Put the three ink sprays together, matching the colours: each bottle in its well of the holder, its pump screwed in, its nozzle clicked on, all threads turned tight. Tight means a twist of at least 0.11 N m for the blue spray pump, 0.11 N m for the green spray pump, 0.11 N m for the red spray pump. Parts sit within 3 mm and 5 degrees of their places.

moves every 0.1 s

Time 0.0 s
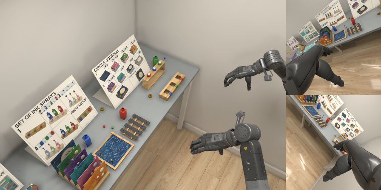C549 R624742475500600500403500524096t515488623i521606624m504606625r487607622l472604602e703745483 L570741382500600500597500476096t515512623i521394624m504394625r487393622l472396602e605724303

R501498499 L501499499
R502494498e496501501 L502495498e498503504
R503486498500500501500e491499502 L503486498500500501500e496506509
R503478498e488494501 L504476498e496504513
R503472498e487488500 L503472498e499500516
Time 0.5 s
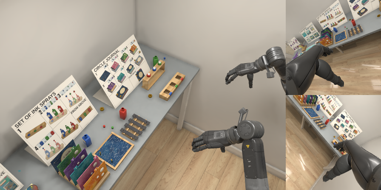C549 R624736474499600500403499524096t515488623i521606624m504606625r487607622l472604602e700745483 L571734382499600500597501476096t515512623i521394624m504394625r487393622l472396602e604725306

R501472498e485486499 L501472498e502497516
R499474498e484487498 L499476499e503497517
R498481499e485491498 L498482500e502500516
R498490499501500499500e487498498 L498492500500500499500e500507515
R499497500e490503499 L499498499e499508510
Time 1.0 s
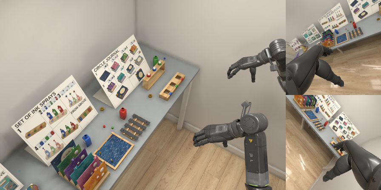C549 R624727474500600500403500524096t515488623i521606624m504606625r487607622l472604602e693739482 L570726382500600500597500476096t515512623i521394624m504394625r487393622l472396602e605725314

R499500499 L499502498e498506506
R500498498500500500500
hold
hold
hold
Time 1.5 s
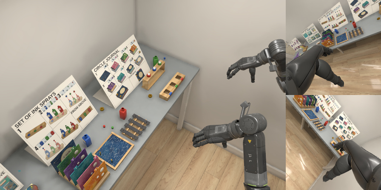C549 R624727474500600500403500524096t515488623i521606624m504606625r487607622l472604602e692740482 L570726382500600500597500476096t515512623i521394624m504394625r487393622l472396602e605726315

B504499499
L501499499 B510498498
B517496497
R498500500 B524495496
B531494495
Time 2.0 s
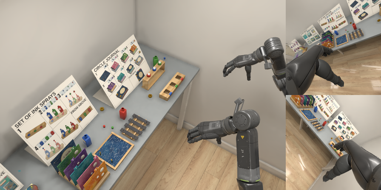C549 R618727479500600500403500525096t515488623i521606624m504606625r487607622l472604602e687740485 L563726387500600500597500475096t515512623i521394624m504394625r487393622l472396602e598726319

B536493493
B541491492
B546490491
B552489491
B555488490
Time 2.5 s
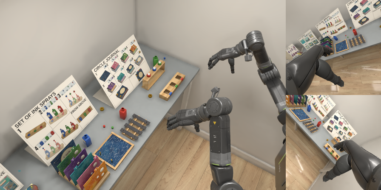C549 R600727493500600500404500528096t515488623i521606624m504606625r487607622l472604602e670740496 L542726402500600500596500472096t515512623i521394624m504394625r487393622l472396602e577726332

B559487489
B561487489
B563486488
B564486488
B565486488
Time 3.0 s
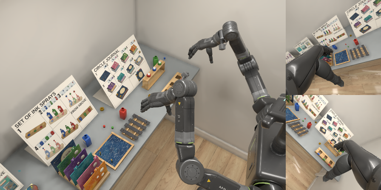C549 R575727512500600500405500532096t515488623i521606624m504606625r487607622l472604602e647740513 L514726425500600500595500468096t515512623i521394624m504394625r487393622l472396602e546726353

B563487489
B563486488
B562487489
B558488489
B556488490
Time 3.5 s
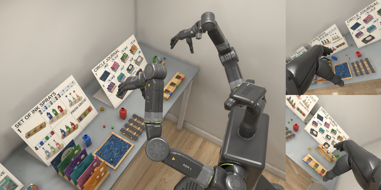C549 R553727533500600500407500536096t515488623i521606624m504606625r487607622l472604602e624740530 L488726448500600500593500464096t515512623i521394624m504394625r487393622l472396602e516726374

B550489491
B546490492
B542491492
B536492493
B529494494
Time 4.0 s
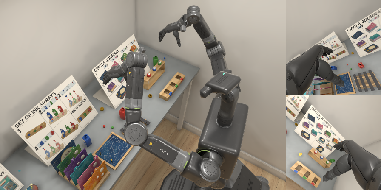C549 R538727546500600500408500539096t515488623i521606624m504606625r487607622l472604602e608740543 L471726463500600500592500461096t515512623i521394624m504394625r487393622l472396602e495726391

B524495496
B517497497
B510498498
hold
hold
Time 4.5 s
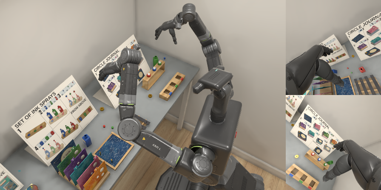C549 R533727551500600500408500540096t515488623i521606624m504606625r487607622l472604602e602740548 L465726469500600500592500461096t515512623i521394624m504394625r487393622l472396602e488726396

hold
hold
hold
R499499499
Rr500497501
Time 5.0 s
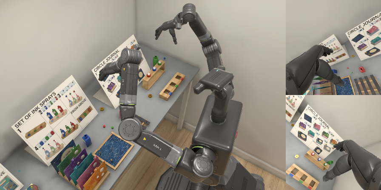C549 R533727551500600500408500540096t515488623i521606624m504606625r487607622l472604602e602740547 L465726469500600500592500461096t515512623i521394624m504394625r487393622l472396602e489726396

Ri501500500m501500500r500476499l501488505
R502498498i502500500m502500500r501442481l505457504
Rr502440455l507437481 L501498498
Ri502500500r502462451l505450456
Rr501488467l503477458
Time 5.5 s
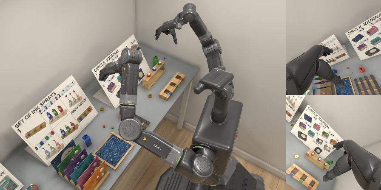C549 R534727551500600500408500540096t515488623i523605624m506606625r489540576l478538575e602740548 L466726468500600500592500461096t515512623i521394624m504394625r487393622l472396602e489726396

Rr501499488
Rl500501491
R500501500t500503501i500493501m500496500r500501495l500501495 L500499496
R499506504500498500500t500509501i500488501m500491500 L497499488e496498489
R498515510500495500500t500511501i500486500m500488500r500500497 L491499477e492494475
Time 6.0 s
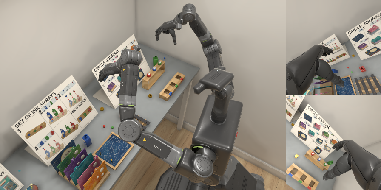C549 R533728552500600500408500539094t515491624i524598626m506602625r490540567l478539560e603740548 L465726467500600500592500460096t515512623i521394624m504394625r487393622l472396602e488726395

R496526518500492500500t500512500i500488500m500488500 L485498463e489490459
R495534525500491500500t500511500i500488500m500488500e518515501 L481498452e489488447
R494539529500490500500t500512500i500494500m500488500e520513500 L479498446e492487440
R494540529500489501500t500507500i500495500m500489500 L479498445e496490442
R493543531500488501500t500505500i500496500m501495500 L479500444e497499447
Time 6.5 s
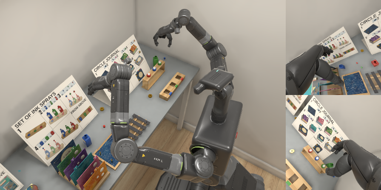C549 R530748566501600499402501521058t515509624i524582625m506582625r490540566l478539559e611747548 L455726442500600500592500461096t515512623i521394624m504394625r487393622l472396602e484721369

R493542532501488501500t500504500m501496500 L479500445
R493543532501488500500t500504500m500498500 L478499445
R493543531500489500500t500506500i500497500m500496500r500500499 L477499444
R493541530500489500500t499500500i500499500m500499500r500500499 L478499444
R493541531501489501500t500501500r500501500 L479499445
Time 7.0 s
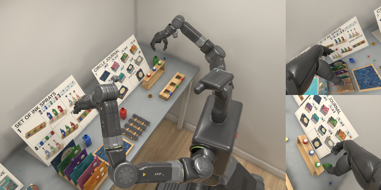C549 R526770582501600499400501501049t515514624i524578625m506578625r490540566l478539559e610752548 L444726415500600500592500460096t515512623i521394624m504394625r487393622l472396602e483726347

R493542531501488501500i500501500m500501500r500500501 L479499445e508507464
R493541530501488500500 L478499445
R493539528501489500500 L478499444
R494534525501491500500 L478499445
R496525519501493500500 L478499445
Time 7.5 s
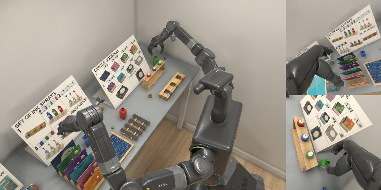C549 R523788596500600499401500484050t515514624i524579625m506579625r490540567l478539559e596757547 L434726391500600500592500460096t515512623i521394624m504394625r487393622l472396602e488730331

R498516512501495500500 L478499445
R499506505 L480499446
L482499452
L486499463e505499491
R501498499500500500500 L491500477e504497494
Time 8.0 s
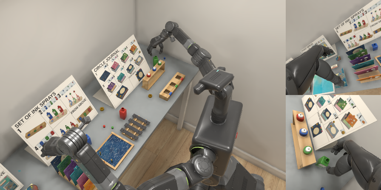C549 R522793599500600500402500479050t515514624i524579625m506579625r490540567l478539559e589757546 L424726366500600500592500460096t515512623i521394624m504394625r487393622l472396602e491731324

L497500489
L500500496
hold
hold
hold
hold
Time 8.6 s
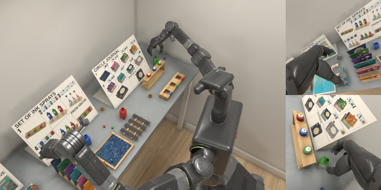C549 R522793599500600500402500479050t515514624i524579625m506579625r490540567l478539559e589756546 L423726364500600500592500460096t515512623i521394624m504394625r487393622l472396602e492731323

hold
R502498498 L501498498
hold
hold
R501498499
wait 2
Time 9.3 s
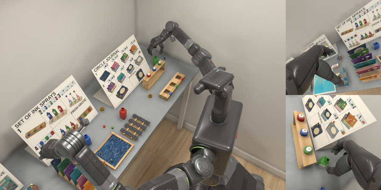C549 R522792599500600500402500479050t515514624i524579625m506579625r490540567l478539559e590757547 L423726363500600500592500461096t515512623i521394624m504394625r487393622l472396602e492731323

R500504498
R500511497
R501518496
R501522497
R501522498500501500500
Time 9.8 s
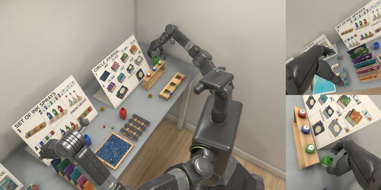C549 R522799598500600500402500479050t515514624i524579625m506579625r490540567l478539559e592760547 L423726363500600500592500461096t515512623i521394624m504394625r487393622l472396602e492731323

R500519498
R500511499
R501505499
hold
hold
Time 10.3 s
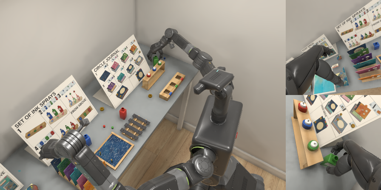C549 R522805598500600500402500480050t515514624i524579625m506579625r490540567l478539559e592763546 L423726364500600500592500461096t515512623i521394624m504394625r487393622l472396602e492731323

Rt500501500i500499500m500499500
Rt500505500i500495500m500495500
hold
Rt500505500i500495500m500495500
Rt500504500i500495500m500495500
Rt500504500i500495500m500495500
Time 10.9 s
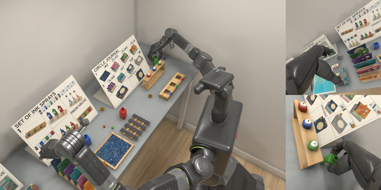C549 R522805598500600500402500480038t515520624i524573625m506573625r490540567l478539559e592763546 L423726363500600500592500461096t515512623i521394624m504394625r487393622l472396602e492731323

Rt500504500i500495500m500495500
Rt500504500i500495500m500495500
Rt500499500i500495500m500499500
Rt500503499i500499499m500499499r500500499
Rt501512498i499496499m500495498r500500498l501500499
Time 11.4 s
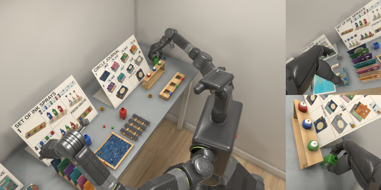C549 R522805598500600500402500480032t515521624i524568625m506568625r490540566l478539559e592763546 L423726363500600500592500461096t515512623i521394624m504394625r487393622l472396602e492731323

Rt502521495i499493498m499491497r500500497l501500497
Rt502522494i499490497m499490496r500500497
R501492499t501522494i499489497m499489496r500500497l501500497
R501482499t501521494r500500497l501500497
R500467499r500500497
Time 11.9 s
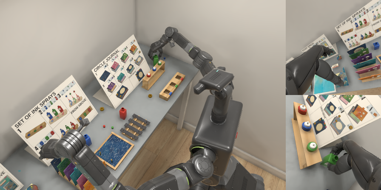C549 R522801598500600500402500480029t515524624i524568625m506568625r490540561l479539555e592762546 L423726364500600500592500461096t515512623i521394624m504394625r487393622l472396602e492731323

R500455498r500500497l500500498
R501447499r500500497l500500498
R501443499e491471499
R501443498
R501446498i498489497r500501498l500501499
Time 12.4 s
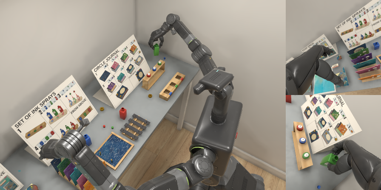C549 R522775598500600500402500480029t515524624i524568625m506568625r491540558l479539553e589750547 L423726363500600500592500461096t515512623i521394624m504394625r487393622l472396602e492731323

R500455498
R500468499
R501482499r499501499l500501499
R501492499
hold
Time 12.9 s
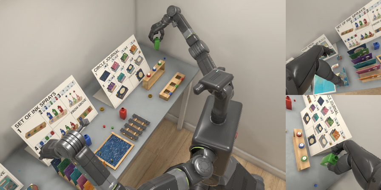C549 R522764598500600500402500480029t515524624i523568625m506568625r490541556l478541551e583740545 L423726363500600500592500461096t515512623i521394624m504394625r487393622l472396602e492731323

Rr500502499l500501500
R501498499
B500501499
B501508495
B502519487
B504530479
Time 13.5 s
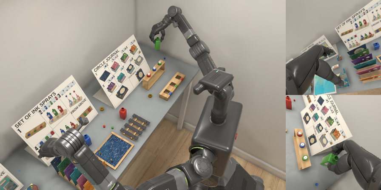C549 R524764598500600499402500481029t515524624i523568625m506568625r490543556l478542551e583740542 L422725364500600500591500460096t515512623i521394624m504394625r487393622l472396602e488731321

B505541472
B506550465
B507557460
R501499498501500501500 B509561457
B509564456
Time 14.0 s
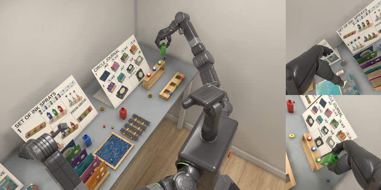C549 R534763580500600500400500495029t515524624i523568625m506568625r490543556l478542551e586741519 L401726363500600500585500448096t515512623i521394624m504394625r487393622l472396602e463731313

R501500500500500500500 B509564455
B508560458
B508556461
B507550465
Rt500521494 B505541471
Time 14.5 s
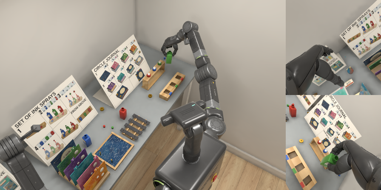C549 R542763562500600500400500509029t515524624i523568625m506568625r490543556l478542551e586741493 L380726365500600500577500436096t515512623i521394624m504394625r487393622l472396602e433731307

B504531478
B502519487
hold
hold
hold
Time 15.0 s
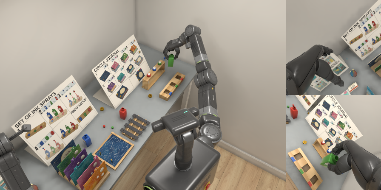C549 R545764555500600500401500514028t514524624i523568625m506568625r490543556l478542551e585741485 L372726367500600500573500432096t515512623i521394624m504394625r487393622l472396602e424731306

hold
hold
hold
hold
hold
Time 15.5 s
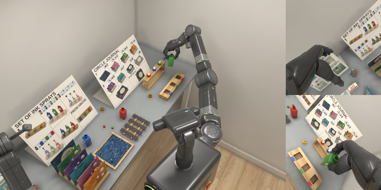C549 R544764555500600500401500514028t514524624i523568625m506568625r490543556l478542551e585741485 L372726367500600500573500432096t515512623i521394624m504394625r487393622l472396602e424731306

hold
R502505497500503500500
R503513494500506500500
R506524490500510500500
R508531487500513501500
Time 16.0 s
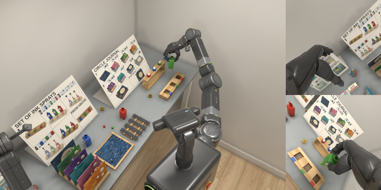C549 R545767554500600500402500519028t514524624i523568625m506568625r490543556l478542551e594748484 L372726368500600500573500432096t515512623i521394624m504394625r487393622l472396602e424731306

R510538484500516501500
R510541482500517501500
R508540482500517500500
R507535484499515500500
R505526488499511501500
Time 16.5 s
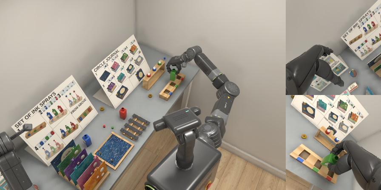C549 R550789546501600500412501548028t514524624i523568625m506568625r490543556l478542551e617757476 L373726368500600500573500432096t515512623i521394624m504394625r487393622l472396602e424731306

R504517492500508501500
R502508496
R501502498
hold
hold
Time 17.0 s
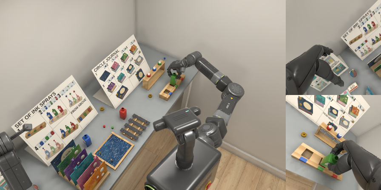C549 R551794544500600500416500554028t514524624i523568625m506568625r490543556l478542551e621756473 L373726368500600500573500432096t515512623i521394624m504394625r487393622l472396602e424731306

R500503499500501500500
R499508499500502500500
R500513498t502521494
R500514499
R501516499
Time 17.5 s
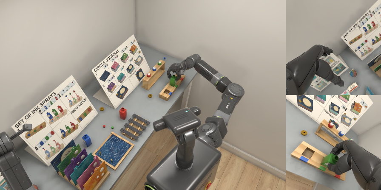C549 R550800544500600500417500555028t514524624i523568625m506568625r490543556l478542551e621757473 L373726368500600500573500432096t515512623i521394624m504394625r487393622l472396602e424731306

R500515499
R501510499
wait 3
Rt502516496i499491498m500492498
R500499499t501505499i500497499m500497499
Rt500499500i500501500m500501500
Rt500499500i500501500m500501500
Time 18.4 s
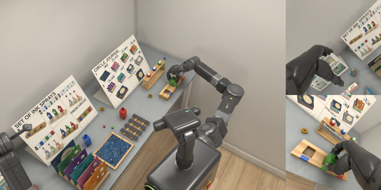C549 R550803544500600500417500555032t515522624i523569625m506569625r490543556l478542551e621757473 L373726368500600500573500432096t515512623i521394624m504394625r487393622l472396602e424731306

Rt500499500i500502500m500502500
Rt500498500i500503500m500502500
Rt500495500i500506500m500506500r500499501l500499501
Rt500492500i500509500m500509500r500497503l500500503
Rt500494500r500498506l501498505
Rr500499504l500499503
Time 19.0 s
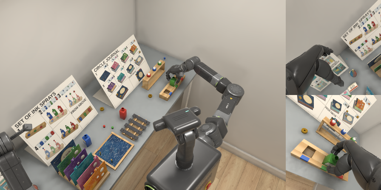C549 R550803544500600500417500555048t514515624i523578625m506578625r490540559l478541554e621757473 L373726368500600500573500432096t515512623i521394624m504394625r487393622l472396602e424731306

Rr500500503l501498504
Rr500500502l501499504
Rl501499503
R501497499r500500502l500500502
R501495499r500500502
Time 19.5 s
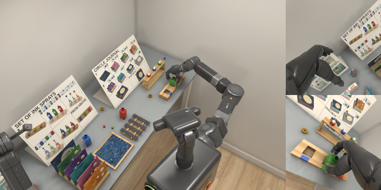C549 R550803544500600500417500555050t514514624i523579625m506579625r490540563l479539559e621757473 L373726368500600500573500432096t515512623i521394624m504394625r487393622l472396602e424731306

R500487499r500500502
R499478498500498500500r500500502
R492467493500495500500
R483464486500490500500
R470474475500480500500e486500508
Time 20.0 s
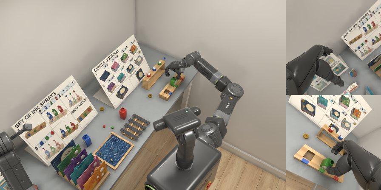C549 R547792541500600500413500549050t514514624i523579625m506579625r490540566l478539559e620757474 L373726368500600500573500432096t515512623i521394624m504394625r487393622l472396602e424731306

R461487467500471500500e481504510
R456497463500468500500e476507512
R453499462500469500500e471511513
R454498463500471500500e469509512
R454499462500470500500e465509512
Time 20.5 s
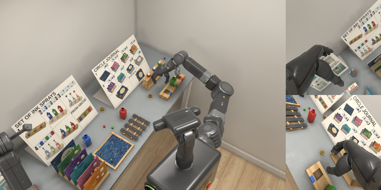C549 R526789524500600500400500501050t514514624i523579625m506579625r490540566l478539559e608760480 L372726368500600500573500432096t515512623i521394624m504394625r487393622l472396602e424731306

R454499461500470500500
R453499461499470500500
R454498462499471500500
R455499463500471500500
R454499462500470501500
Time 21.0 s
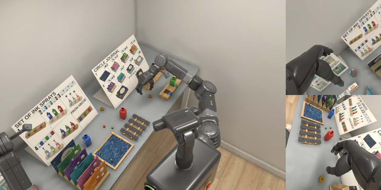C549 R503789505501600500413501451050t514514624i523579625m506579625r490540566l478539559e585764484 L372726368500600500573500432096t515512623i521394624m504394625r487393622l472396602e424731306

R454499462500470501500e444499501
R454499462500470500500e442496497
R455499463500471500500e440494493
R457500464500471500500
R463501468500474500500
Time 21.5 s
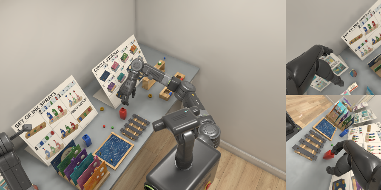C549 R479789487500600500449500414050t514514624i523579625m506579625r490540566l478539559e556762482 L372726367500600500573500432096t515512623i521394624m504394625r487393622l472396602e424731306

R474507477500484500500
R484511486
R494509494
hold
hold
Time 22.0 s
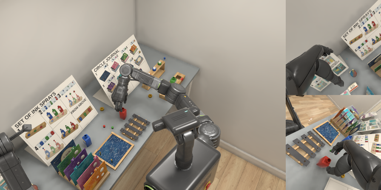C549 R471793480500600500462500408050t514514624i523579625m506579625r490540566l478539559e546763478 L372726367500600500573500432096t515512623i521394624m504394625r487393622l472396602e424731306

hold
hold
hold
R502499501
R502500502
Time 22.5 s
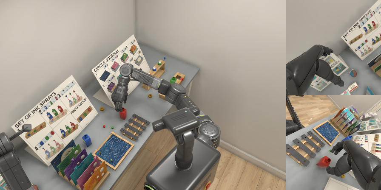C549 R471793480500600500462500408050t514514624i523579625m506579625r490540566l478539559e546763478 L372726367500600500573500432096t515512623i521394624m504394625r487393622l472396602e424731306

hold
R502499500
hold
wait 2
R502507500500504500500
R502514500500508500500
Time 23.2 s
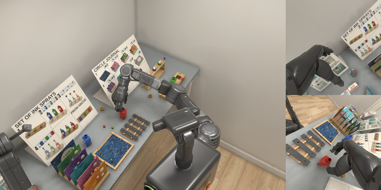C549 R471795480500600500459500409050t514514624i523579625m506579625r490540566l478539559e547764479 L372726367500600500573500432096t515512623i521394624m504394625r487393622l472396602e424731306

R502522500500509500500
R502524500500506501500
R502522499500503501500
R502517500
R501510500
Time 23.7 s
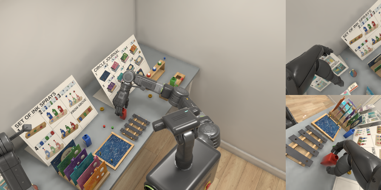C549 R471805480500600500452500412050t514514624i523579625m506579625r490540566l478539559e551770479 L372726367500600500573500432096t515512623i521394624m504394625r487393622l472396602e424731306

hold
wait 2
Rt501503500i500498500m500497500
Rt501505500i500495500m500495500
hold
Rt500504500i500495500m501495500
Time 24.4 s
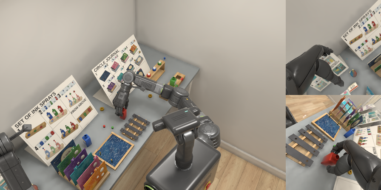C549 R471806480500600500452500412042t515518624i523575625m506575625r490540566l478539559e551771479 L372726367500600500573500432096t515512623i521394624m504394625r487393622l472396602e424731306

Rt500504500i500496500m501495500
Ri500496500m500495500
Rt500504500i500496500m500495500
Rt500504500i500496500m500495500
Rt500504500i500496500m500495500
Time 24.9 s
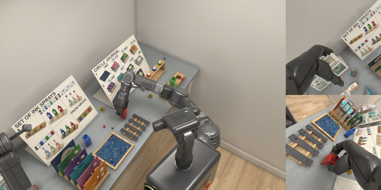C549 R471806480500600500452500412032t515522625i523569625m507568626r490540566l478539559e551771479 L372726367500600500573500432096t515512623i521394624m504394625r487393622l472396602e424731306

Rt499500500i501500500m500499500
Rt500508498i500497499m500496498r500500499l500500499
Rt501517496i499494498m499493497r500500497l501500497
R502497500500501500500t502523494i499490498m499490496
R502489500500504500500t502521494i499491498r500500497
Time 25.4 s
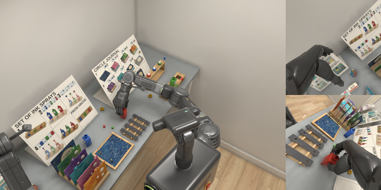C549 R472805480500600500451500413029t515524624i524568625m506568625r490540563l479539557e551771479 L372726367500600500573500432096t515512623i521394624m504394625r487393622l472396602e424731306

R501478500500509500500t502521494i499490497m500489496r500500497l501501498e507491504
R501464500500515500500l501500498e511484507
R502452500500521500500r500500497l500500498
R504444503500525500500r500500497l500500498
R508443506500528501500
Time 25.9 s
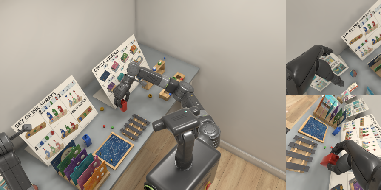C549 R472785481500600500426500433029t515524624i524568625m507568625r490540559l479540554e557763482 L372726367500600500573500432096t515512623i521394624m504394625r487393622l472396602e424731306

R518452515500534501500r500501498l500501498
R530464524500540500500
R539480533499541500500
R543490537499540501500r499501499l500501499e553493503
R545497539499538500500e551493500
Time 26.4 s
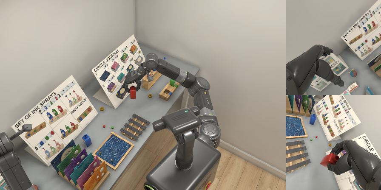C549 R486772493500600500401500487029t515524624i524568625m507568625r490541557l479541552e578757485 L372726367500600500573500432096t515512623i521394624m504394625r487393622l472396602e424731306

R545499539500537500500
R545500539500537500500r500501499l500501499
R544499538500536500500
R545499538500537500500
R544499538500537499500
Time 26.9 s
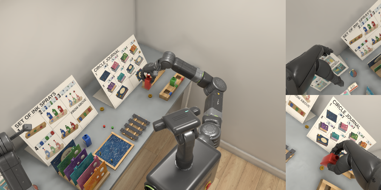C549 R508772513499600500413499549029t515524624i524568625m507568625r490542556l478542551e599755483 L372726367500600500573500432096t515512623i521394624m504394625r487393622l472396602e424731306

R544499539500537499500
R544499538500536500500
R544499538500536500500
R544499538500536499500
R544498538500537499500e503495499
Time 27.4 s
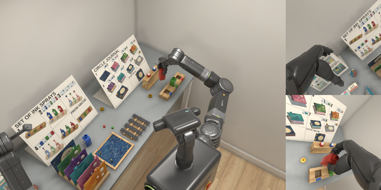C549 R532772534500600499465501594029t515524624i524568625m507568625r490542556l478542551e607754480 L372726368500600500573500432096t515512623i521394624m504394625r487393622l472396602e424731306

R544499538501538499500e500495500
R544502538501541500500
R542508536500542500500
R539519534500536499500
R533530530500527499500
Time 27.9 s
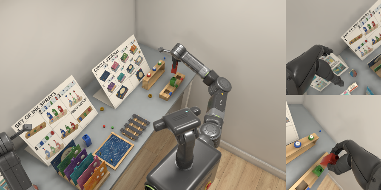C549 R551776551499600500525500597029t515524624i524568625m507568625r490542556l478542551e605753481 L372726368500600500573500432096t515512623i521394624m504394625r487393622l472396602e424731306

R528540524500521499500
R522542518500519499500
R514534512501514499500
R509524507501510500500
R505512503
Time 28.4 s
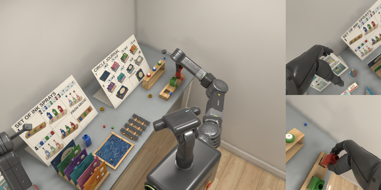C549 R562794561500600500553500585029t515524624i524568625m507568625r490542556l478542551e602758482 L372726368500600500573500432096t515512623i521394624m504394625r487393622l472396602e424731306

hold
hold
hold
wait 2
R498498498
hold
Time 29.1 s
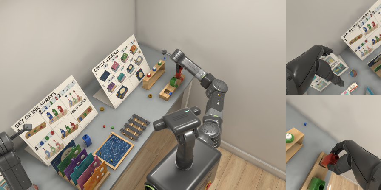C549 R561795561500600500553500585029t515524624i524568625m507568625r490542556l478542551e602759482 L372726368500600500573500432096t515512623i521394624m504394625r487393622l472396602e424731306

hold
hold
R501503498500499500500
R502508498
R502512498500499500500
R502514499e503501499
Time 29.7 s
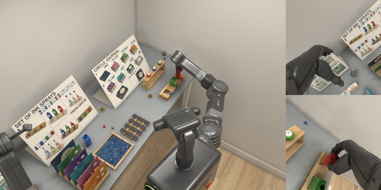C549 R562797561500600500553500585029t515524624i524568625m507568625r490542556l478542551e603760481 L372726368500600500573500432096t515512623i521394624m504394625r487393622l472396602e424731306

R501516499
R500518498
R500511499
hold
hold
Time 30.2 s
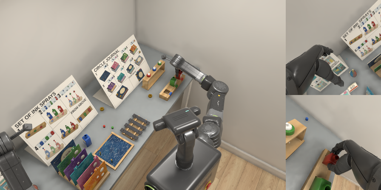C549 R562804560500600500552500585028t516525624i524568625m507568625r490542556l478542551e603761481 L372726368500600500573500432096t515512623i521394624m504394625r487393622l472396602e424731306

Rt501515496i499492498m499491497r500501500
Rt500505499i500497500m500497499
R500498499t500499500i500501500m500501500r500499500
Rt500499500i500501500m500501500r500499500
Rt500498500i500502500m500502500
Rt500498500i500502500m500502500
Rt500495500i500506500m500507500r500500501l500499501
R501498499t500493500i500509500m500509500r500498503
Ri500506500r500499506l501498505
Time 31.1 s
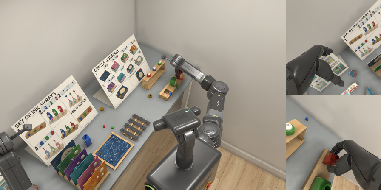C549 R562804560500600500552500585043t515518624i524576625m507576626r490541557l478541552e603760481 L372726368500600500573500432096t515512623i521394624m504394625r487393622l472396602e424731306

Ri500503500r500499504l500499503
Rr500500503l501499506
Rr500500502
Rl501499504
R500498499r500500502
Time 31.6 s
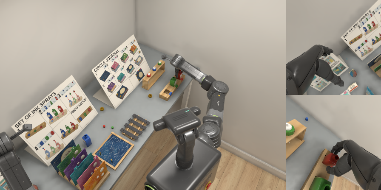C549 R562804560500600500552500585049t515515624i524579625m507580626r490540563l479539559e604760481 L372726368500600500573500432096t515512623i521394624m504394625r487393622l472396602e424731306

R500495499i500501500r500500502
R500488499500499500500r500500502
R500478498r500500502
R496466495500498500500
R489458489500497500500
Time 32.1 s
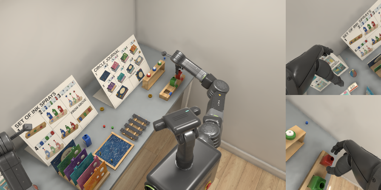C549 R561794559500600500551500586050t515515624i524579625m507580626r490540566l479539559e603759481 L373726368500600500573500432096t515512623i521394624m504394625r487393622l472396602e424731306

R477464478500492500500
R467477468500488499500
R461490462500487499500e500499500
R459496461500488500500e495499502
R457499460499488500500e493501502
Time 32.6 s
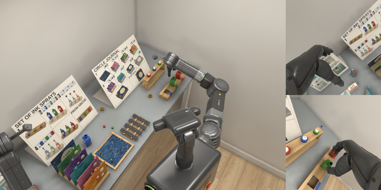C549 R543786543500600501533499594050t515515624i524579625m507580626r490540566l479539559e603757482 L372726368500600500573500432096t515512623i521394624m504394625r487393622l472396602e424731306

R457500459499488500500e489503503
R457500459499489500500e484503504
R458499460499489500500
R458498460499488501500
R458499461500488501500
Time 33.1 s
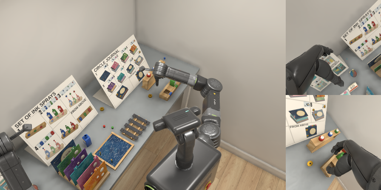C549 R522786523500600500514500599050t515515624i524579625m507580626r490540566l479539559e595758484 L372726367500600500573500432096t515512623i521394624m504394625r487393622l472396602e424731306

R458499460500489500500
R458500460500489500500
R459499460499489500500e468501503
R458499460499488500500
R458498461500488500500
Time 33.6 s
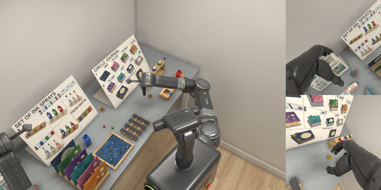C549 R500786503501600500494500600050t515515624i524579625m507580626r490540566l479539559e579760485 L372726367500600500573500432096t515512623i521394624m504394625r487393622l472396602e424731306

R458499461500488500500e464497499
R459499460500489501500e464491498
R459499460500489501500e464485497
R459499460500488500500e463486495
R459498462500488500500e461490492
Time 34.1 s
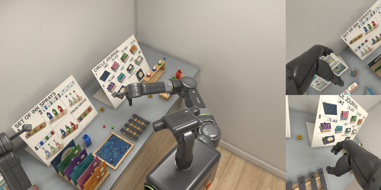C549 R479786483501600501474500597050t515515624i524579625m507580626r490540566l479539559e561756484 L372726367500600500573500432096t515512623i521394624m504394625r487393622l472396602e424731306

R459499461499489501500e460496489
R459500461499489501500e459499486
R459499461500489500500e460499484
R459499461500488500500e459498481
R460499461500488501500e462498480
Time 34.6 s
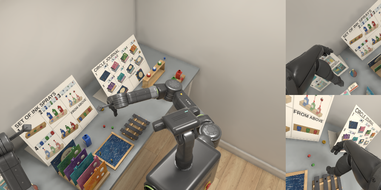C549 R457786464501600500455500590050t515515624i524579625m507580626r490540566l479539559e540754476 L372726367500600500573500432096t515512623i521394624m504394625r487393622l472396602e424731306

R459499461500488501500e463498478
R459499461500489501500e463497475
R459498461500489501500e463496472
R459498461500488501500e464496470
R460500462500489501500e467498469
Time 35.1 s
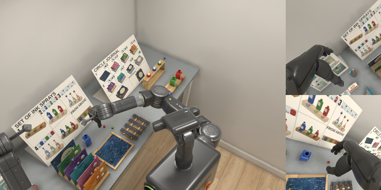C549 R438786446501600500440500580050t515515624i524579625m507580626r490540566l479539559e522752464 L372726367500600500573500432096t515512623i521394624m504394625r487393622l472396602e424731306

R463507464500490501500e470501468
R467514468500491501500e475500471
R478517478500494501500e484496480
R489516488e491495489
R497509497e497496496
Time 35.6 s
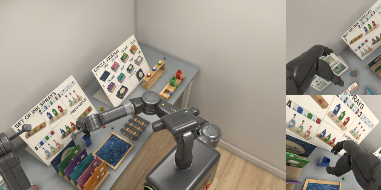C549 R423793432500600500430500572050t515515624i524579625m507580626r490540566l479539559e511751452 L372726367500600500573500432096t515512623i521394624m504394625r487393622l472396602e424731306

R500503500
hold
hold
hold
hold
R502499500
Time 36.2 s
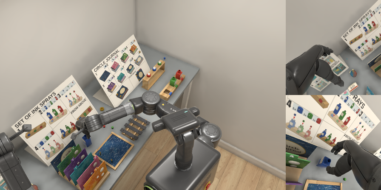C549 R423793432500600500431500572050t515515624i524579625m507580626r490540566l479539559e511750452 L372726367500600500573500432096t515512623i521394624m504394625r487393622l472396602e424731306

R503500501
hold
R503499501
hold
hold
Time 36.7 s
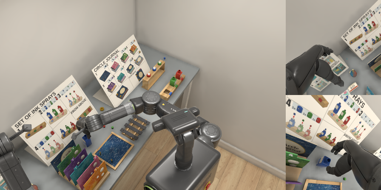C549 R424794432500600500431500572050t515515624i524579625m507580626r490540566l479539559e512751452 L372726367500600500573500432096t515512623i521394624m504394625r487393622l472396602e424731306

hold
R501506500500499500500
R501514499
R501522499500498500500
R501523499
R502522500500498500500
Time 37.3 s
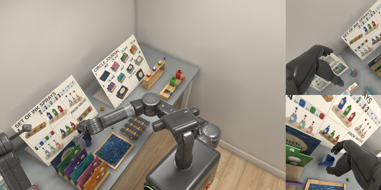C549 R423802432500600500429500570050t515515624i524579625m507580626r490540566l479539559e512755452 L372726367500600500573500432096t515512623i521394624m504394625r487393622l472396602e424731306

R502516500
R501509500
R501503500
hold
hold
Rt500505500i500495500m500495500
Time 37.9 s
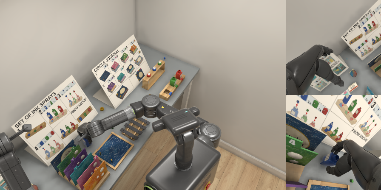C549 R423806432500600500428500570050t515515624i524579625m507580626r490540566l479539559e512758452 L372726367500600500573500432096t515512623i521394624m504394625r487393622l472396602e424731306

hold
Rt500505500i500495500m500495500
Rt500504500i500495500m500495500
Ri500496500m500495500
Rt500503500i500496500m500495500
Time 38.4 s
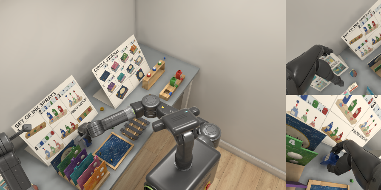C549 R423806432500600500428500570037t515521624i524572625m507573626r490540566l479539559e512758452 L372726367500600500573500432096t515512623i521394624m504394625r487393622l472396602e424731306

Rt500503500i500496500m500494500
Rt500504500i500496500m500494500
Rt499499500i500496500m500499499
Rt500503500i499499500m500497499
Rt500512498i499496499m500494498r500500498l500500498
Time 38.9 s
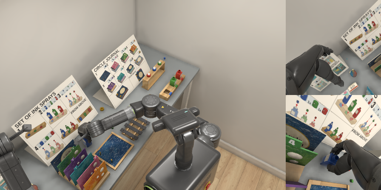C549 R423806432500600500428500570032t515521625i524568625m507568626r490540566l479539559e512758452 L372726367500600500573500432096t515512623i521394624m504394625r487393622l472396602e424731306

Rt502521495i499493498m499490497r500500497
R501496500t502523494i499491498m499489496l501500497
R502490500t502523494i499490498m499488496r500500497
R502482500499496501500i499489497r500500497l501501497
R502475500499490501500e505486508
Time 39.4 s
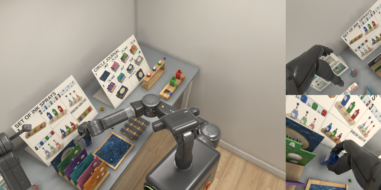C549 R423803432500600500427500568029t516524624i524567625m506567626r491540562l479539556e513757453 L372726367500600500573500432096t515512623i521394624m504394625r487393622l472396602e424731306

R501475501500486500500r500500497l500500498
R501479500500487500500l500500498
R501487500500491500500r500501497l500500498
hold
hold
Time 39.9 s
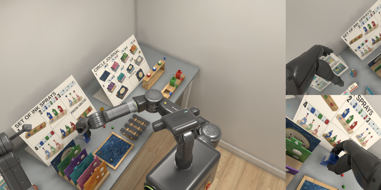C549 R423795432500600500416500555028t515523624i524567625m506567626r491541558l479540553e515752456 L372726367500600500573500432096t515512623i521394624m504394625r487393622l472396602e424731306

Rr499501499l500501499
hold
R502498500 B500499500
Rt501522494r500501499l500501499 B502493500
B507481500
B512467500
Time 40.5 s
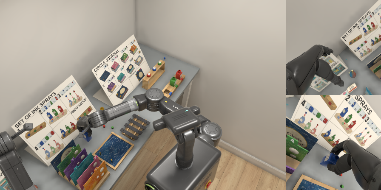C549 R424795434500600500416500555028t515523624i524567625m506567626r490542556l478541551e517752460 L373726369501600501573500432096t515512623i521394624m504394625r487393622l472396602e425731310

B515456500
B518447500
B520443501
B520443501
B518446501
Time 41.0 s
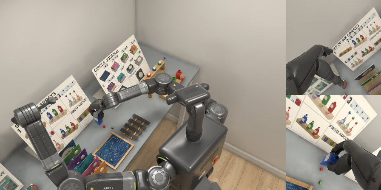C549 R438795465500600499416500555028t515523624i524567625m506567626r490542556l478542551e528752486 L387726400500600500573500432096t515512623i521394624m504394625r487393622l472396602e437731336

B516453500
B513462500
B509475500
B504489500
hold
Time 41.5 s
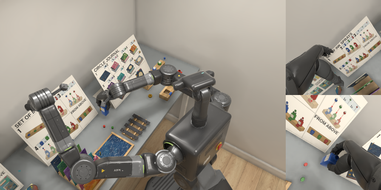C549 R444795479500600499416500555028t515523624i524567625m506567626r490542556l478542551e535752502 L393726414500600500573500432096t515512623i521394624m504394625r487393622l472396602e444731352

hold
hold
hold
hold
hold
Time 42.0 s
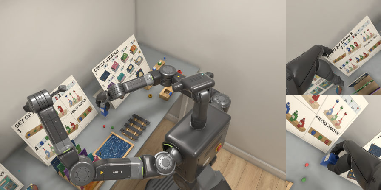C549 R444795478500600500416500555028t515523624i524567625m506567626r490542556l478542551e535752502 L393726413500600500574500432096t515512623i521394624m504394625r487393622l472396602e444731352

hold
hold
hold
hold
R508492503500498500500
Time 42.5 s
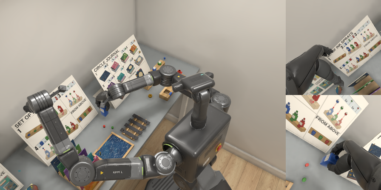C549 R443795478500600500416500555028t515523624i524567625m506567626r490542556l478542551e535752502 L392726413500600500574500432096t515512623i521394624m504394625r487393622l472396602e444731352

R515487507500494500500
R528487514500487500500
R539493519500480500500
R549497525500476500500
R552499526500475500500e556505538
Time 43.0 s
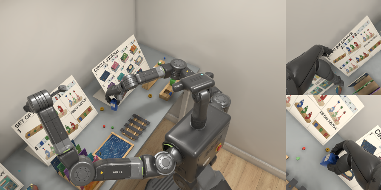C549 R458791485500600500405500532028t515523624i524567625m506567626r490542556l478542551e550753517 L393726413500600500574500432096t515512623i521394624m504394625r487393622l472396602e444731352

R553500526500475500500e559504533
R553499526499475500500
R553499526499475499500
R554499527499475499500
R554499527500475500500
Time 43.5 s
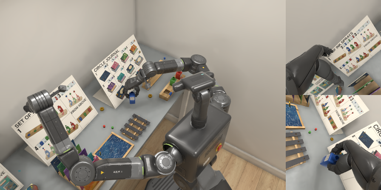C549 R484791498500600500400500490028t515523624i524567625m506567626r490542556l478542551e580755530 L393726413500600500574500432096t515512623i521394624m504394625r487393622l472396602e444731352

R554500527500475500500
R554500527500475500500
R553499527499474499500
R552499527499475499500e540500498
R553499527499475499500
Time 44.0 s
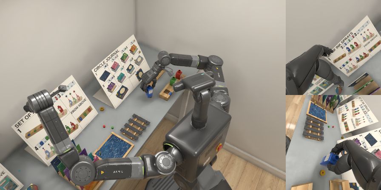C549 R510791512499600500414500449028t515523624i524567625m506567626r490542556l478542551e605758531 L393726413500600500574500432096t515512623i521394624m504394625r487393622l472396602e444731352

R554500527499475499500
R554500526500474499500
R550501525500475500500
R545502522499478500500
R533507516499486499500
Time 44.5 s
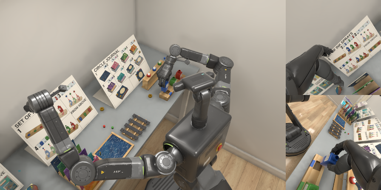C549 R537792525499600500444499417028t515523624i524567625m506567626r490542556l478542551e620758529 L393726413500600500574500432096t515512623i521394624m504394625r487393622l472396602e444731352

R520511510
R509509505500498499500
hold
hold
R501499499
hold
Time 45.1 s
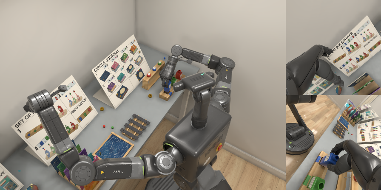C549 R540795527500600500446500416028t515523624i524567625m506567626r490542556l478542551e622759528 L393726413500600500574500432096t515512623i521394624m504394625r487393622l472396602e444731352

R501501499
R500506498
R499511497
R500514498
R501516499e501501500
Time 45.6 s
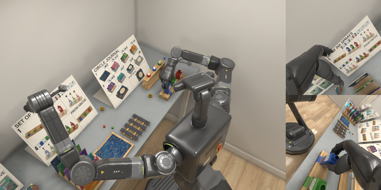C549 R540799527500600500446500416028t515523624i524567625m506567626r490542556l478542551e622760528 L393726413500600500574500432096t515512623i521394624m504394625r487393622l472396602e444731352

R501517499
R501513499
hold
hold
hold
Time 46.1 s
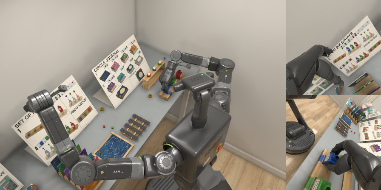C549 R540804527500600500446500416028t515523624i524567625m506567626r490542556l478542551e623760528 L393726413500600500574500432096t515512623i521394624m504394625r487393622l472396602e444731352

hold
Rt501512498i499495499m500494499
R501499500t500499500i500499500m500499500
R501498500i500501500m500501500
R500496500t500499500i500502500m500502500
R500489500500503500500t500499500i500502500m500502500
R500480500500507500500t500498500i500503500m500503500
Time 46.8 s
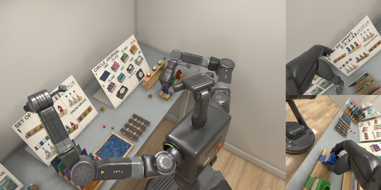C549 R540803527500600500445500416033t515521625i524569625m506569626r490542556l478542551e623760528 L393726413500600500574500432096t515512623i521394624m504394625r487393622l472396602e444731352

R500468501501512500500t500497500i500504500m500505500r500500503l500500502
R499460503501516500500t500498500i500504500m500504499r500499504l500499503
R494458511501523500500t500500499r500497505l501498506
R490464520500530500500t500501500r500499506
R486475528500538500500l500500503
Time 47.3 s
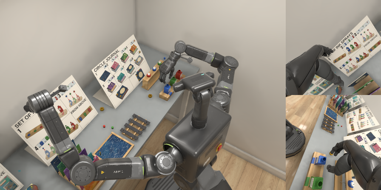C549 R537785531500600501421501439039t515519624i524574625m506574625r490540562l479540556e626755527 L393726413500600500574500432096t515512623i521394624m504394625r487393622l472396602e444731352

R483486532500544500500r500501503l500500502e503491499
R481493537501546501500r500500502l500500502
R478496542501547501500l500499502
R477500543501547501500
R477501542501546501500r500500501
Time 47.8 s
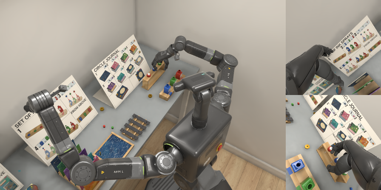C549 R527782550501600500401501514039t515520625i524574625m506574625r490540566l478539559e623752528 L393726413500600500574500432096t515512623i521394624m504394625r487393622l472396602e444731352

R481505536501538501500
R485509529501528500500
R490513519501516500500
R494514512501507500500
R498510506501502500500
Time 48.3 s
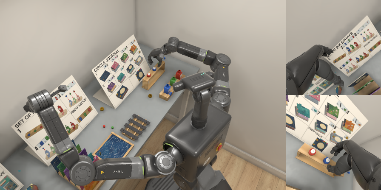C549 R520786564500600500415500553039t515520625i524574625m506574625r490540566l478539559e615754530 L393726413500600500574500432096t515512623i521394624m504394625r487393622l472396602e444731352

hold
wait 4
R500499499
hold
hold
hold
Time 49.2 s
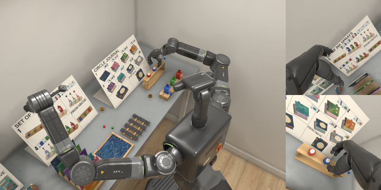C549 R519788564500600501416500554039t515520625i524574625m506574625r490540566l478539559e614754530 L393726413500600500574500432096t515512623i521394624m504394625r487393622l472396602e444731352

R500507499e501499500
R500516499
R501521499
R501519500499500500500
R501512499
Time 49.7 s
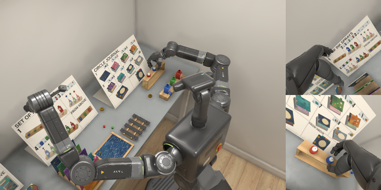C549 R519794564500600500416500554039t515520625i524574625m506574625r490540566l478539559e615756530 L393726413500600500574500432096t515512623i521394624m504394625r487393622l472396602e444731352

hold
hold
hold
Rt500506500i500495500m500495500
hold
Rt500506500i500495500m500495500
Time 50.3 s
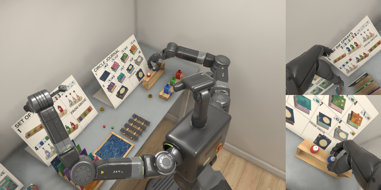C549 R519796564500600500416500554032t515524625i524570626m506570625r490540566l478539559e615756530 L393726413500600500574500432096t515512623i521394624m504394625r487393622l472396602e444731352

Rt500505500i500494500m500495500
Rt500505500i500495500m500495500
Rt500505500i500494500m500495500
Rt500502500i500494500m500495500
Rt500503499i500498499m500499499
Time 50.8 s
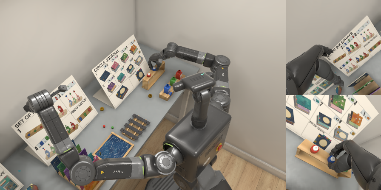C549 R519796564500600500416500554021t515528625i524564626m506564626r490540566l478539559e615756530 L393726413500600500574500432096t515512623i521394624m504394625r487393622l472396602e444731352

Rt501511497i499496498m500497498r500500498l501500499
Rt502518494i498494497m500495497r500500497l501500497
R501495500500496501500t502519494i498492497m500493497
R500488500500489501500i499491498r500500497l501500497
R501477500501479500500t501516495m500492497r500500497l501500497
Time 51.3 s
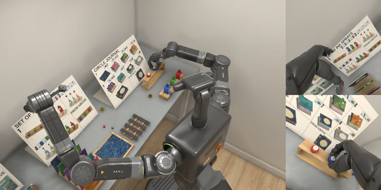C549 R519795564500600499412500548018t515531624i524564625m506564625r490540563l479539557e615756530 L393726413500600500574500432096t515512623i521394624m504394625r487393622l472396602e444731352

R501466500501469500500
R502459498500460500500t502516495i498491497m499492497r500500497l500500498
R503457494500455500500l500500498
R506461488500452500500r500500497
R509468483500451501500e472487503
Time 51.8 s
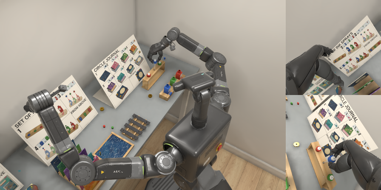C549 R520776562500600500401500483018t514531624i524563625m506564625r491540559l479539553e606752532 L393726413500600500574500432096t515512623i521394624m504394625r487393622l472396602e444731352

R512478480500451500500r499501498l500501499
R514486477501451500500
R515492474500452499500
R517497471500453499500t503516495r500501499l500501499e480496500
R518499469500454499500e490490499
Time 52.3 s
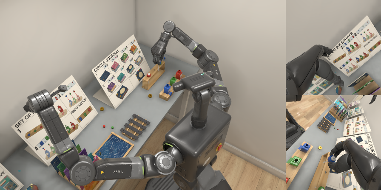C549 R527770550499600500446499416018t514531624i524563625m506564625r490541557l479540552e595748532 L393726413500600500574500432096t515512623i521394624m504394625r487393622l472396602e444731352

R519500468501455499500e497484499
R518500469501457499500r500502499l500501499e501473498
R518500470500457499500e501462496
R518500471500459499500e502457493 Le500499501
R516502473500462499500e499461492
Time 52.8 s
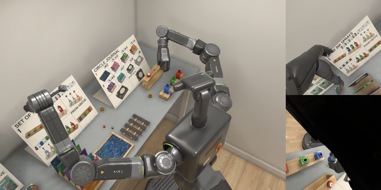C549 R535769535498600500519501402018t515531624i524563625m506564625r490543556l478542550e596734530 L393726413500600500574500432096t515512623i521394624m504394625r487393622l472396602e444731352

R515505477500466499500e500470492
R512508483500478499500e502483495
R509511487e504496499
R506509493
hold
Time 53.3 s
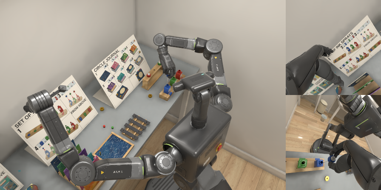C549 R540773527499600500550500413018t515531624i524564625m506564625r490543556l478542550e597726528 L392726413500600500574500432096t515512623i521394624m504394625r487393622l472396602e444731352

hold
R501499499
hold
R502502499
R503507499
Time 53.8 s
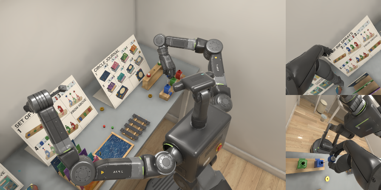C549 R540774527499600500549500413018t515531624i524564625m506564625r490543556l478542550e598726528 L393726413500600500574500432096t515512623i521394624m504394625r487393622l472396602e444731352

R504514499
R503520500
R501526500
R500530501e497511503
R500531500e497508502
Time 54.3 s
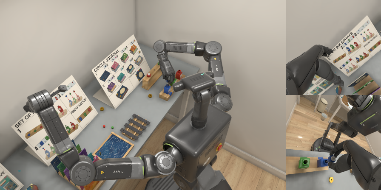C549 R540787527500600500549500413018t515531624i524564625m506564625r490543556l478542550e598731530 L393726413500600500574500432096t515512623i521394624m504394625r487393622l472396602e444731352

R500527500
R500520500500500500500
R501515500
R501509500
R501504499
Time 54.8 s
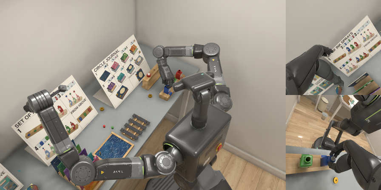C549 R540795527500600500549500413018t515531624i524563625m506564625r490543556l478542550e597735530 L393726413500600500574500432096t515512623i521394624m504394625r487393622l472396602e444731352

R501500499500506500500
R501500500500519500500
R501501500500534500500e524503500
R502501500500547500500
R502500500500555500500e546504495 Le500501501
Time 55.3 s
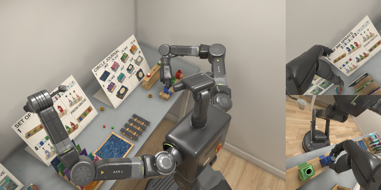C549 R540795527500600500510500401018t514530624i524563625m506564624r490543556l478542550e606736530 L393726413500600500574500432096t515512623i521394624m504394625r487393622l472396602e444731352

R502500500500559501500
R501500500500560501500e553507488
R501500500500561501500
R501501500500558500500
R501501499500554501500
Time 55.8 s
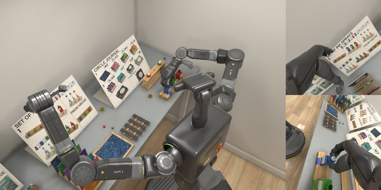C549 R540796527501600500416501446018t514531624i524563625m506564624r490543556l478542550e631740525 L393726413500600500574500432096t515512623i521394624m504394625r487393622l472396602e444731352

R501500500501551501500e533510483
R501500500501548501500
R500500500500546500500
R500501500500544500500
R500501500500544500500
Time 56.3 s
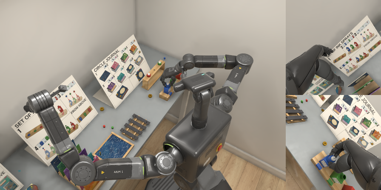C549 R540796527500600500403500523018t514531624i524563625m506564624r490543556l478542550e642744519 L393726413500600500574500432096t515512623i521394624m504394625r487393622l472396602e444731352

R500500500501544500500e493502504 Le499500500
R500500500501546500500
R500501500500549500500
R500500500500552500500
R500501501500555500500e446476519
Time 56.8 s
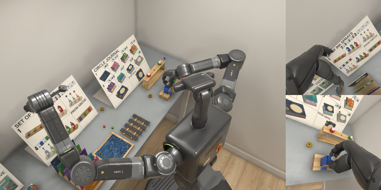C549 R540796527499600499452500588018t514530624i524563625m506564624r490543556l478542550e632741524 L393726413500600500574500432096t515512623i521394624m504394625r487393622l472396602e444731352

R500501501500558499500
R501500501500560499500
R501501500500560498500e437485509
R501501500500559498500e441481502
R501500500500556498500t505516495i498491497m500493498e449475496
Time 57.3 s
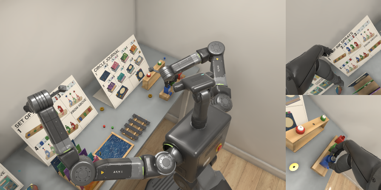C549 R540796527499600500549500587018t514530624i524563625m506564624r490543556l478542550e602731530 L392726413500600500574500432096t515512623i521394624m504394625r487393622l472396602e444731352

R502500500500548499500e463479494
R502500500500535499500
R502500500500519499500e488495498
R502500500
R502500499499501500500
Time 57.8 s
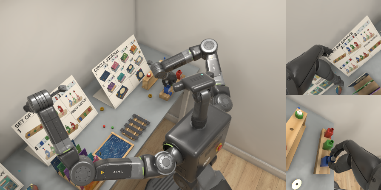C549 R540796527500600501580499560018t515530624i523563625m506563625r490543556l478542550e592725528 L393726413500600500574500432096t515512623i521394624m504394625r487393622l472396602e444730352

hold
hold
R501500500500498500500t502510498i499494499m500496499
R501500500500494500500t500502500i500499500m500499500
R501500500499484500500t500499500i500501500m500501500
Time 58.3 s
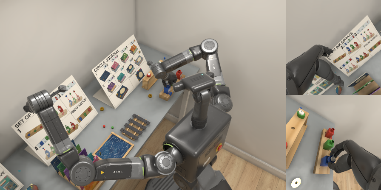C549 R540796527500600501576500565020t515529625i524564625m506563625r490543556l478542550e592725528 L392726413500600500574500432096t515512623i521394624m504394625r487393622l472396602e444731352

R502500500499474500500t500499500i500502500m500502500
R502500500499460500500t500499500i500502500m500502500e526498500
R502500500500449500500t500498500i500502500m500503500
R502499500500443500500t500495500i500505500m500505500r500498502l500499502
R502499499500441500500i500505500m500505500r500499504l500499503
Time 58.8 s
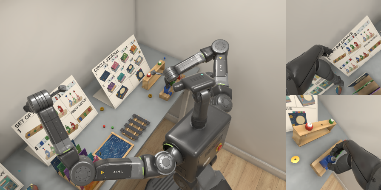C549 R540796527500600499508501600029t515525625i524568625m506569625r490542557l478541551e607726528 L393726413500600500574500432096t515512623i521394624m504394625r487393622l472396602e444731352

R501498499500441500500r500497505l501498506
R501499500500442500500m501502500r500499506l501499503
R501498501500445501500i500501500l500500502
R502499500500448501500r500500504l500500502
R501498500500451501500
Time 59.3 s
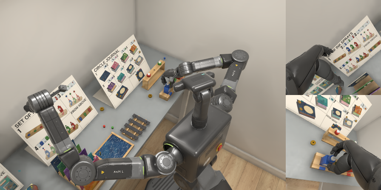C549 R540796527501600500423501563033t515523625i524571625m507571625r490540564l478540557e635740522 L393726413500600500574500432096t515512623i521394624m504394625r487393622l472396602e444731352

R501499500500454501500r500500502
R501499501499457501500l500500502
R501499501499457501500
R500498500499456501500
R500499500500456501500
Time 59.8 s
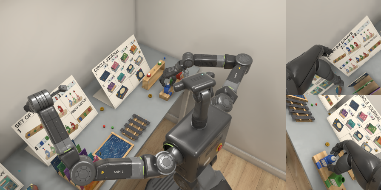C549 R540796527501600500400501493034t515523625i524571625m507571625r490540566l478540559e641744520 L393726413500600500574500432096t515512623i521394624m504394625r487393622l472396602e444731352

R500499500500453501500l501499501
R500499500500450500500
R500499500500446500500
R500499499500442500500
R500499499499441500500
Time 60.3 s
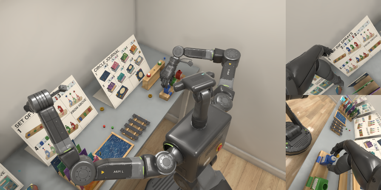C549 R540796527500600501445501417034t515523625i524571625m507571625r490540566l479539560e626741527 L393726413500600500574500432096t515512623i521394624m504394625r487393622l472396602e444731352

R500499499499442500500e446493514
R501499500500441500500
R501499500501442500500e451493506
R501499499501448499500
R501499500501459499500
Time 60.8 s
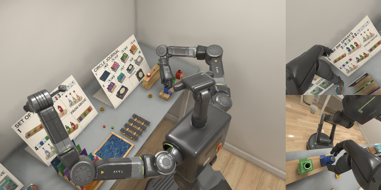C549 R540796527500600500536500407034t515523625i524571625m507571625r490540566l479539560e602738531 L393726413500600500574500432096t515512623i521394624m504394625r487393622l472396602e444730352

R502500500501475499500
hold
R501499500
hold
R501499500
Rt500505500i500495500m500495500
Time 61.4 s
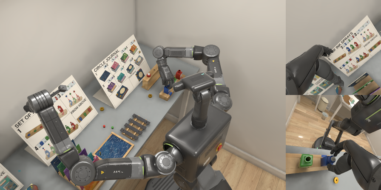C549 R540796527500600500549500413033t515523625i524571625m507571625r490540566l479539560e598738531 L393726413500600500574500432096t515512623i521394624m504394625r487393622l472396602e444731352

Ri500489500m500490500
Rt499505500i500492500m500490500
Rt499505500i500494500m500495500
Rt500503499i500498499m500499499
Rt501510497i499495498m499497498r500500499l500500498
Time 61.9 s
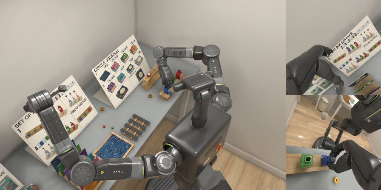C549 R540796527500600500549500413020t515527625i524562626m507563625r490540566l479539560e598738531 L393726413500600500574500432096t515512623i521394624m504394625r487393622l472396602e444731352

Rt502517494i499492497m499493496r500500497l500500497
Rt501514496i499494498m499493498l501500497
R501499500500506500500i499493498r500500497l501501497
R501499500500519500500t501512497r500500497e510499500
R501499500500534500500l500500498
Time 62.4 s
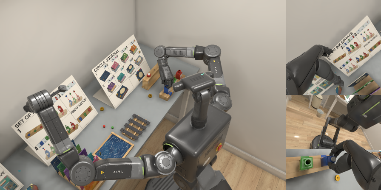C549 R540796527501600500534500406018t515529624i524562625m506563625r490540561l479540555e599738531 L393726413500600500574500432096t515512623i521394624m504394625r487393622l472396602e444731352

R501499499500547501500r500500497l500500498e535502498
R502499500500555501500t502515496i499493498m500493497l500500498
R502499500500559501500t502517495i498492498m500492497r500501497l500501498
R501499500500559501500t503519494i498491497m500491496l500501498e553506488
R501499500500560501500
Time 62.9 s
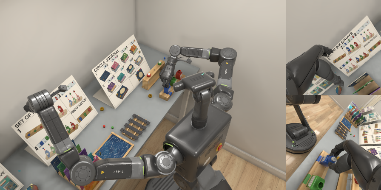C549 R540796527501600500443501418017t515529624i523562625m506563625r491541558l479541552e621741528 L393726413500600500574500432096t515512623i521394624m504394625r487393622l472396602e444731352

R501499500500558501500r499501498l500501499
R501500499500555501500l500501499
R500499499501550501500
R500499499501547500500r500502499
R501499499500545500500
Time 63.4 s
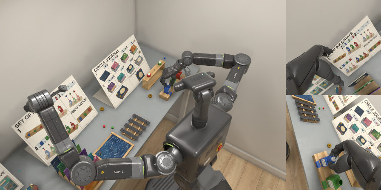C549 R540796527501600500400501493017t515529624i523561625m506562625r490542556l478542551e640745520 L393726413500600500574500432096t515512623i521394624m504394625r487393622l472396602e444730352

R501499499500544501500
R500499500500544501500
R500499500500544500500
R500499500500546500500e482488510 Le501500500
R500499500501549500500
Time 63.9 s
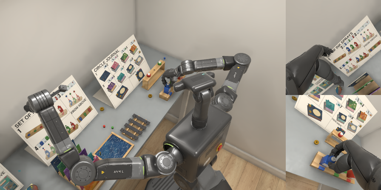C549 R540796527500600499419501558017t515529624i523561625m506562625r490543556l478542551e639744521 L393726413500600500574500432096t515512623i521394624m504394625r487393622l472396602e444730352

R500499500501552500500
R500499500500555500500
R500499500500558500500e437478518
R500499500500560499500
R500499500500560499500e435483508
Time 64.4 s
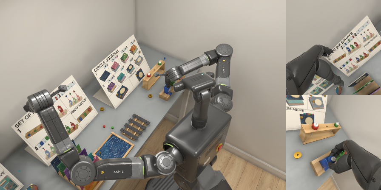C549 R540796527499600500511500599017t515529624i523561625m506562625r490543556l478542551e614735529 L393726413500600500574500432096t515512623i521394624m504394625r487393622l472396602e445730352

R501500499500560499500e441481502
R501500499500556499500e450476496
R501499499500548499500e463477494
R502499499499535499500
R502499500499519499500t502517495m500492497
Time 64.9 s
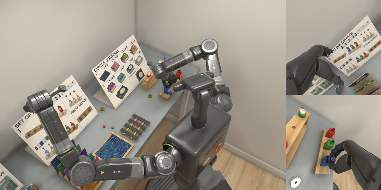C549 R540796527500600500579500562017t515529624i523561625m506562625r490543556l478542551e593726528 L392726413500600500574500432096t515512623i521394624m504394625r487393622l472396602e445730352

Rt501512497i499494498m500494498
R501499500
R501499499500500500500
hold
hold
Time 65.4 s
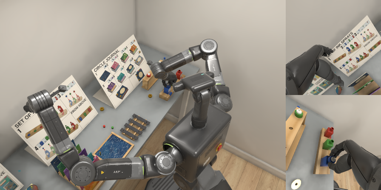C549 R540796527500600500580500560018t515529624i523562625m506563625r490543556l478542551e592726528 L393726413500600500574500432096t515512623i521394624m504394625r487393622l472396602e445730352

R501499500500497500500t501511497m500495498
R501499500500493500500t501505499i500498499m500498499
R501499500500485500500t500499500i500501500m500501500
R501499500500475501500t500499500i500501500m500501500e515497500
R502499500500460501500t500498500i500502500m500502500
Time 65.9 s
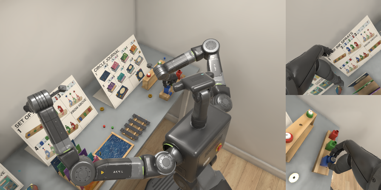C549 R540796527500600500561500579021t515527624i524563625m506564625r490543556l478542551e594725528 L392726413500600500574500432096t515512623i521394624m504394625r487393622l472396602e445730352

R502499500500449500500t499498500i500502500m500502500e539501500
R502499500500443500500t499496500i500505500m500505500
R501499500500441500500t500494500i500507500m500506500r500499502l500499501
R501500500500441500500t500496500r500498506l500498505
R502500500500442501500r500498504l500498504
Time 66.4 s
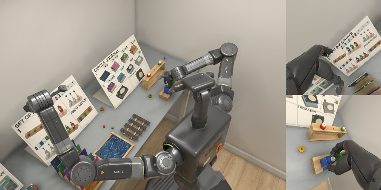C549 R540797527501600500468501595034t515522624i524571625m506571625r490541559l478540554e619731527 L393726413500600500574500432096t515512623i521394624m504394625r487393622l472396602e445730352

R502499500500445501500r500498507
R501498500500448501500l501499503
R500498500500452501500t500501500r500500505l501499503
R500499501499454501500r500500502
R501500501499457501500l500500502
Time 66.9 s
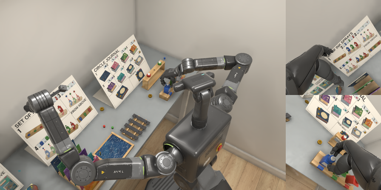C549 R540796527501600500410501543034t515522624i524571625m506571625r490540566l479538558e641743520 L393726413500600500574500432096t515512623i521394624m504394625r487393622l472396602e445730352

R501499501499458501500
R500499500500457501500
R500499500500457501500
R500499500500454500500
R501499500500452500500
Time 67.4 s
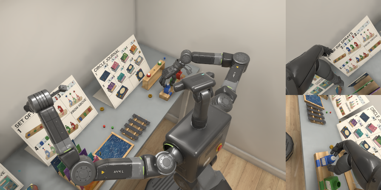C549 R540796527501600501407501463034t515522624i524571625m506571625r490540566l478539559e638743521 L393726413500600500574500432096t515512623i521394624m504394625r487393622l472396602e445730352

R500499500500448500500
R500499499499444500500
R500499499499442500500
R500499499500441500500e448492514
R501499499500440500500
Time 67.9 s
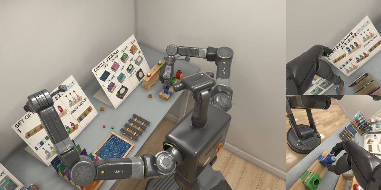C549 R540797527500600500478500402034t515522624i524571625m506571625r490540566l478539559e617740529 L393726413500600500574500432096t515512623i521394624m504394625r487393622l472396602e444730352

R501499499501441500500e449493507
R501499499500447499500
R501499500501457499500
R501499500501472499500
R501499500501487500500
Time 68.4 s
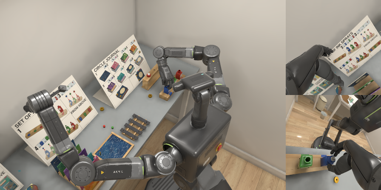C549 R540796527500600500549500413034t515522624i524571625m506571625r490540566l478539559e598739531 L392726413500600500574500432096t515512623i521394624m504394625r487393622l472396602e445730352

hold
hold
hold
Rt500504500i500497500m500496500
Rt500509500i500492500m500491500
Rt500502500i500500501m500499500
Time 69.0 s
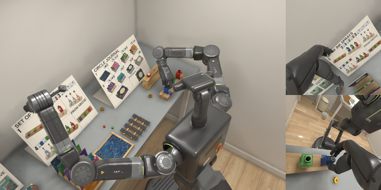C549 R540796527500600500550500413023t515528624i524567625m506566625r490540566l478539559e598739531 L393726413500600500574500432096t515512623i521394624m504394625r487393622l472396602e445730352

Rt501508499i500497500m500497499r500500499l500501499
Rt501514496i499494498m500494497r500500497l501501498
Rt502521494i499489497m500489497l501501497
Rt501517494r500500497
Rr500500497l500500498
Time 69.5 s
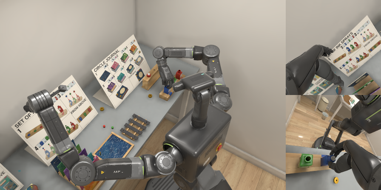C549 R540796527500600500550500413018t515532624i524565625m506565625r490540562l479540556e598739531 L393726413500600500574500432096t515512623i521394624m504394625r487393622l472396602e445730352

R501499500500504500500r500500497l500500498e500498500
R502499500500516500500m499491496r500500497l500500498e508498500
R502499500500530500500r500500497l500501498
R502499500500543500500
R501500500500552500500t502517495r500501498l500501498e541503496
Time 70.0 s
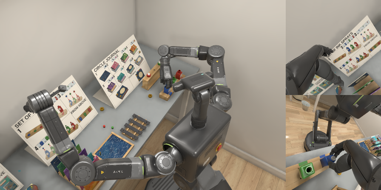C549 R540797527501600500506500400018t515532623i524565625m505564625r490540558l479541553e605739531 L393726413500600500574500432096t515512623i521394624m504394625r487393622l472396602e445730352

R501499500500556501500
R501499500500557501500
R501499499500557501500r499501499l500501499e551508487
R501499499500557501500
R501499499501554501500
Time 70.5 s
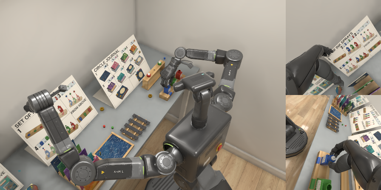C549 R540797527501600500420501440018t516532624i524565625m505564625r490541557l478542551e629742525 L393726413500600500574500432096t515512623i521394624m504394625r487393622l472396602e445730352

R501499499501552501500t501517494r500501499
R500499499500548501500
R500499499500545501500
R500499500500544500500
R500499500500544500500e505499497
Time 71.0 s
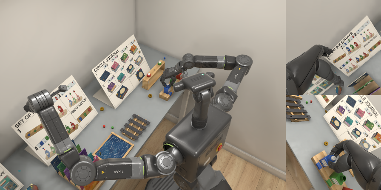C549 R540797527501600500401501516018t516532624i524565625m505564625r490542556l478542551e642746519 L393726413500600500574500432096t515512623i521394624m504394625r487393622l472396602e445730352

R500499500500544500500 Le499502502
R500499499500546500500
R500499500500547500500e478489511
R500499501501549500500
R500499501501553500500e453477519
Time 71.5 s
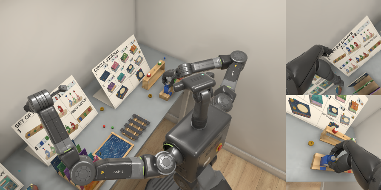C549 R540797527500600500443500582018t515532624i524565625m505564625r490542556l478542551e634742523 L393726413500600500574500432096t515512623i521394624m504394625r487393622l472396602e444731352

R500499500501556500500
R500499500500558500500e437478516
R500499500500556499500
R501499500500550499500
R501499500500542499500t509516495m500489496r500501500e456488501
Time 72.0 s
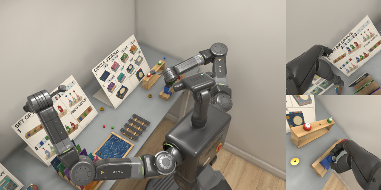C549 R540797527499600500523500597016t509533623i524563625m506566625r490542556l478542551e607734530 L392726413500600500574500432096t515512623i521394624m504394625r487393622l472396602e444731352

R502499499500536499500e465480497
R502499500500532499500t512516495
R502499500500528499500t513517495e477487496
R502499500500525500500e483487496
R502499500500523500500t512518494i498498499m499487495
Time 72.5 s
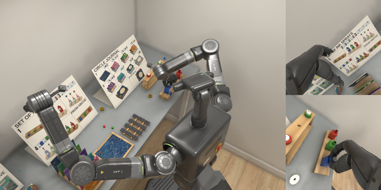C549 R540797527500600501572499569014t516533623i523559623m507567625r490543556l478542551e594726528 L392726413500600500574500432096t515512623i521394624m504394625r487393622l472396602e444731352

R502499499499517500500t509519494i499498500m499485494
R502500499499510500500t503516495
Rt496510497m499485494
Rt494508497i500496499m500492497
R501499497i500495499m500494499
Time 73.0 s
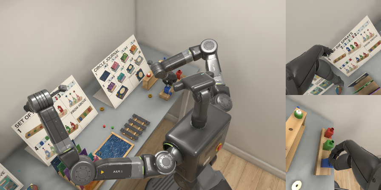C549 R540797528500600501581500559000t523546620i523557624m506558623r490543556l478542551e592726528 L393726413500600500574500432096t515512623i521394624m504394625r487393622l472396602e444731352

hold
Rt494498501i500500499m500499500r500499501l501499501
R501499497t493485504i500509501m500508501r500498504l501497503
R501498497t492475504i501515501m500515501r500498508l501498507
R501496497499498500500t492472504i500514501m500515501r500499505
R500490496499493500500t490470504i500509501m500509501l500500504
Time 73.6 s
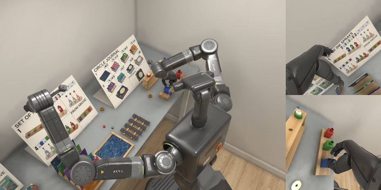C549 R540796528500600500580500559025t521531623i524570625m506571625r490541563l479539557e592726528 L393726413500600500574500432096t515512623i521394624m504394625r487393622l472396602e444731352

R500483497500486500500t490479501r500500502l500500502
R499474506500477500500t497494500e517486496
R498470516500469500500t501503500r500500502
R496477526500461500500t502507501r500500502
R494488534500456500500
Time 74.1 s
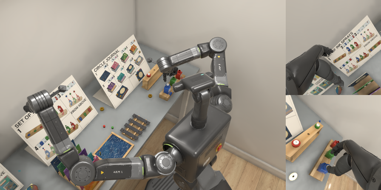C549 R538785534501600500542500591041t514518625i524574626m506574626r490540566l479539559e602722527 L393726413500600500574500432096t515512623i521394624m504394625r487393622l472396602e444731352

R492496543500452500500t501503500e543514500
R491499549500452501500e543516498
R491499551500452501500
R491500551501452501500
R491500548501454501500
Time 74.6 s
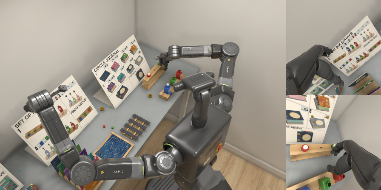C549 R534784556501600499469501595039t515520624i523574626m506574626r490540566l479539559e620730526 L393726413500600500574500432096t515512623i521394624m504394625r487393622l472396602e444731352

R491500546500457501500
R492499541500461502500e499507502
R493501537501465502500
R494504530501474502500
R496509520501487501500
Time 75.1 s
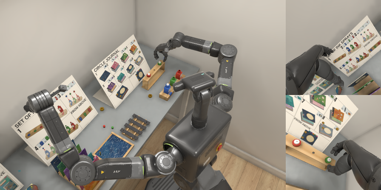C549 R529786577501600500417501556039t515520624i524574626m506574626r490540566l479539559e620734528 L393726413500600500574500432096t515512623i521394624m504394625r487393622l472396602e444731352

R498509511500496501500
R500505504
hold
hold
hold
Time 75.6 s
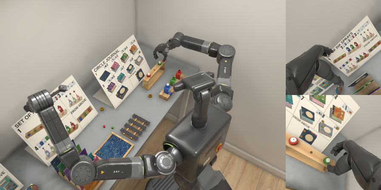C549 R529788579500600500416500554039t515520624i524574626m506574626r490540566l479539559e618736528 L393726413500600500574500432096t515512623i521394624m504394625r487393622l472396602e444731352

R500508499
R500517499501500500500
R500521499
R500518499
R500511499
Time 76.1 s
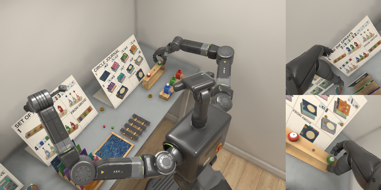C549 R529796579500600500416500554039t515520624i523574626m506574626r490540566l479539559e618738529 L393726413500600500574500432096t515512623i521394624m504394625r487393622l472396602e444731352

hold
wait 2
Rt500505500i500494500m500494500
hold
Ri500494500m500494500
Rt500504500i500494500m500494500
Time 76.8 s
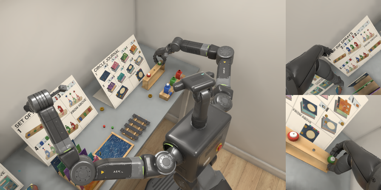C549 R529796579500600500416500555029t515524624i523568626m506569626r490540566l479539559e618739529 L393726413500600500574500432096t515512623i521394624m504394625r487393622l472396602e444731352

Rt500504500i500494500m500494500
Rt500504500i500494500m500494500
Rt500505500i500494500m500494500
Rt500501499i500498499m500499499
Rt501508498i499496498m500497498r500500499
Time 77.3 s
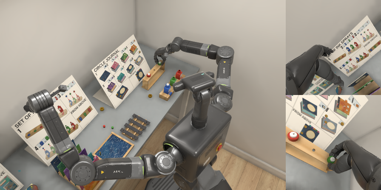C549 R529796579500600501416500555021t515526625i524562626m507562626r490540566l479539559e618739529 L393726413500600500574500432096t515512623i521394624m504394625r487393622l472396602e444731352

Rt501515496i499494498m499495497r500500497l500500498
Rt502519495i499491498m499492497
Ri499491497r500500497l501500497
R501495499500497500500i498489496m500492497r500500497
R501487499500492500500r500500497l501501498
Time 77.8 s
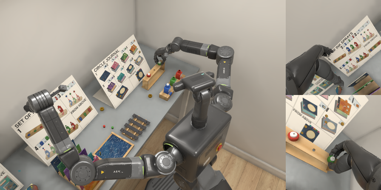C549 R529796579500600500415500553018t515529624i524562626m506560625r490540562l479540556e618739529 L393726413500600500574500432096t515512623i521394624m504394625r487393622l472396602e444731352

R501475499500484500500t502514496i498491497m500495498r500500497l500500498
R501463499500476500500t502512497i499492498m500496499r500500497l500500498
R503455496500468500500l500500498e490493500
R506452489499463500500t501513496r500501497l500501498e487491501
R511457482499458501500t501515496i498490497m500494498l500501498e487492501
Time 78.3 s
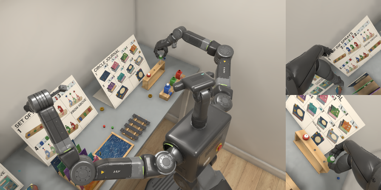C549 R530779577500600500401500513018t515529624i525562626m506561625r490540558l479540553e615736529 L393726413500600500574500432096t515512623i521394624m504394625r487393622l472396602e444731352

R516469475500455500500t502516495m500493497e489496501
R521483468500454500500t502517495i497489496r499501499l500501499e494500501
R525492462500454500500l500501499e500500500
R527497458500454500500r499501499
R529499455500454499500
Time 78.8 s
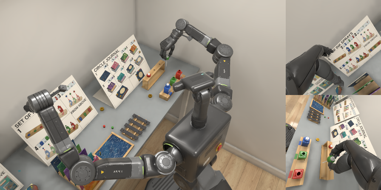C549 R538770563499600501416499445017t515529624i524562626m506561625r490542556l478542551e614736529 L393726413500600500574500432096t515512623i521394624m504394625r487393622l472396602e444731352

R528501457500457499500
R524503463499463499500
R518507472499474498500
R512511481499487498500
R508510489500496499500
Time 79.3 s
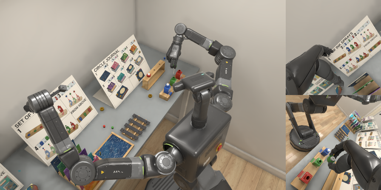C549 R550772545500600500464500407017t515529624i523562626m506561625r490542556l478542551e618738529 L393726413500600500574500432096t515512623i521394624m504394625r487393622l472396602e444731352

R504506495t502512497i499491497m500496498r500501500
hold
hold
Rm500496499
R501500499
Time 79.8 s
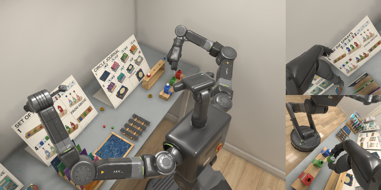C549 R551774544500600500464500407018t515528624i524562626m506561625r490543556l478542551e619739528 L393726413500600500574500432096t515512623i521394624m504394625r487393622l472396602e444731352

R500504497
R498510496e502500500
R498517496e501503500
R500522498e501505501
R501529500e503508500
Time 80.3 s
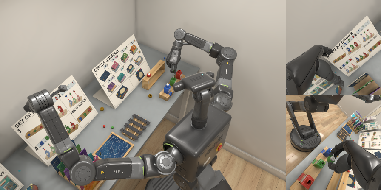C549 R550780543500600500464500407018t515528624i524562626m506561625r490543556l478542551e620740528 L393726413500600500574500432096t515512623i521394624m504394625r487393622l472396602e444731352

R501532501
R502530501
R502524500
R501517500
R500512499
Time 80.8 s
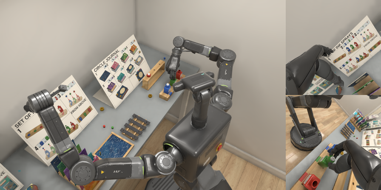C549 R550793543500600500464500407018t515528624i524562626m506561625r490543556l478542551e621744529 L393726413500600500574500432096t515512623i521394624m504394625r487393622l472396602e444731352

R500507499
R501502499500502500500
R501501500500512500500t502514496m500496498
R501501500500525499500t502516495i498490497m500495498
R501501501500539499500t503518495i498489497m500494498
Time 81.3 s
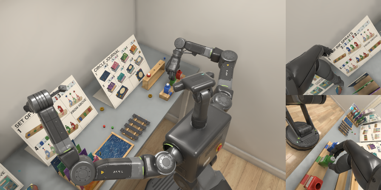C549 R550796543500600500450500414018t514528624i524562625m506560625r490543556l478542551e624746528 L393726413500600500574500432096t515512623i521394624m504394625r487393622l472396602e444731352

R501501501500548500500e540503484
R501501501500553501500
R501501501500555501500
R501501501500553500500
R501501501500550500500
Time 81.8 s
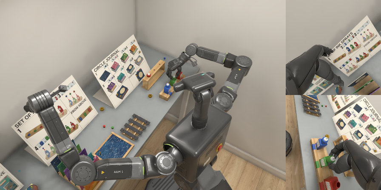C549 R550796544501600500401501483017t514528624i524562626m506560625r490543556l478542551e643748519 L393726413500600500574500432096t515512623i521394624m504394625r487393622l472396602e444731352

R500501501501548500500
R501501500501548500500
R501502500501546501500
R501502501500547501500
R501502501500549500500
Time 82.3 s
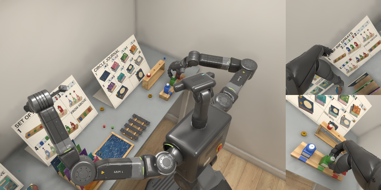C549 R551796544500600500415500553017t514528624i524562626m506560625r490543556l478542551e648750515 L393726413500600500574500432096t515512623i521394624m504394625r487393622l472396602e444731352

R501502500500551499500e477492517
R501502500501553499500
R502501501501554499500e459484524
R502502500501554499500
R502501500500555499500t505518495m500495498
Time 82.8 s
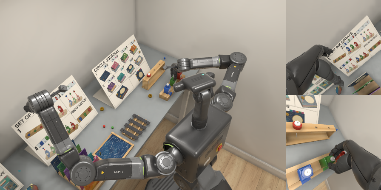C549 R551796544500600499487501599017t514528624i524561626m506560625r490543556l478542551e632744525 L393726413500600500574500432096t515512623i521394624m504394625r487393622l472396602e444731352

R501502500500553499500
R501501500500547499500e455491512
R501501499501536499500e466488507
R502501500501520499500
hold
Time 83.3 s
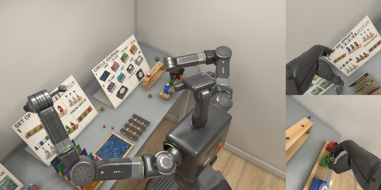C549 R551796544500600500560500580017t515528624i524562626m507560625r490543556l478542551e614739530 L393726413500600500574500432096t515512623i521394624m504394625r487393622l472396602e444731352

hold
hold
R501501500t504517495
R501501500500498500500t502508498i499495498m500498499
R501501500500495500500t500499500i500501500m500501500e503494499
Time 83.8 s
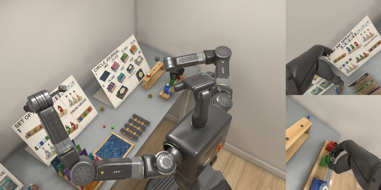C549 R551796544500600500560500580018t515528624i524562626m507560625r490543556l478542551e613739530 L393726413500600500574500432096t515512623i521394624m504394625r487393622l472396602e444730352

R501501501500487500500e511492497
R501500501499477500500t500499500i500502500m500502500
R502500502499463500500t500499500i500502500m500503500
R502499501500452501500t500497500i500503500m500504500
R501498501500447501500t500493500i500508500m500509500r500499504l500500502
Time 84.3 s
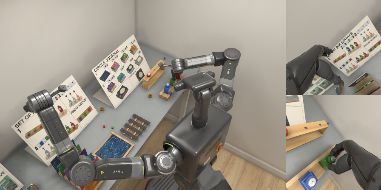C549 R551796545501600499507501600025t515524624i524566626m507564625r490543556l478542551e626740526 L393726413500600500574500432096t515512623i521394624m504394625r487393622l472396602e444730352

R500497501500446501500t500495500l500499504
R500498501500446501500t500498500i499505500r500497504
R500498500500446501500t500501500r500499505l501498505
R500497500500448501500r500499505
R500497500500452502500r500500504
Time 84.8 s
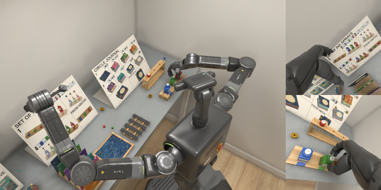C549 R551796545502600499431502572035t515521624i524572626m507571625r490540563l478540557e646747517 L393726413500600500574500432096t515512623i521394624m504394625r487393622l472396602e444730352

R500498500500454502500l500500502
R500499500499454501500r500500502
R499498500499454501500r500500501l500500501
R499498499500452501500
R499499499500451501500
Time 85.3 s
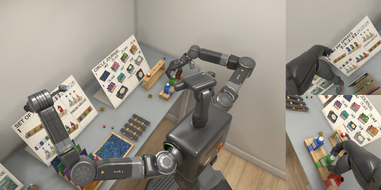C549 R551796545501600500400501500035t515522624i523572626m507571625r490540566l478540559e646748517 L393726413500600500574500432096t515512623i521394624m504394625r487393622l472396602e444730352

R499499498500449501500e471491518 Le501500500
R499499498499447500500
R500498498500445500500
R500498498500447500500e456490519
R501499498500454501500
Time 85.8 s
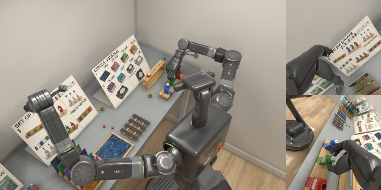C549 R551796544500600500445500417035t515522624i523572626m507571625r490540566l478540559e628743526 L393726413500600500574500432096t515512623i521394624m504394625r487393622l472396602e444730352

R501499498500465500500
R502499498500481499500
R502499499500493499500
hold
hold
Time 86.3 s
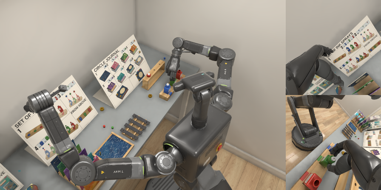C549 R551796544500600500466500406035t515522624i523572626m507571625r490540566l478540559e620742529 L393726413500600500574500432096t515512623i521394624m504394625r487393622l472396602e444730352

Rt500501500i500498500
Rt500506500i500493500m500495501
Rt500511500i500491500m500490500
Rt500506499i500497499m500498499
Rt500501500i500497500m500498500
Rt500502499i500497499m500498499
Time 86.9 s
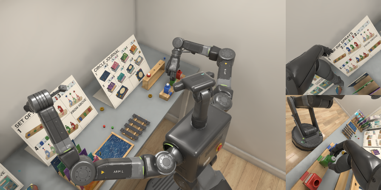C549 R551796544501600500466500406022t515528624i524566625m507566625r490540566l478540559e620742529 L393726413500600500574500432096t515512623i521394624m504394625r487393622l472396602e444730352

Rt500510498i499493499m499493499r500500498l501500499
Rt501517495i499491497m499491497r500500497l501500497
Rt501514496i499493498m500494498
R500499500500508500500i499493498m500494498r500500497
R500499500500520500500t501513496m500493498r500500497l501500498
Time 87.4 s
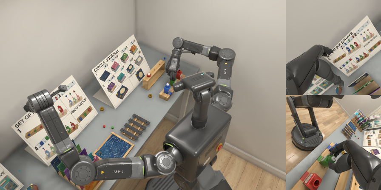C549 R551796544501600500463500407018t515530624i524563625m506563625r490540563l479540556e620742528 L393726413500600500574500432096t515512623i521394624m504394625r487393622l472396602e444730352

R501499499500534500500t501514496i499492498l501500498
R501499499501545500500m500493497r500500497l500500498e541504485
R501499499501551500500t502516496m500492497l500500498
R501499499501554501500t503518494i498491497m500491496r500501497l500500498
R501499500500552501500t503519494l500501498
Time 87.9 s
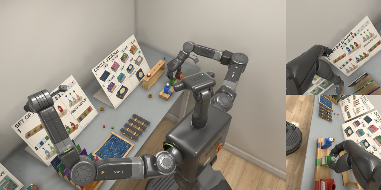C549 R551796544501600500414501450018t514530624i524562625m507563625r490540559l479540554e639746521 L393726413500600500574500432096t515512623i521394624m504394625r487393622l472396602e444730352

R500499500500550501500r500501498
R500499500501548500500r500501498l500501499
R500499499501546500500l500501499
R500499499500546500500
R500499499500547500500r499502499
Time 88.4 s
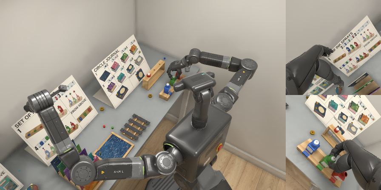C549 R551796544501600500405501531017t515530624i524562625m507563625r490541556l478541551e648749515 L393726413500600500574500432096t515512623i521394624m504394625r487393622l472396602e444730352

R500499500500547500500
R500499500501549500500
R500499500501552500500e472485518 Le501500500
R500499500501554500500
R500499501500555499500
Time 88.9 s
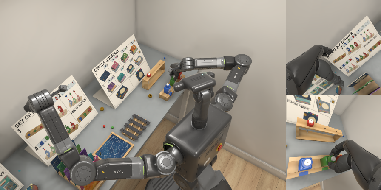C549 R551796544500600499460500592017t515530624i524562625m507563625r490543556l478541551e638745521 L393726413500600500574500432096t515512623i521394624m504394625r487393622l472396602e444730352

R500500500500555499500e447482523
R500500500500556499500
R501500499500550499500e451487514
R501499499500541499500
R501499499500528499500e474490504 Le500500501
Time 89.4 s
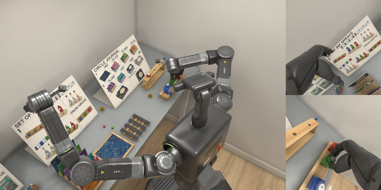C549 R551796544499600500552500585017t515530624i524562625m507563625r490543556l478541551e615738529 L392726413500600500574500432096t515512623i521394624m504394625r487393622l472396602e444730352

hold
hold
hold
hold
R501499500500498500500t502514496i499493498m499494498
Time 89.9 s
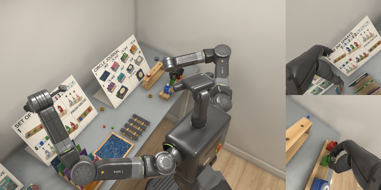C549 R551796544500600500561500579017t515530624i524562625m507563625r490543556l478541551e612736530 L393726413500600500574500432096t515512623i521394624m504394625r487393622l472396602e445730352

R501499500500495500500t501504499i500498499m500498499
R501499500500486500500t500499500i500501500m500501500
R501499499500476500500t500499500i500501500m501501500
R502499500500463500500t500498500i500502500m500502500
R502499500499453500500t499498500i500502500m500503500e544508487
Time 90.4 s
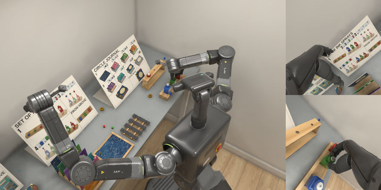C549 R551796544500600500533500594022t516528624i524565625m507565625r490543556l478541551e620738528 L393726413500600500574500432096t515512623i521394624m504394625r487393622l472396602e445730352

R501499500499447500500t499494500i500507500m500507500r500499502l500500502
R501499499500446501500t499494500r500498504
R501500499500446501500t500496500m500504500r500499503l501498505
R501499499500446501500r500499506l500499503
R501499500500448501500l501497504
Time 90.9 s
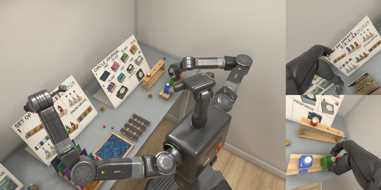C549 R551796544502600499445501583035t515522624i524571625m507572625r490541560l478540555e643747518 L393726413500600500574500432096t515512623i521394624m504394625r487393622l472396602e445730352

R501499500500451501500r500500504l501499503
R501499501499454501500r500500502l501499503
R500499501499454501500r500500502
R500499500499454502500
R500499500500454501500l500500501
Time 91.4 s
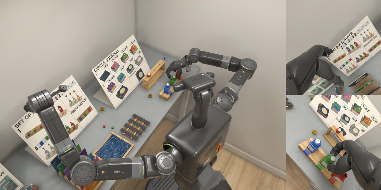C549 R551796544501600500401501517035t515522624i524572625m507572625r490541565l479539559e647749516 L393726413500600500574500432096t515512623i521394624m504394625r487393622l472396602e445730352

R500499500500453501500e480489514
R500498500500450501500 Le499503502
R500499499499447500500e464486521
R500500499500445500500
R499498500500446500500e454486520
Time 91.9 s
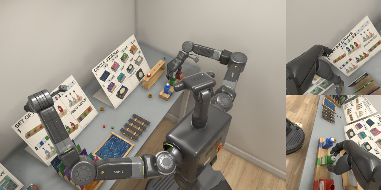C549 R551796544501600500418501443035t515522624i524572625m507572625r490541565l478539560e633744524 L393726413500600500574500432096t515512623i521394624m504394625r487393622l472396602e444731352

R500499499500453500500
R501498499500463500500
R502499499500479500500
R501499499
hold
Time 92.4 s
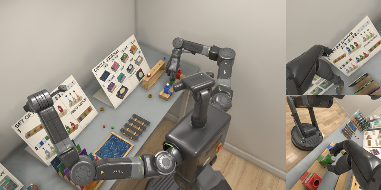C549 R551796544500600500466500406035t515522624i524572625m507572625r490541565l478539560e620741529 L393726413500600500574500432096t515512623i521394624m504394625r487393622l472396602e444731352

hold
hold
Rt500505500i500494500m500495500
Rt500511500i500489500m500489500
Rt500504500i500498500m500499500
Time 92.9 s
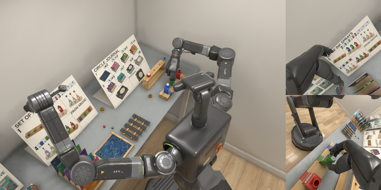C549 R551796544500600500466500406026t515526624i524566626m507567625r490541565l478539560e620741529 L393726413500600500574500432096t515512623i521394624m504394625r487393622l472396602e444731352

Rt501510498i499495499m499496499r500500498l501501498
Rt502516495i498492497m499494497r500500497
Rt502519494i498490497m499490497l501501497
R501499499500506500500i499490497m500492497r500500497
R501499499500518500500i499489497m500492497r500500497l501500498
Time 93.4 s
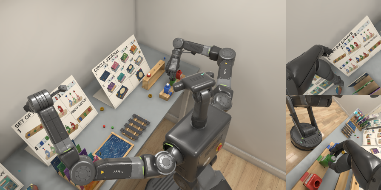C549 R551796544500600500461500408018t515531624i524565625m506564624r490541562l479540556e620742528 L393726413500600500574500432096t515512623i521394624m504394625r487393622l472396602e444731352

R501499500500533500500l500500498e529502491
R501499500500545500500i498490497r500500497l500500498
R501499499500552500500
R501499499501554500500r500501497l500501498
R501499499501553500500
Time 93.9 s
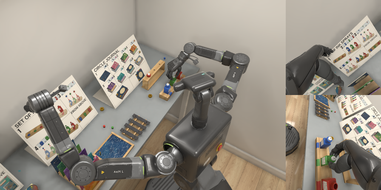C549 R551796544501600500406501465018t514531624i524564625m506564624r490541558l478540553e638745521 L393726413500600500574500432096t515512623i521394624m504394625r487393622l472396602e444731352

R500499499501550501500
R500499499500547501500t503517494r500501498l500501498
R500499499500547501500
R500499500500546500500
R500499500500547500500
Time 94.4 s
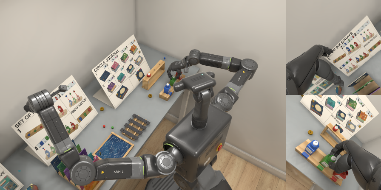C549 R551797544501600499410501544018t514531623i524564625m506564624r490542556l478542551e648749515 L393726413500600500574500432096t515512623i521394624m504394625r487393622l472396602e444731352

R500499500500547500500
R500499500501549500500
R500499500501552499500e472483518 Le501500500
R500499500500554499500
R500499500500554499500e453477523
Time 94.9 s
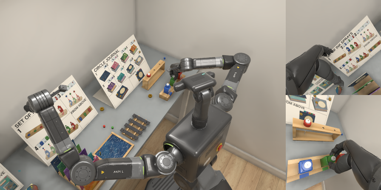C549 R551796544500600499476501597018t514531623i524564625m506564624r490542556l478542551e639744521 L393726413500600500574500432096t515512623i521394624m504394625r487393622l472396602e444731352

R500500500500555499500
R501499500501555499500e445480518
R501499500501551499500
R501499500500542498500
R501499499499529499500
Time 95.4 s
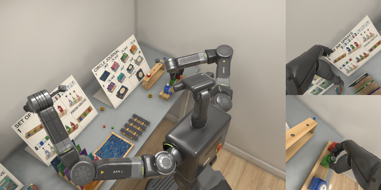C549 R550797544500600500556500583018t514531623i524564625m506564624r490542556l478542551e615737529 L392726413500600500574500432096t515512623i521394624m504394625r487393622l472396602e444731352

R502499499499515499500
hold
Rt504517495r500501500
hold
R500499500500499500500t503513497i499493498m500494498
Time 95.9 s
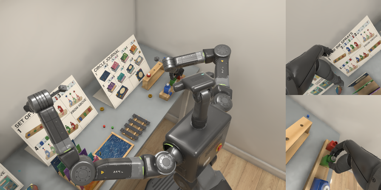C549 R551797544500600500562500579018t514531624i524564625m506564624r490543556l478542551e612737530 L393726413500600500574500432096t515512623i521394624m504394625r487393622l472396602e444731352

R500499500500497500500t501505499i500498499m500498499
R501499500500494500500t499500500i500501500m500501500r500499500
R502499499500486500500t500499499i500501500m500502500
R501499499500477500500t500498499i500502500m500502500e519501496
R501499500500464500500t500498500i500502500m500502500
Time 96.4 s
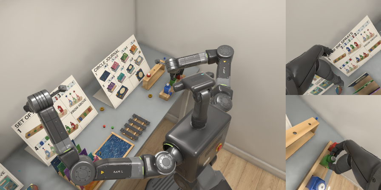C549 R551797544501600500541500591023t514528623i524566625m506566625r490542556l478542551e616737529 L393726413500600500574500432096t515512623i521394624m504394625r487393622l472396602e444731352

R501499500500453501500t500495500i500505500m500505500r500500501l500499501
R502500500500447501500t500495501r500499502
R502499499500446501500r500499506l501498505
R501499499500445500500r500499505l501499504
R501499500500446501500t501499500l501498504
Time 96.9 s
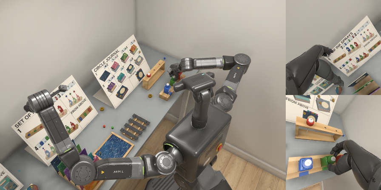C549 R551797544502600500453501588033t514523624i524571625m506571625r490541562l479539555e639745521 L393726413500600500574500432096t515512623i521394624m504394625r487393622l472396602e444731352

R501499500500448501500m500501501r500500502l500500504
R501499500500451501500r500500502l500500504
R500498500499453501500
R500499501499454501500r500500502
R500499500499454502500r500500502
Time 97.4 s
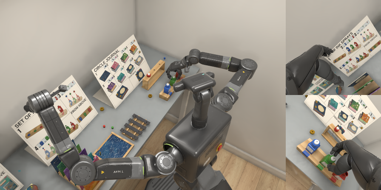C549 R551797544501600500403501525034t515523624i524571625m506572626r490541564l478539560e648749515 L393726413500600500574500432096t515512623i521394624m504394625r487393622l472396602e444731352

R500499500499454501500e488493510
R501499500500453501500
R500498500500450501500e472485518 Le501499499
R500499499500447500500
R499498500500446500500
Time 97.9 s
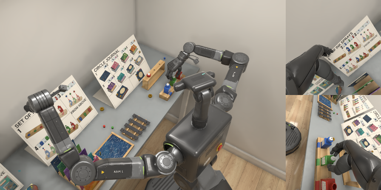C549 R551797544501600500418501443034t515523624i524571625m506572626r490541565l478539560e637744522 L393726413500600500574500432096t515512623i521394624m504394625r487393622l472396602e444731352

R500499499500446500500e455489520
R500499499499454500500
R501499499500464500500
R501499499500479500500
R501499499500492500500
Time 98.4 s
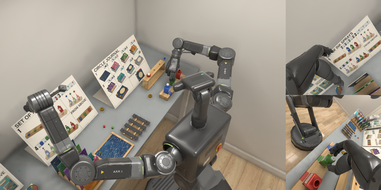C549 R551797544500600500466500406034t515523624i524571625m506572626r490541565l478539560e620741528 L393726413500600500574500432096t515512623i521394624m504394625r487393622l472396602e444731352

hold
hold
hold
Rt500505500i500495500m500494500
Rt500510500i500490500m500489500
Rt500503500i500499500m500498499
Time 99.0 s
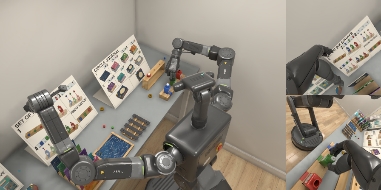C549 R551797544500600499466500406029t515525624i524568625m506569626r490541565l478539560e619741529 L393726413500600500574500432096t515512623i521394624m504394625r487393622l472396602e444731352

Rt501509498i499496499m500496498r500500499l501500498
Rt501515496i499493498m500494497r500500497
Rt502519494i499490497m500491497l501500497
R501499500500507500500i499490497r500500497
R501499500500519500500i498490497m500492497r500500497l500500497
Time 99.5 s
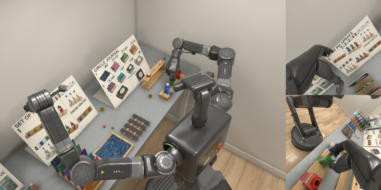C549 R551797544500600500465500406018t515531624i524565625m506564624r491541563l479539557e620741528 L393726413500600500574500432096t515512623i521394624m504394625r487393622l472396602e444731352

R501499499501535500500e531502490
R501499499501547500500r499500497l500500498
R502499499501555500500r499500497l500501498
R501500499500556500500
R500499499500554501500r500501498l500501498
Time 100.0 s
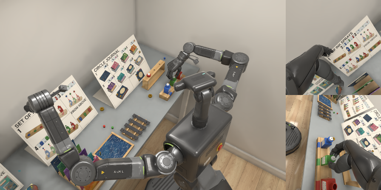C549 R551797544502600500408501460018t515531624i524565625m507564624r490540558l478540553e639745521 L393726413500600500574500432096t515512623i521394624m504394625r487393622l472396602e444730352

R500499499501550501500
R500499499501547501500
R500499499500546500500r500501499l500501499
R500499499500545500500
R500499500500546500500
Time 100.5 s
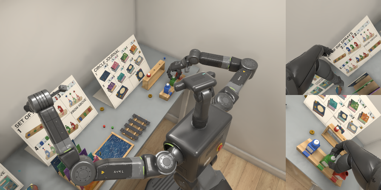C549 R551797544501600499409501540018t515531624i524565625m507564624r490542557l478541552e648748515 L393726413500600500574500432096t515512623i521394624m504394625r487393622l472396602e444730352

R500499500501547500500r500501499
R500499500501549500500
R500499500501551500500e470484519 Le501500500
R499499500500555500500
R500498501500553499500e452476523 Le500500501
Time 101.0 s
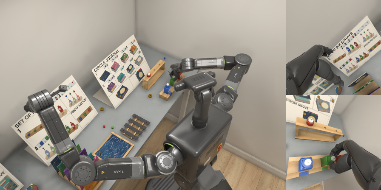C549 R551797544499600499471500596018t512531623i524564625m507564624r490543556l478542551e638743521 L393726413500600500574500432096t515512623i521394624m504394625r487393622l472396602e444730352

R500499500500547499500t507518495i499492498m499491497
R501498501500540499500
R501499500500535499500t510518494i499494498
R502499500500530499500
R502499499500528499500t512518494m499490496e473492506
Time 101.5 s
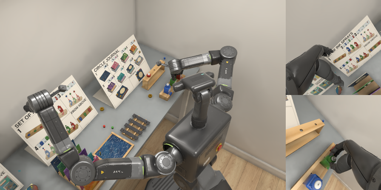C549 R551797544500600500536500593017t509532623i524562624m506565625r490543556l478542551e619737528 L393726413500600500574500432096t515512623i521394624m504394625r487393622l472396602e444730352

R501499500500524499500
R501499500500521499500t513517495m499488495
R502499499500514500500
R502499499
Rt501513496i499499500m500486495
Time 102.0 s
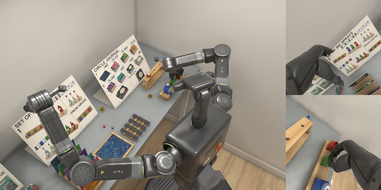C549 R550797544500600500562500579009t522537622i523558623m506565625r490543556l478542551e612736529 L392726413500600500574500432096t515512623i521394624m504394625r487393622l472396602e445730352

Rt496510497i499498500m500485494
Rt494508497
Rt497505498i500499500m499492497
Rt500501500i500501500m499500500
Rt501500500m499502500
Rt500499500i500502500m500502500
Rt500499500i500503500m500502500
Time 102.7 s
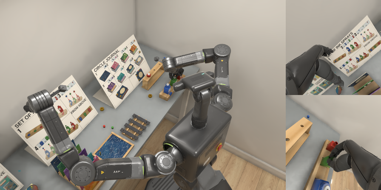C549 R550797544500600500562500578011t524536623i523558624m506567625r490543556l478542551e612736529 L393726413500600500574500432096t515512623i521394624m504394625r487393622l472396602e445730352

R502499499t499498500i500503500m500502500
Rt496488501i501511501m500508500r500498502l500499502
Rt493483501i501515501m500507500r500498506l500499503
Rt490481501i501512501m500505500r500500505
Rt494491501i500505501r500499503l501499505
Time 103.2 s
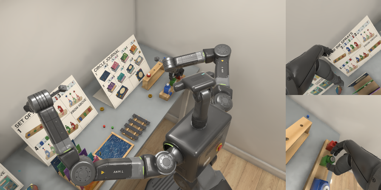C549 R551797544500600500562500579034t519524624i524571625m506574625r490541560l478541554e612736529 L393726413500600500574500432096t515512623i521394624m504394625r487393622l472396602e445730352

R500499500t498498501r500500502
Rt500502500r500500502l501499504
Rr500500502
R501498499t500501500r500500502
R501493499500497500500r500500502l500500501
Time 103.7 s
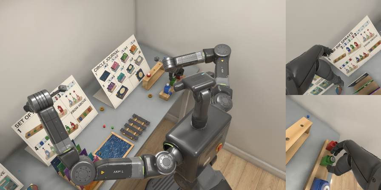C549 R551796544500600500561500579040t515519624i524574625m506574625r490541564l479539559e612736529 L393726413500600500574500432096t515512623i521394624m504394625r487393622l472396602e445730352

R501485500500489500500r500500502
R497477501500479500500
R489471501500468500500e518490494
R479473502500459500500
R470483504500453500500
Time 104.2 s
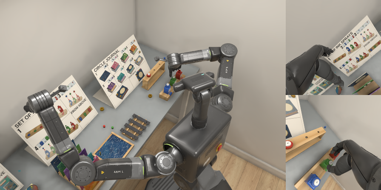C549 R545785545501600500516500599040t515519624i524574625m506574625r490541566l479539559e619733527 L393726413500600500574500432096t515512623i521394624m504394625r487393622l472396602e444731352

R463492505500451500500
R457498506500450501500e503504500
R454499507500450501500e497501501
R452500507499450501500
R455500506500453501500
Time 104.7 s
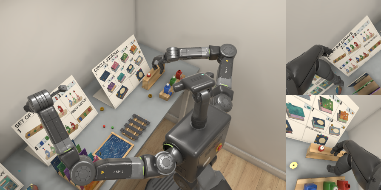C549 R525784548502600499442501582040t515519624i524574625m506574625r490541566l479539559e618734528 L393726413500600500574500432096t515512623i521394624m504394625r487393622l472396602e444731352

R461502505500457502500
R469504504500467502500
R479509503500483501500
R487511501
R495507500
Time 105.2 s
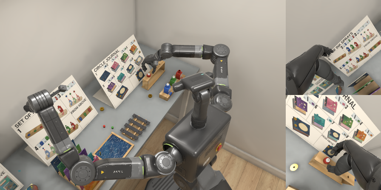C549 R510788550501600500412501547040t515519624i524574625m506574625r490541566l479539559e610736530 L393726413500600500574500432096t515512623i521394624m504394625r487393622l472396602e444731352

hold
hold
hold
R501508499e499500500
R500516499499500501500e498502501
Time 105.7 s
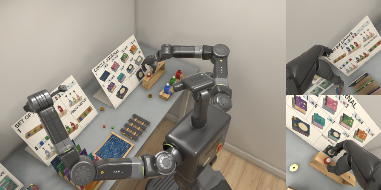C549 R510789550501600500412500547040t515519624i524574625m506574625r490541566l479539559e610736530 L393726413500600500574500432096t515512623i521394624m504394625r487393622l472396602e444731352

R501521499
R501519500
R501511499
hold
R501499499
hold
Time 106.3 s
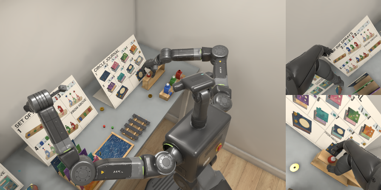C549 R510797549500600499412500547040t515519624i524574625m506574625r490541566l479539559e609738530 L393726413500600500574500432096t515512623i521394624m504394625r487393622l472396602e444731352

hold
Rt500505500i500495500m500495500
hold
Rt500505500i500495500m500495500
Rt500504500i500495500m500495500
Rt500504500i500495500m500495500
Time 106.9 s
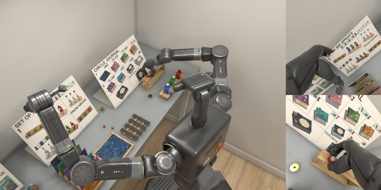C549 R510797549500600499412500547029t515524624i523568625m506569625r490541566l479539559e610738530 L393726413500600500574500432096t515512623i521394624m504394625r487393622l472396602e444731352

Rt500504500i500498500m500499500
Rt500504500i500500499
Rt500502500m500501499
Rt500506498i500495499m500495498
Rt501510497i499492499m500492498r500500497l500500497
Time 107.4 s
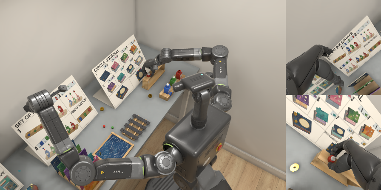C549 R510797549500600499412500547025t515528624i524568625m506569625r490541566l479539559e610738530 L393726413500600500574500432096t515512623i521394624m504394625r487393622l472396602e444731352

R501494500500497500500t500507498i499493499m500493498
R501485499500492500500
R501471500501485501500t501507498i500495499m500497499r500500497l501501498
R502457500501477501500t501508498l501501498
R509450502501471500500t501510498i499494499l500501498
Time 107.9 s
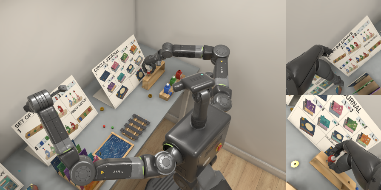C549 R510789549500600500406500534019t515530624i524565625m506565624r490541562l479540556e611737530 L393726413500600500574500432096t515512623i521394624m504394625r487393622l472396602e444731352

R519451504500466499500t501511497i499493498m500496499r500501498l500500498
R532461506500461500500t501512497i499492498m500495499l500501498e507498498
R543475508500455500500t501513496i499491497m500494498r499501498
R552487511500454500500t501515496m500493498r499501498l500501498
R557496512500456500500t501516495i498490497
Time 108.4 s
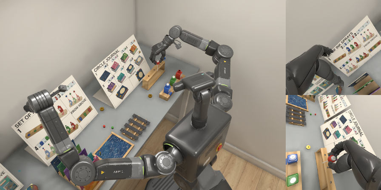C549 R526770553500600501407500462018t515531624i524564625m506564625r490542558l479541553e614737529 L393726413500600500574500432096t515512623i521394624m504394625r487393622l472396602e445730352

R558500512500459500500
R559501512500459499500t502516495i498491498r500501498l500500499
R557501511500461498500e495497502
R552502510500463498500
R542505508500471498500
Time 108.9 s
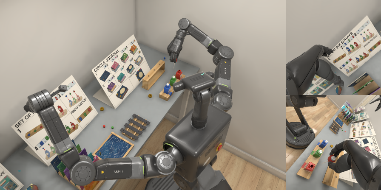C549 R554770559498600501452500412018t515531624i524564626m506564625r490543556l478542551e615739529 L393726413500600500574500432096t515512623i521394624m504394625r487393622l472396602e444731352

R528511506500485498500
R516512503
hold
hold
hold
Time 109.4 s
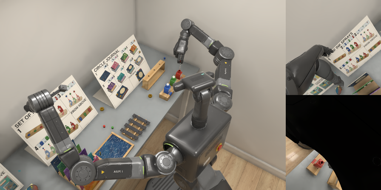C549 R562774561499600500464500407018t515531624i524564626m506564625r490543556l478542551e616740529 L393726413500600500574500432096t515512623i521394624m504394625r487393622l472396602e444730352

hold
hold
R500505498498500500500
R499511497497500500500
R500518497
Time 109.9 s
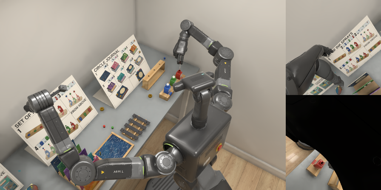C549 R561776560500600498464498407018t515531624i524564626m506564625r490543556l478542551e616741530 L393726413500600500574500432096t515512623i521394624m504394625r487393622l472396602e444731352

R500522499499500501500
R501529500
R501532501
R502530500
R501523500e501504500
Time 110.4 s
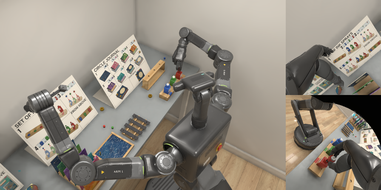C549 R561791560499600497464497407018t515531624i524564626m506564625r490543556l478542551e617747530 L393726413500600500574500432096t515512623i521394624m504394625r487393622l472396602e444731352

R501517500
R501512499
R501507499
R501506499500502499500
R501506500501512499500
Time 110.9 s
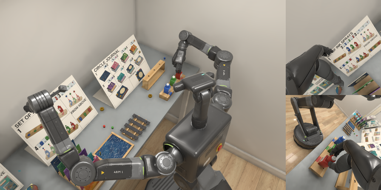C549 R561795560499600497463497407018t515531624i524564626m506564625r490543556l478542551e617747530 L393726413500600500574500432096t515512623i521394624m504394625r487393622l472396602e444730352

R501506500501525499500
R502505500501539499500
R502505500501548499500
R501505500501554499500
R501505500501555499500
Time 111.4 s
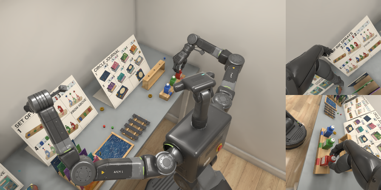C549 R562796561500600500419500441018t514530624i524563626m506564625r490543556l478542551e635749523 L393726413500600500574500432096t515512623i521394624m504394625r487393622l472396602e444731352

R501501500501555499500
R501501499500554500500t503517495i499491497m500496499
R501501500500552501500
R501501500501548501500
R500501500501546500500
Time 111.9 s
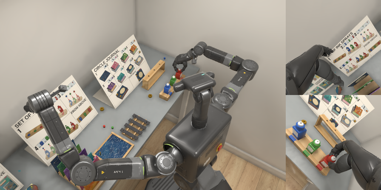C549 R562796561501600500406501534018t515530624i525563625m506563625r490543556l478542551e650750513 L393726413500600500574500432096t515512623i521394624m504394625r487393622l472396602e444730352

R500501500500546500500
R501501500500546500500
R501502500500548500500
R500502500501551500500
R500501500501554499500e470495522 Le501500500
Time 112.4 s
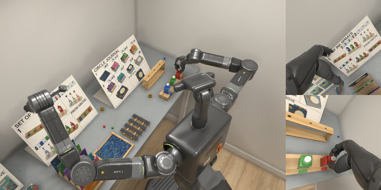C549 R562796561500600500452500588018t515530624i525563625m506563624r490543556l478542551e648750515 L393726413500600500574500432096t515512623i521394624m504394625r487393622l472396602e444730352

R501501500500555499500
R501501501500554499500
R501502500500553499500e455493523
R500501500500546499500
R501501500501536499500
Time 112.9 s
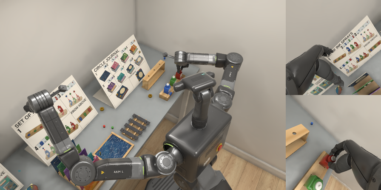C549 R562796561500600500546500589018t515530624i525563625m506563625r490543556l478542551e628747526 L393726413500600500574500432096t515512623i521394624m504394625r487393622l472396602e444730352

R501501499500521499500
hold
hold
R501501500500500500500t504516495i498491497
R501501500500498500500t502508498i499496499m500498500
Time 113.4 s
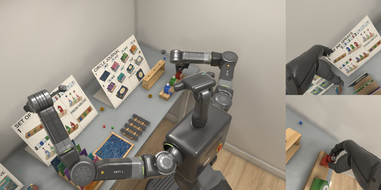C549 R562796561501600500561500579018t515530624i525563625m506563625r490543556l478542551e624747528 L393726413500600500574500432096t515512623i521394624m504394625r487393622l472396602e444730352

R501501500500494500500t499500500i500501500m500501500
R501501500500486500500t500499500
R501500500500477500500t500499500i500502500m500502500
R502499500500464500500t500498500i500502500m500502500
R502498500500453501500t500497500i500503500m500504500
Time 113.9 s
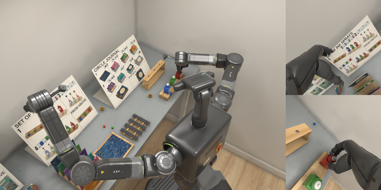C549 R562797561501600500534500594023t515528624i525565625m506566625r490543556l478542551e631748525 L393726413500600500574500432096t515512623i521394624m504394625r487393622l472396602e444730352

R502497500500447501500t499494500i500506500m500506500r500500503l500499503
R501497500500446501500t500495500r500499504
R500498500500446500500t500497500i499504500r500497505l501498506
R500497500500448501500r500498505
R500497500500451501500r500500504l500500503
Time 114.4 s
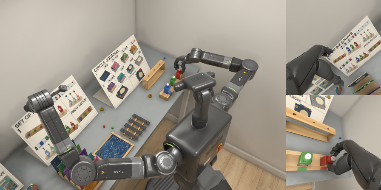C549 R562796561502600500438501579034t515522624i524571625m506571625r490540562l479539557e649750514 L393726413500600500574500432096t515512623i521394624m504394625r487393622l472396602e445730352

R500497500500454501500r500501503l500500502
R500498500499454501500r500500502l500500502
R500498500499455501500r500500502
R500498500500453501500
R500499500500451501500r500499501
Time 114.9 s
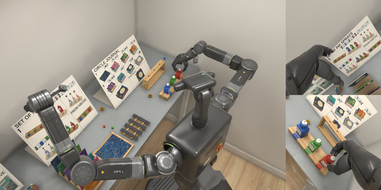C549 R562796561501600500401501511034t515522624i524572625m506572625r490541566l478539559e649750515 L393726413500600500574500432096t515512623i521394624m504394625r487393622l472396602e444730352

R500499499500448501500e471496521 Le501500500
R499499499500446500500
R499497499500445500500
R500499498499446500500
R500499498499448500500e453496519
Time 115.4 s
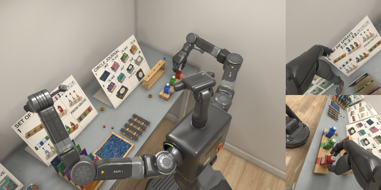C549 R562796561500600500431500427034t515522624i524572625m506572625r490540566l478539559e631748525 L393726413500600500574500432096t515512623i521394624m504394625r487393622l472396602e445730352

R500499499500454500500
R501499499500464499500
R501499499500480499500
hold
hold
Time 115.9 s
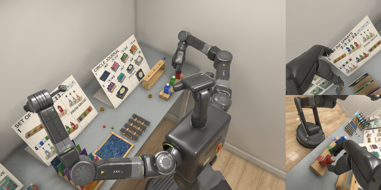C549 R561796561500600500467499406034t515522624i524572625m506572625r490540566l478539559e617747530 L393726413500600500574500432096t515512623i521394624m504394625r487393622l472396602e444731352

hold
hold
Rt500506500i500494500m500495500
R501499499t500511500i500489500m500489500
Rt500504500i500499500m500499500
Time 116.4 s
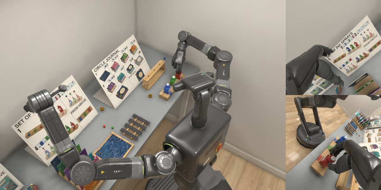C549 R561796561500600500467500406021t515528624i524565626m506565625r490540566l478539559e617747530 L393726413500600500574500432096t515512623i521394624m504394625r487393622l472396602e444731352

Rt501510498i499496499m500496499r500501498l501500498
Rt500504499i500497499r500501500l501500500
Rt501510497i499492498m500493498r500501498l501500499
Rt501516495i499489497m499490497r500500497l500500497
Rt502519494l500500497
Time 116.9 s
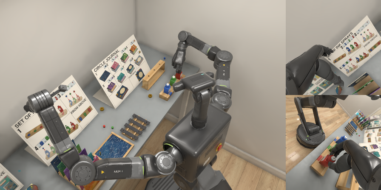C549 R562796561500600500467500406018t515530624i524564625m506563624r490541563l479540557e617747530 L393726413500600500574500432096t515512623i521394624m504394625r487393622l472396602e444731352

R501499499501508500500r500500497
R501499499501520500500r500500497l501501498
R501499499500534500500l501501498
R501499499500545500500r500500497l500501498e540500486
R501499499500552500500
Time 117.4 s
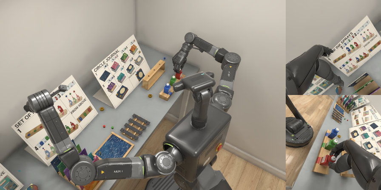C549 R562796561501600500425501434018t514531624i524563625m506563625r490540559l479541554e628748526 L393726413500600500574500432096t515512623i521394624m504394625r487393622l472396602e444731352

R500499499501554501500r500501497l500500498
R500499499501554501500
R500499499501555501500
R500499499501552501500r500501499l500501499
R500499500501548501500
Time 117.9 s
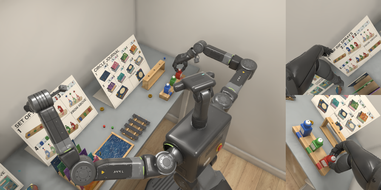C549 R562796561501600500402501519018t514531624i524563625m506563625r490542557l478541552e648750515 L393726413500600500574500432096t515512623i521394624m504394625r487393622l472396602e444731352

R500499500500546500500
R500499499500546500500r499501499
R500499499500546500500
R500500500501548500500
R500499500501550500500
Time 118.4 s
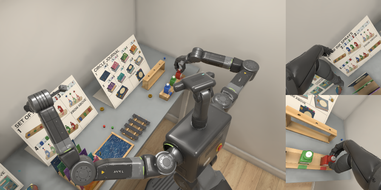C549 R562796560501600500446501584017t514531624i524563625m506563625r490543556l478542551e650750513 L393726413500600500574500432096t515512623i521394624m504394625r487393622l472396602e444731352

R500499500501552500500
R500499500500554500500e466493524
R499500500500554500500
R500499501500554499500
R500500500500549499500e456494521
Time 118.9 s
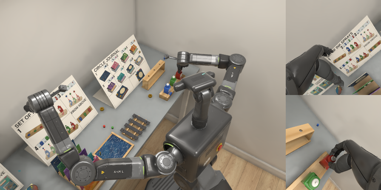C549 R562796561499600500525500597017t514531624i524563625m506563625r490543556l478542551e634748524 L393726413500600500574500432096t515512623i521394624m504394625r487393622l472396602e445730352

R501499500500541499500
R501499499500526499500
R501499499500512499500
hold
hold
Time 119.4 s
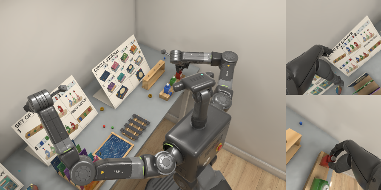C549 R562796561500600501561499579017t514531624i524563625m506564625r490543556l478542551e624747528 L393726413500600500574500432096t515512623i521394624m504394625r487393622l472396602e444731352

hold
R501499500500498500500t503512497i499494499m500495498
R501499500500495500500t501503500i500499500m500499500
R501499499500486500500t500499500i500501500m500501500
R501499499499476500500t500499500i500501500m500502500
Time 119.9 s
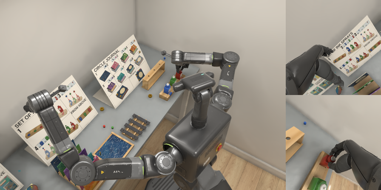C549 R561796561501600500550500587021t515529624i524565625m506565625r490543556l478542551e626747527 L393726413500600500574500432096t515512623i521394624m504394625r487393622l472396602e444731352

R501500499499463500500t500499500i500502500m500502500
R501500500500453500500t499498500i500503500m500503500
R501499500500447500500t499494500i500506500m500505500r500499502l500499502
R501499499500446501500t500494500r501497503l500499504
R501499499500447501500r500498506l500499503
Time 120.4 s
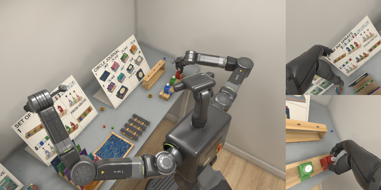C549 R562796561501600500470501595032t514523624i524571625m506570625r490540558l478541554e644750518 L393726413500600500574500432096t515512623i521394624m504394625r487393622l472396602e444731352

R501499499500448501500r500499504l501499505
R500499500500450501500m501501500
R500498500500453501500r500500502l501499504
R500498500499455501500r500500502
R501499500499454501500r500500502
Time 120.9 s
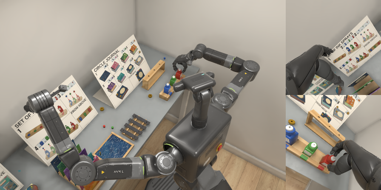C549 R562796561502600500413501549034t514522624i524571625m507571625r490540563l479539559e651750513 L393726413500600500574500432096t515512623i521394624m504394625r487393622l472396602e444731352

R500499500499453501500r500500502
R500499500500451501500r500500502
R500499500500448501500r500500502e471494520 Le501500500
R500499499500446500500
R499498499500446500500
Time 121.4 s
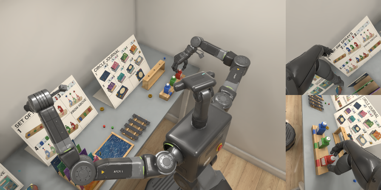C549 R562796561501600500410501457034t514522624i524571625m507571625r490540566l479539559e640749521 L393726413500600500574500432096t515512623i521394624m504394625r487393622l472396602e444730352

R500500498500445500500e452496524
R500499499500448500500
R500498500500455500500
R500499499500465499500
R501499499500480499500
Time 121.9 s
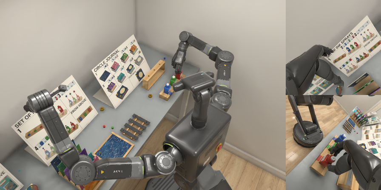C549 R561796561500600500460500408034t514522624i524571625m507571625r490540566l479539559e619748529 L393726413500600500574500432096t515512623i521394624m504394625r487393622l472396602e444731352

hold
hold
R501500499
Rt501501500
Rt501507500i500494500m500494500
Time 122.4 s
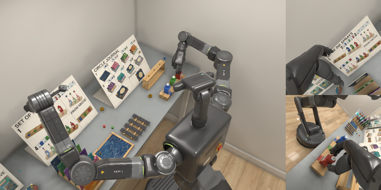C549 R562796561500600500467500406034t515522624i524571625m507571625r490540566l479539559e617748530 L393726413500600500574500432096t515512623i521394624m504394625r487393622l472396602e444731352

Rt500511500i500489500m500489500
Rt500505499i499497499m500498499
Rt500501500i499499500m500499500
Rt501505498i499497499m499497499
Rt501513497i499491499m499492499r500501498l500500498
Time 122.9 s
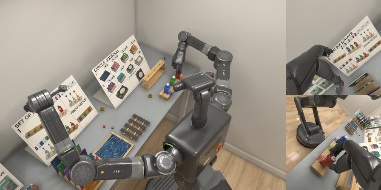C549 R562796561500600500467500406021t515529624i523565625m506565625r490540566l479539559e617748530 L393726413500600500574500432096t515512623i521394624m504394625r487393622l472396602e444731352

Rt502520494i499488497m499490497r500500497
Rl501500497
R501498499500508500500t502520494m500491496r500500497
R501499499500520500500t502519494i498490497r500500497l501501498
R501499499501534500500l501500498e531499491
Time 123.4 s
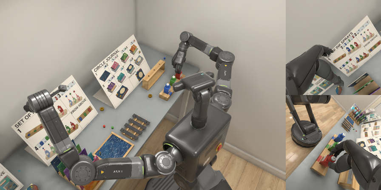C549 R562796561501600500456500410018t515530624i524563625m506563625r490540562l479539556e620748529 L393726413500600500574500432096t515512623i521394624m504394625r487393622l472396602e444731352

R501499499501545500500r500500497l500500498
R501499499500551500500
R501499500500555501500r500501497l500500498
R500499500501555501500
R500499499501554501500
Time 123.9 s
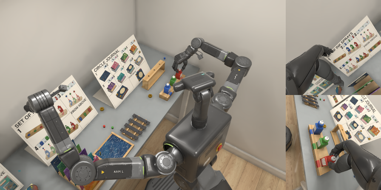C549 R562797561501600500403501476018t515530624i524563625m506563625r490541558l479540553e641749520 L393726413500600500574500432096t515512623i521394624m504394625r487393622l472396602e444731352

R500499499501552501500r500501498l500501499
R500499499501549501500
R500499499500546500500
R500499499500545500500r499501499l500501499
R500499500500546500500
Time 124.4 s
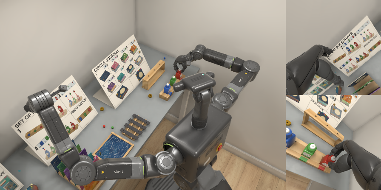C549 R562797561501600500421501562018t515530624i524563625m506563625r490542556l478541551e651750513 L393726413500600500574500432096t515512623i521394624m504394625r487393622l472396602e444731352

R500499500501548500500
R500499500501550500500
R500499500501553500500e475496520
R500499500500554500500
R500499500500555500500e458491526
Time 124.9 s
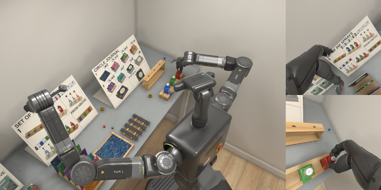C549 R562797561500600500488500599018t515530624i524563625m506563625r490542556l478541551e643749519 L393726413500600500574500432096t515512623i521394624m504394625r487393622l472396602e444731352

R500500500500555499500
R500499500501549499500
R500499499500540499500
R501499499500526499500
hold
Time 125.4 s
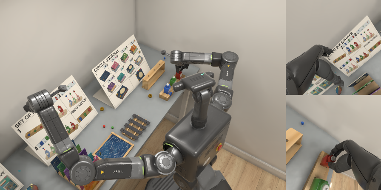C549 R561797561500600501560499580018t515530624i524563625m506563625r490542556l478541551e625747527 L393726413500600500574500432096t515512623i521394624m504394625r487393622l472396602e444731352

hold
hold
hold
R501499500500498500500t501513496i499493498m500494498r500501500
R501499500500495500500t500503500i500498500m500499500r500501500
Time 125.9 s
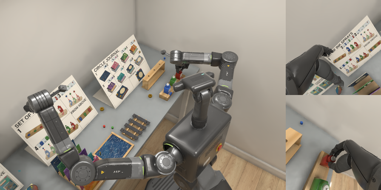C549 R561797561500600500559499580018t515530624i524563625m506563625r490542556l478541551e624747528 L393726413500600500574500432096t515512623i521394624m504394625r487393622l472396602e444731352

R501499499500486500500t500499500i500501500m500501500r500499500
R501499499499476500500t500499500i500502500m500501500r500499500
R501499500499463500500t500499500i500502500m500502500
R501499500500453500500t500498500i500503500m500503500
R501499499500447500500t500494500i500506500m500507500r500499502l500499501
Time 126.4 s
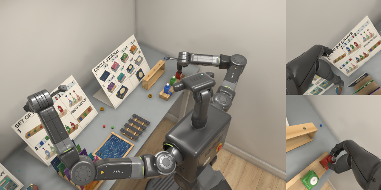C549 R562797561501600500507500600025t515527625i524567626m506566625r490542556l478541551e636748523 L393726413500600500574500432096t515512623i521394624m504394625r487393622l472396602e444731352

R501499499500446501500t500493500r500499506l501497503
R501499499500446501500t500496500l501498505
R501499499500447501500m500501500l501499503
R501498500500450501500r500500502l500500502
R500499500500453501500r500500502l500500502
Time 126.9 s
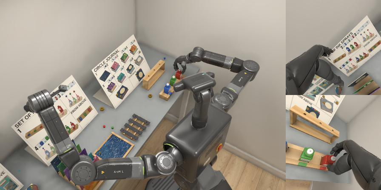C549 R562797561502600500426501567035t515522625i524571626m506572625r490541562l479539556e651750513 L393726413500600500574500432096t515512623i521394624m504394625r487393622l472396602e444731352

R500499500499455501500r500500502
R500499500499455501500r500500502
R500499500499453501500r500500502l501500502
R500499500500451501500r500500502
R500499500500448501500e472495521
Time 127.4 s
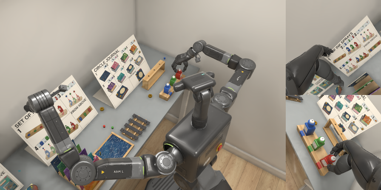C549 R562797561501600500400501493035t515522625i524571626m506572625r490541566l479539559e646750516 L393726413500600500574500432096t515512623i521394624m504394625r487393622l472396602e444731352

R500499499500446500500l500500501
R499498500500445500500
R500499499500446500500e452495524
R500499499500447500500
R500498499500455500500
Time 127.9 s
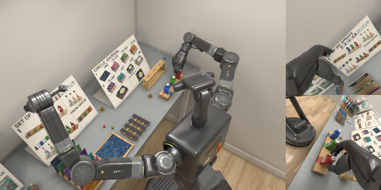C549 R561797561500600500445500417035t515522625i524571626m506572625r490541566l479539559e626748527 L393726413500600500574500432096t515512623i521394624m504394625r487393622l472396602e444731352

R500499498500465499500
R501499499500480499500
R502499499
hold
hold
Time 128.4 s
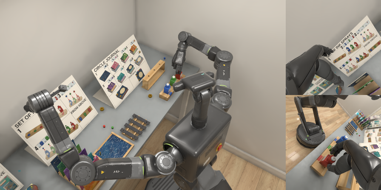C549 R562797561500600500467500406035t515522625i524571626m506572625r490541566l479539559e617748530 L393726413500600500574500432096t515512623i521394624m504394625r487393622l472396602e444731352

Rt500501500i500498500
Rt500507500i500494500m500494500
Rt500511500i500494500m500489500
Rt500505500i500494500m500493500
Rt500505500i500494500m500495500
Rt500505499i499497499m500498499
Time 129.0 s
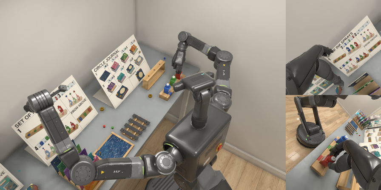C549 R562797561500600500467500406021t515528625i524565626m506564626r490541566l479539559e617748530 L393726413500600500574500432096t515512623i521394624m504394625r487393622l472396602e444731352

Rt501513496i499495498m500495497r500500498l500501498
Rt501515495i499494498m500494497r500500497l501500497
Ri499494498l501501497
R500499499500508500500t501514496i499492498m500492498r500500497l501501497
R500499499500521500500r500500497
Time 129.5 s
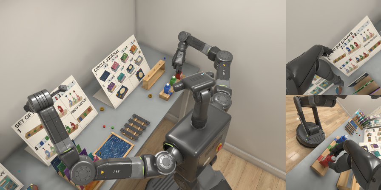C549 R561797561500600500463500407018t515531624i524564625m506564625r490541563l479540556e618748530 L393726413500600500574500432096t515512623i521394624m504394625r487393622l472396602e444731352

R501499499500536500500l500500498e534499489
R502499499501548500500r500500497l500500498
R501499499501556500500t502516495i498492498m499491496l500500498
R501499500501557501500t503518494i498491497m499490496r500501497l500501498
R500499500500556501500t503520493i498490497m499489496r500501497l500501498
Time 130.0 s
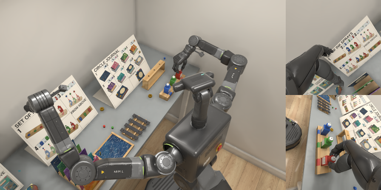C549 R562797561502600500412502453018t514530624i524563625m506563625r490541559l479540553e638749521 L393726413500600500574500432096t515512623i521394624m504394625r487393622l472396602e444731352

R500499499501554501500m500490496
R500499499501550501500r500501498l500501499
R501499499501548501500
R500499499500547500500
R500499499500546500500
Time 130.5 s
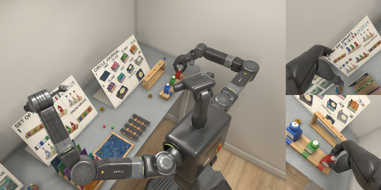C549 R562797561501600500411501546017t515531624i524563625m506563625r490542556l478542551e651751513 L393726413500600500574500432096t515512623i521394624m504394625r487393622l472396602e444731353

R500499500501547500500
R500499500501548500500
R500499500500551500500e481495516
R500499500500553500500
R500498500501550500500e467492523
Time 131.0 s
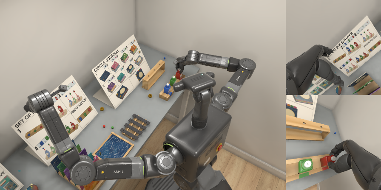C549 R562797561500600499467501594017t515531624i524563625m506563625r490542556l478542551e645749517 L393726413500600500574500432096t515512623i521394624m504394625r487393622l472396602e444731352

R500500500501544499500
R500499500500539499500
R501499500500534499500t507520493i499492497m499489495r499501500
R501499500500529500500
R501499499500526500500t510520494m499488495e476495510
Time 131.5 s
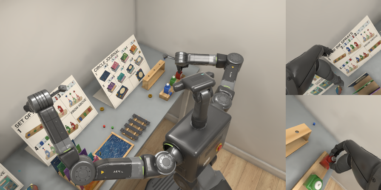C549 R561797561500600500535499594017t510531624i524561625m506564625r490543556l478542551e630748525 L393726413500600500574500432096t515512623i521394624m504394625r487393622l472396602e444731352

R501499499500523500500
R501499499500519499500t511521494i498493498
R501499500500511499500
Rt513521493
hold
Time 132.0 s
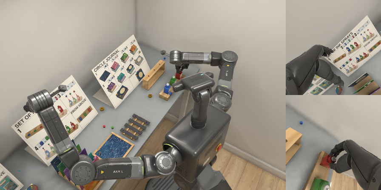C549 R561797561501600501561499580017t509531624i525561625m506564625r490543556l478542551e624746528 L393726413500600500574500432096t515512623i521394624m504394625r487393622l472396602e444731353

Rt515521493
hold
R501499499500508500500
R501499500500516501500
R501499500500521500500
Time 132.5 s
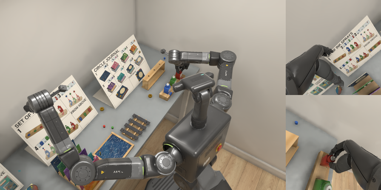C549 R562797561500600500570499571016t511531624i525563625m506561625r490543556l478542551e622746528 L393726413500600500574500432096t515512623i521394624m504394625r487393622l472396602e444731353

R501498500500521500500t514521493i497489496e484497504
R500498500500516500500
Rm500492497
hold
hold
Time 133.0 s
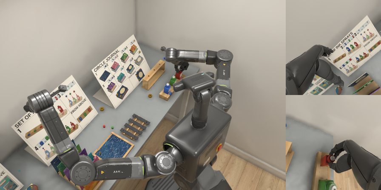C549 R562797561501600500581499558016t514531624i525563625m506561625r490543556l478542551e617746530 L393726413500600500574500432096t515512623i521394624m504394625r487393622l472396602e444731352

R501499500500510500500e493491501
R501499500500518500500e485484502
R501499500500522500500e483483502
R500499500500520500500i496487496m499493497e486486501
R501499500501513500500
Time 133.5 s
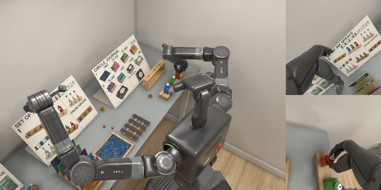C549 R561797561501600500594499534015t513532624i524564626m506560624r490543556l478542551e612740530 L393726413500600500574500432096t515512623i521394624m504394625r487393622l472396602e444731352

hold
hold
R501499500t512520493i498486495m501496498
hold
Rt506510497i499493498m500498499
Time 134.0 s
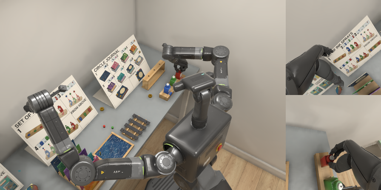C549 R562797561501600501595499532015t514532624i525564626m506559624r490543556l478542551e611739530 L393726413500600500574500432096t515512623i521394624m504394625r487393622l472396602e444731352

Rt499500500i499500500m499500500
Rt500499500i499501500m499501500e498496500
Rt501498500i499502500m500502500
Rt502498500i499502500m500503500
Rt501497500i500503500m500503500
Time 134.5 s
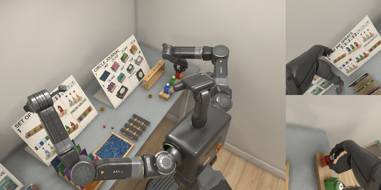C549 R562797561501600501595499532020t513529624i524567626m505561624r490543556l478542551e611738530 L393726413500600500574500432096t515512623i521394624m504394625r487393622l472396602e444731352

Rt502494500i500505500m500507501r500498503l501498502
Ri500503500m501507501r501497504l501497503
R501498499i500501500m501506501r500498506l500499504
Rt501499500l500499503
Rr500500503
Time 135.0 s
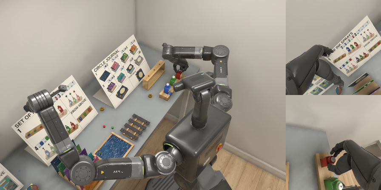C549 R562797561501600501595499532031t515523624i524571626m506569625r490540562l478540555e611738530 L393726413500600500574500432096t515512623i521394624m504394625r487393622l472396602e444731352

R501498500r500500502l500500502e499496500
R501492500500498500500r500500502l501500502e500491498
R500483499500493500500r500500502e503484496
R496473495500486501500r500500502l501500502e506481495
R489466488499479500500r500500502l500500502e505482495
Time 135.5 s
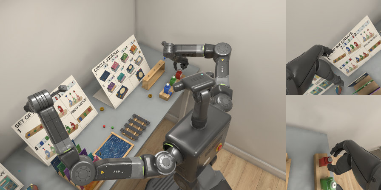C549 R561791560500600500591499540031t515523624i524570626m506569625r490540565l479539558e612733529 L393726413500600500574500432096t515512623i521394624m504394625r487393622l472396602e444731352

R480467480499472500500e502478494
R470479470500464500500e498481495
R464492463500461500500e493486497
R460498460500463500500e487490499
R458499459500464500500e482489499
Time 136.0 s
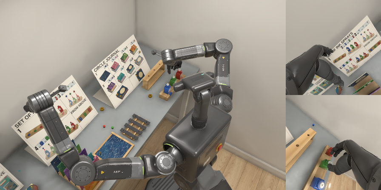C549 R544782543501600500548499587031t515523624i524570626m506569625r490540566l479539559e610725527 L393726413500600500574500432096t515512623i521394624m504394625r487393622l472396602e444731352

R459499460500466500500
R459499459499466500500
R458500459499466501500
R458500459499465501500e476493498
R459500459499465500500e476497499
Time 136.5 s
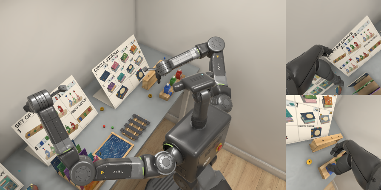C549 R522782523501600501490500600031t515523624i524570626m506569625r490540566l479539559e598721526 L393726413500600500574500432096t515512623i521394624m504394625r487393622l472396602e444731352

R459499458499465501500
R459500459499466501500
R458499460499466501500
R459499460499465501500e473499495
R458499459499465501500
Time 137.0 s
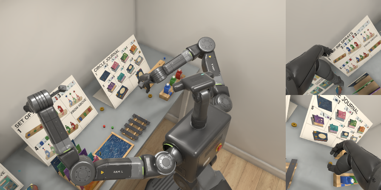C549 R501783502501600500435501576031t515523624i524570626m506569625r490540566l479539559e585721525 L392726413500600500574500432096t515512623i521394624m504394625r487393622l472396602e444731352

R459499460500466501500
R458499460499466501500
R459499461499466501500e470506493
R458500461499465501500e468507491
R459501461499463501500e467510490
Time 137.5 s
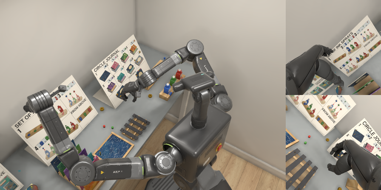C549 R480783481501600501403501526031t515523624i524570626m506569625r490540566l479539559e569722521 L392726413500600500574500432096t515512623i521394624m504394625r487393622l472396602e444731352

R460508462499464501500
R462517464499466501500
R468530469499471501500
R473541474499475501500
R478546480499479501500e473535489
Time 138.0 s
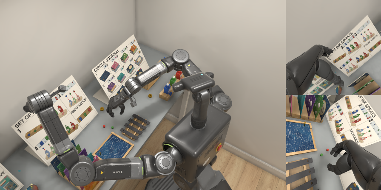C549 R463796465501600500404501473031t515523624i524570626m506569625r490540566l479539559e552735516 L392726413500600500574500432096t515512623i521394624m504394625r487393622l472396602e444731352

R482548483499481501500
R485542487500484501500
R490532491500488500500
R495518494500493500500
R499507498
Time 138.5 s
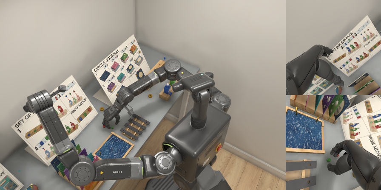C549 R457813459501600500412501452031t515523624i524570626m506569625r490540566l479539559e543749511 L392726413500600500574500432096t515512623i521394624m504394625r487393622l472396602e444731352

hold
hold
hold
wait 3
R502499501
hold
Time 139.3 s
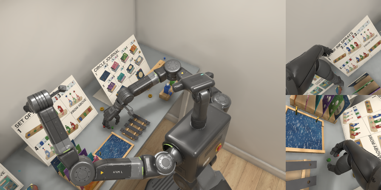C549 R457813460501600500412501453031t515523624i524570626m506569625r490540566l479539559e543749511 L392726413500600500574500432096t515512623i521394624m504394625r487393622l472396602e444731352

hold
hold
R500504500500500501500
R499510500
R500513500499500501500
R501512500
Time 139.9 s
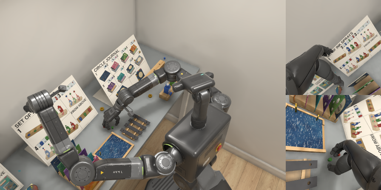C549 R456816460500600500412500453031t515523624i524570626m506569625r490540566l479539559e543752511 L393726413500600500574500432096t515512623i521394624m504394625r487393622l472396602e444731352

hold
R501502500
hold
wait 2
Rt500504500i500493499m500495500
hold
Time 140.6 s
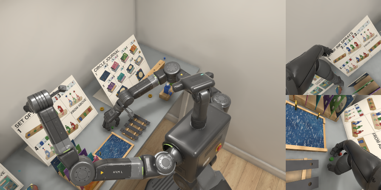C549 R456818460500600499412500453031t515524624i524570626m506569625r490540566l479539559e543753511 L392726413500600500574500432096t515512623i521394624m504394625r487393622l472396602e444731352

Rt500504500i500494500m500495500
Rt500503500i500496500m500495500
Rt500503500i500496500m500495500
Rt500503500i500494500m500495500
Rt500504500i500495500m500495500
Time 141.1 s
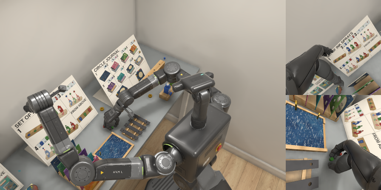C549 R456818459500600499412500453015t515530624i524560625m506560625r490540566l479539559e543753511 L392726413500600500574500432096t515512623i521394624m504394625r487393622l472396602e444731352

Rt500504500i500495500m500495500
Rt500504500i500494500m500495500
Rt500504500i500495500m500495500
Rt500501500i500497500m500499500
Rt500505498i499499498m500498498r500500499l500500499
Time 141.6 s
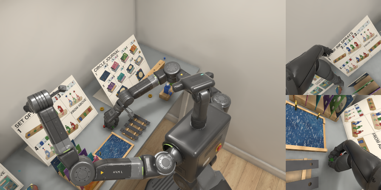C549 R456818459500600499412499453007t515532625i524554626m506555626r490540566l479539559e543753511 L392726413500600500574500432096t515512623i521394624m504394625r487393622l472396602e444731352

Rt500506498i499499499r500500497l501500497
Rt501508498i499497499m500496498
Rm500496499r500500497
Rt500506499i499495499r500500497l500501498
hold
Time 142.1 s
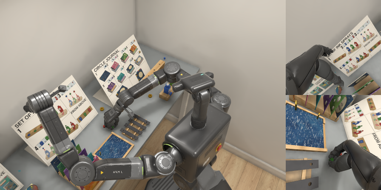C549 R456818460500600499412500453006t515534624i524554626m506555626r490540562l479539556e543753511 L392726413500600500574500432096t515512623i521394624m504394625r487393622l472396602e444731352

R502497500t500508498m500495498r500501497l500501498
R502490500t501513496i498494497m500493497l500501498e499492499
R501479500500499500500t502516495i498493497r500501497l500501498
R501465500501498500500l500501498
R502455500501497500500m499493496r500501497l500501498
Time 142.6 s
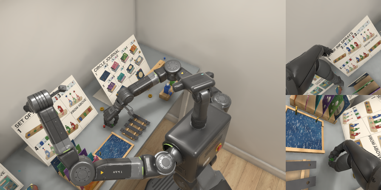C549 R456811459500600500412500452005t515534624i524554626m507554626r490541559l478541553e544749511 L393726413500600500574500432096t515512623i521394624m504394625r487393622l472396602e444731352

R503445502m499492496e504474502
R507445505500497500500e507472503
R517451513500497500500r500501499l500500499
R527461523500496500500
R537477531500496500500
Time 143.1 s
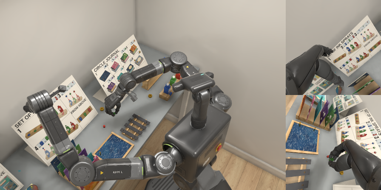C549 R460789463499600501415500448004t516534624i524554626m506554625r490542556l478542551e551737516 L392726413500600500574500432096t515512623i521394624m504394625r487393622l472396602e444731352

R542489536500495500500
R543497538500495499500e543507524
R544499539499496499500e545505521
R543500537499496499500
R544500538500496499500
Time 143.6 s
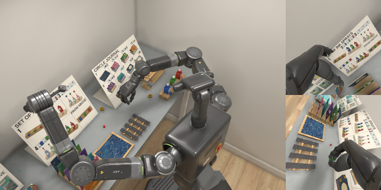C549 R480784481499600500419499442004t516534624i524554626m506554625r490543556l478542551e574740527 L392726413500600500574500432096t515512623i521394624m504394625r487393622l472396602e444731352

R543500537500496500500
R544500539500496500500
R545500539500496499500e546507506
R544499538500496499500e544504503
R544499538500496499500e542503500
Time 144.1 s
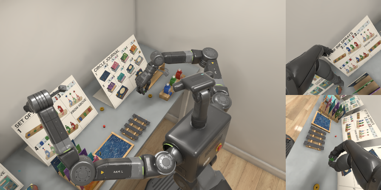C549 R504785502499600500424500436004t516534624i524554626m506554625r490543556l478542551e597744532 L393726413500600500574500432096t515512623i521394624m504394625r487393622l472396602e444731352

R543499537500496500500
R543499538500496500500
R543501538500496499500
R543499538500496499500
R543499538500497499500
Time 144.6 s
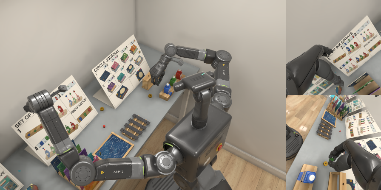C549 R525785521499600500428500430004t516534624i524554626m506554625r490543556l478542551e616747530 L393726413500600500574500432096t515512623i521394624m504394625r487393622l472396602e444731352

R543499538500497500500
R543500537500496500500e524500493
R541499535500496499500e518498494
R537499532500497499500
R527502524500498499500
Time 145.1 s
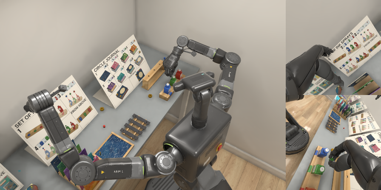C549 R546784540499600500432499426004t516534624i524554626m506554625r490543556l478542551e627748527 L393726413500600500574500432096t515512623i521394624m504394625r487393622l472396602e444731352

R519506515
R509505506501499500500
hold
Rt500515495
hold
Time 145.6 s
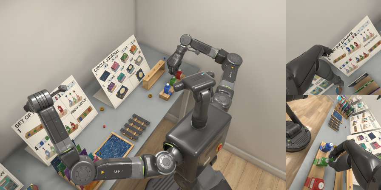C549 R551787544499600500433500425004t516534624i524554626m506554625r490543556l478542551e629749526 L393726413500600500574500432096t515512623i521394624m504394625r487393622l472396602e444731352

hold
R500499500
hold
R501503499
R501506497
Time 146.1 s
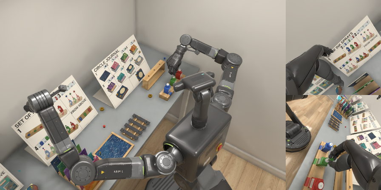C549 R550787544499600500433500425004t515534624i524554626m506554625r490543556l478542551e629749526 L393726413500600500574500432096t515512623i521394624m504394625r487393622l472396602e444731352

hold
R501501499
hold
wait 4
R500499498
hold
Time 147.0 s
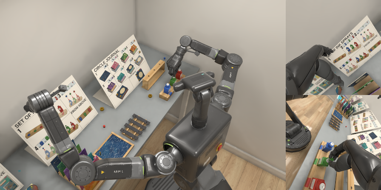C549 R551789544499600500433500425004t515534624i524554626m506554625r490543556l478542551e630749526 L393726413500600500574500432096t515512623i521394624m504394625r487393622l472396602e444731352

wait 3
R501499499
R501501499
R501503499
R501504499
R501505499
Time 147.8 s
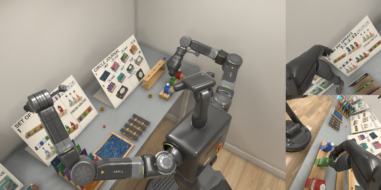C549 R551790543499600500433500426004t515534624i524554626m506554625r490543556l478542551e630749526 L393726413500600500574500432096t515512623i521394624m504394625r487393622l472396602e444731352

Rt501515495i499494498
hold
hold
R501504499t502520493i498492497m499490495
R501506499t502521492i498491497
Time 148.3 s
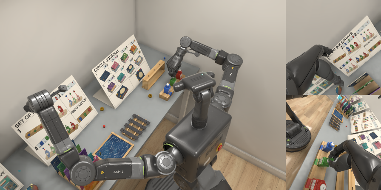C549 R550790543499600501433500426004t515535624i524553626m506554625r490543556l478542551e630750525 L393726413500600500574500432096t515512623i521394624m504394625r487393622l472396602e444731352

R501507499
R501509500i497491496
R501510500
R501510500i497490495m500490495
hold
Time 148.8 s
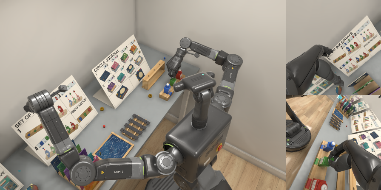C549 R550792543499600501433500426002t515536624i524553625m506553625r490543556l478542551e630750525 L393726413500600500574500432096t515512623i521394624m504394625r487393622l472396602e444731352

hold
R501502499i497492497
R501498499
R501498500
hold
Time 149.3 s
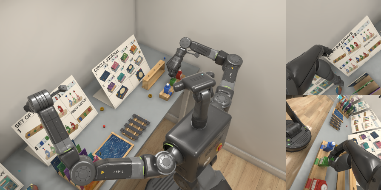C549 R551791543499600501433500426003t516535624i525553625m506554625r490543556l478542551e630750525 L393726413500600500574500432096t515512623i521394624m504394625r487393622l472396602e444731352

R501498499
hold
hold
hold
hold
Rt501513496i498493498m499493497
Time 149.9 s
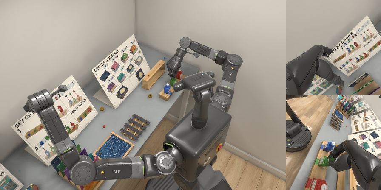C549 R551791543499600500433500425002t516536624i525553625m506554625r490543556l478542551e630750525 L393726413500600500574500432096t515512623i521394624m504394625r487393622l472396602e444731352

Rt500503499i499498499m500498499
R500498499t500499500i500501500m500501500
Rt500499500i500502500
Rt500499500i500502500m500502500
Rt500498500i500502500m500502500
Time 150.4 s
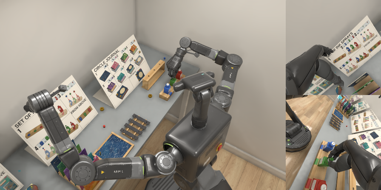C549 R550791543499600500433500426007t516533624i525555626m506556626r490543556l478542551e630750526 L393726413500600500574500432096t515512623i521394624m504394625r487393622l472396602e444731352

Rt500494499i501509499m500509499r500499502l500499501
Rt500488500i499516499m500516499r500497503l501497503
Rt500491500i499513500m500512500r500498506l501498505
Rt499495500r500499504
Rt499500500i499501500r500500503l500500502
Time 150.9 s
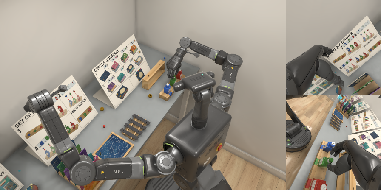C549 R550791543499600500433500426032t515523624i524570625m506570625r490540561l479539555e630750526 L393726413500600500574500432096t515512623i521394624m504394625r487393622l472396602e444731352

Rr500500502l500501503
Rm500499500r500500502
R501498499r500500502
R501495499r500500502l500500501
R499486499r500500502
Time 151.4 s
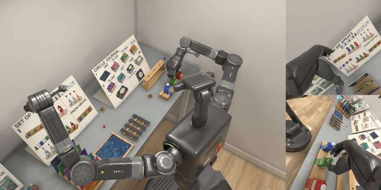C549 R551790543499600500433500425031t515524624i524570625m506570625r490540565l478540558e630750525 L393726413500600500574500432096t515512623i521394624m504394625r487393622l472396602e444731352

R493481494499500499500l500499501
R479484483
R465493472e481495507
R456498466e476495508
R454500464e470496509
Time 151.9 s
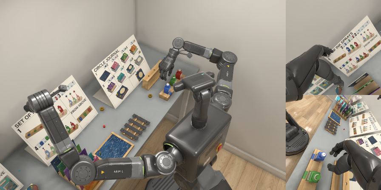C549 R536785532501600500433500425031t515524624i524570625m506570625r490540566l478539559e622748528 L393726413500600500574500432096t515512623i521394624m504394625r487393622l472396602e444731352

R454501463e469498508
R454502463
R454501463
R453501463
R454501464e457495502
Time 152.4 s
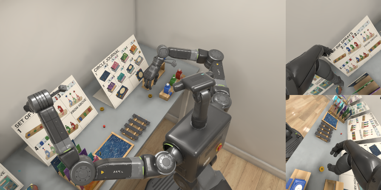C549 R512786514501600500433500425031t515524624i524570625m506570625r490540566l478539559e604747532 L393726413500600500574500432096t515512623i521394624m504394625r487393622l472396602e444731352

R454502465
R454501464
R454502464
R454501465e452496492
R454501464e452496489
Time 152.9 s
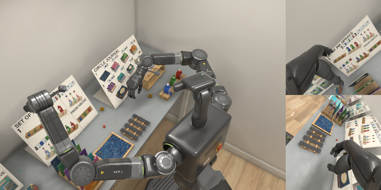C549 R488788496501600499433500425031t515524624i524570625m506570625r490540566l478539559e580745530 L392726413500600500574500432096t515512623i521394624m504394625r487393622l472396602e444731352

R455501464e451496485
R455500464e451497481
R455501464e450498477
R455503465e452500474
R456506466e453503471
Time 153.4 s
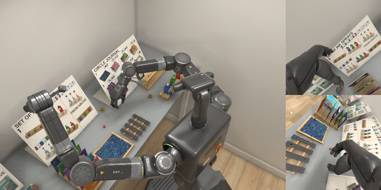C549 R465789478501600499433500425031t515524624i524570625m506570625r490540566l478539559e555744520 L392726413500600500574500432096t515512623i521394624m504394625r487393622l472396602e444731352

R456511466e456506468
R460522469e459513467
R466532473e465519468
R474542479e473524472
R480542484
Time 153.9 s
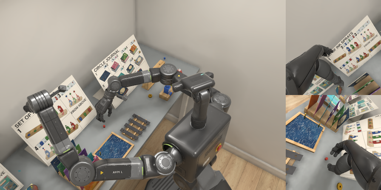C549 R448802464501600499433500425031t515524624i524570625m506570625r490540566l478539559e536751504 L392726413500600500574500432096t515512623i521394624m504394625r487393622l472396602e444731352

R487533490
R493522494
R498510497
hold
hold
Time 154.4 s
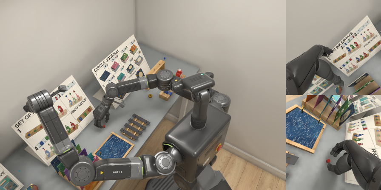C549 R443812461500600499433500425031t515524624i524570625m506570625r490540566l478539559e532757499 L393726413500600500574500432096t515512623i521394624m504394625r487393622l472396602e444731352

hold
R501499501
hold
R501501500
R502506500
R502512501
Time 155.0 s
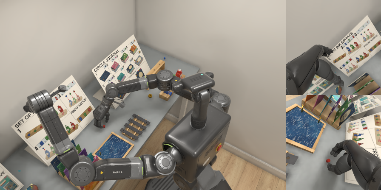C549 R443813461500600499433500425031t515524624i524570625m506570625r490540566l478539559e532758499 L392726413500600500574500432096t515512623i521394624m504394625r487393622l472396602e444731352

R502514502501500501500
R502513502
hold
hold
hold
hold
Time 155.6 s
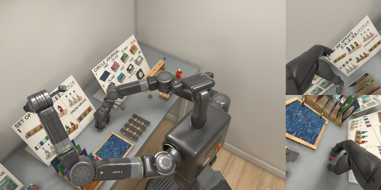C549 R443818462500600500433500425031t515524624i524570625m506570625r490540566l478539559e533761498 L392726413500600500574500432096t515512623i521394624m504394625r487393622l472396602e444731352

hold
hold
R502499501
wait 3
Rt500503500i500497500m500496500
Rt500504500i500496500m500495500
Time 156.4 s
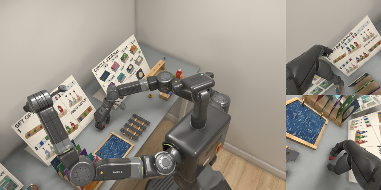C549 R444818462500600500433500425030t515524624i524569625m506569625r490540566l478539559e533761499 L392726413500600500574500432096t515512623i521394624m504394625r487393622l472396602e444731352

Rt500504500i500496500m500495500
Rt500504500i500496500m500495500
Rt500503500i500496500m500495500
Rt500503500i500496500m500495500
Rt500503500i500496500m500495500
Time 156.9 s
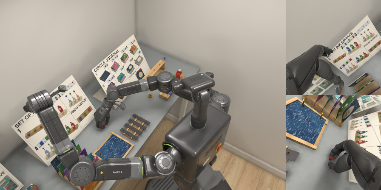C549 R444818462500600500433500425016t515530624i524562625m506560625r490540566l478539559e533761499 L392726413500600500574500432096t515512623i521394624m504394625r487393622l472396602e444731352

Rt500503500i500496500m500495500
Rt500504500i500496500m500495500
Rt500504500i500496500m500495500
Rt500504500i500496500m500495500
Rt500499500i500495500
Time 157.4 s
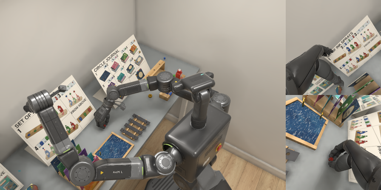C549 R443818462500600500433500425007t515533625i524557626m506554626r490540566l478539559e533761499 L392726413500600500574500432096t515512623i521394624m504394625r487393622l472396602e444731352

Rt500503499i500499499m500498498
Rt501507498i499499499m500498498r500500498l501500498
Rr500500497
Rt500508498i499498499l501501497
Rt500506499i499496499m500497499r500500497
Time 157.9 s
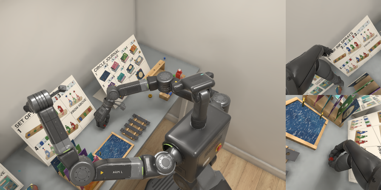C549 R443818462500600500433500425006t515535624i524558625m506553625r490540563l479539557e533761499 L392726413500600500574500432096t515512623i521394624m504394625r487393622l472396602e444731352

Rr500500497l500500498
Rl500500498
Rr499501498
R501492500t501511496i499494498m500495497l500501498
R501482500t501515495i499493498m499493497r500501498
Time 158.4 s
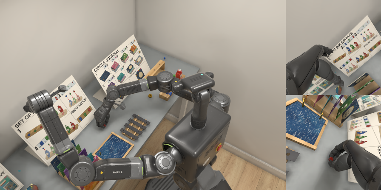C549 R443817462500600500433500425005t515535624i524557625m506553625r490541560l478540554e533761499 L392726413500600500574500432096t515512623i521394624m504394625r487393622l472396602e444731352

R501466500r500501498l500501498e499480502
R502453500i499492497r500501498l500501498e499472502
R503443500i498489496m500496498r500501498e500468502
R504441501499500499500t501509497i498490496m501499499e501470500
R511444508t501508497i498491497m501500500r500501498l500500499e506472506
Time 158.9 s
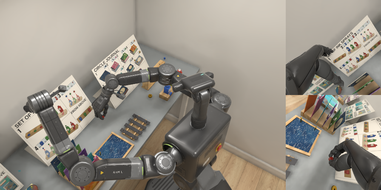C549 R444795462500600500433500425001t515537624i525558626m506549624r490542557l478542552e534748500 L393726413500600500574500432096t515512623i521394624m504394625r487393622l472396602e444731352

R521451518e516474516
R534466528
R543482534t502510497i497490497
R546494537t502512496i497489496m500498499
R546498538t502513496e544501532
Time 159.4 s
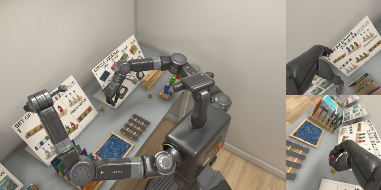C549 R462781478500600500433500426001t515537624i525558626m506549624r490543556l478542551e549741515 L393726413500600500574500432096t515512623i521394624m504394625r487393622l472396602e444731352

R547499538e546501529
R547499538m500499500e545503525
R547500538e547506522
R547500538e546505518
R548500538e546505515
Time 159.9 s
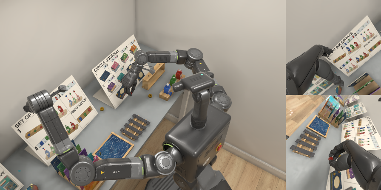C549 R483781495500600500433500426001t515537624i525558626m506550624r490543556l478542551e573742528 L393726413500600500574500432096t515512623i521394624m504394625r487393622l472396602e444731352

R547499538i496488495e546506512
R547500538e545506509
R546499538e542506506
R547498538i498489496e542503503
R547500538e540504501
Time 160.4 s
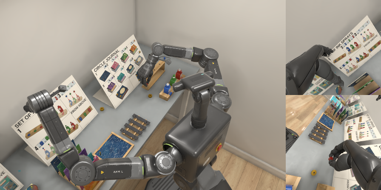C549 R508781516500600500433500426001t515537624i524558626m506549624r490543556l478542551e596745532 L393726413500600500574500432096t515512623i521394624m504394625r487393622l472396602e444731352

R547499538i498488496m500500501e538503499
R547500538i497487495e537503497
R547499538
R547499538
R546499538
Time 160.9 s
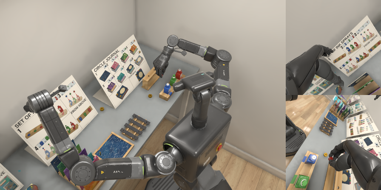C549 R531781536500600500433500426001t515537624i524558626m506549625r490543556l478542551e614747530 L393726413500600500574500432096t515512623i521394624m504394625r487393622l472396602e444731352

R546499537
R547499538
R546499537e517498495
R544502536
R541506533
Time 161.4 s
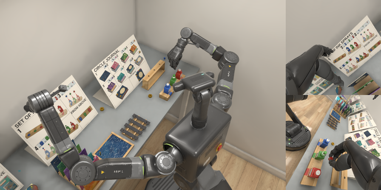C549 R554782555500600499433499425001t515537624i524558626m506549625r490543556l478542551e624747528 L393726413500600500574500432096t515512623i521394624m504394625r487393622l472396602e444731352

R532511525
R520514515
R510512507
Rt503512496
hold
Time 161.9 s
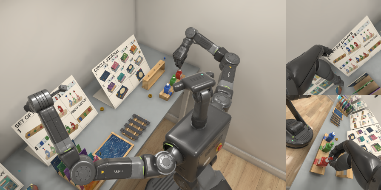C549 R561787561500600499433500425001t515537624i524558626m506549625r490543556l478542551e626749527 L393726413500600500574500432096t515512623i521394624m504394625r487393622l472396602e444731352

hold
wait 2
R500499499
R499499498
hold
hold
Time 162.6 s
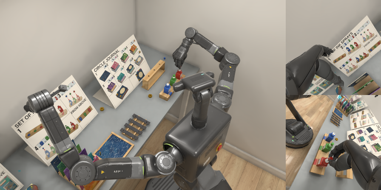C549 R561787561500600500433500425001t515537624i524558626m506549625r490543556l478542551e626749527 L393726413500600500574500432096t515512623i521394624m504394625r487393622l472396602e444731352

hold
R501493502t502511496i498489495m500501500
R501488506500503501500t502509497i498490496m500502500
R499492517501516501500t502508498i498491497
R498501528501530500500t502507498
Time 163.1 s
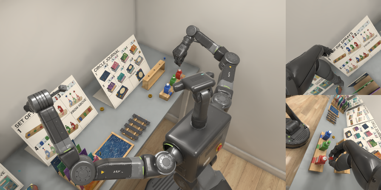C549 R561784565500600500424500435002t515537624i525558626m506550625r490543556l478542551e626748527 L393726413500600500574500432096t515512623i521394624m504394625r487393622l472396602e444731352

R498509538500541500500t502506498i498492497
R498514542500545500500e507499498
R498520541500545500500
R498525536501544501500
R498536529501541501500t502506499i498493498r500500501
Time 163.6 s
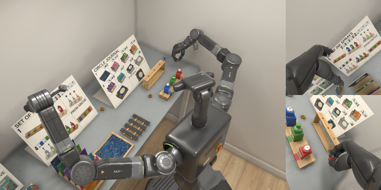C549 R559794585500600499400500504003t515536624i525558625m506550625r490543556l478542551e629749526 L393726413500600500574500432096t515512623i521394624m504394625r487393622l472396602e444731352

R499543522501536500500l501500501
R499545516501531500500
R499542511501527500500t502506498
R499533507501521501500
R500522504501514501500
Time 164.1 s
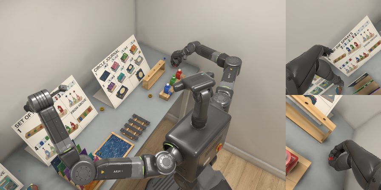C549 R558814592499600499413500549003t516536624i525558626m506551625r490543557l479542552e631754525 L393726413500600500574500432096t515512623i521394624m504394625r487393622l472396602e444731352

R500510501501507500500
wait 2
R500499499
hold
R501500499
R501503499500501500500
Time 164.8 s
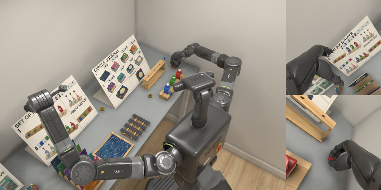C549 R558816592500600500415500552003t516536624i525558626m506551625r490543557l479542552e632754525 L393726413500600500574500432096t515512623i521394624m504394625r487393622l472396602e444731352

R501505499
R500505499
R500503499
hold
hold
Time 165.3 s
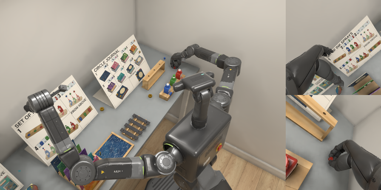C549 R558818592500600500415500553003t516536624i524558626m506551625r490543557l479542552e631755525 L393726413500600500574500432096t515512623i521394624m504394625r487393622l472396602e444731352

Rt501503499i499495498r500500501l500499501
Rr500499502l500499502
Rr500499503
Rt501503499i499496499m500501501l501499502
Rr500499502l501499502
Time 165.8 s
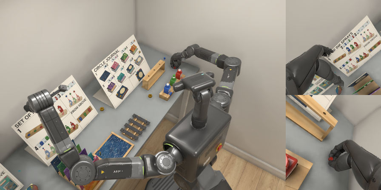C549 R558818592500600500415500553004t516535624i525558625m506551625r490541560l478540554e631755525 L393726413500600500574500432096t515512623i521394624m504394625r487393622l472396602e444731352

Rt500502500m500502501r500499502
Ri499497499r500500502l500500502
Rt500501500i499498500m500501500r500500501l500500501
Rt500500499i500501500m500499500r500500499l500500499
Rt500499500m500501500r500500498
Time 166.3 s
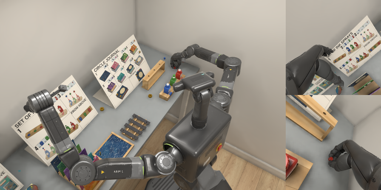C549 R559818592500600500415500553005t515534624i525559626m506550625r490541561l479540555e631755525 L393726413500600500574500432096t515512623i521394624m504394625r487393622l472396602e444731352

Rt500498499i500502499m500502500
Rt500498500i500502500m500504500
Rt500497500i500503500m500504501
Rt500492500i500509500m500513500r500500502l500500502
Rt500490500i500513499m500516500r500499504
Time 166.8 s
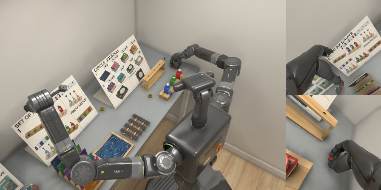C549 R559818592500600500415500553019t515528624i525565625m506560625r491541561l479539555e631755525 L393726413500600500574500432096t515512623i521394624m504394625r487393622l472396602e444731352

Rt500493500i499510500r500499504
Ri499503500l500500502
Rr500500502
Ri500498500l500500502
Rr500500502
Rl501500501
Rl501500501
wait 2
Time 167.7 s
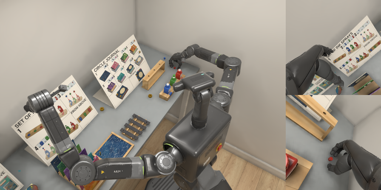C549 R559818592500600500415500553032t515523624i524570625m506570625r491540566l479539559e631755525 L393726413500600500574500432096t515512623i521394624m504394625r487393622l472396602e444731352

R500499498t500504500i500495500m500496500
R499499497
Rt500504500i500495500m500496500
Rt500504500i500495500m500496500
Rt500504500i500495500m500496500
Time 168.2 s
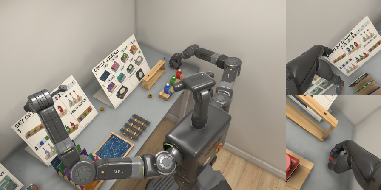C549 R558819592500600500415500553020t515528624i524563625m506564625r491540566l479539559e632755525 L393726413500600500574500432096t515512623i521394624m504394625r487393622l472396602e444731352

Rt500504500i500495500m500496500
Rt500504500i500495500m500496500
Rt500504500i500495500m500496500
Rt500504500i500495500m500496500
Rt500504500i500494500m500496500
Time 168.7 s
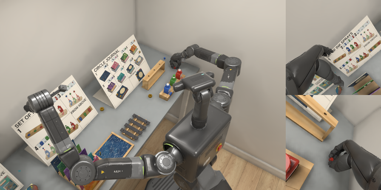C549 R558818592500600500415500553009t515533624i524556626m506558625r491540566l479539559e631755525 L393726413500600500574500432096t515512623i521394624m504394625r487393622l472396602e444731352

Rt500499500i500499500m500496500
Rt500499500m500495500
Rm500495500
Rt500502500i499498500m500498500
Rt501507499i499496499m500500499r499500499
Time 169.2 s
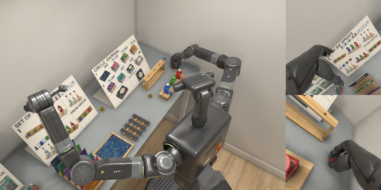C549 R558818592500600500415500553008t515532625i524556626m506553626r491540566l479539559e631755525 L393726413500600500574500432096t515512623i521394624m504394625r487393622l472396602e444731352

Rr500500497l500500498
Rt501507498i499496499m500498499
Rt500506498r500500497l500500497
Rr500500498
hold
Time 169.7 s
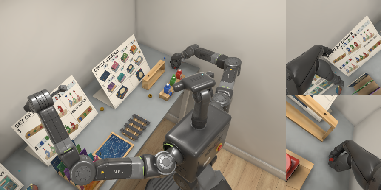C549 R558818592500600500415500553006t514533624i524555626m506554625r490540563l479540556e632755525 L393726413500600500574500432096t515512623i521394624m504394625r487393622l472396602e444731352

R500498499500501500500t501508498i499495498m500497498r500501498l500501499
R501491499500504500500t502511497i499494498m500495498r500501498l500501498
R501481499500508500500t502512497r500500497
R501466500500514500500i499494498r500500497l500501498
R499455499500520500500l500501498e507485497
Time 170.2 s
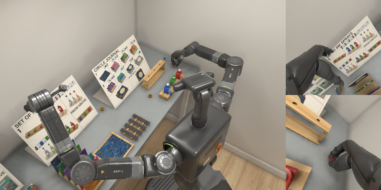C549 R558812592500600500421500562005t515534624i524555626m506554626r491540559l479541554e633753524 L393726414500600500574500432096t515512623i521394624m504394625r487393622l472396602e444731352

R500447498500524500500i498493497m500495497r500501498l500501498
R500445494500528500500t502513496i498492497m499494497l500501498
R502451482500533499500t502514495m499493496r499501498
R503459469500538499500t502515495i498492497
R504473457500539499500r499501499
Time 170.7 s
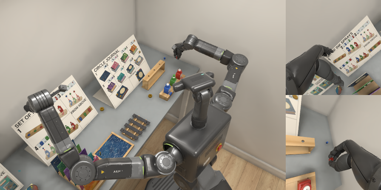C549 R559787583500600500469500595003t515535624i525554626m506553624r490541557l478542551e636747522 L393726413500600500574500432096t515512623i521394624m504394625r487393622l472396602e444731352

R505486450500539500500i497491496r500502499
R506495449500536500500
R505499453499532500500
R504504465499522499500
R502507478499511499500
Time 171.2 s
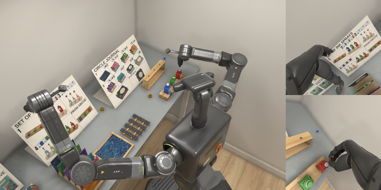C549 R561785563499600501520499598003t515535624i524555626m506553624r490543556l478542551e635746523 L393726413500600500574500432096t515512623i521394624m504394625r487393622l472396602e444731353

R501506489
hold
hold
R501500499499500499500m500495498
hold
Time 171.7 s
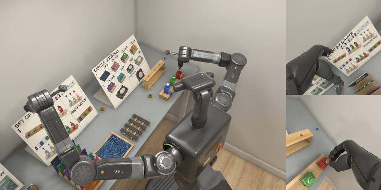C549 R561787561500600500521500598003t515535624i524555626m506553625r490543556l478542551e634747523 L393726413500600500574500432096t515512623i521394624m504394625r487393622l472396602e444731353

hold
R501501499501500501500
R502504498502500501500
R503505498503500501500
R502505498503500501500
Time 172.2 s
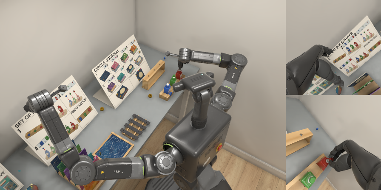C549 R562788560500600502521498598003t515535624i524555626m506553625r490543556l478542551e635747523 L393726413500600500574500432096t515512623i521394624m504394625r487393622l472396602e444731353

hold
R501501499501500500500
hold
hold
hold
Rt501512497m500496498
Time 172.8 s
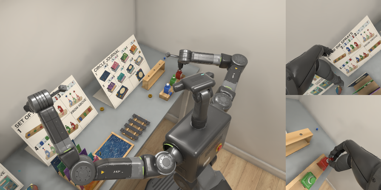C549 R562789560499600504521496598003t515535624i524555626m506553625r490543556l478542551e636748523 L393726413500600500574500432096t515512623i521394624m504394625r487393622l472396602e444731352

Rt501509497i498492497m500497498
hold
Rt501510497m500497499
hold
hold
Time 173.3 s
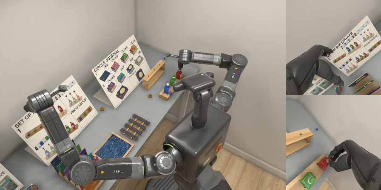C549 R562789560499600504521496598004t515535624i525554626m506553625r490543556l478542551e636748523 L393726413500600500574500432096t515512623i521394624m504394625r487393622l472396602e444731353

hold
R501500500
R502501500
R502503500
R501504499
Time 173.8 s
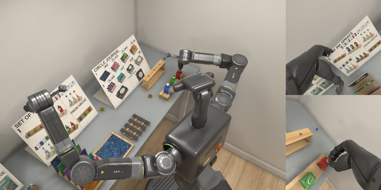C549 R562790561499600504521496598004t515535624i525554626m506553625r490543556l478542551e636748523 L393726413500600500574500432096t515512623i521394624m504394625r487393622l472396602e444731353

R501505499t502512497i497491497m500496498
Rt502513496m500495498
R501504500t502514495i497490496m500495497
hold
hold
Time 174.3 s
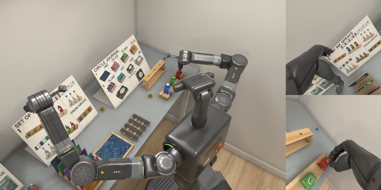C549 R562790560499600505521496598004t515535624i524554626m506552624r490543556l478542551e636748523 L393726413500600500574500432096t515512623i521394624m504394625r487393622l472396602e444731352

Rm500496498
R501504499t503520493i497488495m500494497
R501505499t503521493i497487495m500493497
R501507499
R501509500
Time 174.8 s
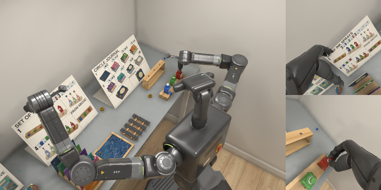C549 R562791560499600505521495598003t515535624i525554626m507553625r490543556l478542551e636748523 L393726413500600500574500432096t515512623i521394624m504394625r487393622l472396602e444731352

R501510500
R501511500
R501509500
hold
R502505500
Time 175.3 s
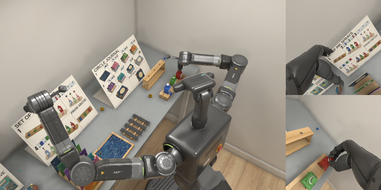C549 R562792560499600505521495598003t515536624i525554626m507553624r490543556l478542551e636748523 L393726413500600500574500432096t515512623i521394624m504394625r487393622l472396602e444731352

R502501500
R501499500i496486494
hold
R501500500
hold
Rt504519493i495486494m499491496
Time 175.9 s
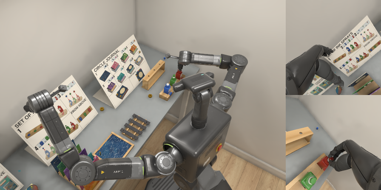C549 R562791560499600504521496598002t515536624i526554626m507553625r490543556l478542551e636748523 L393726413500600500574500432096t515512623i521394624m504394625r487393622l472396602e444731353

Rt503515495i496489496m499493497
Rt501505499i499496499m500498499
R501499499t500499500i501500500m500501500
Rt500499500i500501500m500502500
Rt500499500i500502500m500502500
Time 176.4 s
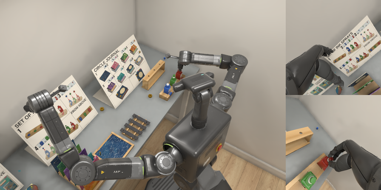C549 R562791560499600504521496598006t515534624i526556626m506555625r490543556l478542551e636748523 L393726413500600500574500432096t515512623i521394624m504394625r487393622l472396602e444731353

R500500500t500498500i499502500m500503500
Rt500495500i499507499m500508500r500499501l500499501
Rt500489500i498513499m500515500r500499502l500500503
Rt500485500i499517499m500517500r500498506l500499504
Rt500483500i499517500m500517500r500499504l501498506
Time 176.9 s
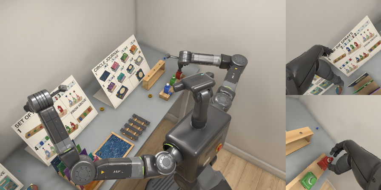C549 R562792560499600504521496598035t515521625i524571625m507571625r490541560l478541555e636748523 L393726413500600500574500432096t515512623i521394624m504394625r487393622l472396602e444731353

Rt500489500r500499507l501497504
Rt500496500r500499505l500499502
Rr500499503l500500502
Rr500500502
Rr500500501
R501498499
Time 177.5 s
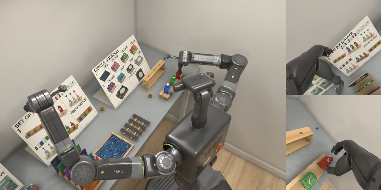C549 R562792560499600504521496598050t515515625i524579626m507579625r490540566l478540559e636748523 L393726413500600500574500432096t515512623i521394624m504394625r487393622l472396602e444731353

R501496499
R501490500499500500500l501499500e500495500
R501484500497500499500e498493501
R500475500497500499500e496491502
R500471500497500499500
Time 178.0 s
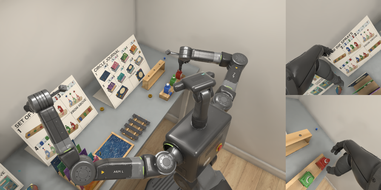C549 R562784560500600501521499598050t515515625i524579626m507579625r490540566l479539559e635746523 L393726413500600500574500432096t515512623i521394624m504394625r487393622l472396602e444731352

R500473500
R500480499
R501488499
hold
hold
hold
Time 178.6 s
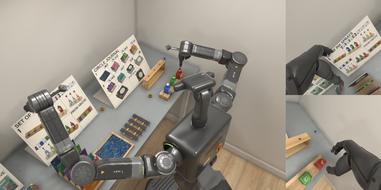C549 R562777560500600500521500598050t515515625i524579626m507579625r490540566l479539559e634744524 L393726413500600500574500432096t515512623i521394624m504394625r487393622l472396602e444731352

B500497504
B500490516
B500480534
B500471550
B500463561
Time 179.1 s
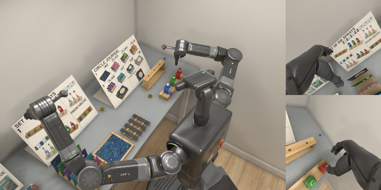C549 R555777563501600500514500599050t515515625i524579626m507579625r490540566l479539559e628744534 L395726405501600500578500437096t515512623i521394624m504394625r487393622l472396602e454731347

B501459566
B501459567
B501464560
B501470550
B500479535
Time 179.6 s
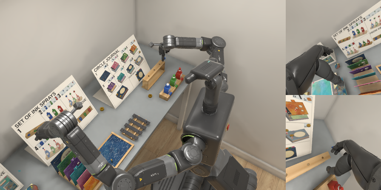C549 R532778573500600500491500600050t515515625i524579626m507579625r490540566l479539559e609744560 L413725383500600500590500457096t515512623i521394624m504394625r487393622l472396602e482731339

B500490519
hold
hold
hold
hold
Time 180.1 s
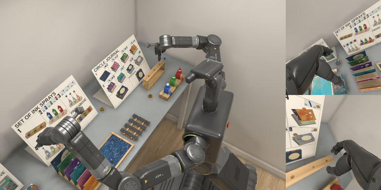C549 R525777573501600500486500599050t515515625i524579626m507579625r490540566l479539559e605744563 L416726377500600500592500462096t515512623i521394624m504394625r487393622l472396602e486731338

hold
hold
hold
hold
R503502507500507500500t500504500i500496500m500496500
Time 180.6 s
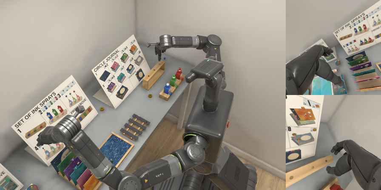C549 R526777574500600500486500599050t515515625i524579626m507579625r490540566l479539559e605744563 L416726377500600500592500461096t515512623i521394624m504394625r487393622l472396602e486731338

R507506516500515500500t500505500i500495500m500495500
R511512529500525500500t500505500i500494500m500495500
R513516537500533500500t500505500i500494500m500495500
R516519544501540500500t500504500m500495500
R517519546501542500500t500501500i500499500m500499500
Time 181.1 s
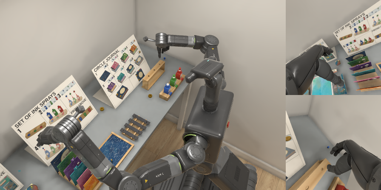C549 R530783586500600499524501597037t515521625i524572626m506573625r490540566l479539559e601745564 L417726377500600500592500461096t515512623i521394624m504394625r487393622l472396602e486731338

R516521546501545500500t501507499i499496499m500497499r500500499e476502500
R515523542501545500500t500502500i500499500m500499500r499500500e471502499
R514528538501539500500t500506499i500496500m500497500r500500499
R513533534501530500500t500498500i500501500m500500501r500500501
R512537530501524500500
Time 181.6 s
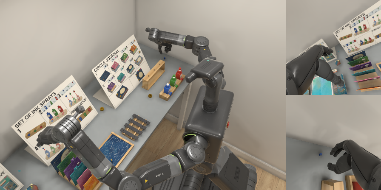C549 R537796608500600499583500556027t515526624i524568625m506569625r490540566l479539559e588748563 L416726377500600500592500461096t515512623i521394624m504394625r487393622l472396602e486731337

R510537525501520500500
R507531517501515500500
R504521510501510500500
R502509504
hold
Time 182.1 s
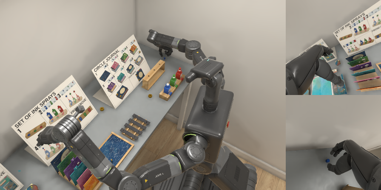C549 R540812618501600500595499531031t515523624i523570625m506570626r490540567l479539559e578754562 L416726378500600500592500461096t515512623i521394624m504394625r487393622l472396602e486731337

R501499500500500501500
hold
hold
R500505500
R500512500
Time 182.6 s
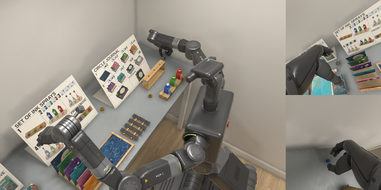C549 R541812618500600500595500531031t515523624i523570625m506570626r490540567l479539559e578755562 L417726377500600500592500461096t515512623i521394624m504394625r487393622l472396602e486731337

R500516500
R500514500
R500508500
hold
hold
hold
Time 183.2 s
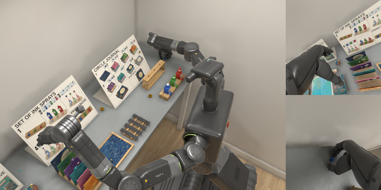C549 R540818618500600500595500531031t515523624i523570625m506570626r490540567l479539559e576757561 L416726377500600500592500461096t515512623i521394624m504394625r487393622l472396602e486731337

R501499499
Rt500504500i500496500m500494499
hold
Rt500504500i500496500m500495500
Rt500504500i500496500m500496500
Ri500496500m500496500
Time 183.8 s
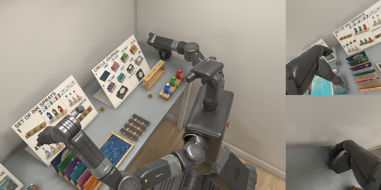C549 R540819618500600500595500531020t516529624i523564625m506563625r490540567l479539559e576757561 L416726377500600500592500461096t515512623i521394624m504394625r487393622l472396602e486731337

Rt500503500i500496500m500495500
Rt499503500i500496500m500495500
Rt499504500i500496500m500495500
Rt500504500i500496500m500495500
Rt500504500i500495500m500495500
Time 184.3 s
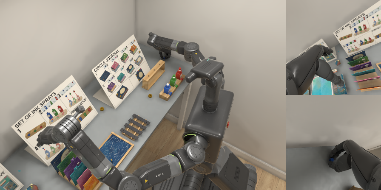C549 R540818618500600500595500531010t515533624i524558625m507556626r490540567l479539559e576757561 L416726377500600500592500461096t515512623i521394624m504394625r487393622l472396602e486731337

Rt500499500i500495500m499500500
Rt500499500i500495500m500501500
Ri500495500
Rt500505499i500499499m500497499r500500499
Rt500507499m500496499r500500497l500501498
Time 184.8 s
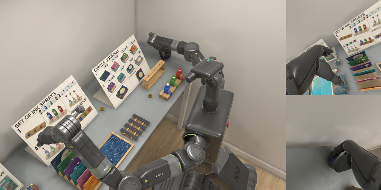C549 R540818618500600500595500531007t515532625i524553625m506556625r490540566l479539559e576757561 L416726377500600500592500461096t515512623i521394624m504394625r487393622l472396602e486731337

hold
Ri499499500r500500497l500500497
Ri499498500r500500497l500500498
Ri499497499r500501498l500501498
Rr500501498
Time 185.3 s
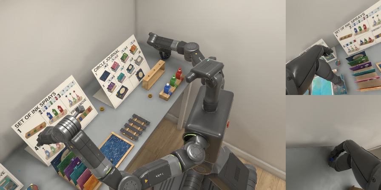C549 R540818618500600500595500531006t515533625i523554625m506556626r490540562l478540555e576757561 L416726377500600500592500461096t515512623i521394624m504394625r487393622l472396602e486731337

hold
R501497499t500506498m500496498
R501489499500499500500t501510497i499496499m499494497r500501498l500500498
R501479500500497500500r500501497l500501498
R501464500500494500500t501511497i499495498m499493497e509482504
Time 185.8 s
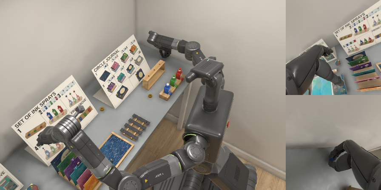C549 R540813618500600500594500534005t515534624i523554625m506555625r490542559l478541553e578756561 L416726378500600500592500461096t515512623i521394624m504394625r487393622l472396602e486731337

R501451499500493500500r500501497l500501498e513477503
R501444497500492500500e512475503
R501443494500491500500e513479502
R500447484500489500500t500513496i499495498m500493497r499501499e518480502
R500454471501488500500t500514495i499494498l501500499e524472501 Le500501501
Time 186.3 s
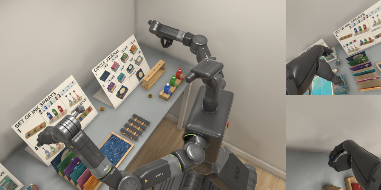C549 R540787614500600500587500549005t515534624i524553625m506555626r490543556l478542552e585744563 L416726378500600500592500461096t515512623i521394624m504394625r487393622l472396602e486731338

R500470457501486500500t500515495m500492496e529469499 Le500501501
R501484446500485500500e530474498
R501496441499486499500e525481497
R501498440499487499500e518481496
R501501440499488500500e513484496
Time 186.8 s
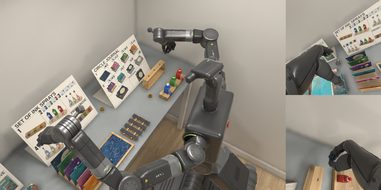C549 R540781587500600502573499568004t515535624i524553625m506555626r490543556l478542551e599732562 L417726377500600500592500461096t515512623i521394624m504394625r487393622l472396602e486730337

R500500440498488500500e508486496
R500500441498488500500e503489497
R500500441499487499500e497488497
R500500440499487500500e491487496
R500500440499487500500
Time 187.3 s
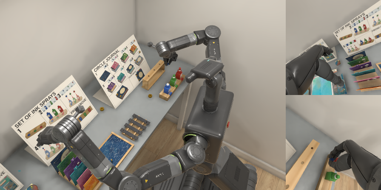C549 R540781561500600501558499581004t515535624i524553625m506555626r490543556l478542551e600726560 L416726377500600500592500461096t515512623i521394624m504394625r487393622l472396602e486730337

R499500440499488500500
R499500440499488500500
R499504444499488500500e471481491
R500508450499489500500e469483490
R500513463499493500500e472487491
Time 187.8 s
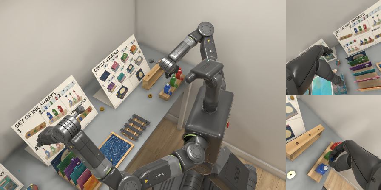C549 R540783533500600502540498592004t515535624i524553625m506555626r490543556l478542551e588718557 L416726377500600500592500461096t515512623i521394624m504394625r487393622l472396602e486731338

R500515478e479496495
R500511490
Rt500509497i499496498m499493496
R501500500499500500500
Ri499497499
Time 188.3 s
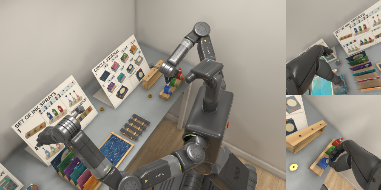C549 R540787527500600501538499593005t515534624i524553625m506555625r490543556l478542551e582717555 L416726377500600500592500461096t515512623i521394624m504394625r487393622l472396602e486731338

Rt500511497m500494497
R501502500
R502506500501500499500
R502507500
hold
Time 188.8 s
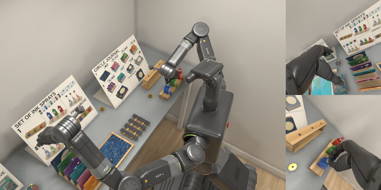C549 R540789527501600502538498593005t515534624i524554625m506555625r490543556l478542551e581717555 L416726377500600500592500461096t515512623i521394624m504394625r487393622l472396602e486731338

hold
hold
hold
R500500501
R500501501
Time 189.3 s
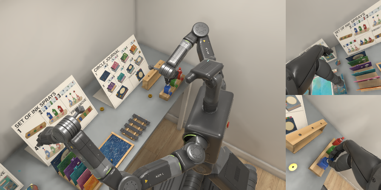C549 R540789527501600502538498593005t515534624i524554625m506555625r490543556l478542551e580717555 L416726377500600500592500461096t515512623i521394624m504394625r487393622l472396602e486731338

R500503500
R501504500
R501505500
Rt499512496i499495498m500492497
Rt500514496
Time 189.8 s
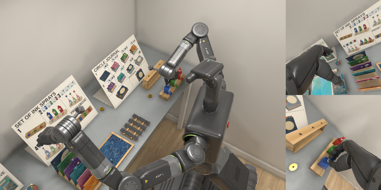C549 R540790527501600502538498593004t515535624i524553625m506555625r490543556l478542551e580718555 L416726377500600500592500461096t515512623i521394624m504394625r487393622l472396602e486731338

R501503501t500514495i498495498m499491496
hold
hold
Ri499495498
R502503500t501519493i499492497m500489494
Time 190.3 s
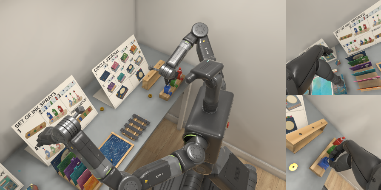C549 R540790527501600502538498593004t515535624i523553625m506555625r490543556l478542551e580718555 L416726377500600500592500461096t515512623i521394624m504394625r487393622l472396602e486731338

R502504500t501520493
R501506501i498492497
R501508501t501521492m499488494
R501509501
R501509501
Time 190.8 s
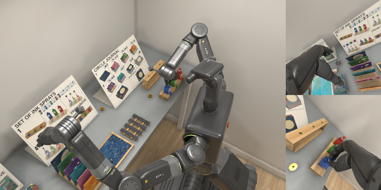C549 R540792527501600502538498593003t514535624i524553625m507554624r490543556l478542551e579719556 L417726377500600500592500461096t515512623i521394624m504394625r487393622l472396602e486731338

R501507500
R501507500500500500500
R501505501t502521492m499490496
R501500501
R501498501
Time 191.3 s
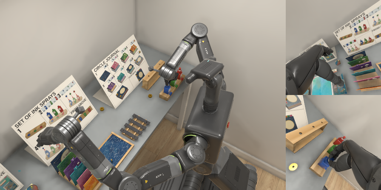C549 R540792527501600502538498593003t515535624i524553625m507555625r490543556l478542551e579719556 L417726377500600500592500461096t515512623i521394624m504394625r487393622l472396602e486731338

hold
Rm498488494
hold
hold
hold
Rt501514495i498494497m501491496
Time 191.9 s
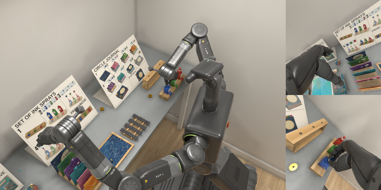C549 R540792527501600502538498593003t515536624i524553625m505554625r490543556l478542551e579719556 L416726377500600500592500461096t515512623i521394624m504394625r487393622l472396602e486731338

R501499500t500504499i500498499m501498499
Rt500499500i500501500m500501500
Rt500499500i500501500m499501500
Rt500499500i500502500m499502500
Rt500498500i500502500m500502500
Rt500494500i500509500m500508500r500499502l500499501
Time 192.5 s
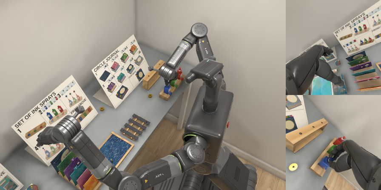C549 R540791527501600502538498593008t515533624i524556625m505557625r490543556l478542551e579718555 L416726377500600500592500461096t515512623i521394624m504394625r487393622l472396602e486731338

Rt500488500i500516500m501514500r500497503l500499504
Rt500484500i500518500m501517500r500498506l500499503
Rt500487500i500514500m501514500r500499505l501499505
Rt500493500i500508500l500500503
Rr500500502l500500503
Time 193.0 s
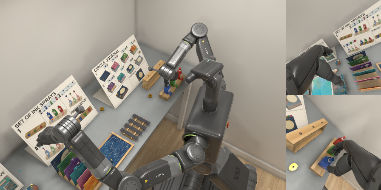C549 R540791527501600502538498593045t515516624i524576625m506577625r490541562l478540556e579719555 L416726377500600500592500461096t515512623i521394624m504394625r487393622l472396602e486731338

Rr500500502l500500502
Rr500500502
Rr500500502
R502498501r500500502l501500501
R502496501500499500500
R501490500499497500500
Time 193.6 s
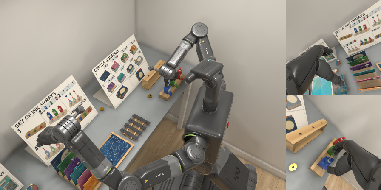C549 R540791527501600502537498593047t515516624i524578625m506578625r490540566l479540559e580718556 L416726377500600500592500461096t515512623i521394624m504394625r487393622l472396602e486731338

R500483498498494500500l500499501
R497475491498489501500
R494470483498485501500e505475489
R490467475499482500500e498465481
R489467470500481500500e494467479
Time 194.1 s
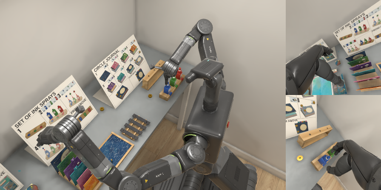C549 R537779521500600499518501598047t515516624i524578625m506578625r490540566l478539560e582709552 L416726377500600500592500461096t515512623i521394624m504394625r487393622l472396602e486730338

R488469470500481500500e492475482
R490473474500484500500
R493480481499488500500
R496487488499492500500
R498493495
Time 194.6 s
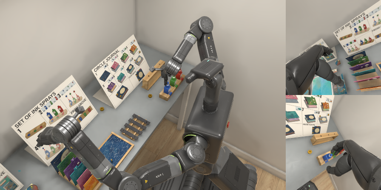C549 R532767509501600500492501600047t515516624i524578625m506578625r490540566l478539560e579700545 L416726377500600500592500461096t515512623i521394624m504394625r487393622l472396602e486730337

hold
R501499500
hold
hold
hold
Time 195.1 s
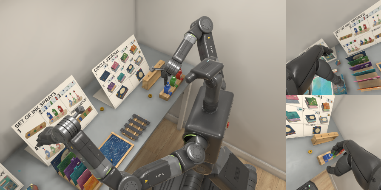C549 R532766509501600499492501600047t515516624i524578625m506578625r490540566l478539560e579700545 L416726377500600500592500461096t515512623i521394624m504394625r487393622l472396602e486730337

hold
hold
hold
hold
hold
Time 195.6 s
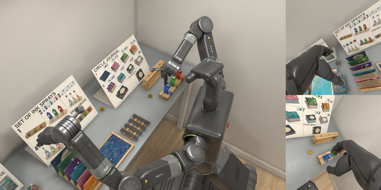C549 R532766509501600499492501600047t515516624i524578625m506578625r490540566l478539560e579700545 L416726377500600500592500461096t515512623i521394624m504394625r487393622l472396602e486730337

done
